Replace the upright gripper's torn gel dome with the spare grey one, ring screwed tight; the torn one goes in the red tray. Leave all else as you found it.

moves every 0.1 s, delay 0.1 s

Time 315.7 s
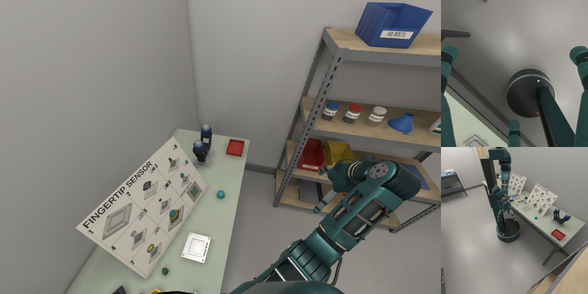C545 R591637333511599513511512401148t500416653i573542653m427542653e545624279 E459544

hold
E508501
E529504
E559507
E592511
E622515
E644518
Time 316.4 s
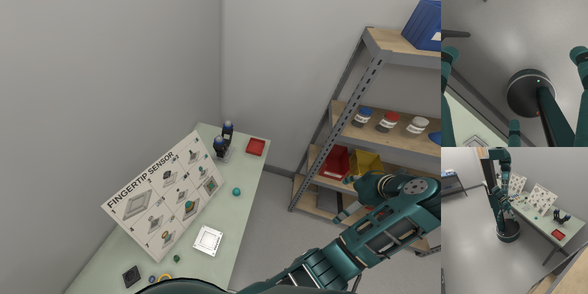C546 R613636307514599510486512402148t500416653i573542653m427542653e555623266 E473546

E657520
E658520
E649519
E630516
E602513
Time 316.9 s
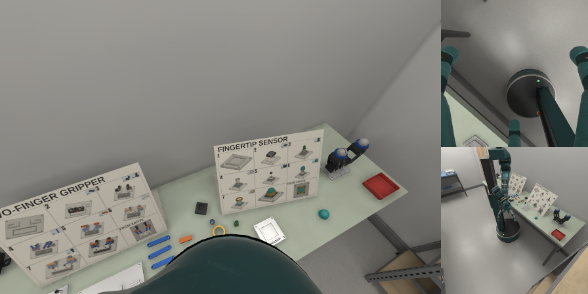C552 R632634204517599497420512441148t500416653i573542653m427542653e562621217 E519552

E567508
hold
hold
hold
hold
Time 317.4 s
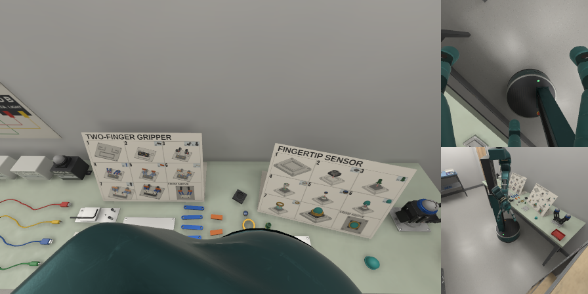C554 R618634166515599492406512467148t500416653i573542653m427542653e555621199 E536554

hold
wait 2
R500498500
R500493500e500493500
R500487500e500486500
R500480500e500480500
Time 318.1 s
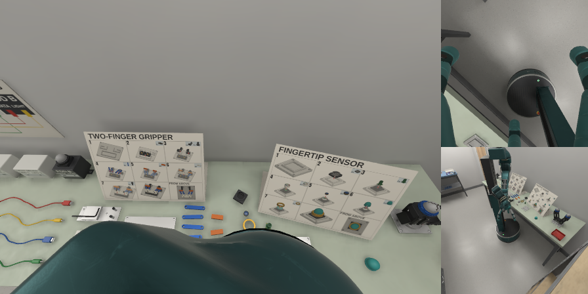C554 R618633166515599492406512467148t500416653i573542653m427542653e555621199 E536554

R499476500e501478499
R500473500e501476499
R500475500e501476499
R500477500e500478500
R500478501e500479500
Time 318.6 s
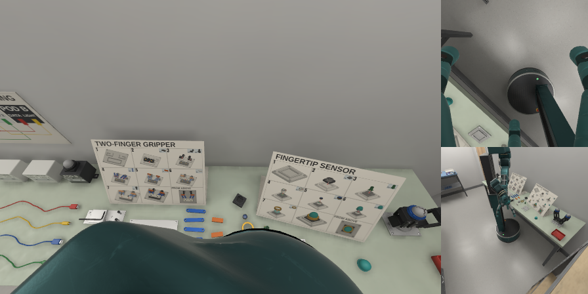C554 R617632166515599492406512467148t500416653i573542653m427542653e555620198 E536554

R500478500e500479500
R500480500e500479500
R500480500e499479500
R500479500e500478500
R500477500e500478500
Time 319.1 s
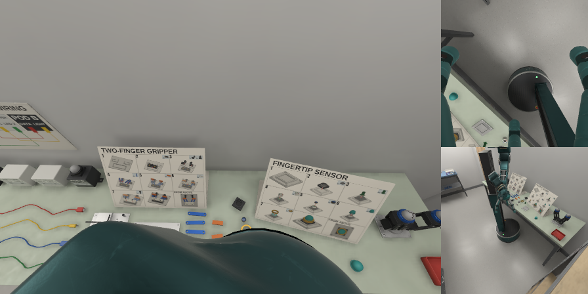C554 R618632166515599492406512467148t500416653i573542653m427542653e555620198 E536554

R500478500e500478500
R500478500e500479500
R500479500e500480500
R500482500e499481501
R500486500e498483502
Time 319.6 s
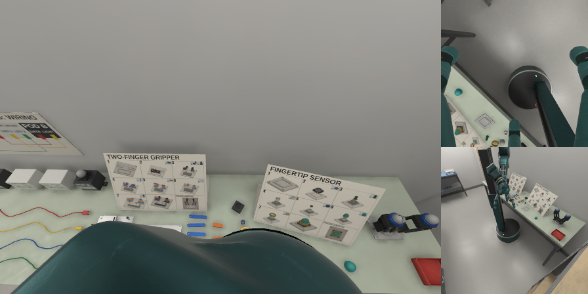C554 R618632166515599492406512467148t500416653i573542653m427542653e555620198 E536554

R499493501e498490502
hold
hold
hold
hold
hold
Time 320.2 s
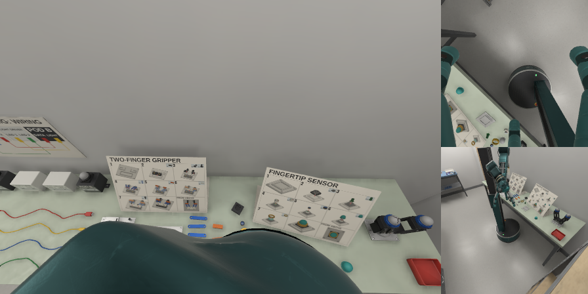C554 R617634166515599492406512467148t500416653i573542653m427542653e555621199 E536554

B495500500
B484500500
B469500500
B455500500
B445500500
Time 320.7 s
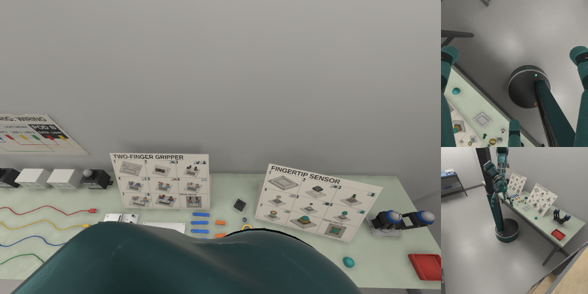C555 R617634165514599492406511467148t500416653i573542653m427542653e553621197 E536554

R496499494 B440500499
B438500499
B440500499
B448500500
B459500500
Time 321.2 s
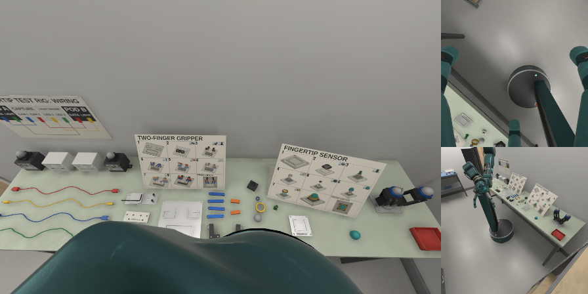C554 R618634166515599493406512467148t500416653i573542653m427542653e555621200 E536554

B472500500
B487500500
B497500496
B501500488
B501500478
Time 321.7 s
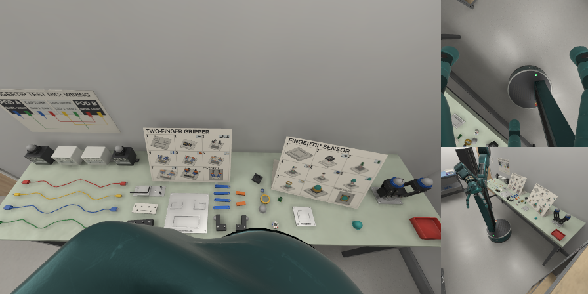C554 R617634166515599492406512467148t500416653i573542653m427542653e555621199 E536554

R499500498 B501500468
B500500459
B499500450
B500500442
R500500501 B500500435
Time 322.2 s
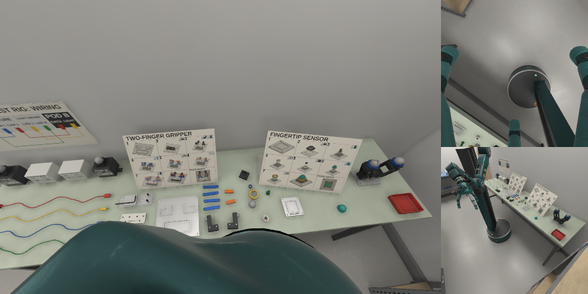C554 R617634166515599493406512467148t500416653i573542653m427542653e555621199 E536554

B500500430
B500500425
B500500421
R499500498 B500500417
B500500416
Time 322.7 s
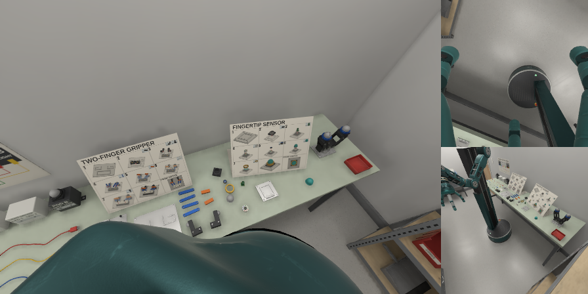C554 R617634165515599492406512467148t500416653i573542653m427542653e554621199 E536554

B500500415
B500500415
B500500416
B500500419
B500500424
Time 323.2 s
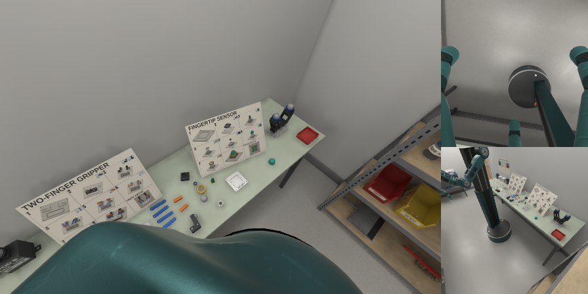C554 R617634165515599492406512467148t500416653i573542653m427542653e554621198 E536554

B500500429
B500500434
B500500441
B500500449
R500499501 B500500458
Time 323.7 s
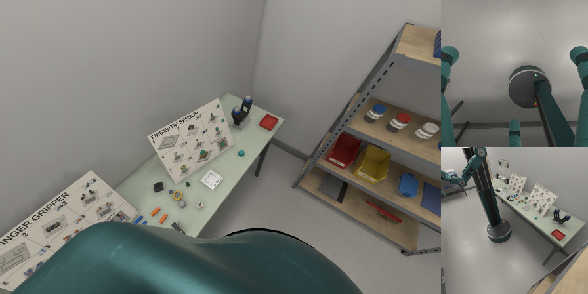C554 R617634165515599493406512467148t500416653i573542653m427542653e555621199 E536554

B500500467
B500500476
R500500502 B500500485
R501500502 B501500495
B506500503
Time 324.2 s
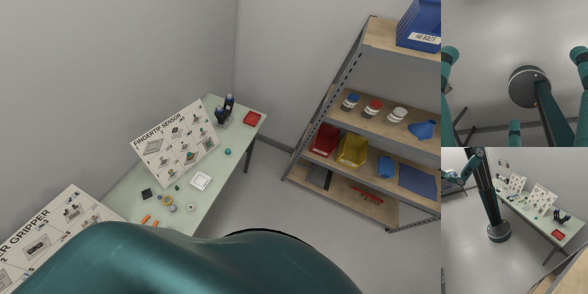C554 R617634166515599493406512467148t500416653i573542653m427542653e555621199 E536554

B515500509
R501500502 B526500513
B535501518
B544501523
B552501526
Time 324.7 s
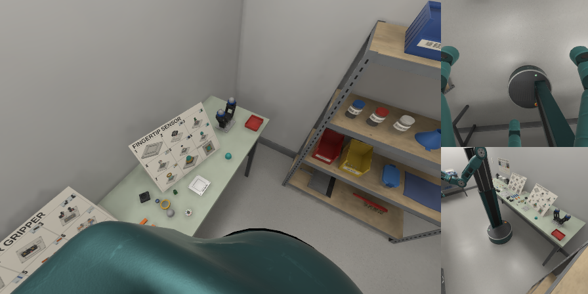C554 R618634166515599493406512467148t500416653i573542653m427542653e555621200 E536554

R501500503 B558502528
B564502533
B568502534
B571502535
B572503537
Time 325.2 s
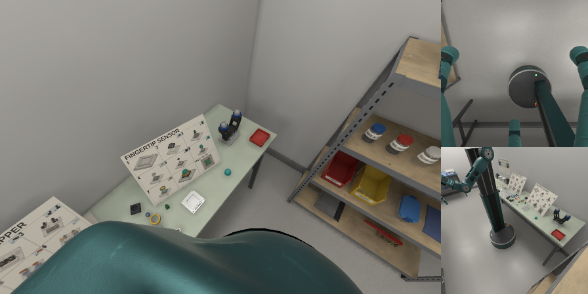C554 R618634166515599493406512467148t500416653i573542653m427542653e555621199 E536554

B572503536
B570502534
B568502532
B563502532
B557502529
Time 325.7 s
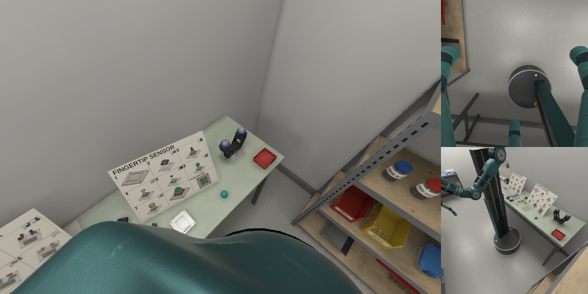C554 R618634166515599492406511467148t500416653i573542653m427542653e554621199 E536554

B551502525
B543501521
B534501516
R497499497 B524501511
B515501507
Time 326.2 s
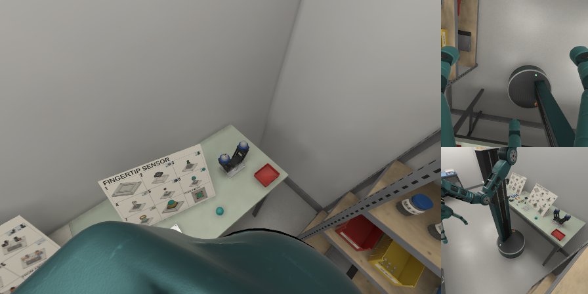C554 R617634166515599492406511467148t500416653i573542653m427542653e554621198 E536554

hold
hold
hold
hold
hold
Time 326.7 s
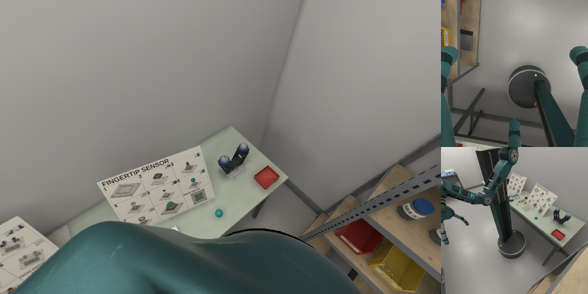C554 R618634166515599493406512467148t500416653i573542653m427542653e555621199 E536554

hold
hold
hold
hold
R495502508501498498500t500504500i497498500m503498500 B500500500
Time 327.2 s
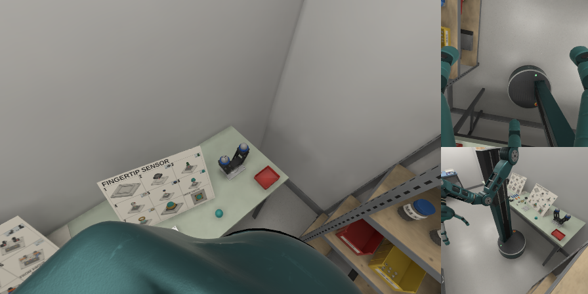C554 R617634166515599492406512467148t500416653i573542653m427542653e555621199 E536554

R491504520501495495500t500509500i492495500m508495500
R486507533502492493500t500512500i490494500m510494500
R483508542503490491500t500510500i491495500m509495500
R479510548504489489500t500507500i491495500m509495500
R477510550505488488500t500505500i491495500m509495500
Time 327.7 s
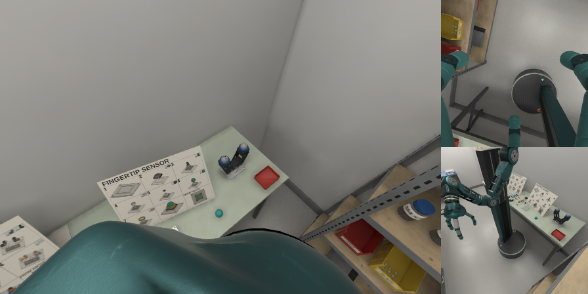C554 R610637183529596499414526455123t500430653i560535653m440535653e545633207 E536554

R477511551505487488500t500505500i491495500m509495500
R478511552505486488500t500506500i491495500m509495500
R478512552505486488500t500507500i490494500m510495500
R478512552505487489500t500508500i490494500m510494500
R478511552505487489500t500508500i490494500m510494500
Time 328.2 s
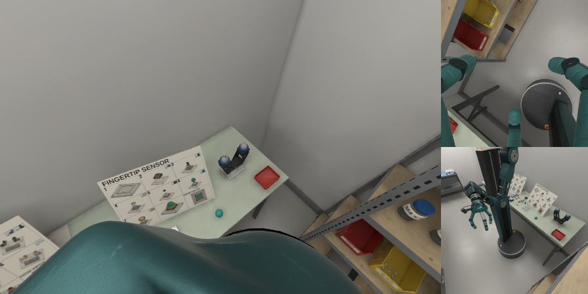C554 R599643210547587515435546440095t500439653i546527653m454527653e527647223 E536554

R478511552504487490500t500508500i490494500m510494500
R477511552504487491500t500508500i495497500m505497500
R478511552505487492500t500508500i495497500m505497500
R479511552505486494500t500510500i496498500m504498500
R479510551504486495500t500501499i498499499m502499499
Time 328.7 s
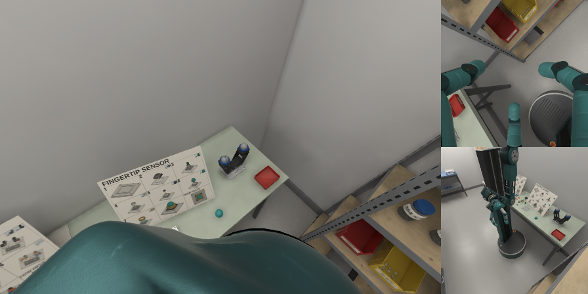C554 R588648238555577533458559431072t500452653i537521653m463521653e508652242 E536554

R479510551504486497500t500508498i488493497m512493497
R479510552503487498500t500503500i499500500m501500500
R479510552503487500500t500505500
R479509552503486502500t500503501
R479509552502486504500t500502500
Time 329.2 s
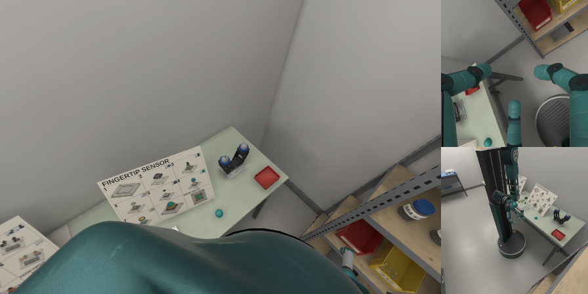C554 R576653265546574549476564427064t500458652i534520653m466520653e493651250 E536554

R480509552501486506500
R480509551501486508500
R479508551500486509500
R477509550500487509500
R475509550499487508500
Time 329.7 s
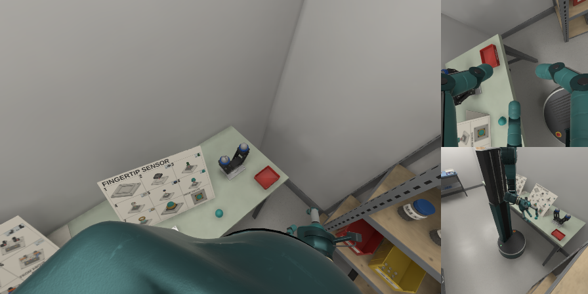C554 R564658292523579558487561422064t500460652i535520653m465520653e488651243 E536554

R474509548499488506500
R474509546499489505500
R474509541499490504500
R474509539499491504500
R474509538499491503500
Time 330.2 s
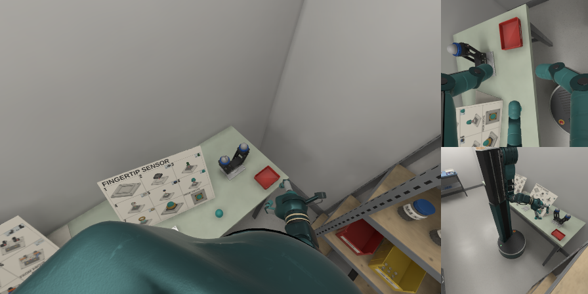C554 R549663315504582557497558418064t500460652i535520653m465520653e494651237 E536554

R473509538499491502500
R472509537499492501500
R472509536499492501500
R471510536498492500500
R470510535498493500500
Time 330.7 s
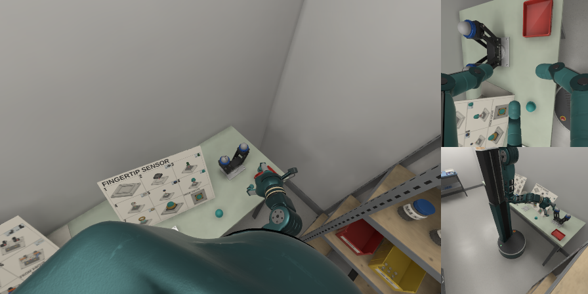C554 R534668333494584554509555417064t500460652i535520653m465520653e501652238 E536554

R470509535499493500500
R470509535499493500500
R470509535498492500500
R470509535498492500500
R471509534499493500500
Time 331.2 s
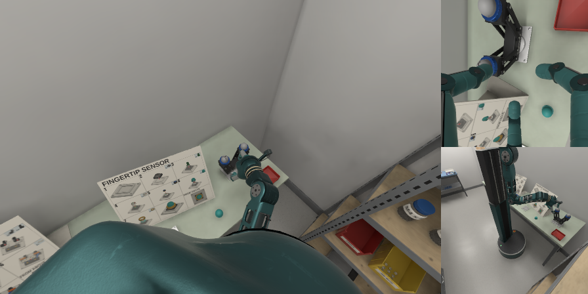C554 R518673351488586550521551417064t500460652i535520653m465520653e507652248 E536554

R474508530499494500500
R481506522499495500500
R487503515
R494502507500498500500
R498500502
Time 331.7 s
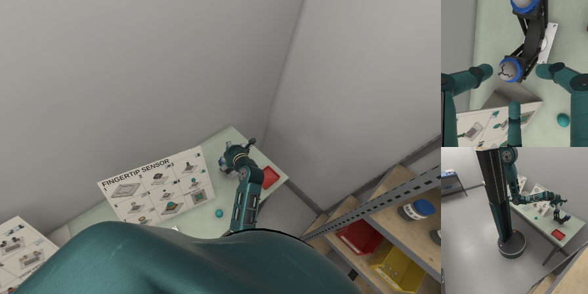C554 R508676361485587547527550418064t500460652i535520653m465520653e509651257 E536554

hold
hold
R497503504494502499500i499499500m501499500
R495506508489504498500t500506499i491495498m509495498
R493506511485505497500t500502500i498499500m502499500
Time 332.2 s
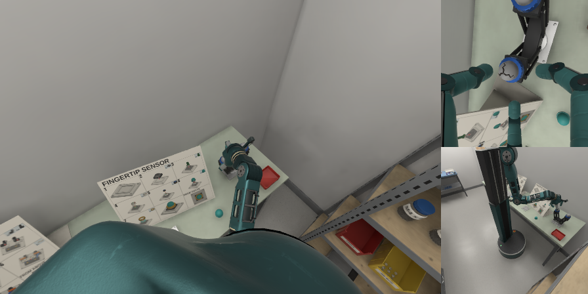C554 R507677363487590541526543414060t500461652i533519652m467519652e509651261 E536554

R493507511484505496500t500505499i494496498m506496498
R492507512484505496500t500500501i502501501m498501501
R492508511484505496500
R493509509485504496500
R495511508486504496500
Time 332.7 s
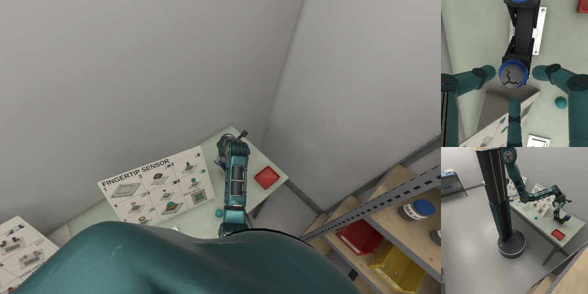C554 R504682367496599515520515403056t500463653i531518653m469518653e507645278 E536554

R497513505489503497500
R498513503492502498500
R499512500495502499500
R500510500497501499500t500503500i497498500m503498500
R500506500t500506500i495497500m505497500
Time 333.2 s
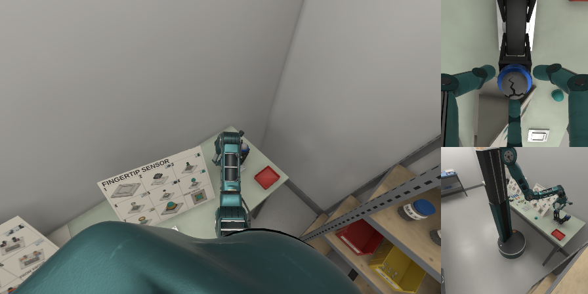C554 R503688368500600501516501401056t500464653i531518653m469518653e506642285 E536554

R500503500
R500501500500500500500t500506500i495497500m505497500
Rt500503499i495497499m505497499
Rt500511496i486492494m514492494
Rt500518492i477487488m523487488
Rt500517493i478487489m522487489
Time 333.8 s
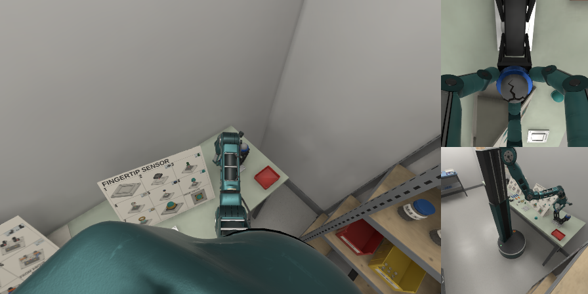C554 R503689368500600500516500401044t500470652i526515652m474515652e506641286 E536554

Ri480488490m521488490
Rt500517493i479488489m522487489
R500499500500497500500
R500499500500491500500
R500499500500473500500
R500499500500454500500t500518493i478487490m523487489
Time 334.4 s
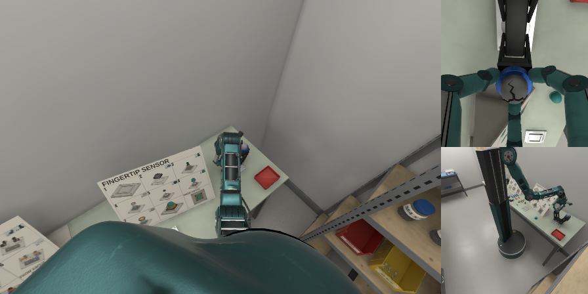C554 R503689368500600500525500403042t500470652i525515652m474515652e507641286 E536554

R500499500500444500500
R500500500500442500500i478487489
R500500500500442500500
R500499500500441500500
R500500500499442501500
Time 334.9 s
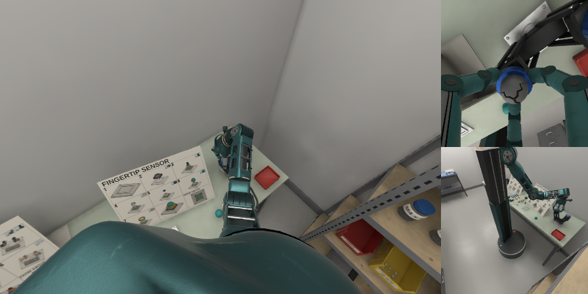C554 R503689368501600500595499468042t500470652i525515652m475515652e512632299 E536554

R499500500499444501500
R499499500500451500500
R499499500500462500500t500513495i484490493m517490493
R499499499500479500500t500505499i494497498m506496498
R499500499500495500500t500499500i501500500m499500500
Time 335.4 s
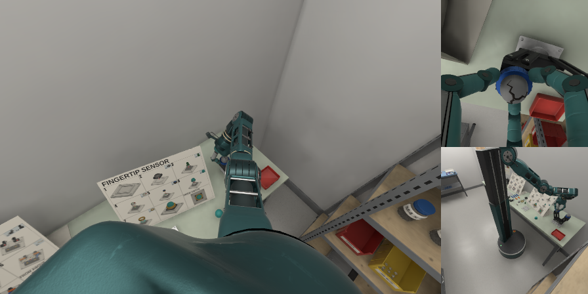C554 R503689368500600500587500550043t500470652i525515652m474515652e512616313 E536554

R499500499500505500500t500499500
R500500500500512500500t500498500i501501500m499501500
R500500500500529500500t500497500i501501500m499501500
R500500500500547499500i502501500
R500501499500557500500t500499500m499501500
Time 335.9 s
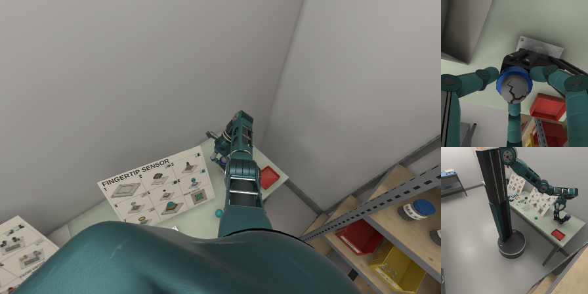C554 R503689368500600500597500525049t500467652i528516652m471516653e513625306 E536554

R500500499500558500500
R500500499500558500500
R500500499501558500500t500499500i501501500m499501500
R500500500501558500500
R499500500501556500500t500502500i498499500m503498500
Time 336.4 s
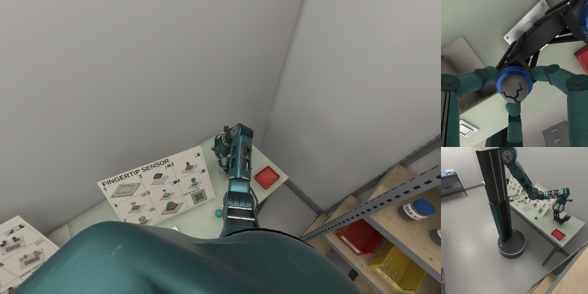C554 R503689368500600500570500429052t500466652i530517652m470517653e509639289 E536554

R499500500501546500500i496498499m505497499
R499500500500533500500t500512497i485491495m515491495
R500500501500515499500t500503500i497499500m502499500
R500500500500497499500t500507498i491495497m509495497
R500500500500474500500t500513495i483490493m518490492
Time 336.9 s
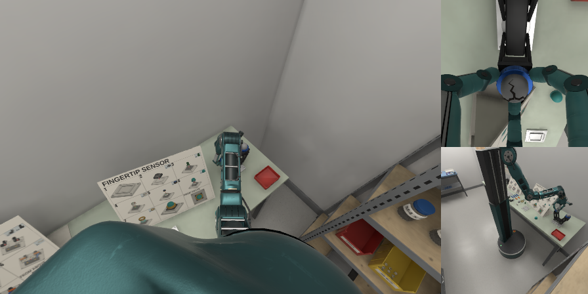C554 R503689369500600500519500402045t500469652i527516652m474515652e506641286 E536554

R500501500499454500500t500516494i479488490m521488490
R501500500500444500500t500514495i482489492m517490492
R501500500500442500500t500512496i483490493m516491493
R500500501500442501500i484491494m515492494
R500500501500442501500t500511496i485491494m514492494
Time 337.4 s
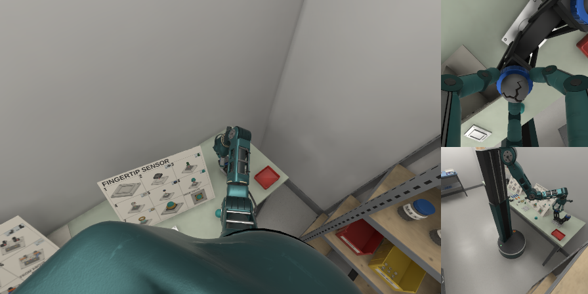C554 R503689368501600500586499449043t500470652i526515652m475514652e511635295 E536554

R500500501499442501500
R500500501499443500500
R499500501499450500500i486492494
R499500500499461500500t500508497i489494496m510494496
R499500500499479500500t500503499i496498499m504498499
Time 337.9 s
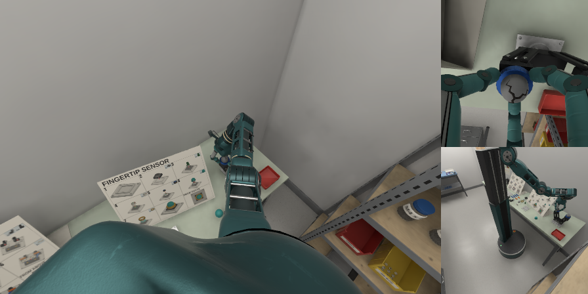C554 R503689368500600500591500541043t500470652i526515652m475514652e512618312 E536554

R499500500500495500500t500499500i501500500m499500500
R499500500500505500500t500499500i501501500
R499500500500512500500t500498500i502501500m499500500
R500501500499529500500t500498500i502501500m499500500
R500501500499546500500
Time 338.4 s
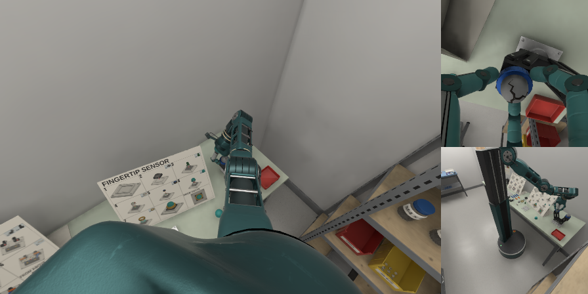C554 R503689369500600500591500540048t500468652i528516652m472516652e513621310 E536554

R500501499500556500500
R500500498501558500500
R500500498500558500500
R499500499500557500500m499501500
R499500500500557500500t500499500i501500500
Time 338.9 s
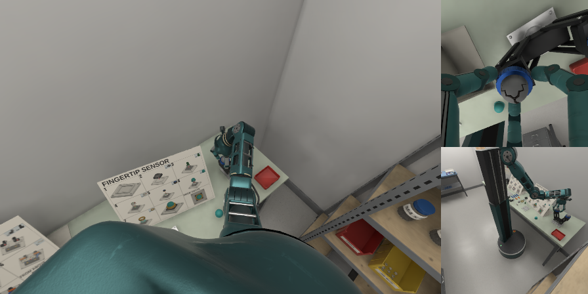C554 R503689369500600499583500445050t500466652i529517652m472516652e510637292 E536554

R499500500500556500500t500501500i499499500m502499500
R500500500501546500500t500504500i497498500m503498500
R499500500501533499500
Rt500499500i499500500m501500500
R500500500500498500500t500507498i489494496m512493496
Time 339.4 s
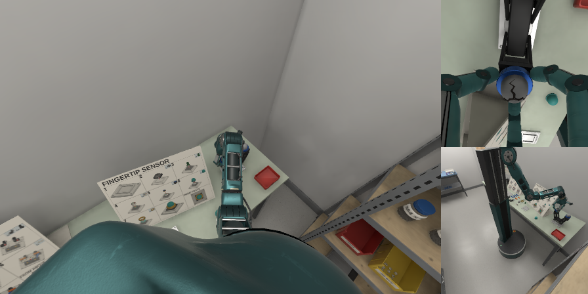C554 R503689369500600500519500402047t500469652i528516652m473516652e506641286 E536554

R500501500499474500500t500516494i478487490m521488490
R501501500499454500500t500520492i474485487m525485487
R501500500500444500500t500517493i477487489m522487489
R501500500500442500500t500515494i479488490m520489490
R500500501500441501500t500514495i481489491m518489491
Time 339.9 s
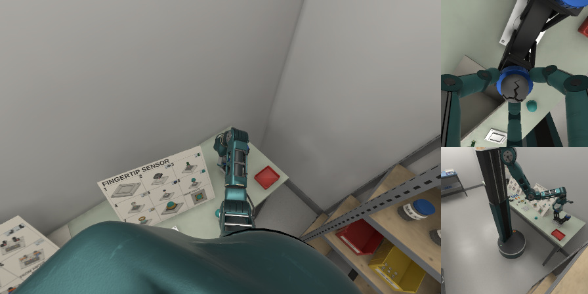C554 R503689368501600500574499433042t500470651i526515651m476514651e510637292 E536554

R500500501500441501500t500513495i482489492m518490492
R500499501500442501500m517490492
R500499501499443500500
R499500501499450500500t500512496i482490493
R499499501499461500500t500509497i487492495m513493495
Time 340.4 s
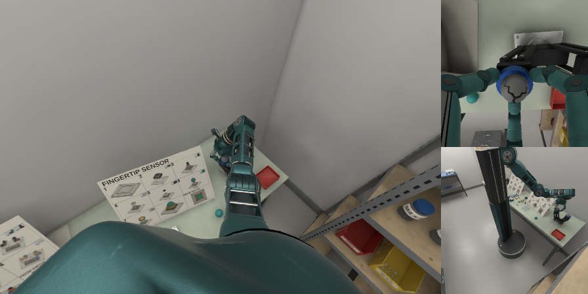C554 R503689368500600500596499528043t500470651i526515651m475514651e512621310 E536554

R499499500499479500500t500503499i495497499m505497499
R499500500499495500500t500499500i501500500m499500500
R499500500500505500500t500499500
R499500500500512500500t500498500i502501500m499501500
R500500500500529500500
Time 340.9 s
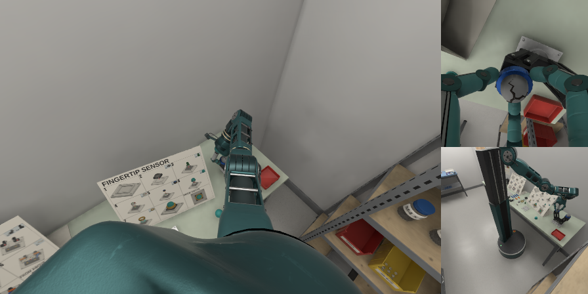C554 R503689368500600500588500547047t500468652i528516652m473516652e512619312 E536554

R500500500500546500500
R500501499500555500500m501499499
R500500499500558500500
R499500499500558500500t500501500
R499500499500558500500
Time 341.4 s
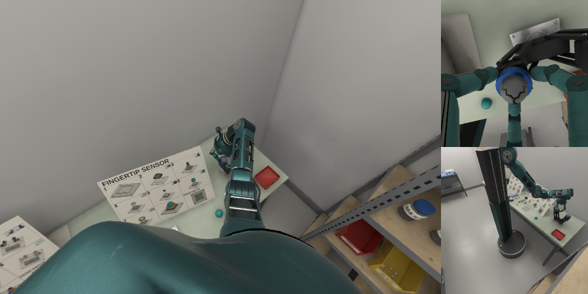C554 R503689369500600500593500463049t500467652i529517652m472516652e511635295 E536554

R499500500501557500500
R499500500501555500500t500498501i499499501m501499501
R500500500501546500500t500503500i494497499m505497499
R500500500501534500500t500514495i481489492m518490492
R499500501500519500500t500525490i470483484m529483484
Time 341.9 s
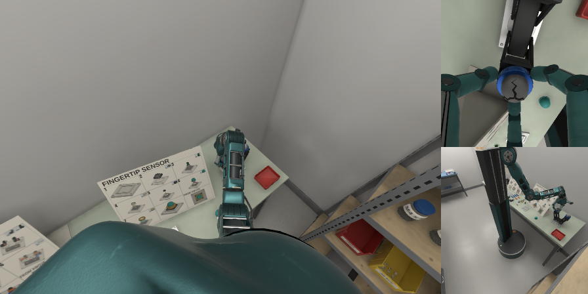C554 R503689368500600500526500404046t500468652i527515652m473515652e506641286 E536554

Ri472484484
Rt500519492i475486486m526485486
Rt500516494i477487489m523487489
Rt500514494i480488490m521488490
R500500500500497500500t500513495i481489491m520489491
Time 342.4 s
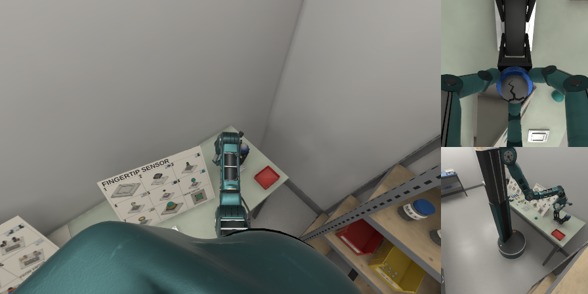C554 R503689368500600500516500401042t500471651i526515651m474515651e506641286 E536554

R500500500500491500500
R500500499500473500500i481490492m519489492
R500500499500454500500i481490492
R500500500500444500500t500513495i482490492m519490492
R500500500500442500500i481490492m519490492
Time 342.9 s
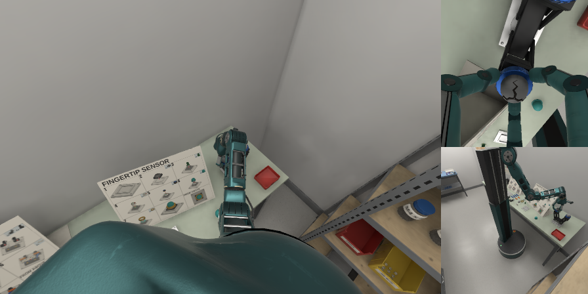C554 R503689368500600500567500426043t500470651i526515651m474515651e509639290 E536554

R500500500500442500500
R500500500499442500500
R500500500499442500500
R500500500500444501500
R500499500500451501500
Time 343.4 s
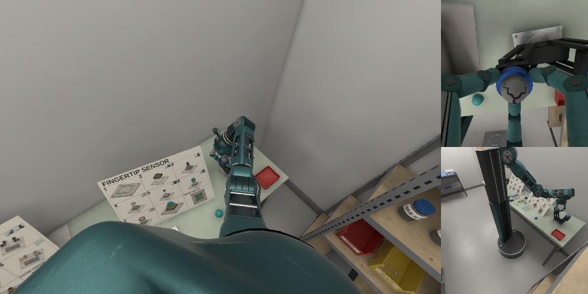C554 R503689368500600500598500519043t500470651i526515651m474515651e513625306 E536554

R499499500500462500500t500510496i486493494m515492494
R499500500499479500500t500503499i495497498m505497498
R499500500499495500500t500499500i501500500m499500500
R499500499500505500500t500499500
R500500499500512500500t500498500i501501500m499501500
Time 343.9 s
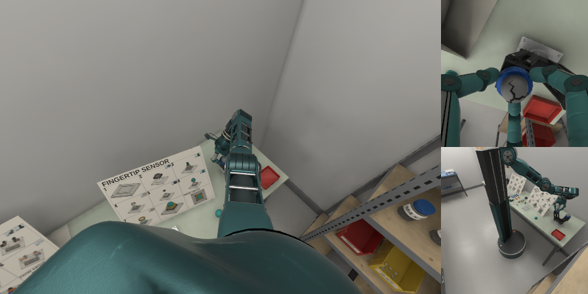C554 R502689368500600500587500549046t500469651i527516652m472516652e512617313 E536554

R500500500500529500500
R501500500500547499500t500499500
R500500499500556500500
R500500499501558500500
R500500499501558500500
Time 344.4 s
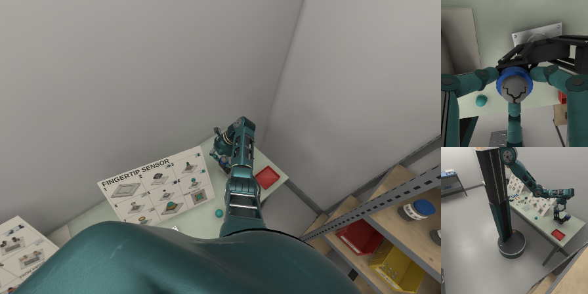C554 R503689368500600499596500473048t500468651i528516652m472516652e512632298 E536554

R499500499500558500500
R499500500500557500500
R499501500501556500500t500498501i501501501m501499501
R500500500501546500500t500503500i495497499m505497499
R500500500501533499500t500514496i481489493m518489493
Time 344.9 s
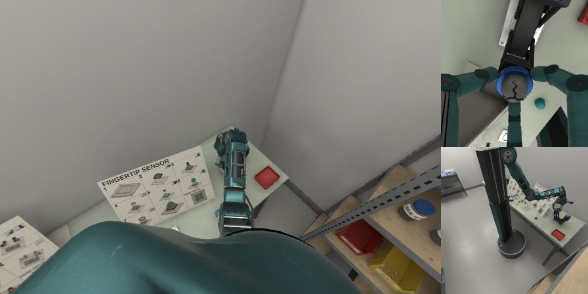C554 R503689368499600500532500405048t500467652i528516652m473516652e507641286 E536554

Rt500525490i469482483m530483484
R500500500500498499500t500525489i469482482m530483482
R500500500499474500500t500521491i473485485m527485485
R500500500499454500500t500518493i477487488m523487488
R500500500500444500500t500517494i479488490m521488490
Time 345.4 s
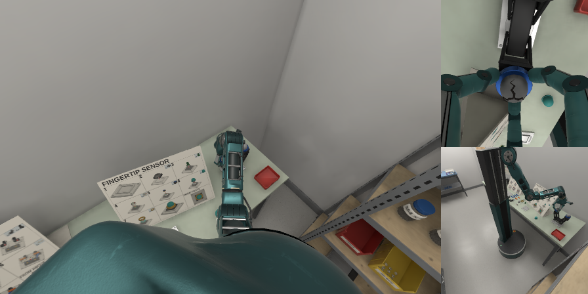C554 R503689368500600500550499414042t500470651i525514651m475514651e508640288 E536554

R500500500500442500500t500516495i480489491m520488491
R500500500500442500500t500515494i481489491m519489491
R500500500500442501500t500514495m518489492
R500500500499442501500i482490492m517490492
R499500500499444500500t500513496i483490493m516490493
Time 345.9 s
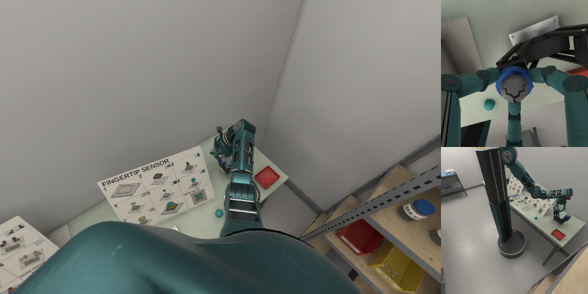C554 R503689368500600500600500499043t500470651i525515652m475515651e513628303 E536554

R499500500500451500500
R499500499500461500500t500510497i487493495m512493495
R499500499500479500500t500503499i496497499m505497499
R499500499500495500500t500499500i501500500m499500500
R499500500500506500500t500498500
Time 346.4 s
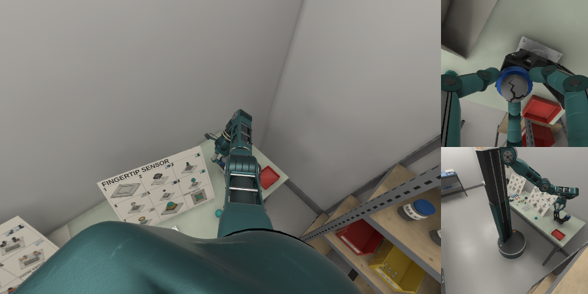C554 R503689368499600500586500552045t500469652i527515652m474515652e512617313 E536554

R499500500500513499500t500498500i501501500m499501500
R500501500500530499500t500498500
R501501500500547500500t500499500
R501500499500556500500
R500500499500558500500
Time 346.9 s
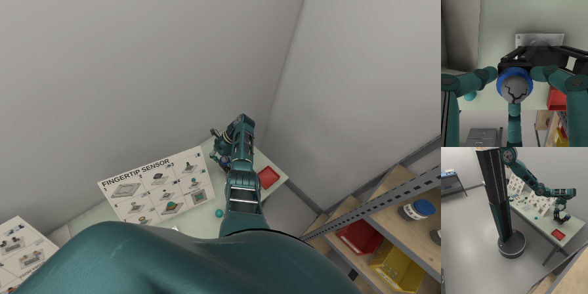C554 R503689368500600499600500493049t500467652i528516652m472516652e513629302 E536554

R499500499501558500500
R499500500501557500500i502501500m499501500
R500500500501557500500
R500500500500556500500t500501500i498499500m501499500
R500500500501547500500i496498499m503498499
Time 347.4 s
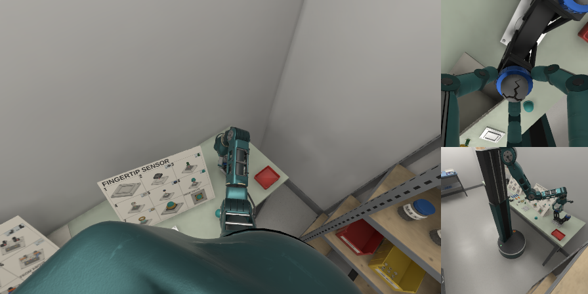C554 R503689368499600499546500411050t500467652i529517652m471517652e508640288 E536554

R499500501501533499500t500510497i485492495m514492495
Rt500520493i475485488m525486488
R500500500500498500500t500524490i470482483m529483484
R500500500500474500500t500521491i472484484m527485485
R500500500500454500500t500519492i474485486m524486487
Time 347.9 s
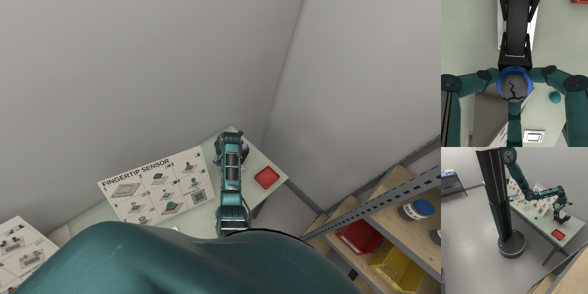C554 R503689368500600500532500405042t500470651i526515652m476514651e507641286 E536554

R500500500500444500500t500517493i477487488m521488489
R500500500500442500500t500516494i478487489m520489490
R500500500500442500500t500515494i479488490m519489491
R500500501500442500500t500514495
R500500501499442500500i480488491m518490492
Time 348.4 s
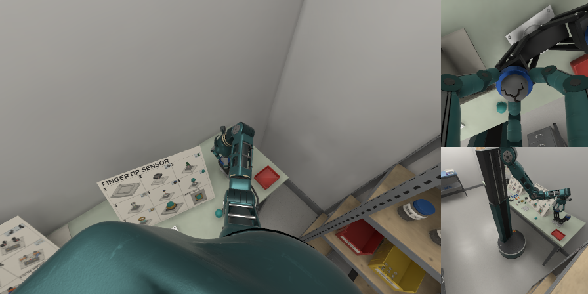C554 R503689368500600500598500479042t500470651i526515652m475514651e512632299 E536554

R500500501499443500500
R499500500500451500500
R499499500500462500500t500510497i485491494m514492495
R499499500500479500500t500503499i495497498m505497498
R499500500500495500500t500499500i501500500m499500500
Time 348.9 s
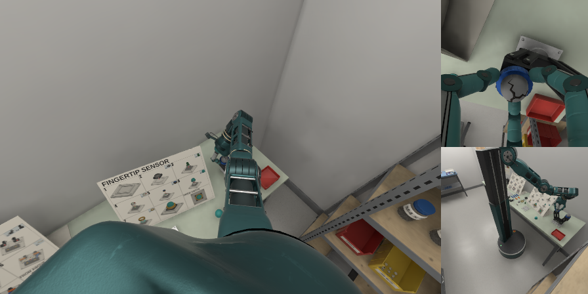C554 R503689368500600500586500552043t500470651i526515652m475515651e512617313 E536554

R499500500500505500500t500499500
R499500500500512499500t500498500i501501500m499500500
R500501500500530499500
R501501500500547499500
R500500499500556500500
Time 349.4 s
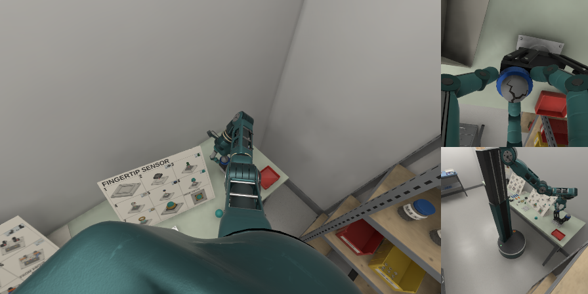C554 R503689368501600499599499514048t500467651i528516652m472516652e513625305 E536554

R500500500501557500500
R500500499501558500500
R500500499501558500500
R499500500500558500500
R499500500500556500500t500498501i498499501m501500501
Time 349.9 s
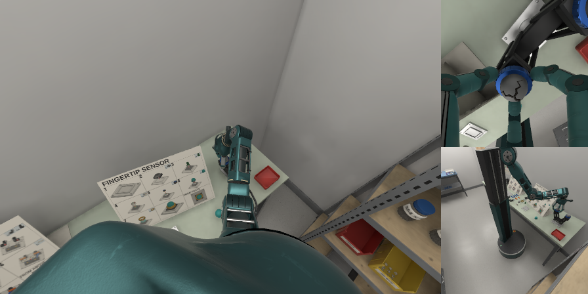C554 R503689368500600499563499422048t500467652i528516652m473516652e509639290 E536554

R499500500501546500500t500503500i494496499m505497499
R500500500501534500500t500515495i480489491m519489492
R500500501501518500500t500525490i470482483m530483483
hold
R499500500500501499500t500518492i474485486m526485486
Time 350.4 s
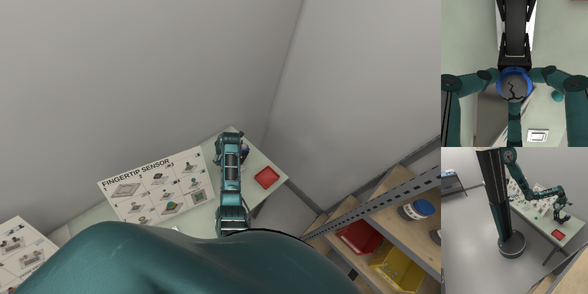C554 R503689368499600501516501401042t500471651i526515652m475515651e506642285 E536554

Rt500516494i477487489m523487489
Rt500514495i478488490m521488490
R500499500500499500500t500513495i480489491m520489491
R500499500500497500500i480489491m519489491
R500500500500491500500t500512496i481490492m519490492
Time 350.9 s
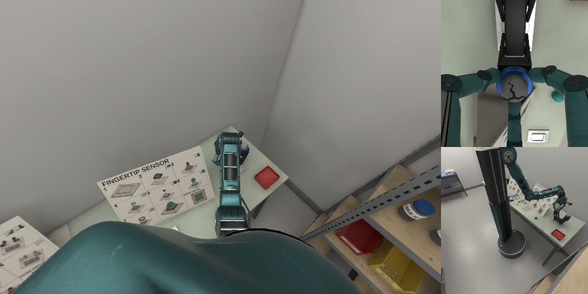C554 R503689368500600500517500402043t500470651i526515652m475515651e506641285 E536554

R500500500499473500500m519490492
R500500500499454500500i481490492m519490492
R500500500500444500500i481490492m518490492
R500500500500443500500
R500500500500443500500t500511496i482491492m517491493
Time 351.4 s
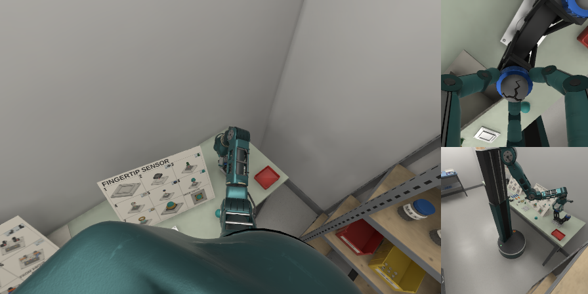C554 R503689368501600500581499441043t500470651i526515652m475515651e510637292 E536554

R500500500500442501500i482491492m517491493
R500500500500442501500i482491492m517491493
R500500500499444500500i482491492m517491493
R499500500499451500500i482491492m517491493
R499499500500461500500t500508497i486493495m513493495
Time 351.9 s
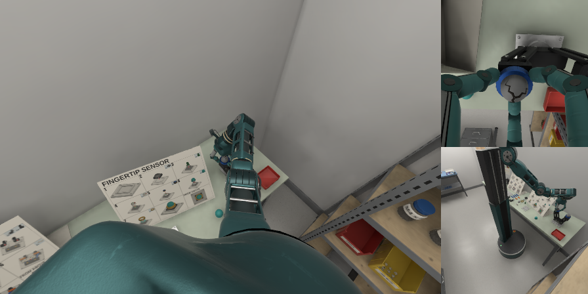C554 R503689368500600500594500535043t500470651i526515652m475515651e512621310 E536554

R499499499500479500500t500503499i495498498m505498498
R499500499500496500500t500499500i501500500m499500500
R499500499500506500500t500498500i501501500
R500500500500512500500t500498500i501501500m499501500
R500500500500529500500t500498500
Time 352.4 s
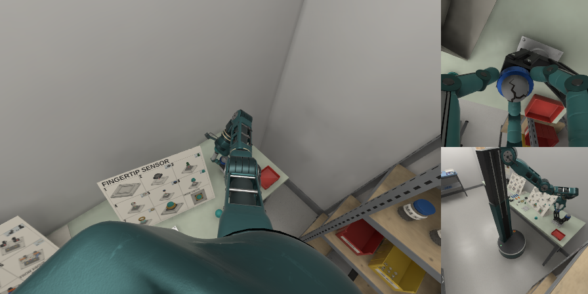C554 R503689368500600500590500545048t500468651i528516652m473516652e512618312 E536554

R501501500500547499500t500499500
R500501499500556500500
R500500500501558500500
R500499499501557500500i501501500m499501500
R499500499500557500500t500499500
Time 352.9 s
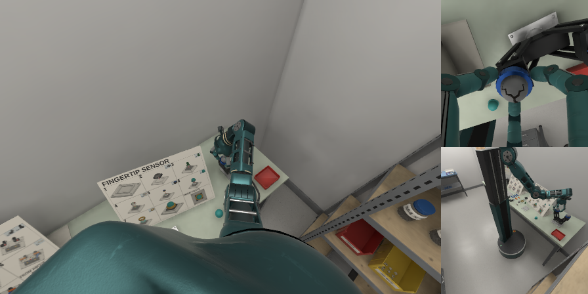C554 R503689368500600500589499454049t500467651i528516652m472516652e511635295 E536554

R499500500500558500500
R499500500501556500500t500500501i498499500m501499501
R500500500501546500500t500503501i497498500m503498501
R500500500501533500500
Rt500502500i497498500m503498499
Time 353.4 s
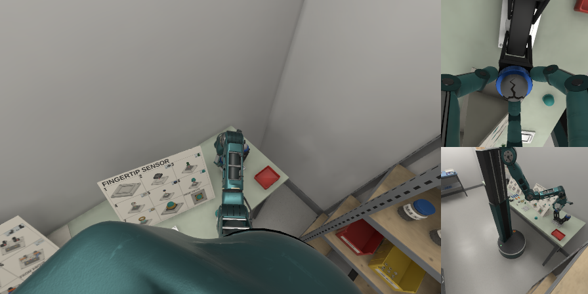C554 R503688368499600500522500402047t500468652i527516652m473516653e506641286 E536554

R500500500500498499500t500508497i488493496m512493495
R500501499499474499500t500515494i480488491m520488490
R500501499499454500500t500514495i481489492m519489492
R500500500500444501500t500512496i484491493m516491494
R500500500500442501500t500511496m515492494
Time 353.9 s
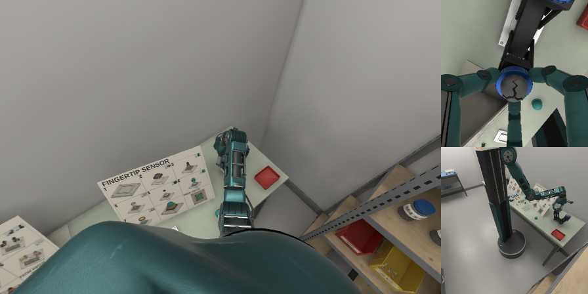C554 R503689368500600500567500425043t500470652i526515652m475515652e509639290 E536554

R500500500500442500500t500510496i486492494m514492494
R500500500500442500500
R500500500500442500500t500510497m513492495
R500500500499443500500
R499499500499451500500t500511496i485491493m515491493
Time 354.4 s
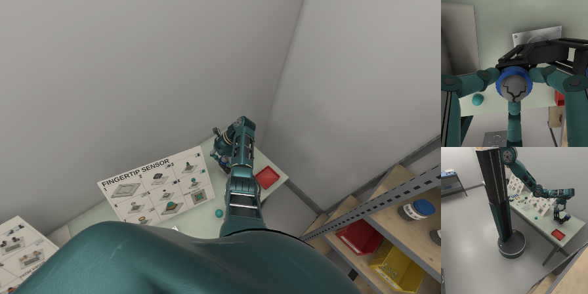C554 R503689368501600500598499520043t500470652i526515652m474515652e513625306 E536554

R499499500499462501500t500509497i488493495m511493495
R499499499500479501500t500503499i496498499m504498499
R499499499500495500500t500499500i501500500m500500501
R499500499500506500500t500498500i501501500m499500500
R499500499500512500500t500498500i501501500m499501500
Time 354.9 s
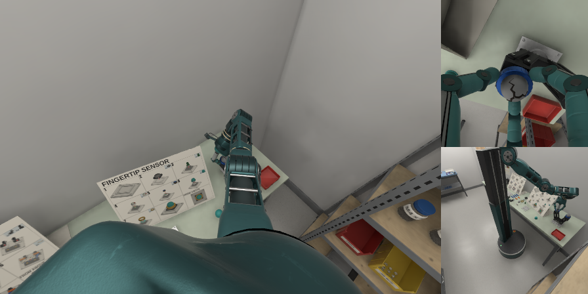C554 R503688368500600500587500549047t500468652i527516652m473516653e512617312 E536554

R500500500500529500500t500497500i501501500
R501501500500547499500t500499500
R501501500500556500500m500500499
R500500499500558500500
R500499499500558500500i501501500m498501500
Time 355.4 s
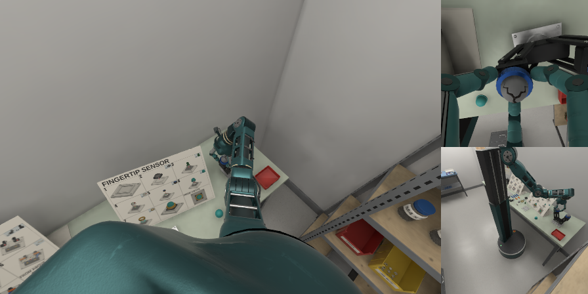C554 R503689368500600499596499473049t500467652i529516652m472516652e512632298 E536554

R499500499501558500500
R499500500501558500500t500499500
R499500500501555500500t500501501i498499500m502499500
R500500500501546500500t500503501i496498500m504498500
R500501500500533500500
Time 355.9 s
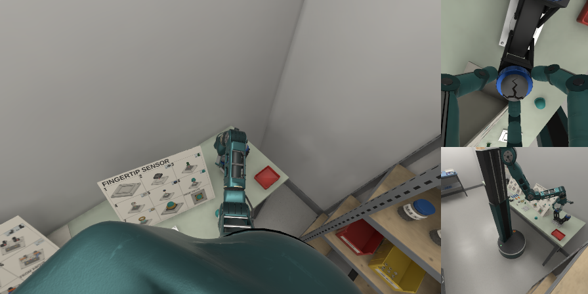C554 R503688368500600500532500405048t500467652i528516652m472516652e507641286 E536554

Rt500503499i496498499m504498499
R500500500500497499500t500509496i488493495m511493495
R500500499500474499500t500515494i481489491m519489491
R500500499500454500500t500513495i482490492m517490492
R500499500500444500500t500514495i482490492m517490493
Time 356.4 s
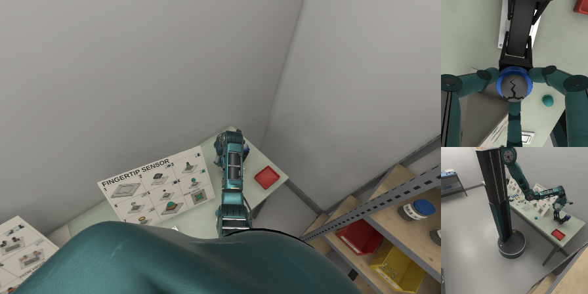C554 R503689368500600500550500413043t500470652i526515651m475515651e508640287 E536554

R500499500500442500500
R500499500500442500500i482489492m518490493
R500499500499442501500t500514495
R500499500499442501500
R500499500500444500500
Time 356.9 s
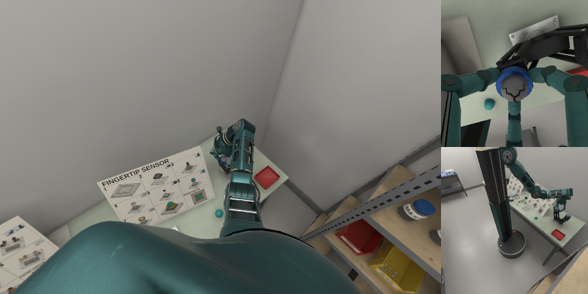C554 R503689368500600500600500499043t500470652i525515651m475515651e513628303 E536554

R499499500500451500500i483490493m517490493
R499499499500462500500t500510497i487492495m513493495
R499499499500479500500t500503499i496497499m505497499
R499499499500495500500t500499500i501500500m499500500
R499499499500505500500t500498500
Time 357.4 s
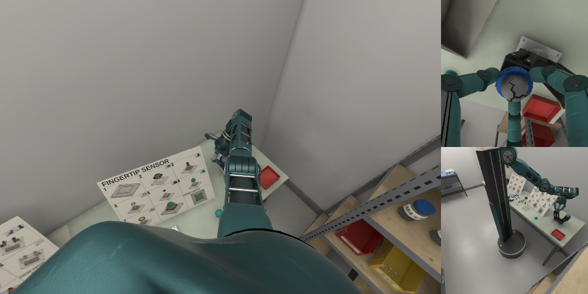C554 R503688368500600500586500552045t500469652i527515652m473515652e512617312 E536554

R500500499500512500500t500498500i501501500m499501500
R500500500500530500500t500498500
R500501500500547500500t500499500i500500499
R500501500500556500500m500500499
R501500499500558500500m500500499
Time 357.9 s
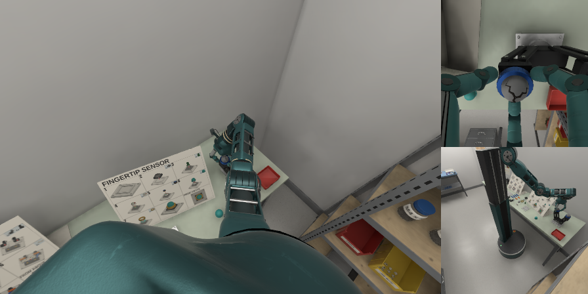C554 R503689368501600499600499494049t500467652i528516652m472516652e512629302 E536554

R500499499501558500500
R499500499501558500500i501500500m499501500
R499500500501558500500
R499500500500556500500t500501501i500500501m500500501
R500500500501546500500t500503499i496498499m504498499
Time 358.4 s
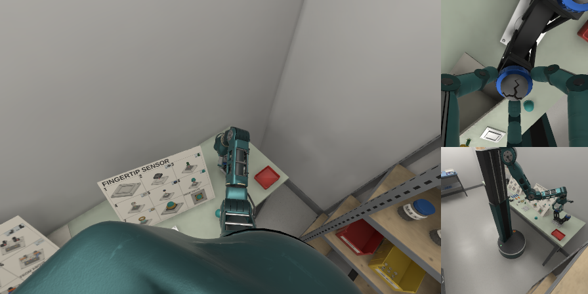C554 R503688368500600499546500411050t500467652i529517652m471517652e508640288 E536554

R500500500501533500500t500514495i482490493m518490493
R500500500500518500500t500525489i470483484m530483484
Rt500526489i469482483m530483484
Rt500524490i471483484m528484485
Rt500522491i473484486m526485487
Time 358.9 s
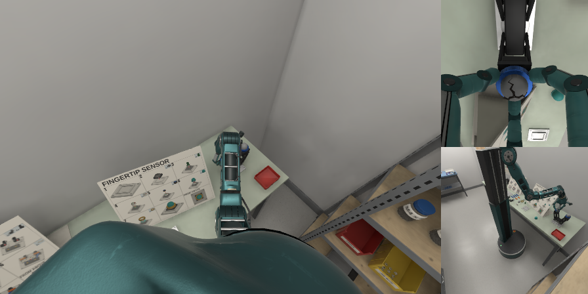C554 R503688368500600500516500401042t500470651i526515651m476514651e506641286 E536554

Rt500521492i474485487m524486488
Rt500519492i476486488m522487488
Rt500518493i477486489m521488489
Rt500517493i478487489m520488490
Rt500517494i479487490m520489491
Ri479487490m519489491
Ri479487491
Rt500516494i480488491
R501500500500499500500i481488491m518490492
R501500500500496500500t500515494i481488491m517490492
R501500500500483500500t500515495i482488492
R501500500500463499500i482488492
R501500500500448500500i482488492
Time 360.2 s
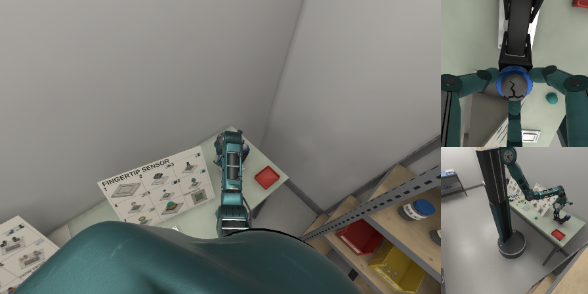C554 R503688368500600500541500409043t500470652i526515651m475514651e508641287 E536554

R501500500500442500500
R501500500500441500500t500514495i483489492m516491493
R500500500499441500500i483489492
R500500500499442501500i483489492m515491493
R500500500499442501500i483489492
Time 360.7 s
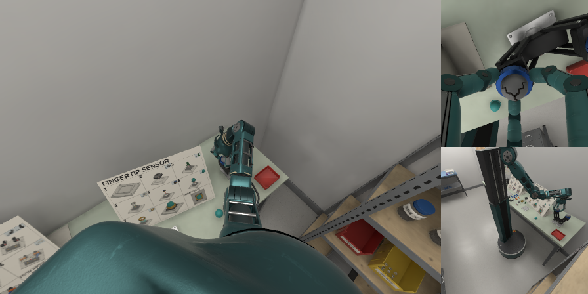C554 R503688368501600500599499489043t500470652i526515651m475514651e512631301 E536554

R500500500499446501500i483489492
R499499500499455500500i483489492
R499499500500470500500t500507498i491494497m508495497
R499500499500488500500t500499500i499500500m501500500
R499500499500501500500i501500500m499500500
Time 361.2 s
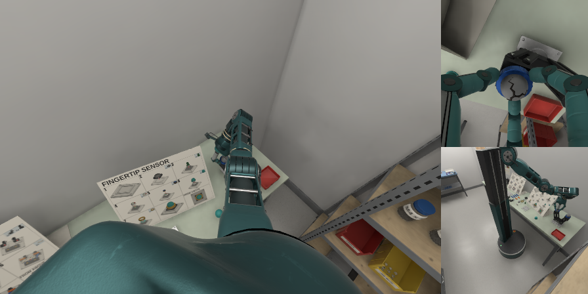C554 R503688368500600500586500552044t500469652i526515652m475515651e512617312 E536554

R499500499500508500500t500498500i501501500m499501500
R500500500500520500500t500498500i501501500m499501500
R500500500500539500500
R500500500500552500500
R500500499500557500500
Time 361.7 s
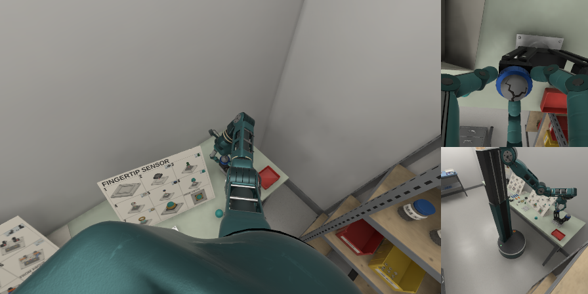C554 R503688368500600500600500504049t500466652i528516652m472516652e513628303 E536554

R500500499500558500500
R500500499500558500500
R500500500500558500500i501500500m499501500
R499500500501557500500t500499500i501501500m498501500
R499500500501551500500t500504501i497498501m502499501
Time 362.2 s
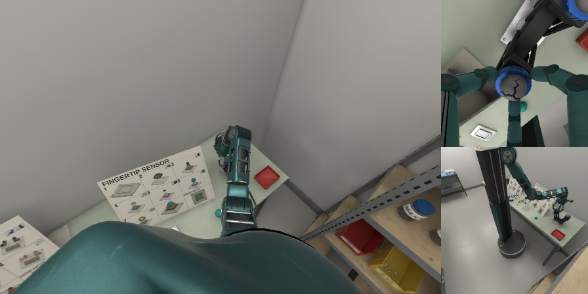C554 R503688368500600499554500416050t500466652i529517652m472516652e509640288 E536554

R499500500501540500500
R500500500500524500500
R500501500500508500500t500504498i495497498m505497498
R500501499500486499500t500514495i482490492m517490493
R500501499500463499500t500521490i473484485m526485486
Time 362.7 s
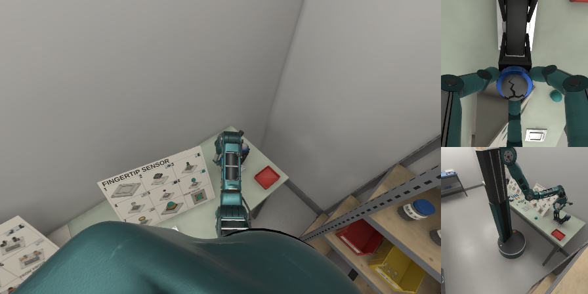C554 R503688368500600500526500403044t500469652i526515652m474515652e507641286 E536554

R500500499499447500500t500520492i475486487m523487488
R501500500499442500500t500519492i476486488m521488489
R501500500500445501500m522488489
R500499500500450501500t500519492i475486487
R500498500500463501500
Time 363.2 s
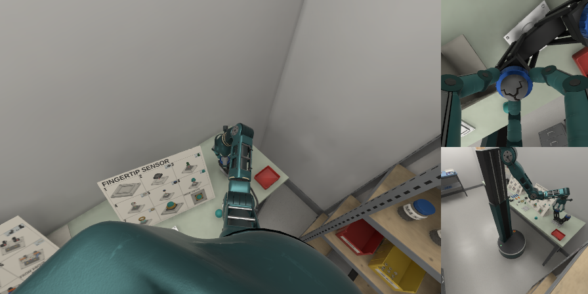C554 R503688368501600500593500464042t500470652i526515652m475514651e512634296 E536554

R500496500500482501500
R500496500
hold
hold
hold
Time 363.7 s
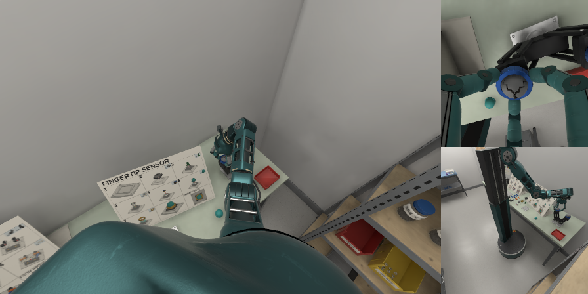C554 R503687368500600500598500479042t500470652i526515652m475514651e512632299 E536554

hold
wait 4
R500491500500502500500
R500483499500505500500
R502480495500510500500t500520492i476484487m522487489
R505484488499515500500i475484487
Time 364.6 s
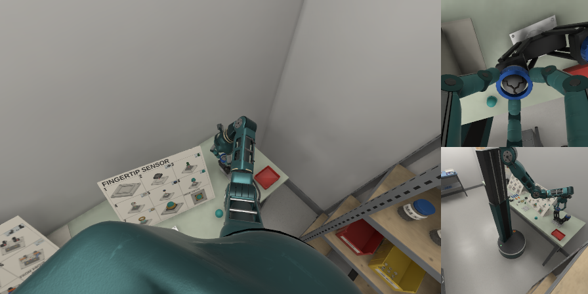C554 R503683368500600500597500474042t500470652i526515652m475514651e512633297 E536554

R511494479499518500500i475484487
R515506470500519500500i476484487
R517515465500519500500i476484487
R517520465500519500500i476484487
R517528467500519499500i476484487
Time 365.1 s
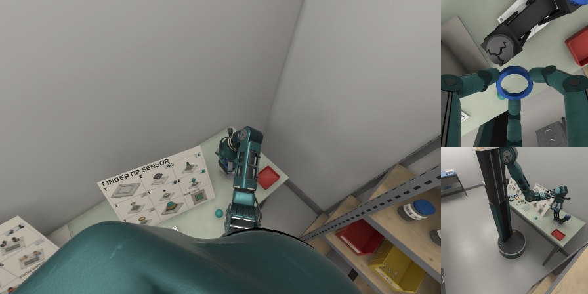C554 R509684355499600500583501445042t500470652i526515652m475514651e513644280 E536554

R516537468500517499500i476484487
R513545474499514500500t500519492i476484487
R510550480500511500500i476484487
R508551485500509500500i476484487
R506548487500507499500t500520492i476484487
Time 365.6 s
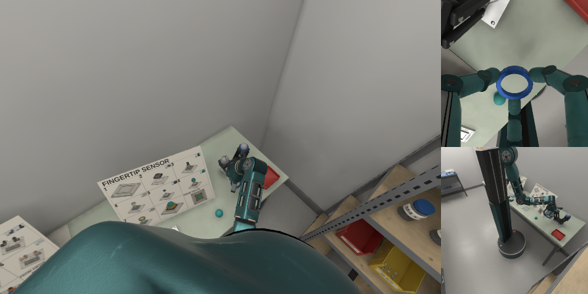C554 R516705341499600500566500425042t500470652i526515652m475514651e511650264 E536554

R504538491500504499500i476483487
R502529494501503500500i476483487
R501522497501502500500i476483487
R501519498i476483487
R501515500i476483487
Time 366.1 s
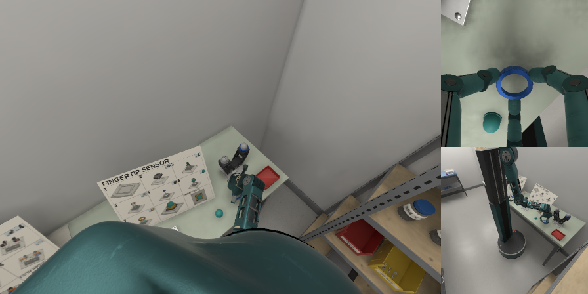C554 R518722337500600500560500420042t500470652i526515652m475514651e511650262 E536554

R500512500t500515494i482487491m517491493
R500507501t500505498i494495498m506497498
R500503500t500499500i501500500m499500500
Rt500499500
Rt500499500i502501500m499501500
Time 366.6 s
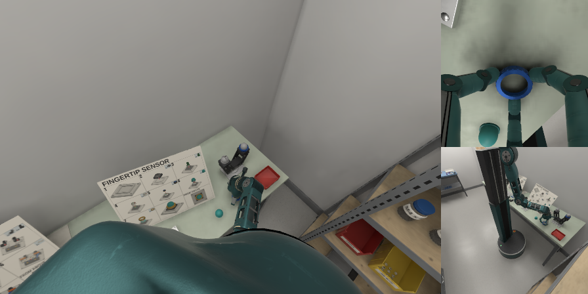C554 R518726338500600500560500420045t500468652i527515652m474515652e511650263 E536554

R500502500t500498500i502501500m498501500
Rt500497500i503502500m497502500
R500500500t500497500i503502501
R500491499t500497500i504502501m497502500
R499480500500500501500t500499500i502501501m499501500
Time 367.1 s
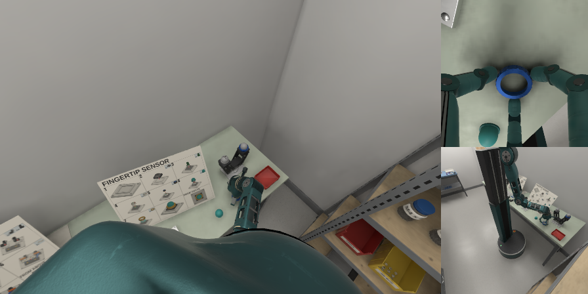C554 R518725338500600500561500420052t500465652i530517652m471517651e511650262 E536554

R498468502504501503500t500501500
R497461505509503505500t500501500m499500501
R496457507513504508500
R495457509514504510500t500499501
R495457510515505510500
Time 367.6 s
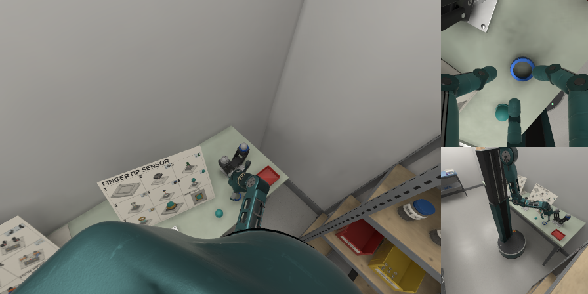C554 R516706341490598517556520419053t500465652i531518652m470517652e510652255 E536554

R495457511516505510500
R494457512516505510500
R492457513516506510500
R490458516515508509500
R489462520513509508500
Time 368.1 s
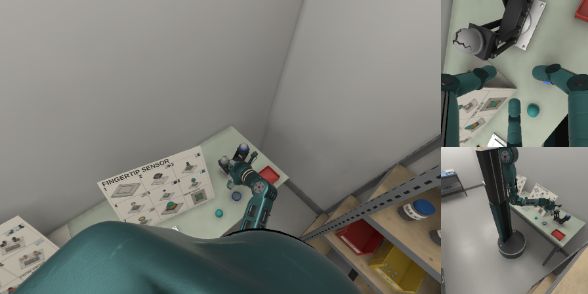C554 R512683348477587545541550424054t500464653i531518652m470517652e508652249 E536554

R485474526506511505500
R483487529500512501500
R485496525498510499500
R490499517498507499500
R496500507
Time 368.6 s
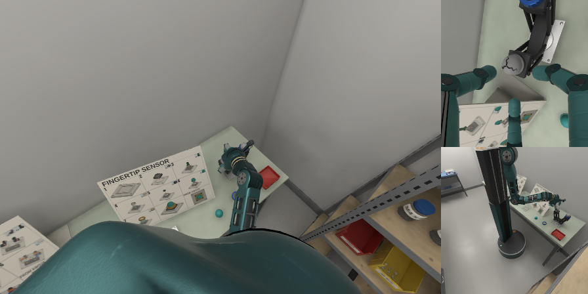C554 R505676360483585551526553419054t500464653i531518652m470517652e508652253 E536554

hold
R501500499
hold
R500501501499500499500t500503500i498499500m502499500
R498505505495501498500t500504499i497498499m503498499
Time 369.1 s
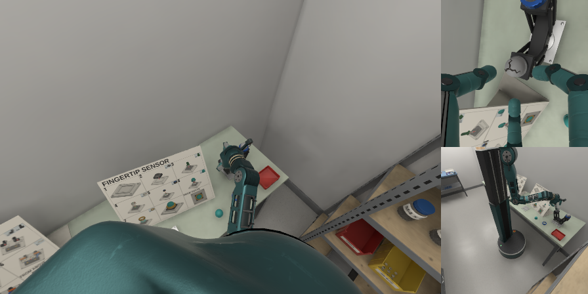C554 R505676361484585550525553419053t500465653i530518652m470517652e508652255 E536554

R497509510492500497500t500508497i491495497m509495497
R497513512490500497500t500502500i498499500m501499500
R497514512490500497500t500505499i494497499m506497499
R497513510493500498500t500497502i503502502m496502502
R498512507496500499500t500497501
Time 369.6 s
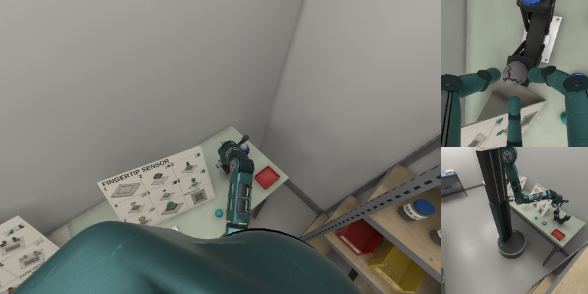C554 R504682366489592537527539412040t500471652i524514651m476514651e508650265 E536554

R499511505
R499509503t500503500i498499500m502499500
R499505502t500510500i492495500m508495500
R500502501t500512500i490494500m510494500
Rt500502499i497498499m503499499
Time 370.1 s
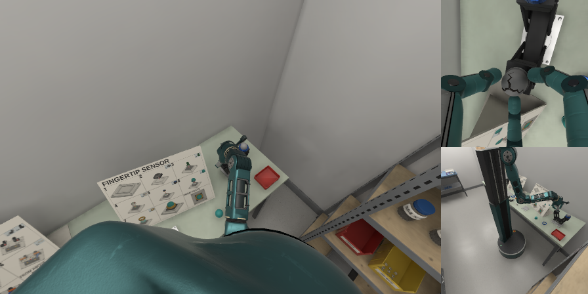C554 R503686368489593536527537411033t500476653i521512653m478513653e508649267 E536554

Rt500506497i492495496m508495496
Rt500511495i486492493m514492493
Rt500514494i482490491m518490491
Rt500513495m517490492
hold
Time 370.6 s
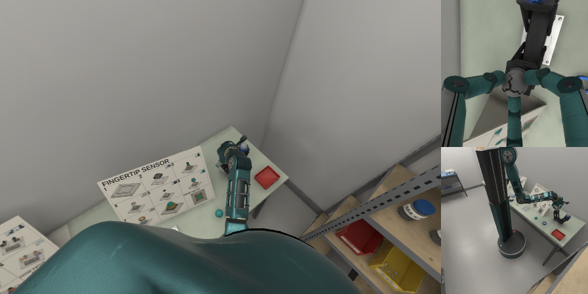C554 R503686368489593536527537411029t500478651i520511652m480512651e508649266 E536554

hold
R500491500
R501483500
R508481500502501500500
R518486499503502500500
R534496498505504501500
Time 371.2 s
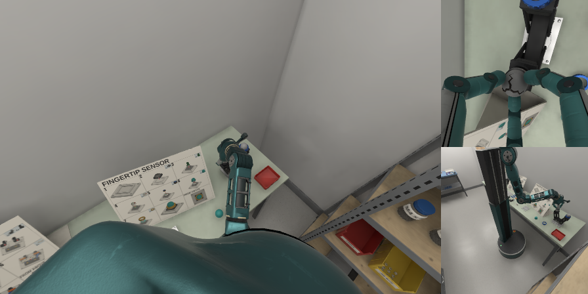C554 R505680368489592537527539412029t500478652i520511652m480512652e509649266 E536554

R546504498506506502500
R554510498507507502500
R556511498508507501500
R555515498507507501500
R553519499505507501500
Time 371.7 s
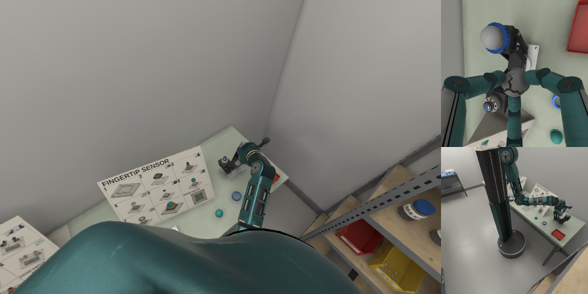C554 R530683367491587549516550415029t500478652i520511652m480512652e514650263 E536554

R547523500501506500500
R540528499498505499500
R533533500495504499500
R528537500493504499500
R523536500491503499500
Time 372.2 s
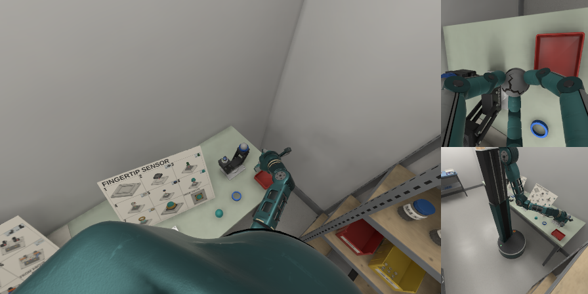C554 R552698367495588548508548413029t500478652i520511652m480512652e522647270 E536554

R519534500491503499500
R515526500493502499500
R509517500496501499500
R504508500
hold
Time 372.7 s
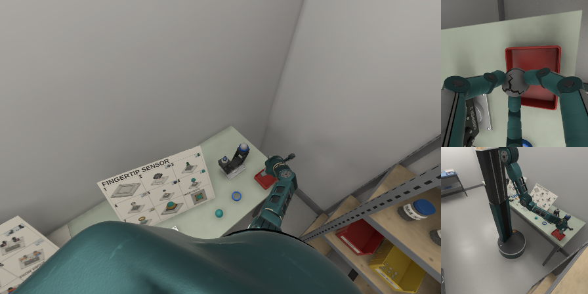C554 R560711367498593538505538408029t500478652i520511652m480512652e528642277 E536554

hold
hold
R499509500499500500500
R498517501
R498520501
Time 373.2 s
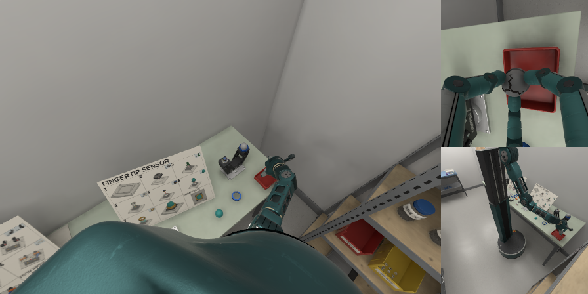C554 R560714367498593537505537407029t500478652i520511652m480512652e529641279 E536554

R500518500
R500515500
R500512500t500509496i487493494m513493494
R500507500t500503499i495498498m505498498
R500504500t500499500i501500500m499500500
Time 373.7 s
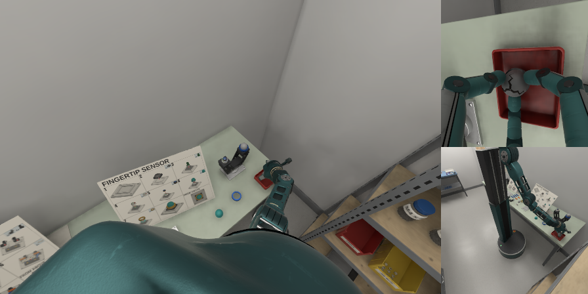C554 R560722367498593537505537407029t500478652i520511652m480512652e532638284 E536554

Rt500499500i501501500m499501500
R500500500t500498500i502501500m498501500
Rt500498500i502501500m498501500
hold
Rt500498500
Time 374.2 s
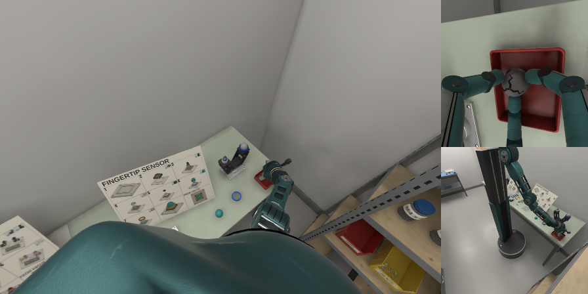C554 R560723367498593537505537407035t500475652i522513652m477513652e532637284 E536554

Rt500498500i501501500
R500498500m499501500
R500490500i501501500
R498481499500499500500t500496500i503502500m497502500
R491475494501496500500t500491500i508505500m493504500
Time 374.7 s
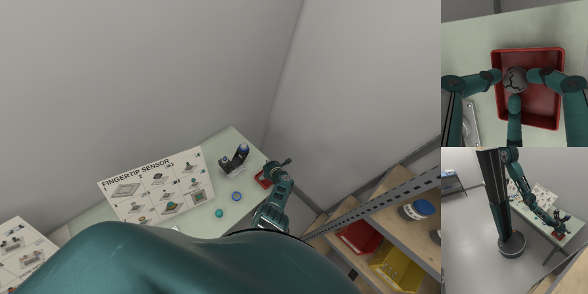C554 R560720367498593537506537407039t500473652i524514652m476514652e530640280 E536554

R481476487501493501500
R469484477501488502500
R459494471502484503500
R454500468502482503500m499501500
R454500468503481503500
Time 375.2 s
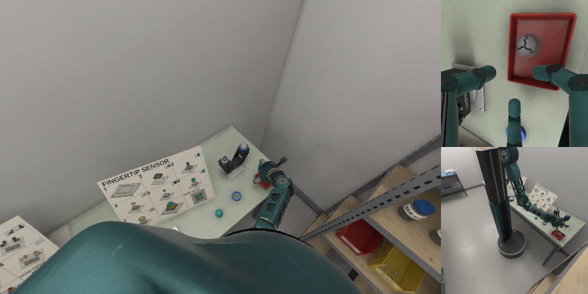C554 R545712357488592538522540411055t500464652i531518652m469518652e520649265 E536554

R453500468502480504500
R454500469502481504500
R453500469502481504500
R453500468502481503500
R453499468502481503500
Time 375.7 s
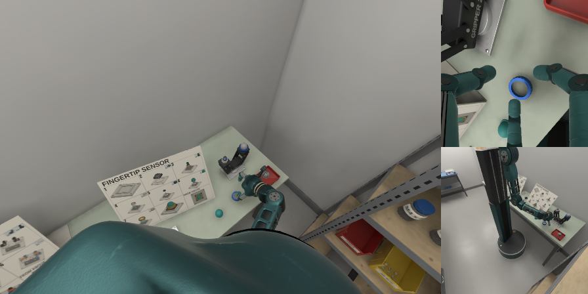C554 R521712340471589535548545424056t500464652i532518652m469518652e511652251 E536554

R454500469502481504500
R454500469502481504500
R454500469502481504500
R454499469502482504500
R454499469502482503500
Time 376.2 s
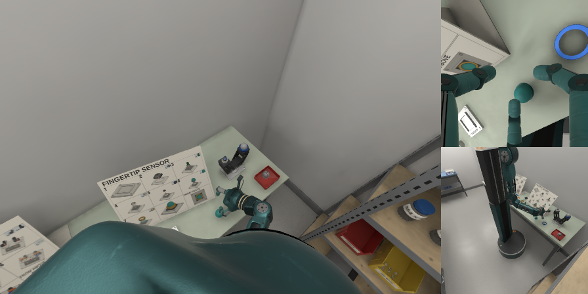C554 R496711323457586526568550446056t500464652i532518652m469518652e504652241 E536554

R454500469502481503500
R453500469502481504500
R454500469502481504500
R454499469502481503500
R454499470503482503500
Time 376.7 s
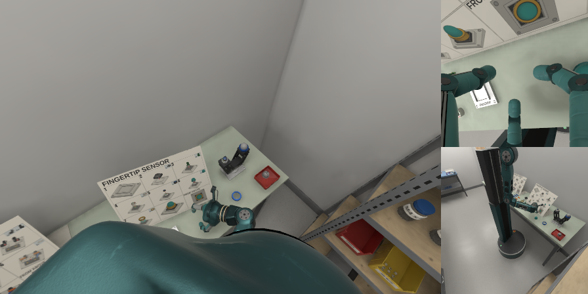C554 R472711306446583512579555473056t500464652i532518652m469518652e504652233 E536554

R453499469503482503500
R453500469503482501500
R454500469504483499500
R455500470506484497500
R456500471508484495500
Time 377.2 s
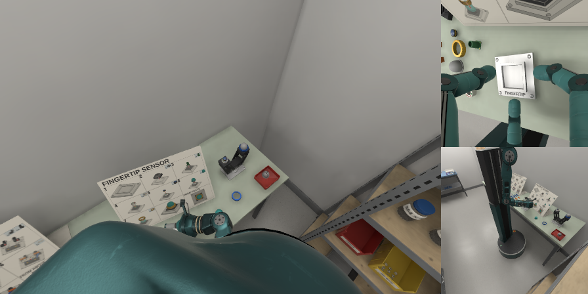C554 R448711289444583500583556503056t500464652i532518652m469518652e510651230 E536554

R458501473509486492500
R460501475510488491500
R463501477510489490500
R465500478511490489500
R467501479512491488500
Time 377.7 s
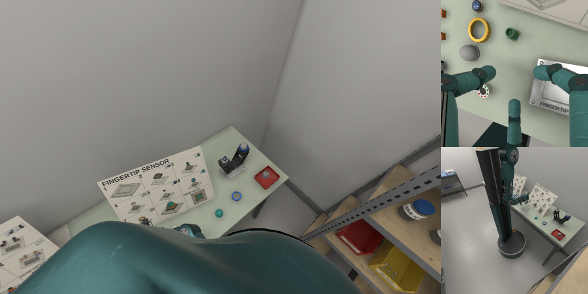C554 R428712276459591503587538531056t500464652i532518652m469518652e514652237 E536554

R468501480512492489500
R470501481512493489500
R471501481512493488500
R471501480512493487500
R472501481512493488500
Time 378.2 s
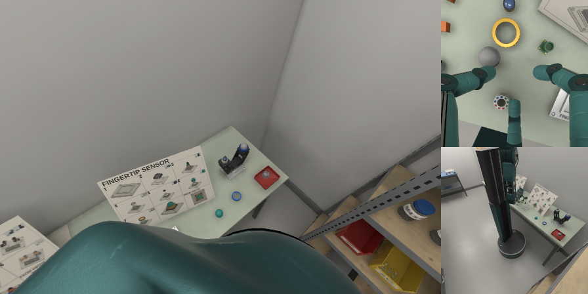C554 R413713265478596520587510549056t500464652i532518652m469518652e501652245 E536554

R473502481511493488500
R474502482511493489500
R479501486508494491500
R487500491505496494500
R494500495503498497500
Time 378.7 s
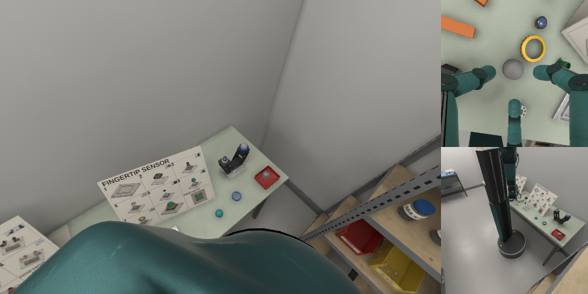C554 R401714257494593536580483558056t500464652i532518652m469518652e483649244 E536554

hold
hold
hold
R503506504t500502500i498499500m502499500
R505513507t500501500
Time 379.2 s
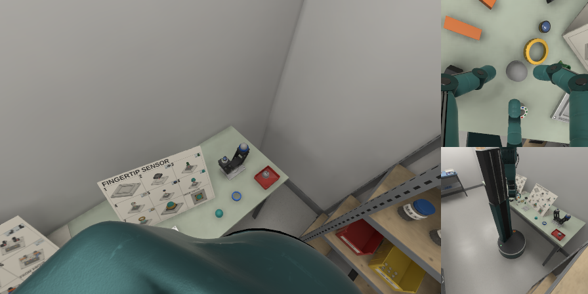C554 R399714256494592538579481558056t500464652i532518652m469518652e482649244 E536554

R505517509t500505499i493496498m508496498
R504516508499500500500t500503500i497499500m502499500
R503514507t500504499i495497499m505497499
R501512506t500500501i501501501m498501501
R499510504t500502500i497498500m504498500
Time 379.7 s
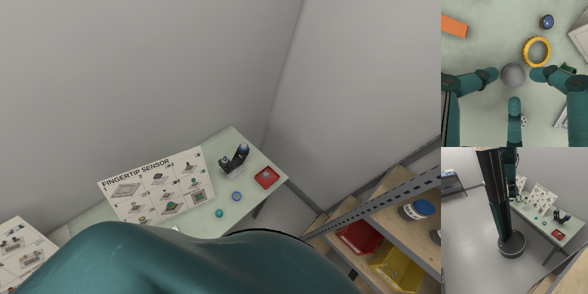C554 R402722261495593537579481558045t500469651i526515651m474515651e482649245 E536554

R499508503t500507498i492495497m509495497
R500505502t500503501i497498501m503498501
R500503501t500507501i495497501m505497501
Rt500508502i495497502m500500502
R501501500t500504501i497498501m503498501
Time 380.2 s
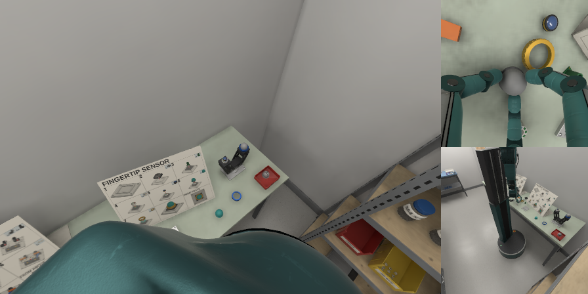C554 R401725262494593537579481558033t500475652i522512652m479512652e481649246 E536554

Rt500501499i497498499m503498499
Rt500506496i490495495m511494495
Rt500512494i484491491m517490491
Rt500513494i483490491m518490491
hold
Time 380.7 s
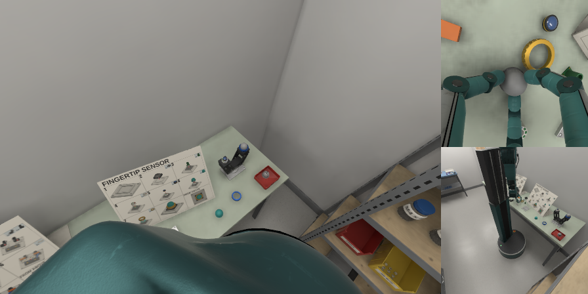C554 R401725262495593537579481558029t500477652i520511652m480511652e481649246 E536554

hold
R501490500
R503479502500501501500
R510474511499505504500t500509496i486493493m514492493
R520475521498509506500t500511496i484492492m516491492
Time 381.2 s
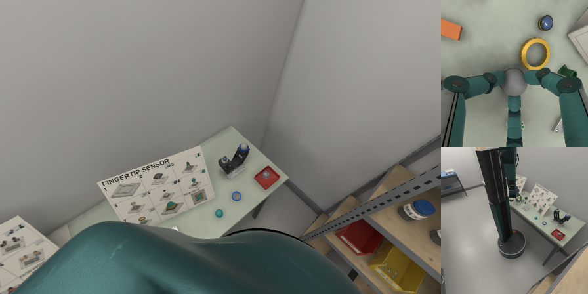C554 R403719262494593537580482558029t500477652i520511652m481511652e486650246 E536554

R529477530497513509500t500512495i483491491m517491491
R533479534496515511500i483491491
R535481536496516511500i484491492
R535480536496516511500
R535480536497516511500
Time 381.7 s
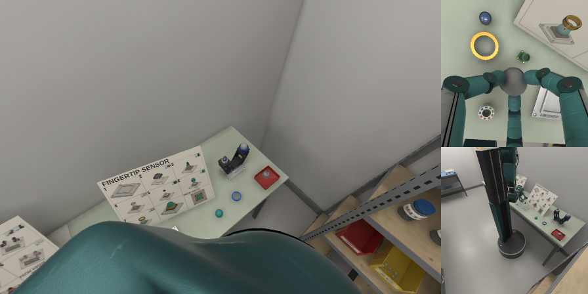C554 R417708278486594532593501537029t500477652i519511652m481511652e506652243 E536554

R535481536497516511500
R535481536497516511500
R535481537497516511500
R535481536497516510500
R535481536496516510500
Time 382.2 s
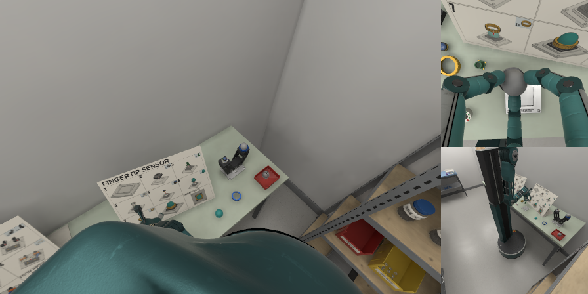C554 R436698297476592531597523509029t500477652i519511652m481511652e514651235 E536554

R535481536496516510500
R535481536497516511500i484492492m517491491
R535481536497516511500i483492492m517491491
R535481535496516510500i483492492m517491491
R536481536496516510500i483492492m517491491
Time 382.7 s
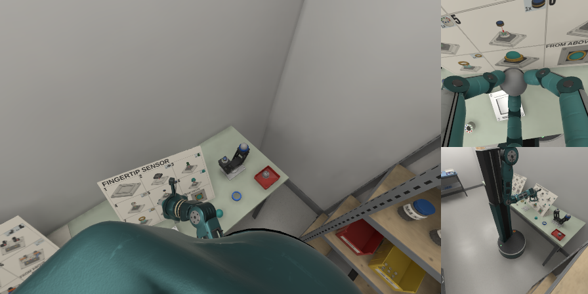C554 R454687316466588532589541479029t500477652i519511652m481511652e509652232 E536554

R536481536496516509500i483492492m517491491
R536482537496517507500i483492492m517491491
R536483538495518505500i483492492m517491491
R535486537494519501500i483492492m517491491
R533488536494519497500t500509496i486494493m515492492
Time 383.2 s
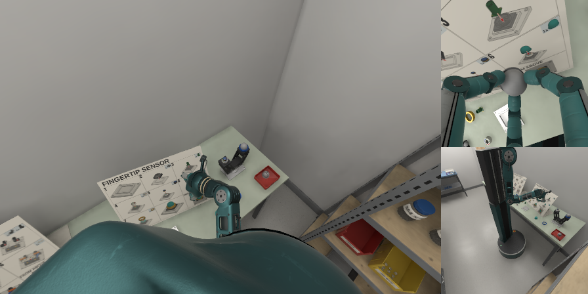C554 R472678335464586535571550451029t500477652i519511652m481511652e506652244 E536554

R530491533494518494500t500511495i484493492m517491491
R528493530494517491500t500512495i483492492m517491491
R525496527494516489500i483492492m517491491
R522498525494514488500i483492491m517491491
R519499523494513487500i483492491m517491491
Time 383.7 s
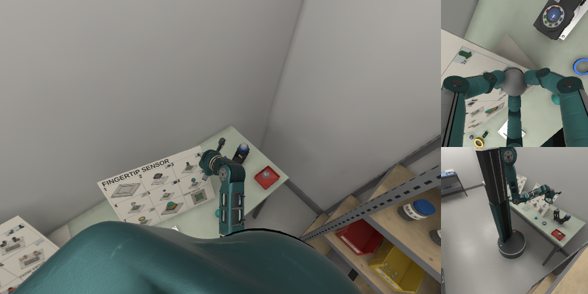C554 R488675351487594533558534426029t500477652i519511652m481511652e506651260 E536554

R518500522493513486500i483492492m517491491
R518501521493513486500i483493492m517491491
R518501521493512486500i483493492m517491491
R518502521493512486500i483493492m517491491
R517504520494512487500i483493492m517491491
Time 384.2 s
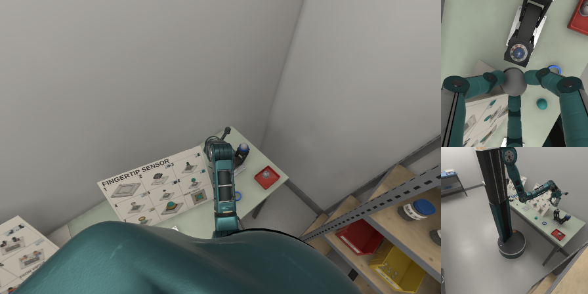C554 R498675363516597520545511411029t500477652i519511652m481511652e502646276 E536554

R511508513496508491500i483493492m517491491
R505512505i483493492m517491491
R502509501500500498500t500509496i486494493m515492492
Rt500507497i488496495m512494494
Ri488496495m512494494
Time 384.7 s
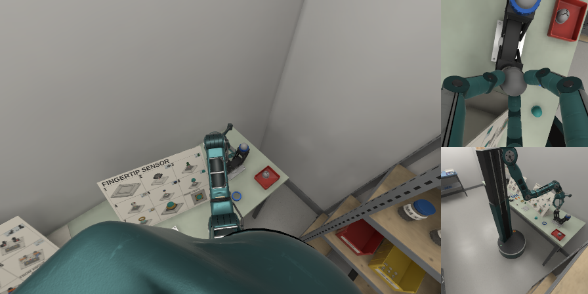C554 R503679367529595513537502407029t500477652i520511652m481511652e501644280 E536554

Ri488496495
R500501500i488496495
R500505499i488496495
R500508499i488496495
R500510499i488496495
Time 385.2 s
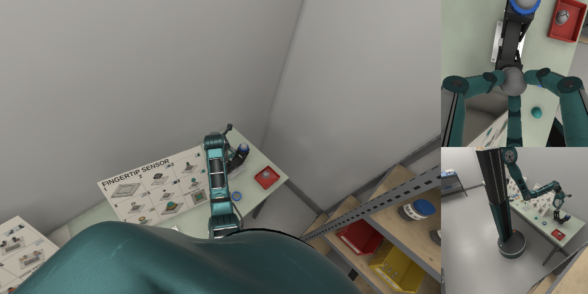C554 R503680367529595513537502407029t500477652i520511652m481511652e501644279 E536554

R499509500i488496495
R499507500i488496495
R500505500i488496495
R500503501i488496495
R499501502i488496495
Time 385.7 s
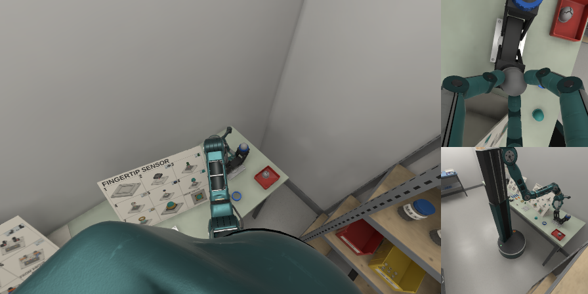C554 R503684367529595513537502407029t500477652i520511652m481511652e501645279 E536554

R499500503i488496495
R499500503i488496495
R499501503495501498500i488496495
R498501504490500496500t500508497i487495494m513493494
R498503505487500494500t500510496i485494493m515492492
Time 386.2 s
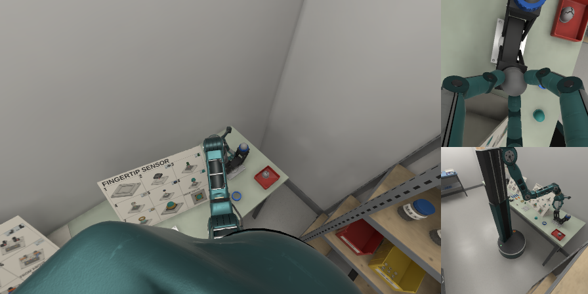C554 R502685368531595509536497407029t500477652i520511652m480511652e500642284 E536554

R498504504488500494500t500508497i487496494m513493494
R499503502492500496500t500510496i485495493m515492492
R500502500t500511496i484494493m517491492
R500502499t500512495i483493492m518490491
Rt500507497i488496495m512494494
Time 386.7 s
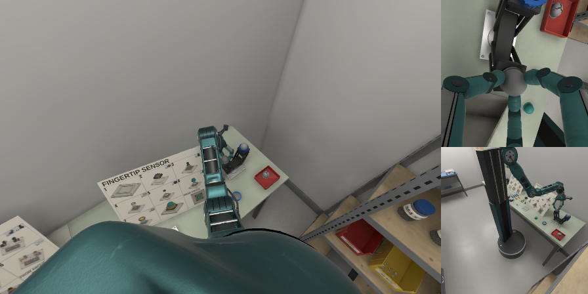C554 R502686368537593495536481409029t500477652i520511651m481511652e498638290 E536554

Ri488496495m512494494
Ri488496495m512494494
Ri487496495
Rt500509497i485495494m514493494
Rt500507497i488496495m511494495
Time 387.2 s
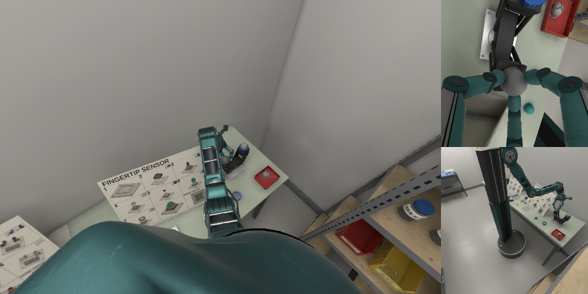C554 R502686368537593496536481409030t500477652i520512652m481511651e498638290 E536554

Rt500502499i496499498m504498498
R500500500t500499500i501500500m499500500
R500499500t500499500i501501500m499501500
R499496500t500498500i501501500m498501500
R496490500t500497500i502501500m498501500
R494484500501500501500t500494500i505503500m495503500
R497480496504498505500t500489500i510506500m490506500
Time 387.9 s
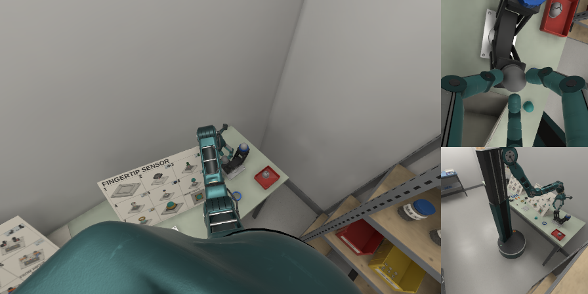C554 R500683368537593496536482408037t500473652i523513652m477513652e497638290 E536554

R501480491508496510500t500489501i511506501m489506501
R506484487510495513500
R509489486511494514500t500496500
R511493486512494514500t500498500m498501500
R511495486511494514500
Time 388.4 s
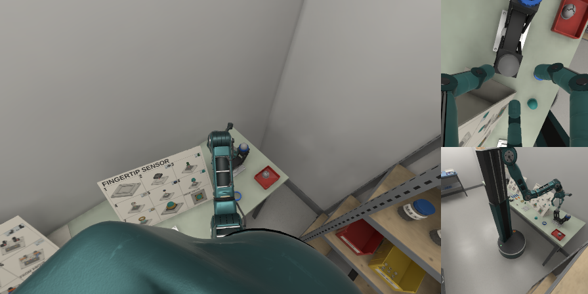C554 R502675363515598516546507411061t500461652i534519653m467519653e504645277 E536554

R510495486511494514500
R510495486511494514500
R511499484511494514500
R513503482511494514500
R516512478509493514500
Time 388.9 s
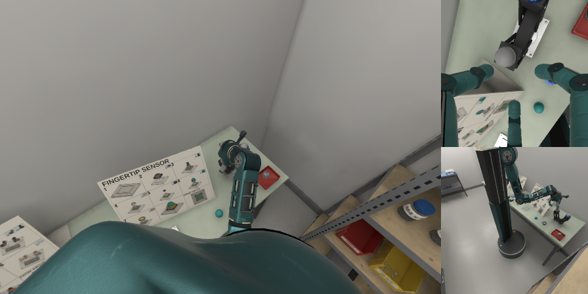C554 R507674355488593535550537421062t500461652i534519653m466519652e510650261 E536554

R517521476507492512500
R516531477504492509500
R514537479501493504500
R512540482498495500500
R511541483496496497500
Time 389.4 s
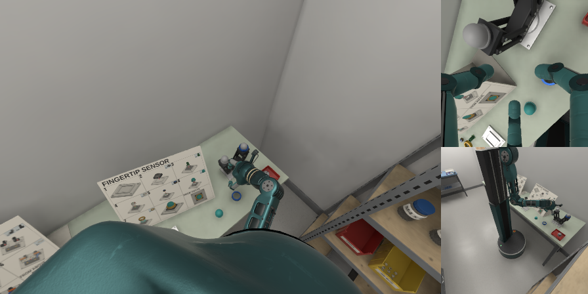C554 R515689344472588538553548430062t500461652i534519653m466519652e510652252 E536554

R511542484494496496500
R511542484494496496500
R510540486494496496500
R509536487495496496500
R507527490496497496500
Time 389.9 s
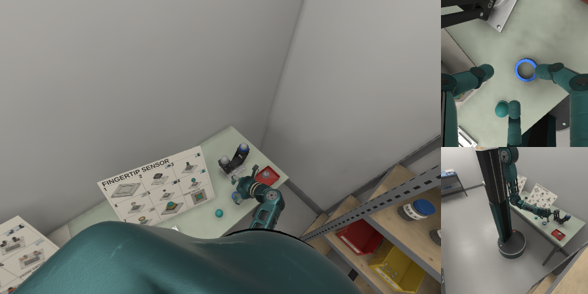C554 R520710336475593528561537430062t500461652i534519653m466519652e511652253 E536554

R505518493
R502508497
hold
hold
R497505503494500495500t500502500i497498500m502499500
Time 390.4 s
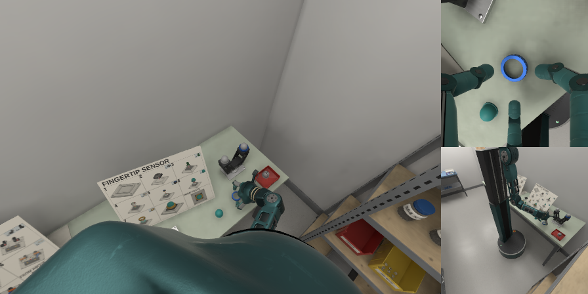C554 R522715334477594526563535430062t500461652i534519653m466519652e512652253 E536554

R494509507489500491500t500508498i490494497m510494497
R491512510487500488500t500502499i497498499m503498499
R491513510487500488500t500508498i490494497m510494497
R493514508489500490500t500498501i504502501m496502501
R496514505492500492500
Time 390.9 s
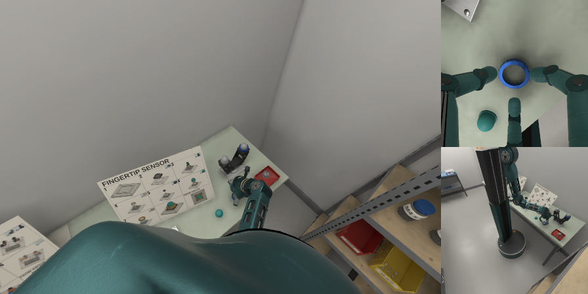C554 R519722338495600505567507426044t500468651i525515651m474515650e512650261 E536554

R499513502495500495500m494503502
R500511500497500497500t500502501i499499501m501499501
R500507500t500504501
Rt500505500m504498500
R500502499t500505500i496498500m504498500
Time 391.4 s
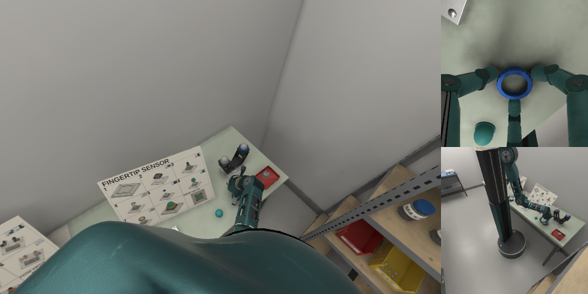C554 R518726339500600500567500426048t500468653i528516652m472516652e512650265 E536554

R500502499t500502500i499499500m501500500
Rt500510496i487492495m512493495
Rt500519492i477487489m523487489
Rt500521490i474485486m526485486
Rt500519492m525486488
R500499499t500519492i474485487m526485487
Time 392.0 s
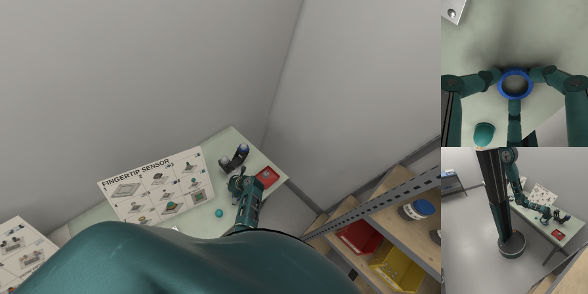C554 R518726338500600500567500426042t500472651i526515651m474515651e512650265 E536554

R500490499t500519492i473485486m527485486
R500479501500499500500t500520492
R498469504500496500500
R496461508500493500500
R494453512500489500500
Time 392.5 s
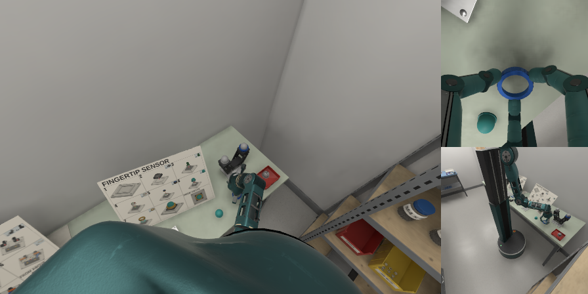C554 R518717339500600500570500428042t500472651i526515651m474515651e512650264 E536554

R492448516499486500500
R491446517499484500500t500519492i474486487m526486487
R492446517499484500500
R491447518500483501500
R490450519499482501500
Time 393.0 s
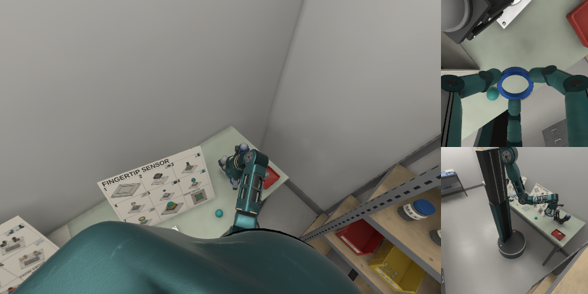C554 R514690347501600500586499449042t500472651i526515651m474515651e514645277 E536554

R490458520499481500500
R490468520499480500500t500518492i474487487m526486487
R489479520500480500500i474487487m526486487
R489488521500481501500i474487487m526486487
R489499520500481501500i474487487m526486487
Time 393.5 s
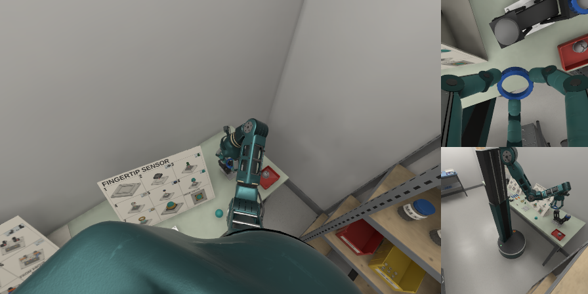C554 R508672357501600500598499481042t500472651i526515651m474515651e514636294 E536554

R490506520500481500500i473487487m526486487
R490511519500481500500i473487487m526486487
R490512519500482500500i473487487m526486487
R493513513500487500500i473487487m526486487
R497512507500493500500i473487487m526486487
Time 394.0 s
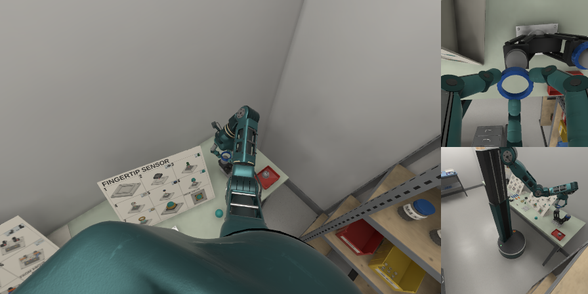C554 R503676367500600499599500515042t500472651i526515651m474515651e513626305 E536554

R500508502i473487487m526486487
R500503500501500500500i473487487m527487487
Ri473487487m527487487
R500500499i473487487m527487487
R500500500500499500500i473487487m527487487
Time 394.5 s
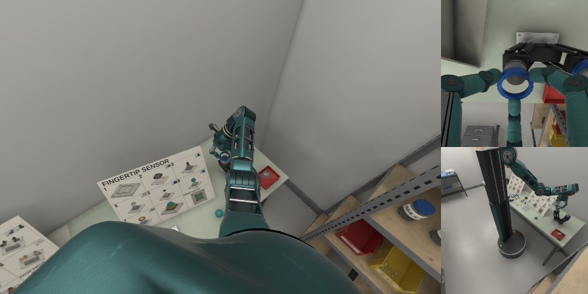C554 R502679368500600500598500518042t500472651i526515651m474515651e512625306 E536554

R500505500500494500500i473487487m527487487
R501509500500488500500i473487487m527487487
R501512500500485500500i473487487m527487487
R500512500500484500500i473488487m527487487
R500512500500485500500i473488487m527487487
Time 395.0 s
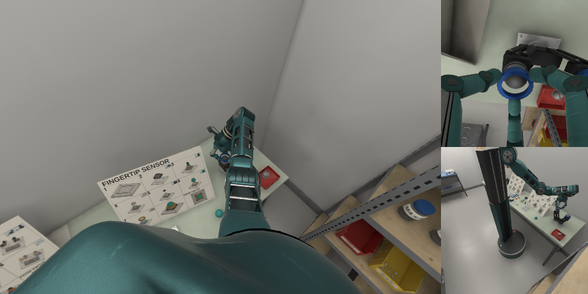C554 R503683368500600500594500534042t500472651i526515651m474515651e512622309 E536554

R500510500500487500500i473488487m527487487
R500509500500489500500i473488487m527487487
R500507501500491500500i473488487m527487487
R500504500500498500500i473488487m527487487
R500501500500507500500t500518493i472488487m527487487
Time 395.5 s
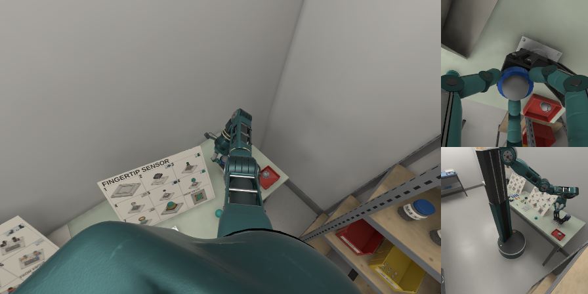C554 R503688368500600500585500553042t500472651i526515651m474515651e512617313 E536554

R500501500500527500500i472488487m527487487
R500501500500546500500i472488487m527487487
R500501500500556500500i472488487m527488487
R500501500500558500500i473488487m527488487
R500501500500559500500i473489487m527488487
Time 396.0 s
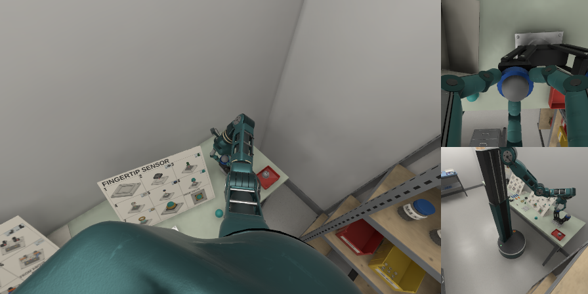C554 R502688369501600500599499490042t500472651i526515651m474515651e512631300 E536554

R500501500501559500500t500517493i473489487m526488488
R500501500501559500500i473489487m526488488
R500501500501557500500i473489487m526488488
R500501500501550501500i473489487m526488488
R500501500501540500500i473489487m526488488
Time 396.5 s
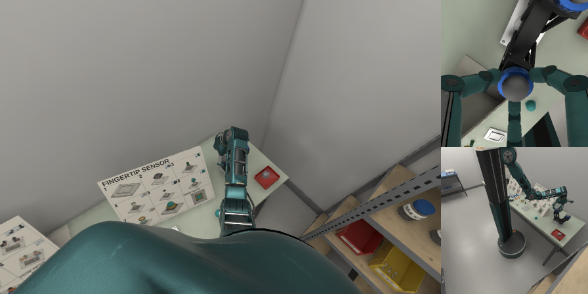C554 R503688369500600499543499410042t500472651i526515651m474515651e507640288 E536554

R499501500501523500500i473489487m527489487
Ri473489487m527489487
R499501500500502500500i473489487m527489488
Ri472489487m527489488
Ri472489487m527489488
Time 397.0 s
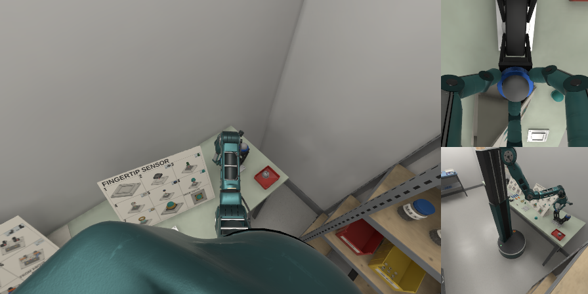C554 R502688369500600500516500401042t500472651i526515651m474515651e505641286 E536554

R499501500500499500500t500513495i479491491m521491491
R499501500500498500500t500504499i492497498m507497498
R499501500500496500500t500499500i501500500m499500500
R500501500500493500500t500499500
R500501500500488500500t500498500i501501500m499501500
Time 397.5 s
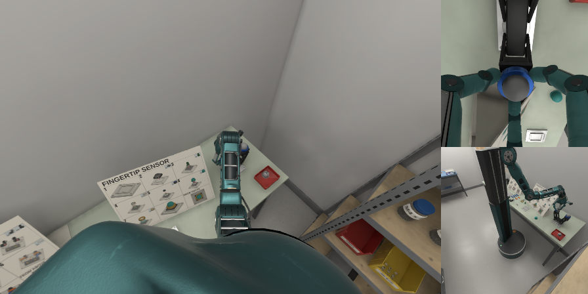C554 R502688369500600500521500402046t500470652i528516652m473516652e506641286 E536554

R500501500499471500500t500498500i501501500m498501500
R501500500499454500500
R501499500500444501500
R501499500501442501500m501500500
R501500500501442501500t500499500m501500500
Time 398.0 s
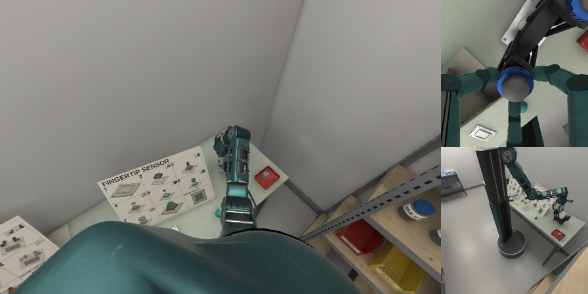C554 R503689368501600500584499445050t500468652i529517652m471517652e511636293 E536554

R500500501500442500500
R500499501500443500500t500499500
R500499501499444500500t500502501i498499501m501500501
R500499500499454501500t500502500i497498500m502499500
R500499500500467501500t500511497i486492495m513492496
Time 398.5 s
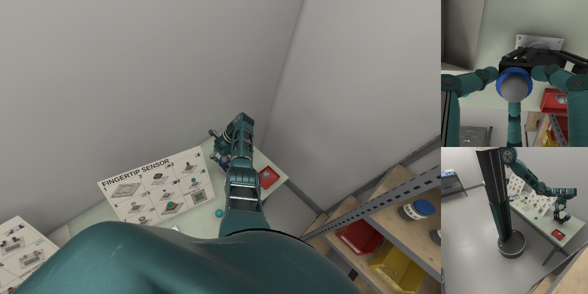C554 R503688369500600500592500539048t500468653i528516653m472516652e512620311 E536554

R500500499500485500500t500501500i499499500m501500500
R500499499500502499500t500510497i489494496m511494496
R500499500500526499500t500517494i480488491m520488491
R501500500500546500500t500519493i478487490m522487490
R501500500500556500500t500515494i482489492m518489492
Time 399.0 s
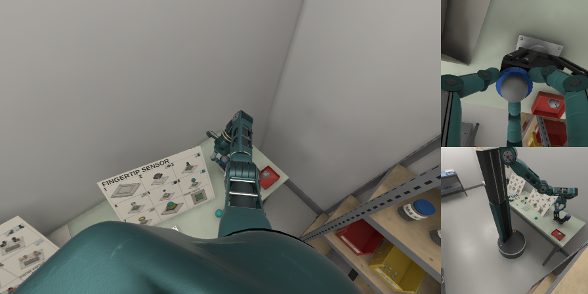C554 R503689368501600500598499520043t500470652i525515652m474515652e513624307 E536554

R501500500500558500500t500513495i485491494m515491494
R500500499501558500500t500511496i487493495m512493495
R500500499501558500500t500510497i489494496m511494496
R500500499500558500500t500509497i490494496m510494496
R500500499500556500500i490494496m509494496
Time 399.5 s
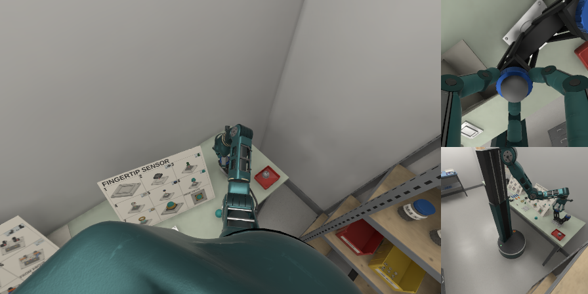C554 R503689368500600499566499425043t500470652i526515652m474515652e509638290 E536554

R500500500501549500500t500508498i491494497m509495497
R499500500501538500500t500506498i493496498m506496498
R499500500500520500500t500502499i498499499m502498499
R499500500500504500500t500499500i501500500m499500500
R500500500500495500500t500499500
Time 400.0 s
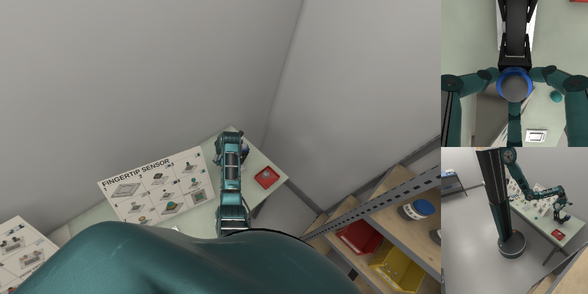C554 R503689369500600500519500402046t500469652i527516652m473516652e506641286 E536554

R500500500500488500500t500498500i501501500m499501500
R500500499499471500500t500497500i502501500m498501500
R500500499499454500500m498501500
R500500500500445500500
R501500501500442500500t500499500i501501500
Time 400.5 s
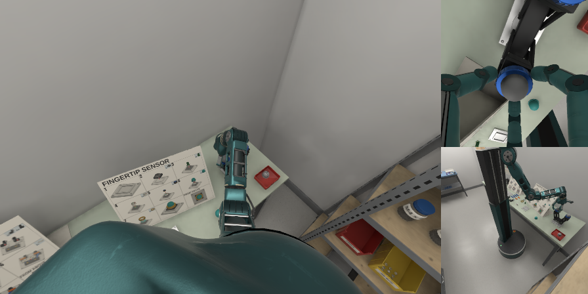C554 R503689368501600499571499429051t500466652i529517652m471517652e510638291 E536554

R501500501500442501500
R500500501500442501500
R500500501500442501500m499500500
R500499501500444500500t500503500i498499500m502499500
R499498500500454500500t500505500i496498500m504498500
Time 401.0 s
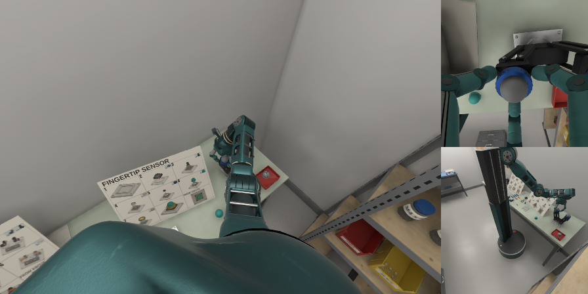C554 R503689369501600500597499525052t500466652i530517652m470517652e513624307 E536554

R499499500499467500500
Rt500503499i496497499m504498499
R500499500500503500500t500510496i488493495m512493495
R501500500500527500500t500516494i481489491m520488491
R501500499500546500500t500514495i483490492m519489492
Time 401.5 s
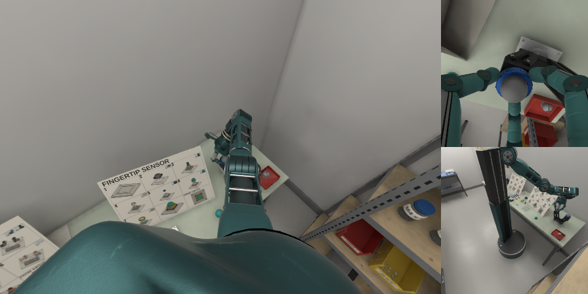C554 R503689368501600500593500538043t500470652i525514651m473515652e512620310 E536554

R501499499500556500500i485491494m517490493
R500499499501558500500
R500500499501558500500t500512496i486492495m515491494
R500500499501558500500
R500500499500558500500t500511496m514491494
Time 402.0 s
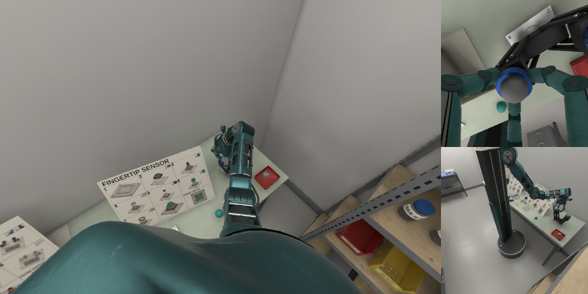C554 R503689368500600499581499441043t500470652i525514652m474515652e511637293 E536554

R500499499500557500500i487493494
R499499499501549499500i488493495m513492495
R499499499501538499500t500508497i491495496m510494496
R499499500501520499500t500503499i497498499m504498499
R499499500500505499500t500499500i501500500m499500500
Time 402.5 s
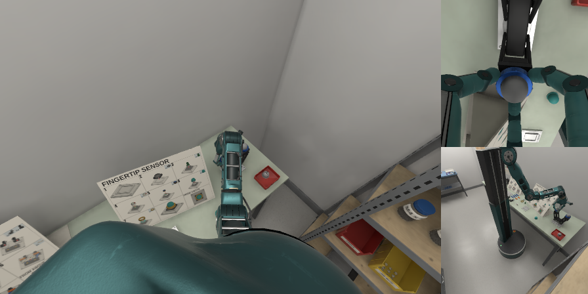C554 R503689368499600500519500402044t500470652i526515652m473515652e506641286 E536554

R499499500500495499500t500499500m499501500
R499500500500488500500t500498500i501501500m498501500
R500500499500471500500t500498500i501501500m498501500
R501500500500454500500t500498500m499501500
R501500501500444500500
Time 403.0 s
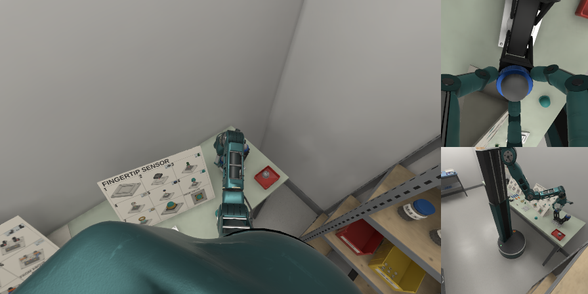C554 R503689368500600500555499416050t500467652i529516652m471517652e508640289 E536554

R501500501500442500500
R501500501500442501500
R500500501500442501500i501501500
R500500500500442500500t500499500m499501500
R500499500500445500500t500502500i498499500m501499500
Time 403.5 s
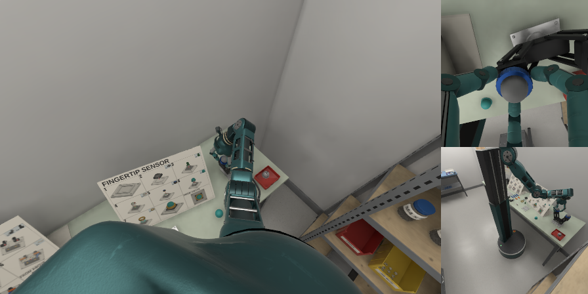C554 R503689368501600500600499505051t500466652i529517652m471517652e513628303 E536554

R500499500499454500500i496498499m503498499
R500499500499467500500t500511497i485492495m514492495
Rt500503500i498499500m503499500
R500500500500502500500t500507498i491495497m508495498
R500500500500526500500t500515494i480489491m519489492
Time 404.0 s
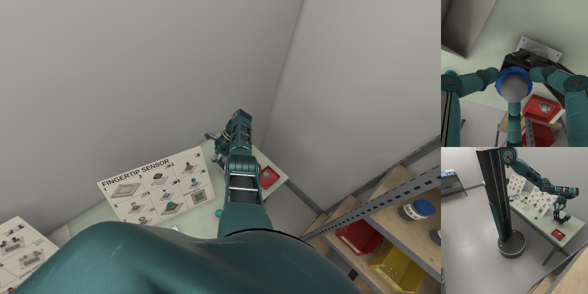C554 R503689368500600500587500549045t500469652i526515652m473516652e512617312 E536554

R500500500500546500500t500520492i474485487m526485487
R500500499500556500500t500518493i478487489m523487489
R500500499501558500500t500516494i480489490m520488490
R500500499501558500500t500515495i482490492m519489492
R499500499501558500500t500514495i483490492m517490492
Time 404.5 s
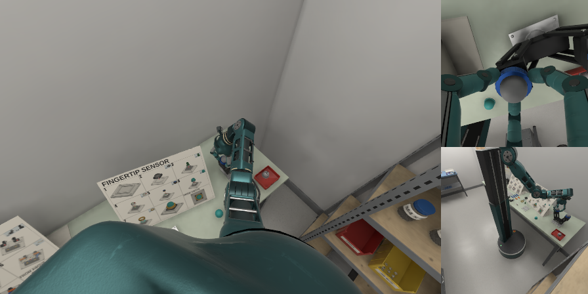C554 R503689368501600499591499459043t500470652i525514651m474515651e511634296 E536554

R499500499500558500500t500513495i484491493m516490493
R499500500501557500500i485491493m516491493
R499500500501549500500t500512496m515491494
R499499500501539499500
R499499501500523499500
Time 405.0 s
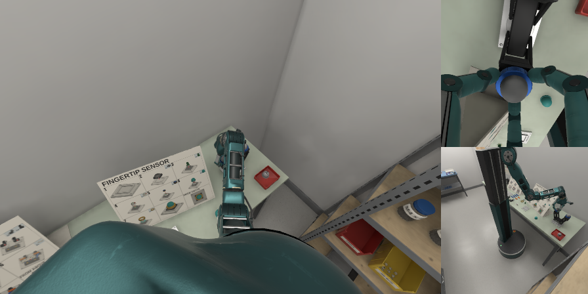C554 R503689368499600500524500403043t500470652i525514652m474515652e506641286 E536554

hold
hold
hold
R499499501501498499500t500506498i492496497m508495497
R499500500500495499500t500501500i499500500m501500500
R499500501500493500500t500499500i501500500m499500500
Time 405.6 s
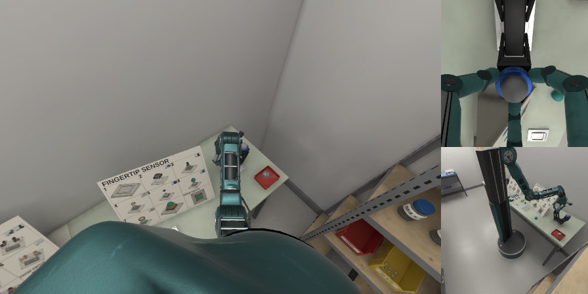C554 R503689368500600500517500401044t500469652i526515652m474515652e506641286 E536554

R500500501500488500500t500498500i501501500m499501500
R500500500500471500500t500498500i501501500m498501500
R501500500499453500500t500498500
R501500501500444500500
R501500501500442500500
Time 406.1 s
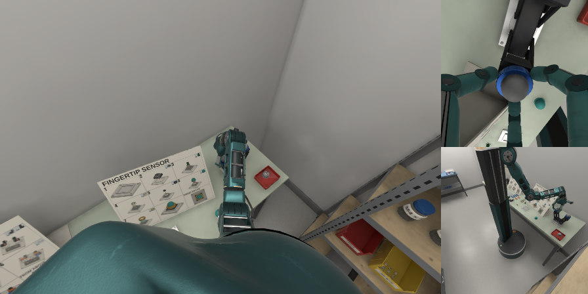C554 R503689368500600499563499422050t500467652i528516652m472516652e510638291 E536554

R501500500500442500500i501500500
R500499500500442501500i501501500m499501500
R500500500500442501500t500499500
R500499501500444501500t500502500i498499500m502499500
R500499501500454500500i497498500
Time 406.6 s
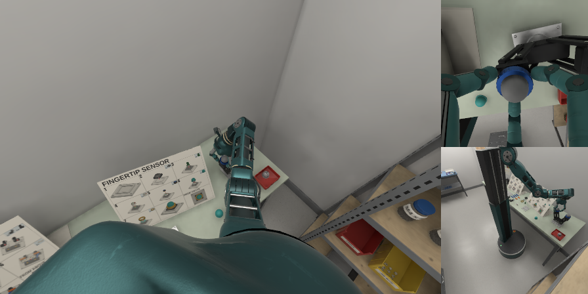C554 R503689368500600500599500515052t500466652i529517652m470517652e513624307 E536554

R500499500500467500500t500511497i486492495m514492495
Rt500503500i498499500m502499500
R499499500499502500500t500506498i491495497m508495497
R500500500500526499500t500514495i480489491m519489492
R500500500500546500500t500519492i475485487m525486487
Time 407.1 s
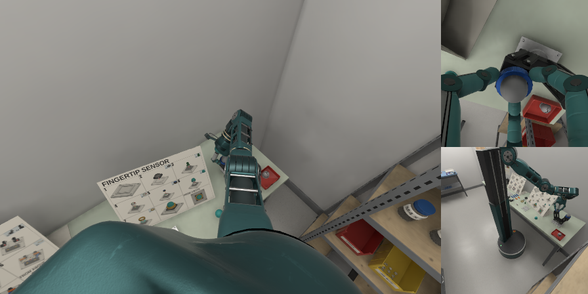C554 R503689368500600500589500545045t500469652i526515652m473515652e512620310 E536554

R500500499500556500500t500517493i478487489m523487489
R500500499500559500500t500515494i479488490m521488490
R500499499501558500500t500514495i480489491m519489491
R500499499501558500500i481489491m519489492
R500500499501558500500t500513496i481490492
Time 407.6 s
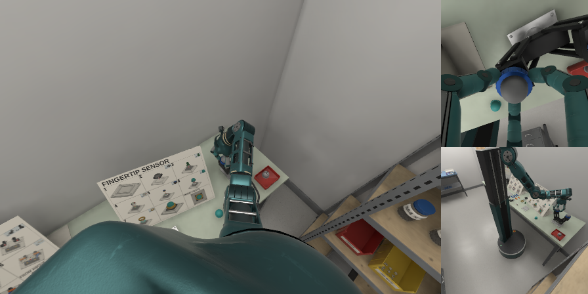C554 R503689368500600499587499450043t500470651i525515652m474515651e510637293 E536554

R500500499501557500500i482490492m518490492
R499499500501549500500
R499499500501538500500t500510497i487493495m513493495
R499499500500521499500t500503499i495497499m505497499
R499499500500505499500t500499500i501500500m499500500
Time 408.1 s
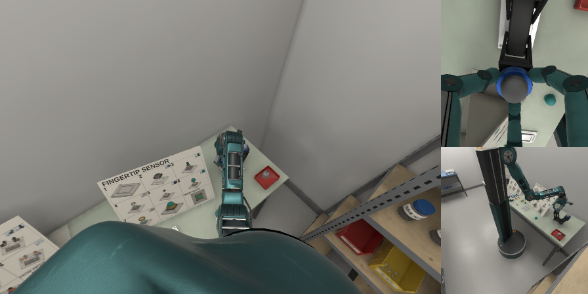C554 R503689368499600500520500402043t500470652i526515652m474515652e506641286 E536554

R500500500500495499500t500499500
R500500500500488500500t500498500i501501500m499501500
R500500500500471500500t500498500m499501500
R501500500500454500500
R501500501500444500500i500500499
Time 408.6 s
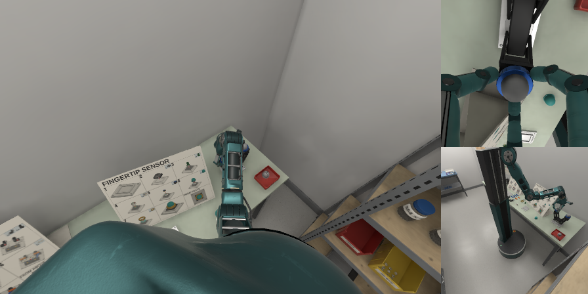C554 R503689368500600500546500411049t500467652i528516652m472516652e509640288 E536554

R501500501500442500500
R500500501500442500500i501500500
R500500501500442500500
R500499501500442501500i501501500m499501500
R500499500500444501500t500502500i499499500m501499500
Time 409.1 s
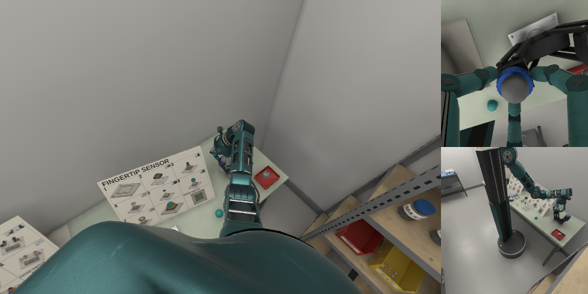C554 R503689368501600500600499494050t500467652i529517652m472516652e513628304 E536554

R500499500499454500500i497498500m503498500
R500499500499467500500t500510497i486492495m514492495
Rt500499500i498499500m502499500
R500500500500502500500t500508497i490494496m510494496
R500500500500527500500t500517494i480488491m521488491
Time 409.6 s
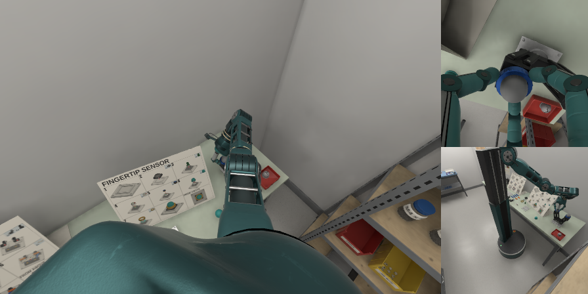C554 R503689368500600500586500551045t500468652i526515652m474515652e512616313 E536554

R500500500500546500500t500522491i475485487m526485486
R500499500501556500500t500520492i477486488m524486487
R500500500501558500500t500518493i478487489m522487489
R500499500500559500500t500517494i480488491m520488490
R500499500500558500500t500516494i481489491m519489491
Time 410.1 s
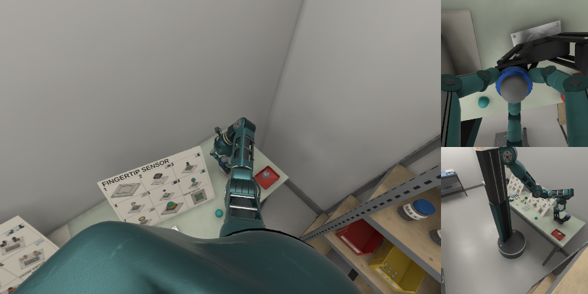C554 R503689368500600500595500468042t500470651i525515651m475514651e511634296 E536554

R500500500501557500500t500515495i482489492m518489492
R499500500501556500500t500514495i483490492m517489492
R499499500500549500500
R499499501500539500500t500511497i487492495m513492495
R500499501500521500500t500504499i496497499m504497499
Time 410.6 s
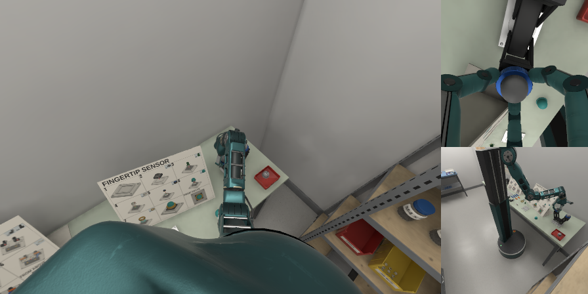C554 R503689368500600500529500404043t500470652i525515651m475515652e506641286 E536554

R500499500500504500500t500499500i501500500m499500500
R500500500500494499500t500498500
R500500500500488499500t500498500i501501500m499501500
R500501500500471500500t500498500
R500501499499454500500t500499500
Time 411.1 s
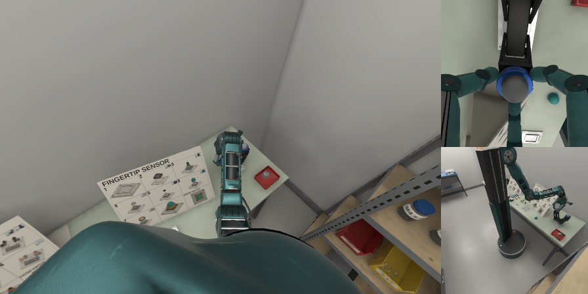C554 R503689368501600500531500405048t500467652i528516652m472516652e507641287 E536554

R500500500499445500500i500500499m500500499
R500500500500442501500i501500500m499501500
R500500501500441501500
R500500501500442501500
R500499501499443501500
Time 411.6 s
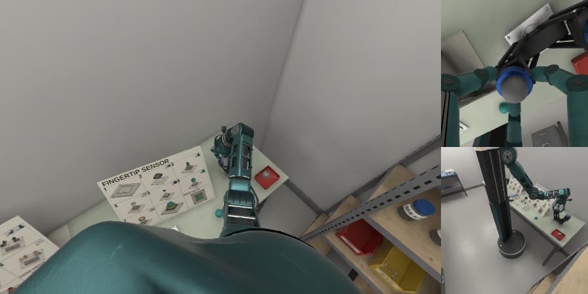C554 R503689368501600500597499474050t500467652i529516652m472516652e512631300 E536554

R500499500499445500500t500502500i499499500m502499500
R500499500500454500500i497498500m503498500
R500500500500467500500t500511497i486492495m514492495
Rt500499500i498499500m499500500
R499499499500502500500t500508498i491495497m510494497
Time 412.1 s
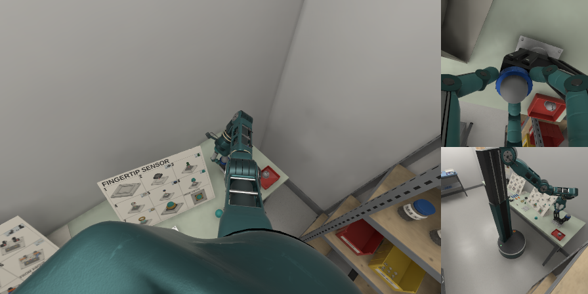C554 R503689368500600500586499551044t500469652i526515652m474515652e512616313 E536554

R500499500500526500500t500516495i481489492m520488491
R500500499500546500500t500520492i477486488m526485487
R500500499500556500500t500517493i479488490m523486489
R500499499500558501500t500515495i483490492m520488491
R500499499500558501500t500513495i485491493m517490492
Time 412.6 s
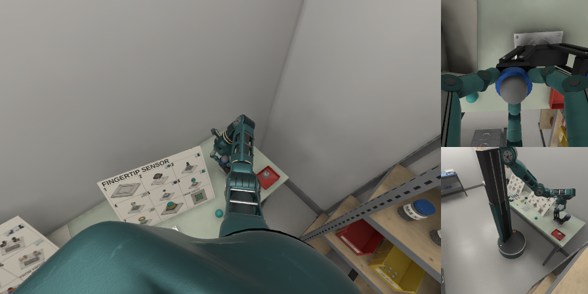C554 R503689368501600499599499489042t500470652i525514652m474515652e512631299 E536554

R500500499501558500500t500511496i486492494m516490493
R499500499501558499500t500511496i488493495m515491494
R499499499501556499500t500510496m514491494
R499499500501549500500i489493495m513491494
R499499501501539500500
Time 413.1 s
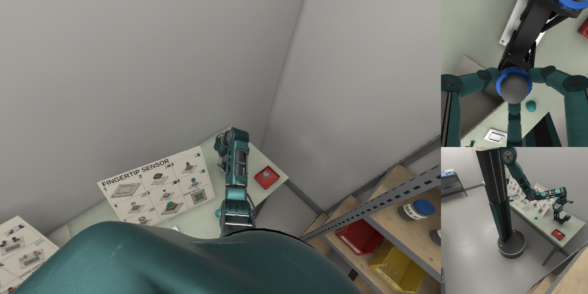C554 R503689368500600499543500410043t500469652i525514652m474515652e507641287 E536554

R499499501500523499500i488493495m514491494
R499499501500509499500t500511496i487492494m515490493
Rt500512496i486492494m515490493
Rm516490493
Rt500509497i489494496m512492495
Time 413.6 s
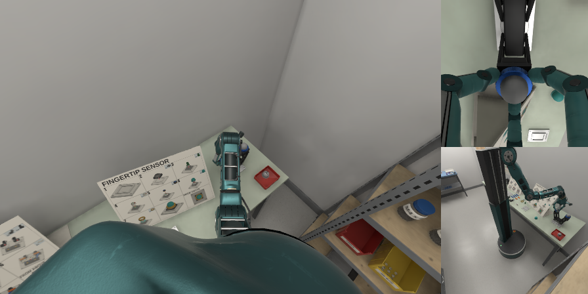C554 R503689368500600500516500401043t500470652i525515652m474515652e506641286 E536554

R499499500500497500500t500503499i496498499m504497499
R499499500500495500500t500499500i501500500m499500500
R499499501500493499500t500499500i501501500m499501500
R500500500500488499500t500498500i501501500m498501500
R500500500500471500500t500498500i501500500
R501500500500454500500
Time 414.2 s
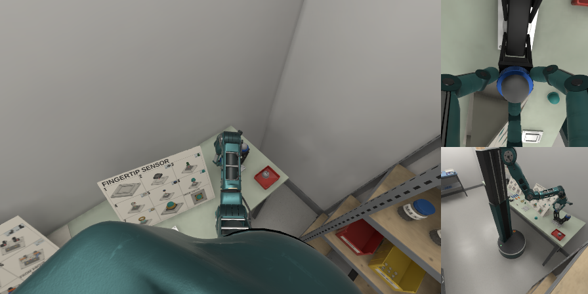C554 R503689368500600500531500405048t500467652i528516652m472516652e507641287 E536554

R501500501500445500500
R501500501500442500500t500501500i500500499
R501500501500442501500
R500500501500442501500t500501500i501501500m499501500
R500500500500442501500t500499500m498501500
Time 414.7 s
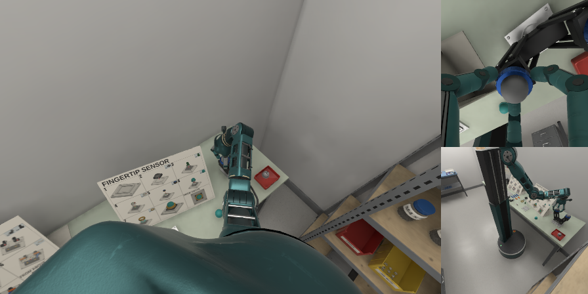C554 R503689368501600500597499474049t500467652i528516651m472516652e512631300 E536554

R500499500500444500500t500501501i499500501m502499500
R500499500499454500500t500501500i498499500m504498499
R500499500499467500500t500511497i487492496m515491495
Rt500503500i498499500m502499500
R499499500500502500500t500507498i491495497m509495497
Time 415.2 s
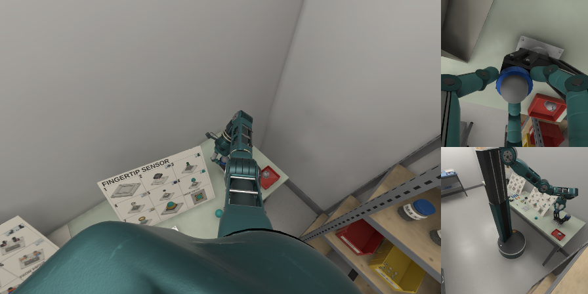C554 R503689368500600500586500551044t500469652i527515652m474515652e512616313 E536554

R500499500500526500500t500514495i483490492m518490492
R500500500500546500500t500517493i479488490m522487489
R500500500500556500500t500514495i482490492m520489491
R500500500501558500500t500513495i483491493m518490492
R500500500501559500500t500512496m517490493
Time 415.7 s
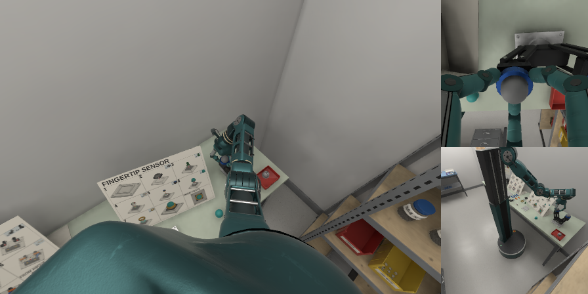C554 R503689368500600499599500489043t500471651i526515651m474515652e512631299 E536554

R500500500500558500500i484491494
R500500500500557500500i484491494
R500500500500556500500
R500499500501549500500t500511496i485492494m516491493
R500499500501538500500t500508497i489494496m512493495
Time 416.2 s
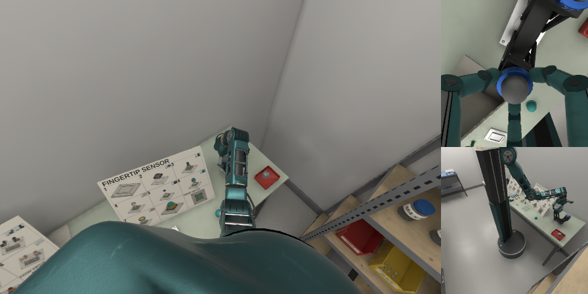C554 R503689368500600499542499409043t500471652i526515652m474515652e507641287 E536554

R500499500500520500500t500503499i496498499m504498499
R500500500500505499500t500499500i501500500m499500500
R500500500500495499500t500499500
R500500500500488500500t500498500i501501500m499501500
R500500499499471500500t500498500i502501500m499501500
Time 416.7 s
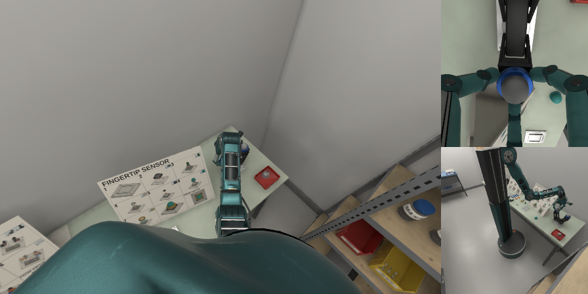C554 R503689369500600500523500403047t500469652i528516652m472516652e506641286 E536554

R500500499499454500500
R500500500500444500500t500499500
R501500501500442501500m499501500
R501500501500442501500t500499500
R500500500500442501500i501500500m499501500
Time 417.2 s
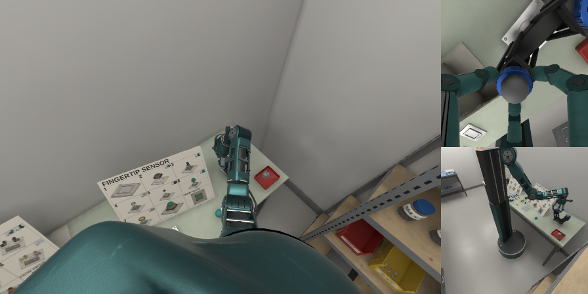C554 R503689368501600500589499454051t500467652i529517652m471517652e511634297 E536554

R500500500500442501500t500499500
R500499500500444500500t500502500i498499500m502499500
R499499500499454500500t500504500i496498500m504498500
R499499500499467500500
Rt500502500i496498499m504498499
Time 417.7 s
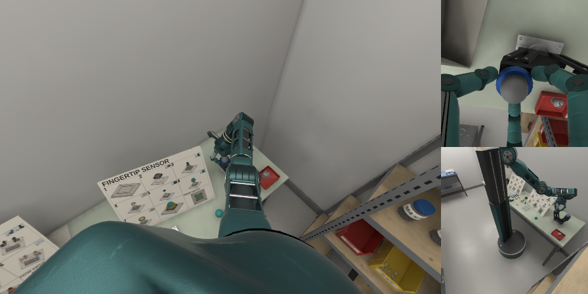C554 R503689368500600500590500544047t500468652i528516652m472516652e512617312 E536554

R500499500500502500500t500509497i487492495m514492495
R501500500500526500500t500517493i478487489m523487488
R501500500500546500500i479488490m522487489
R500500500500557500500t500514495i482490492m519489491
R500499500501558500500t500513495m518490492
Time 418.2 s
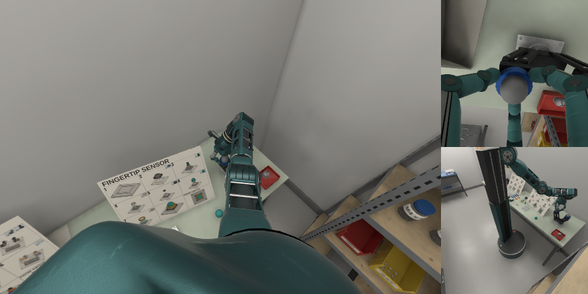C554 R503689368501600499600499510043t500470651i526515651m474515652e513628303 E536554

R500499499501558500500t500512496i484491493m517490493
R500499499500558500500
R500499499500558500500t500511496m516490493
R500499499501556500500i485491494
R499499499501548500500
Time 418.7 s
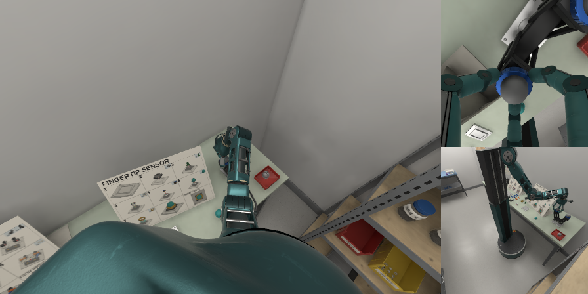C554 R503689368500600499558499419043t500470651i526515652m474515652e508640288 E536554

R499499500501538500500t500508497i489494496m512493495
R499499500500521500500t500503499i496498499m504498499
R500499500500505500500t500499500i500500499m499500500
R500499500500495500500t500499500i501500500m499501500
R500500500500488500500t500498500i501501500m499501500
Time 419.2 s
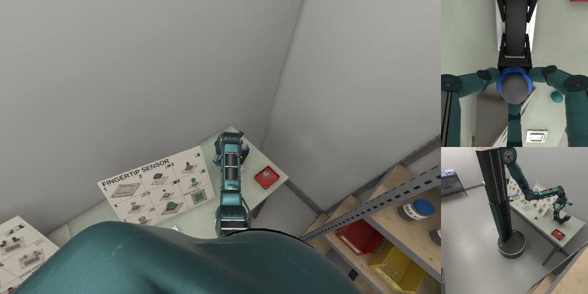C554 R503689368500600500520500402046t500469652i527516652m473516652e506641286 E536554

R500500499499471499500t500498500m499501500
R500501499499453499500
R500500500500444500500
R501500501500442501500
R501500501500442501500
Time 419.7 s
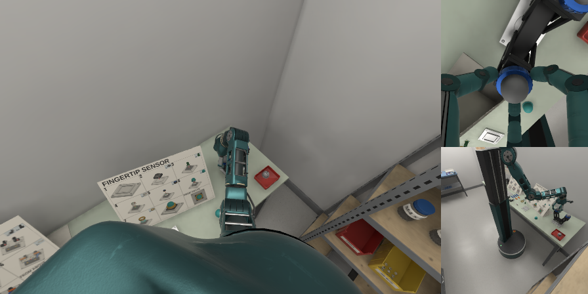C554 R503689368501600500578499437049t500467652i528516652m471517652e511636293 E536554

R500500501500442501500i501500500
R500500500499443500500t500499500i501501500m499501500
R500499500499444500500t500501501i498499500m502499500
R499499500499454501500t500503501i496498500m504498500
R499499500500467501500
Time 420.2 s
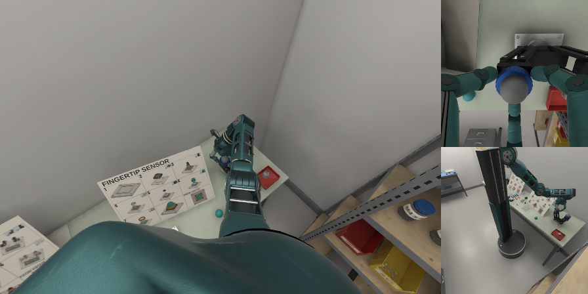C554 R503689368501600500594499533049t500467652i528516652m471517652e512620311 E536554

Ri500500501m501500500
R500499500500502500500t500510496i488493495m513493495
R500500500500526499500t500519492i476486488m524486488
R501500500500546499500t500522490i472484484m528484484
R500499500500556500500t500520492i475486487m526485487
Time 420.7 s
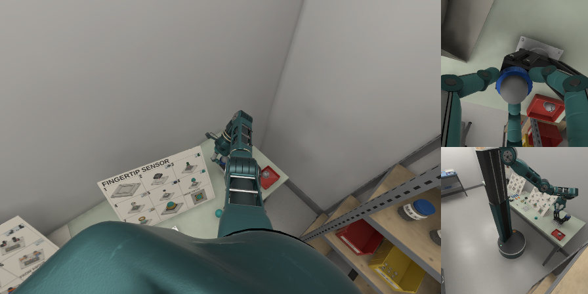C554 R503689368501600500596499530043t500470652i525515652m474515652e513624307 E536554

R500499500500558501500t500519492m525486487
R500499500501559501500
R500499499501558500500i476486488m524486488
R500499499500557499500
R500499500500556500500
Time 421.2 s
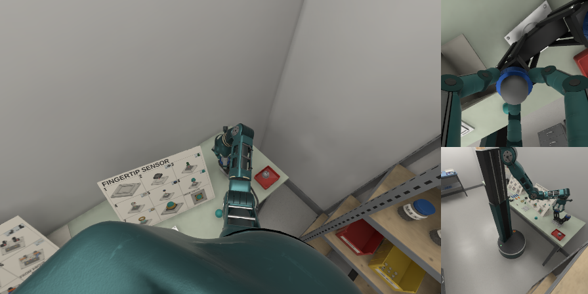C554 R503689368500600500574500433042t500470652i525515652m475515652e509639290 E536554

R500499500501549500500
R499498500501539500500
R499498500500523500500
R500499500500509500500
hold
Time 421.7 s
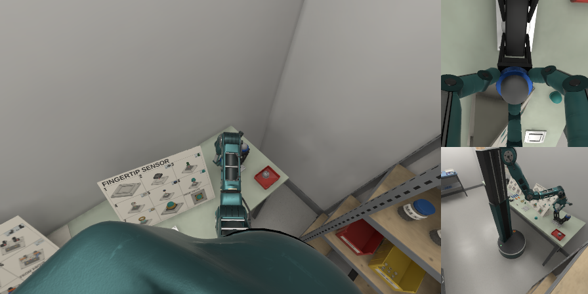C554 R503689368500600500516500401042t500470652i525515652m475515652e506641285 E536554

R500498500
Rt500514495i482490492m518490492
R500498500500498500500t500505499i493496498m506496498
R500498500500496500500t500499500i501500500m499500500
R500499500500493500500t500499500
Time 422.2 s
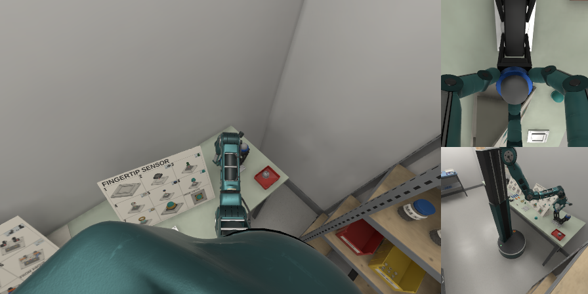C554 R503689368500600500518500402044t500470652i526515652m474515652e506641286 E536554

R500499500500488500500t500498500i501501500m499501500
R500500499500471500500t500498500i501501500m499501500
R500501499499454500500t500498500
R500501500499445500500i501501499
R501500501500444501500t500503500i498499500m502499500
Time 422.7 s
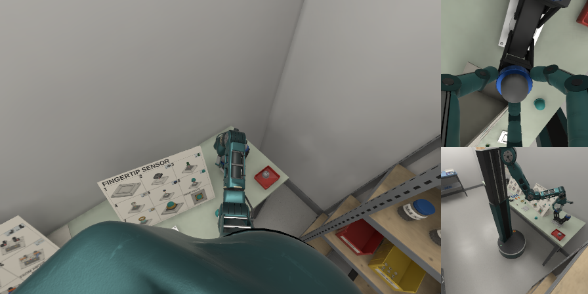C554 R503689368501600500563499422049t500467652i528516652m472516652e509638291 E536554

R500500501500453501500t500504500i496498500m504498500
R500500500500466501500t500504500
Rt500504499i495497498m506497498
R501499500500502500500t500513495i482490492m519489492
R500500500500526500500t500522490i472484485m529483484
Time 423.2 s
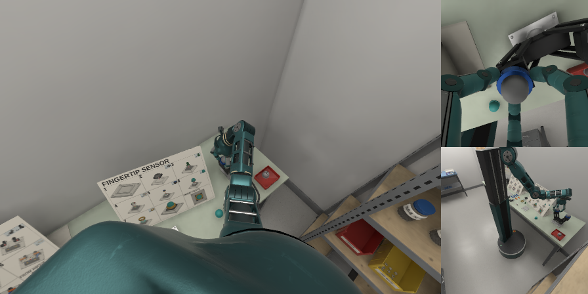C554 R503689368500600500596500471045t500470652i527515652m473516653e512633297 E536554

R500500500500545500500i474485486m528484485
R500499499500549500500t500520492i476486487m526485486
R500499500500543500500t500519492i476486488m525485487
R500499500501526500500i477487488
hold
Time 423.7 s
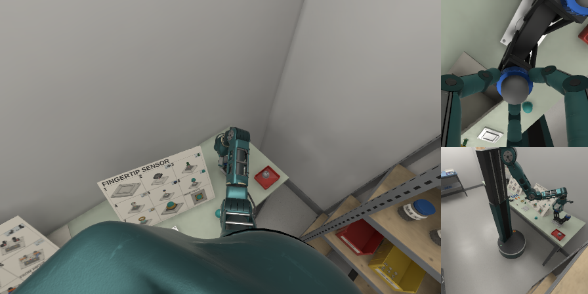C554 R503689368500600499555500416042t500471651i525515652m474515652e509640288 E536554

hold
hold
Rt500518493i477487489m524486488
hold
R500498499
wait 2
R500498499500498500500t500514495i483490493m518489492
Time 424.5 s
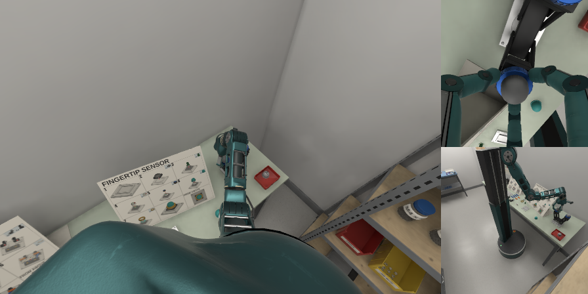C554 R503689368500600500552500415042t500471652i525515652m474515652e508640287 E536554

R500498499500496500500t500505499i494497498m507496498
R500498500500494500500t500499500i501500500m499500500
R500498500500489500500t500499500m499501500
R500499499500471500500t500498500i501501500m499501500
R500500499499453500500t500498500i501501500m499501500
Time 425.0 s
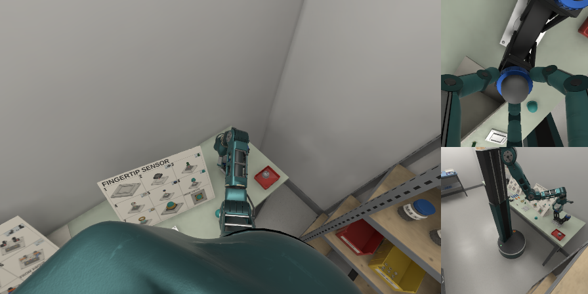C554 R503689368500600500564500423047t500468652i527516652m472516653e510638290 E536554

R501500500500444500500i502501500m498501500
R500500501500443500500t500499499
R500500501500442500500
R500499501499444500500t500502500i498499500m503498500
R500499500499452501500t500503501i496498500m505497500
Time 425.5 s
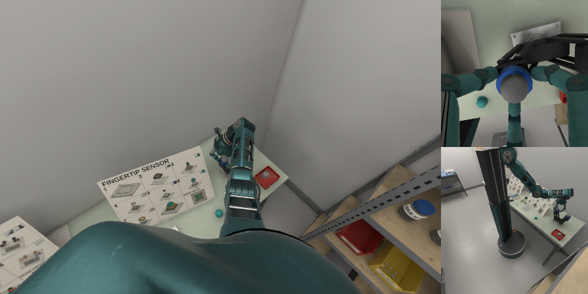C554 R503689368501600500599499512051t500466651i529517652m471517653e512624307 E536554

R500499500500464501500
Rt500499500i499500500m501499499
R499500499500501500500t500510496i487492494m513492494
R500500500500526499500t500519492i476486488m525486487
R500500500500546500500t500523490i470483484m530483483
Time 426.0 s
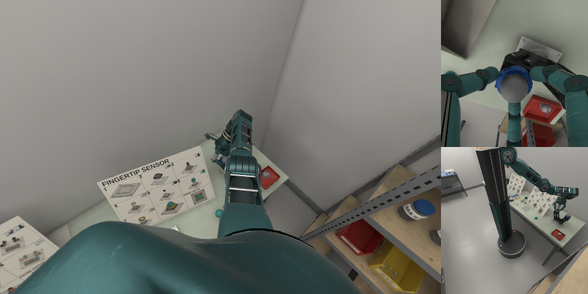C554 R503689368500600500589500545044t500470652i526515652m474515652e512620310 E536554

R500499500500556500500t500523490i471483483m530483482
R500499500500558500500i471483484
R500499499500558500500t500522491m530483483
R500499499501558500500
R500499499501558500500t500521491i472484485m529483484
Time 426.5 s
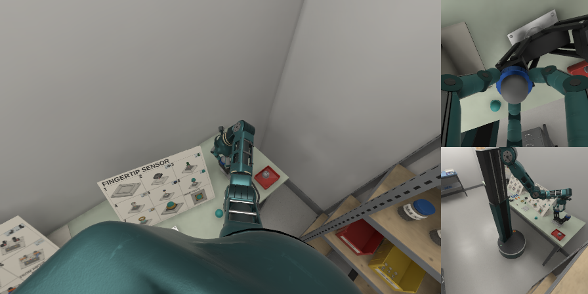C554 R503689368500600499586499450042t500471651i526515651m475514652e511637293 E536554

R500499500501556500500
R500499500500549500500
R500499500500539500500t500516494i479488490m521488490
R500499500501521500500t500506498i492496497m508496497
R500499500501505500500t500499500i500500501m499500500
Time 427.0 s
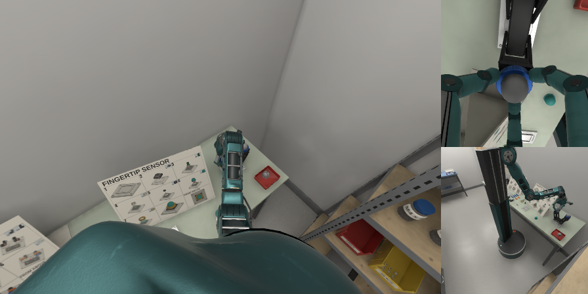C554 R503689368500600500520500402042t500470651i526515652m475514652e506641286 E536554

R501500500500496500500t500499500i501500500m499501500
R501500500499489500500t500498500i501500500m499501500
R500501500499472500500t500498500i501501499m499501500
R500501500500455500500
R500500500500446500500
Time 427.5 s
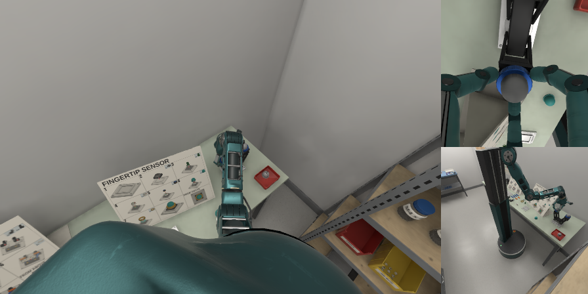C554 R503689368500600499546499411048t500467652i528516652m472516652e508640288 E536554

R501500500500447500500t500501501i499499501m502499500
R500499500500458501500t500503501i498499501m503498500
R500499500500471501500t500504501i497498501
R500500500500488501500t500502500i499500500m501500500
R500500500500504500500t500510496i487493495m513493495
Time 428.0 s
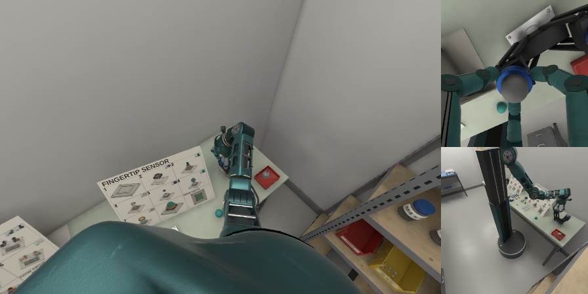C554 R503689368500600500594500465046t500469653i527516653m473516653e512634296 E536554

R500500500499527500500t500519492i476486488m525486488
R500500500499544500500t500521491i473485486m528484485
R500499500500545500500t500519492i475486487m525486487
R500499500501535500500t500518492i476486488m523487488
R500500500501520500500t500518493i477487489
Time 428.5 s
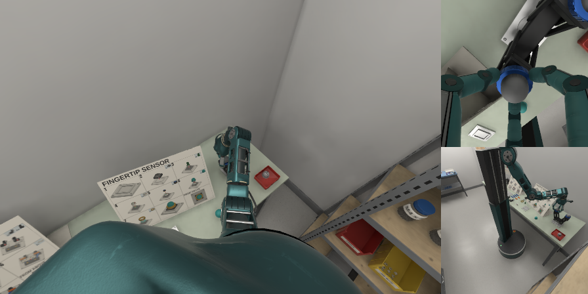C554 R503689368500600499562500421042t500471652i526515652m475514652e509639289 E536554

Rt500517493m522487489
hold
R501500501500501500500
Rt500514495i482490492m517490492
R501500501500499500500t500505499i494496498m506497498
R500500501500497500500t500499500i501500500m499500500
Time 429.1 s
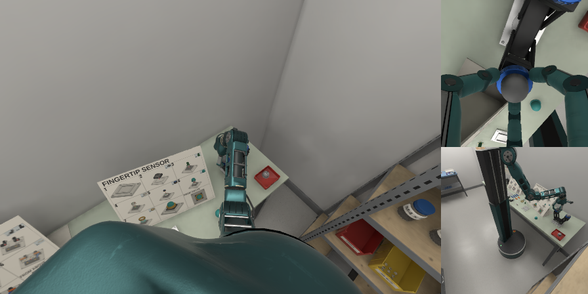C554 R503689368500600500554500416043t500470652i526515652m475514652e509640288 E536554

R500500501500495500500t500499500
R501500500500489500500t500498500i501501500m499501500
R501500500500472499500t500498500i502501500m499501500
R500500500500454499500t500504499i495497499m505497499
R500500500500448500500t500516495i481489493m519489493
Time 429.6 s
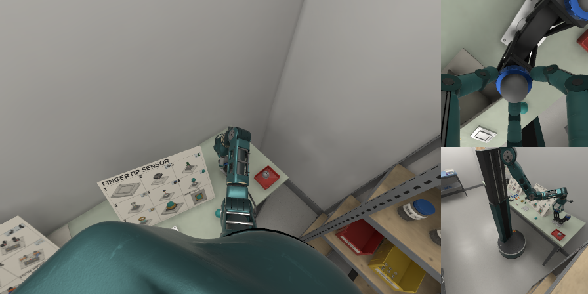C554 R503689368501600500582499443048t500467652i528516652m473516652e511637293 E536554

R500500500499453501500t500526490i469482484m530483484
R500500500499473501500t500527488i467481480m533481480
R500500500499496501500t500525489i471483483m531482482
R500499500500520500500t500523490i473485485m528484484
R500500500500537500500t500521491i475486487m526485486
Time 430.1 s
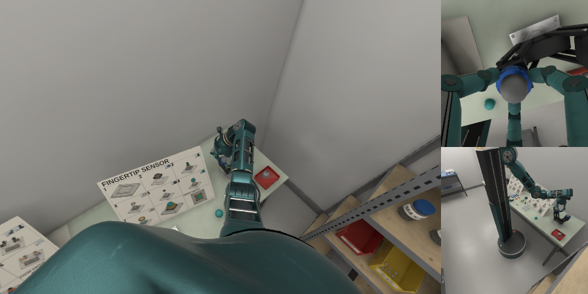C554 R503689368500600500595500470042t500470652i525514651m475514652e512633298 E536554

R500500500500546500500i476486488m525486487
R499500500500546500500t500520492i477487488m524486487
R500500501501537499500t500519492m523486488
R500500501501525500500
R500500500500513500500t500518493
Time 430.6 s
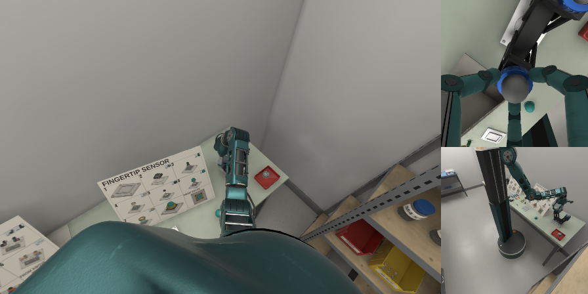C554 R503689368500600500556500417042t500471651i526515652m475514652e509640289 E536554

Ri476486488
hold
hold
R501500500500504500500
R501500500500509500500
R501500500500522500500
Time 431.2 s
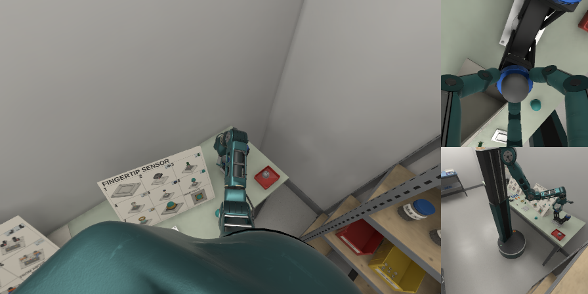C554 R503689368500600500550500414042t500470652i526515652m476514652e508640288 E536554

R501500500500532500500
R500500500500525500500i477488489m523487488
R500500500500511499500
hold
Rt500518493i478488490m522487489
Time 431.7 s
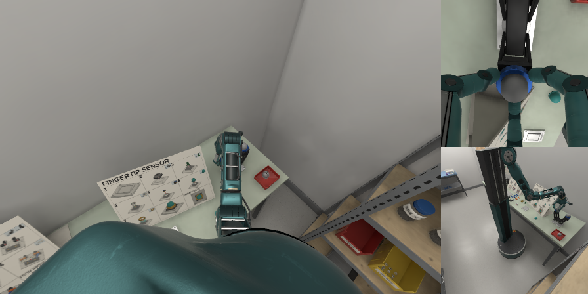C554 R503689368500600500520500402042t500470652i526515652m475514652e506641286 E536554

Rt500514495i483491493m517490493
R501500500500499500500t500505499i494497498m506497498
R501500500500497500500t500499500i501500500m499500500
R501500500500494500500t500499500
R500501500500489500500t500498500i501501500m499501500
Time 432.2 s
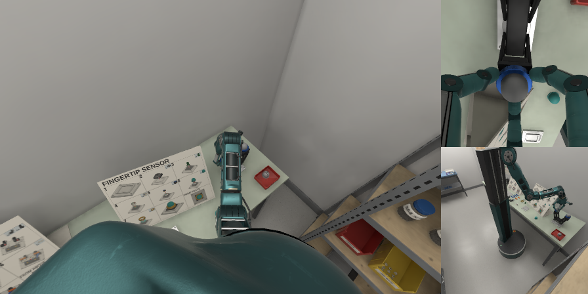C554 R503689368500600500525500403046t500468652i527516652m473515652e506641286 E536554

R500501500500472500500t500498500i501501500m499501500
R500501500499454500500t500498500i502501500m498501500
R500500501500444501500
R501499501500443501500t500503500i498499500m502499500
R501499501500449501500t500505500i496498500m504498500
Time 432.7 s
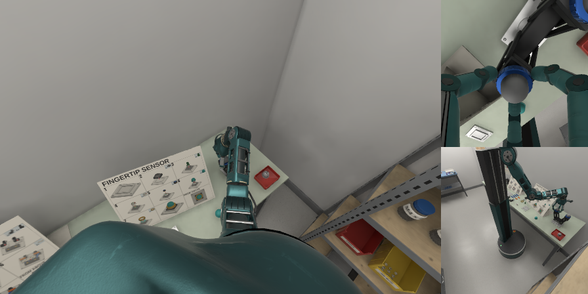C554 R503689368501600500585499448050t500466653i529517652m472516652e511636294 E536554

R500499500500459501500t500505500
R500499500500478500500t500501500i499500500m501500500
R500500500500499500500t500511496i488493495m513493495
R500500500500522500500t500520492i476486488m524486488
R500500500500538500500t500522490i474485486m527485485
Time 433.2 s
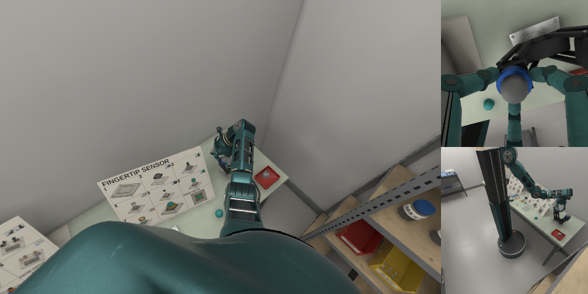C554 R503689368500600500595500470043t500470652i526515652m475515652e512633297 E536554

R500499500500546500500t500520491i476486488m524486487
R499499499500546500500t500519492i479488490m523487488
R499499500501538500500m522487489
R499499501501526500500t500521492i477487489m523487489
R500500500500514500500i475486487m524486487
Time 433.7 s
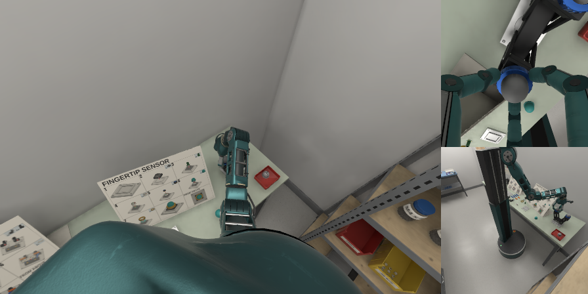C554 R503689368500600500556500417042t500471652i526515652m475514651e509640288 E536554

hold
Rm523487488
hold
Rt500515494i481489491m517490492
R501500501500499500500t500505498i493496498m506496498
R501500501500497500500t500499500i501500500m499500500
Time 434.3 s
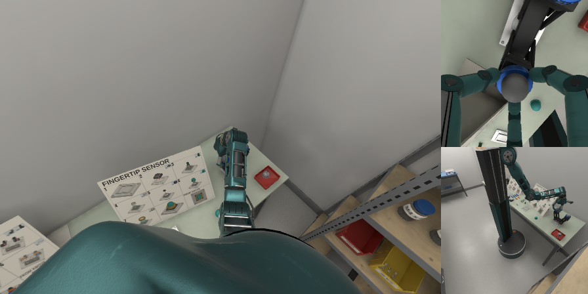C554 R503689368500600500553500416043t500470652i526515652m475514651e508640288 E536554

R501500500500494500500t500499500
R500500500500489500500t500498500i502501500m499500500
R500501500500472500500t500498500i502501500m499501500
R500501500500455500500t500504499i495497498m504498499
R501500501500448500500t500515495i481489492m518490493
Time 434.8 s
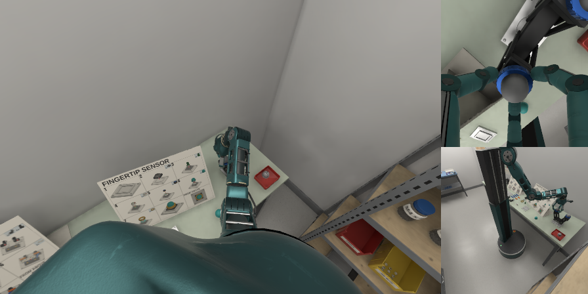C554 R503689368501600500582500443048t500467652i528516652m473515652e511637293 E536554

R500499501500452500500t500525490i469482484m529483484
R500499500500473501500t500527488i467481481m532481481
R499499499499496501500i470483482m533481480
R499499499500521500500t500526488i470483483m531482481
R499499500500537499500t500525489i471483484m530482483
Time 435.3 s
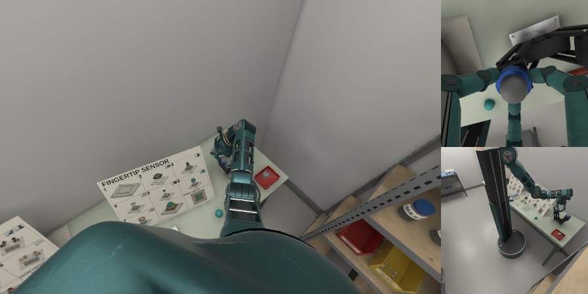C554 R503689368500600500595500470042t500470652i525514651m475514651e512633297 E536554

R499499500500546500500i472484484m529483483
R499499500500546501500
R500500500500537500500t500523490i471484484
R500500501501526500500t500523490m527484484
R500500500501514500500i472484485
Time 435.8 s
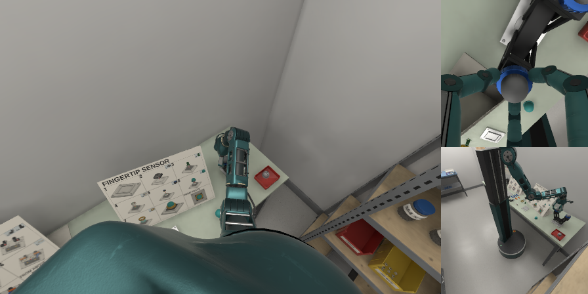C554 R503689369500600500556500417042t500471651i526515651m475515651e509640289 E536554

R500500499500506500500t500521491m528484485
R500500499t500520491i472484485
hold
Rt500515494i479488490m521488490
R500499499t500505499i492496498m508496498
Rt500499500i501500500m499500500
R501498499t500499500
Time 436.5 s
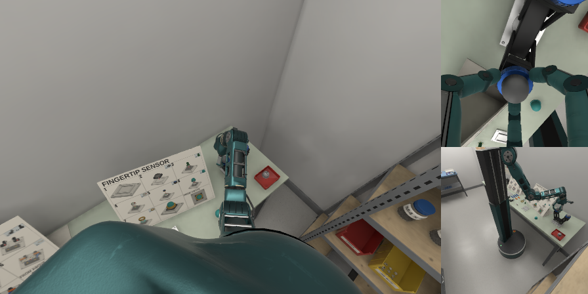C554 R503689368500600500553500415044t500471652i527515652m474515652e508640288 E536554

R501496499t500499500i501501500m499501500
R500490500t500499500i501501500m498501500
R500483499
R500475492504501502500t500492500i507504500m493504500
R501473484509502504500t500486500i512507500m488507500
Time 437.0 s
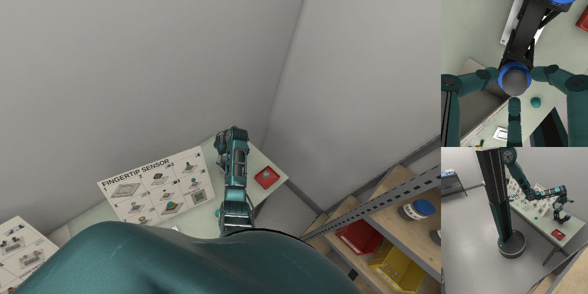C554 R503684368499600500552501414049t500468652i529517652m472516652e509641287 E536554

R502477476513502507500t500481500i516509500m484509500
R502483472515502508500t500481500i517510500m483510500
R502488470516503509500t500486500
R501489470516503509500i507504500
R501489470516503509500m497502500
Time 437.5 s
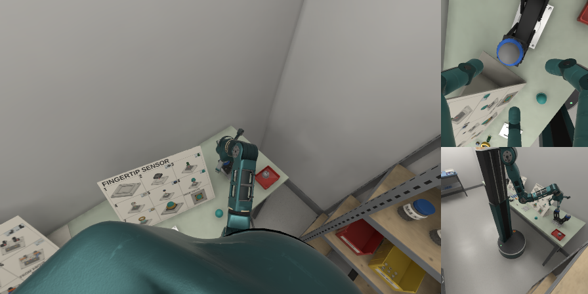C554 R503674356487596526546529416096t500443652i549528652m452528652e509650264 E536554

R501488471516502509500
R501488471515502509500
R501488473515503508500
R501490479512503506500
R501493487508502504500
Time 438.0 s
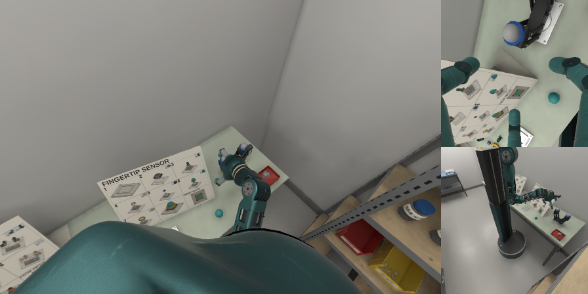C554 R503667342475582551536557426100t500442652i550529652m450529652e504652239 E536554

R500496494
R500500499501500501500
hold
hold
hold
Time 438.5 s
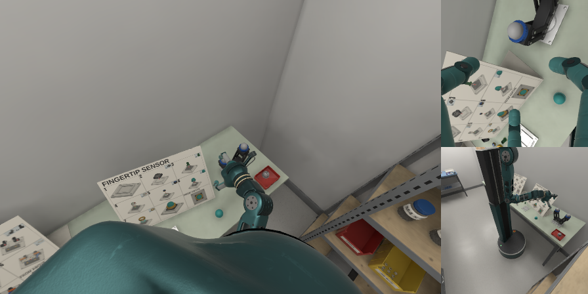C554 R503665340473579556533562429100t500442652i550529652m450529652e503652236 E536554

hold
hold
R500501500
hold
hold
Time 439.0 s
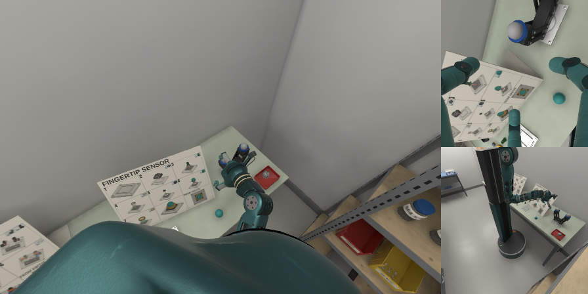C554 R503666340474579556533562429100t500442652i550529652m450529652e503652236 E536554

hold
hold
hold
hold
hold
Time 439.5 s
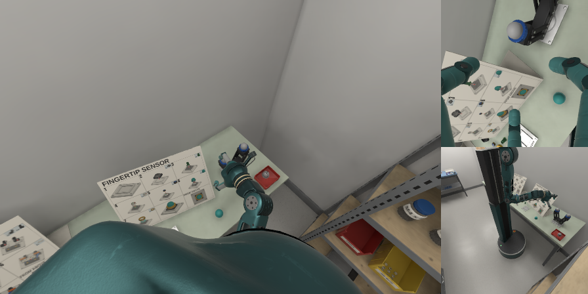C554 R503666340474579556533562429100t500442652i550529652m450529652e503652236 E536554

hold
hold
hold
hold
hold
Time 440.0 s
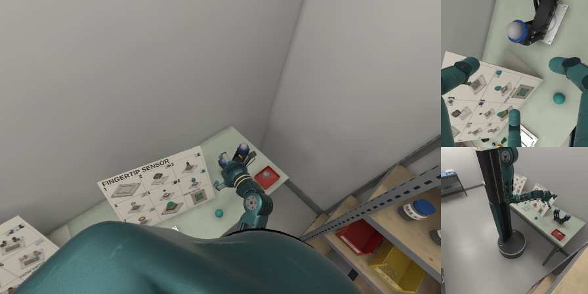C554 R503666340474579556533562429100t500442652i550529652m450529652e503652236 E536554

done
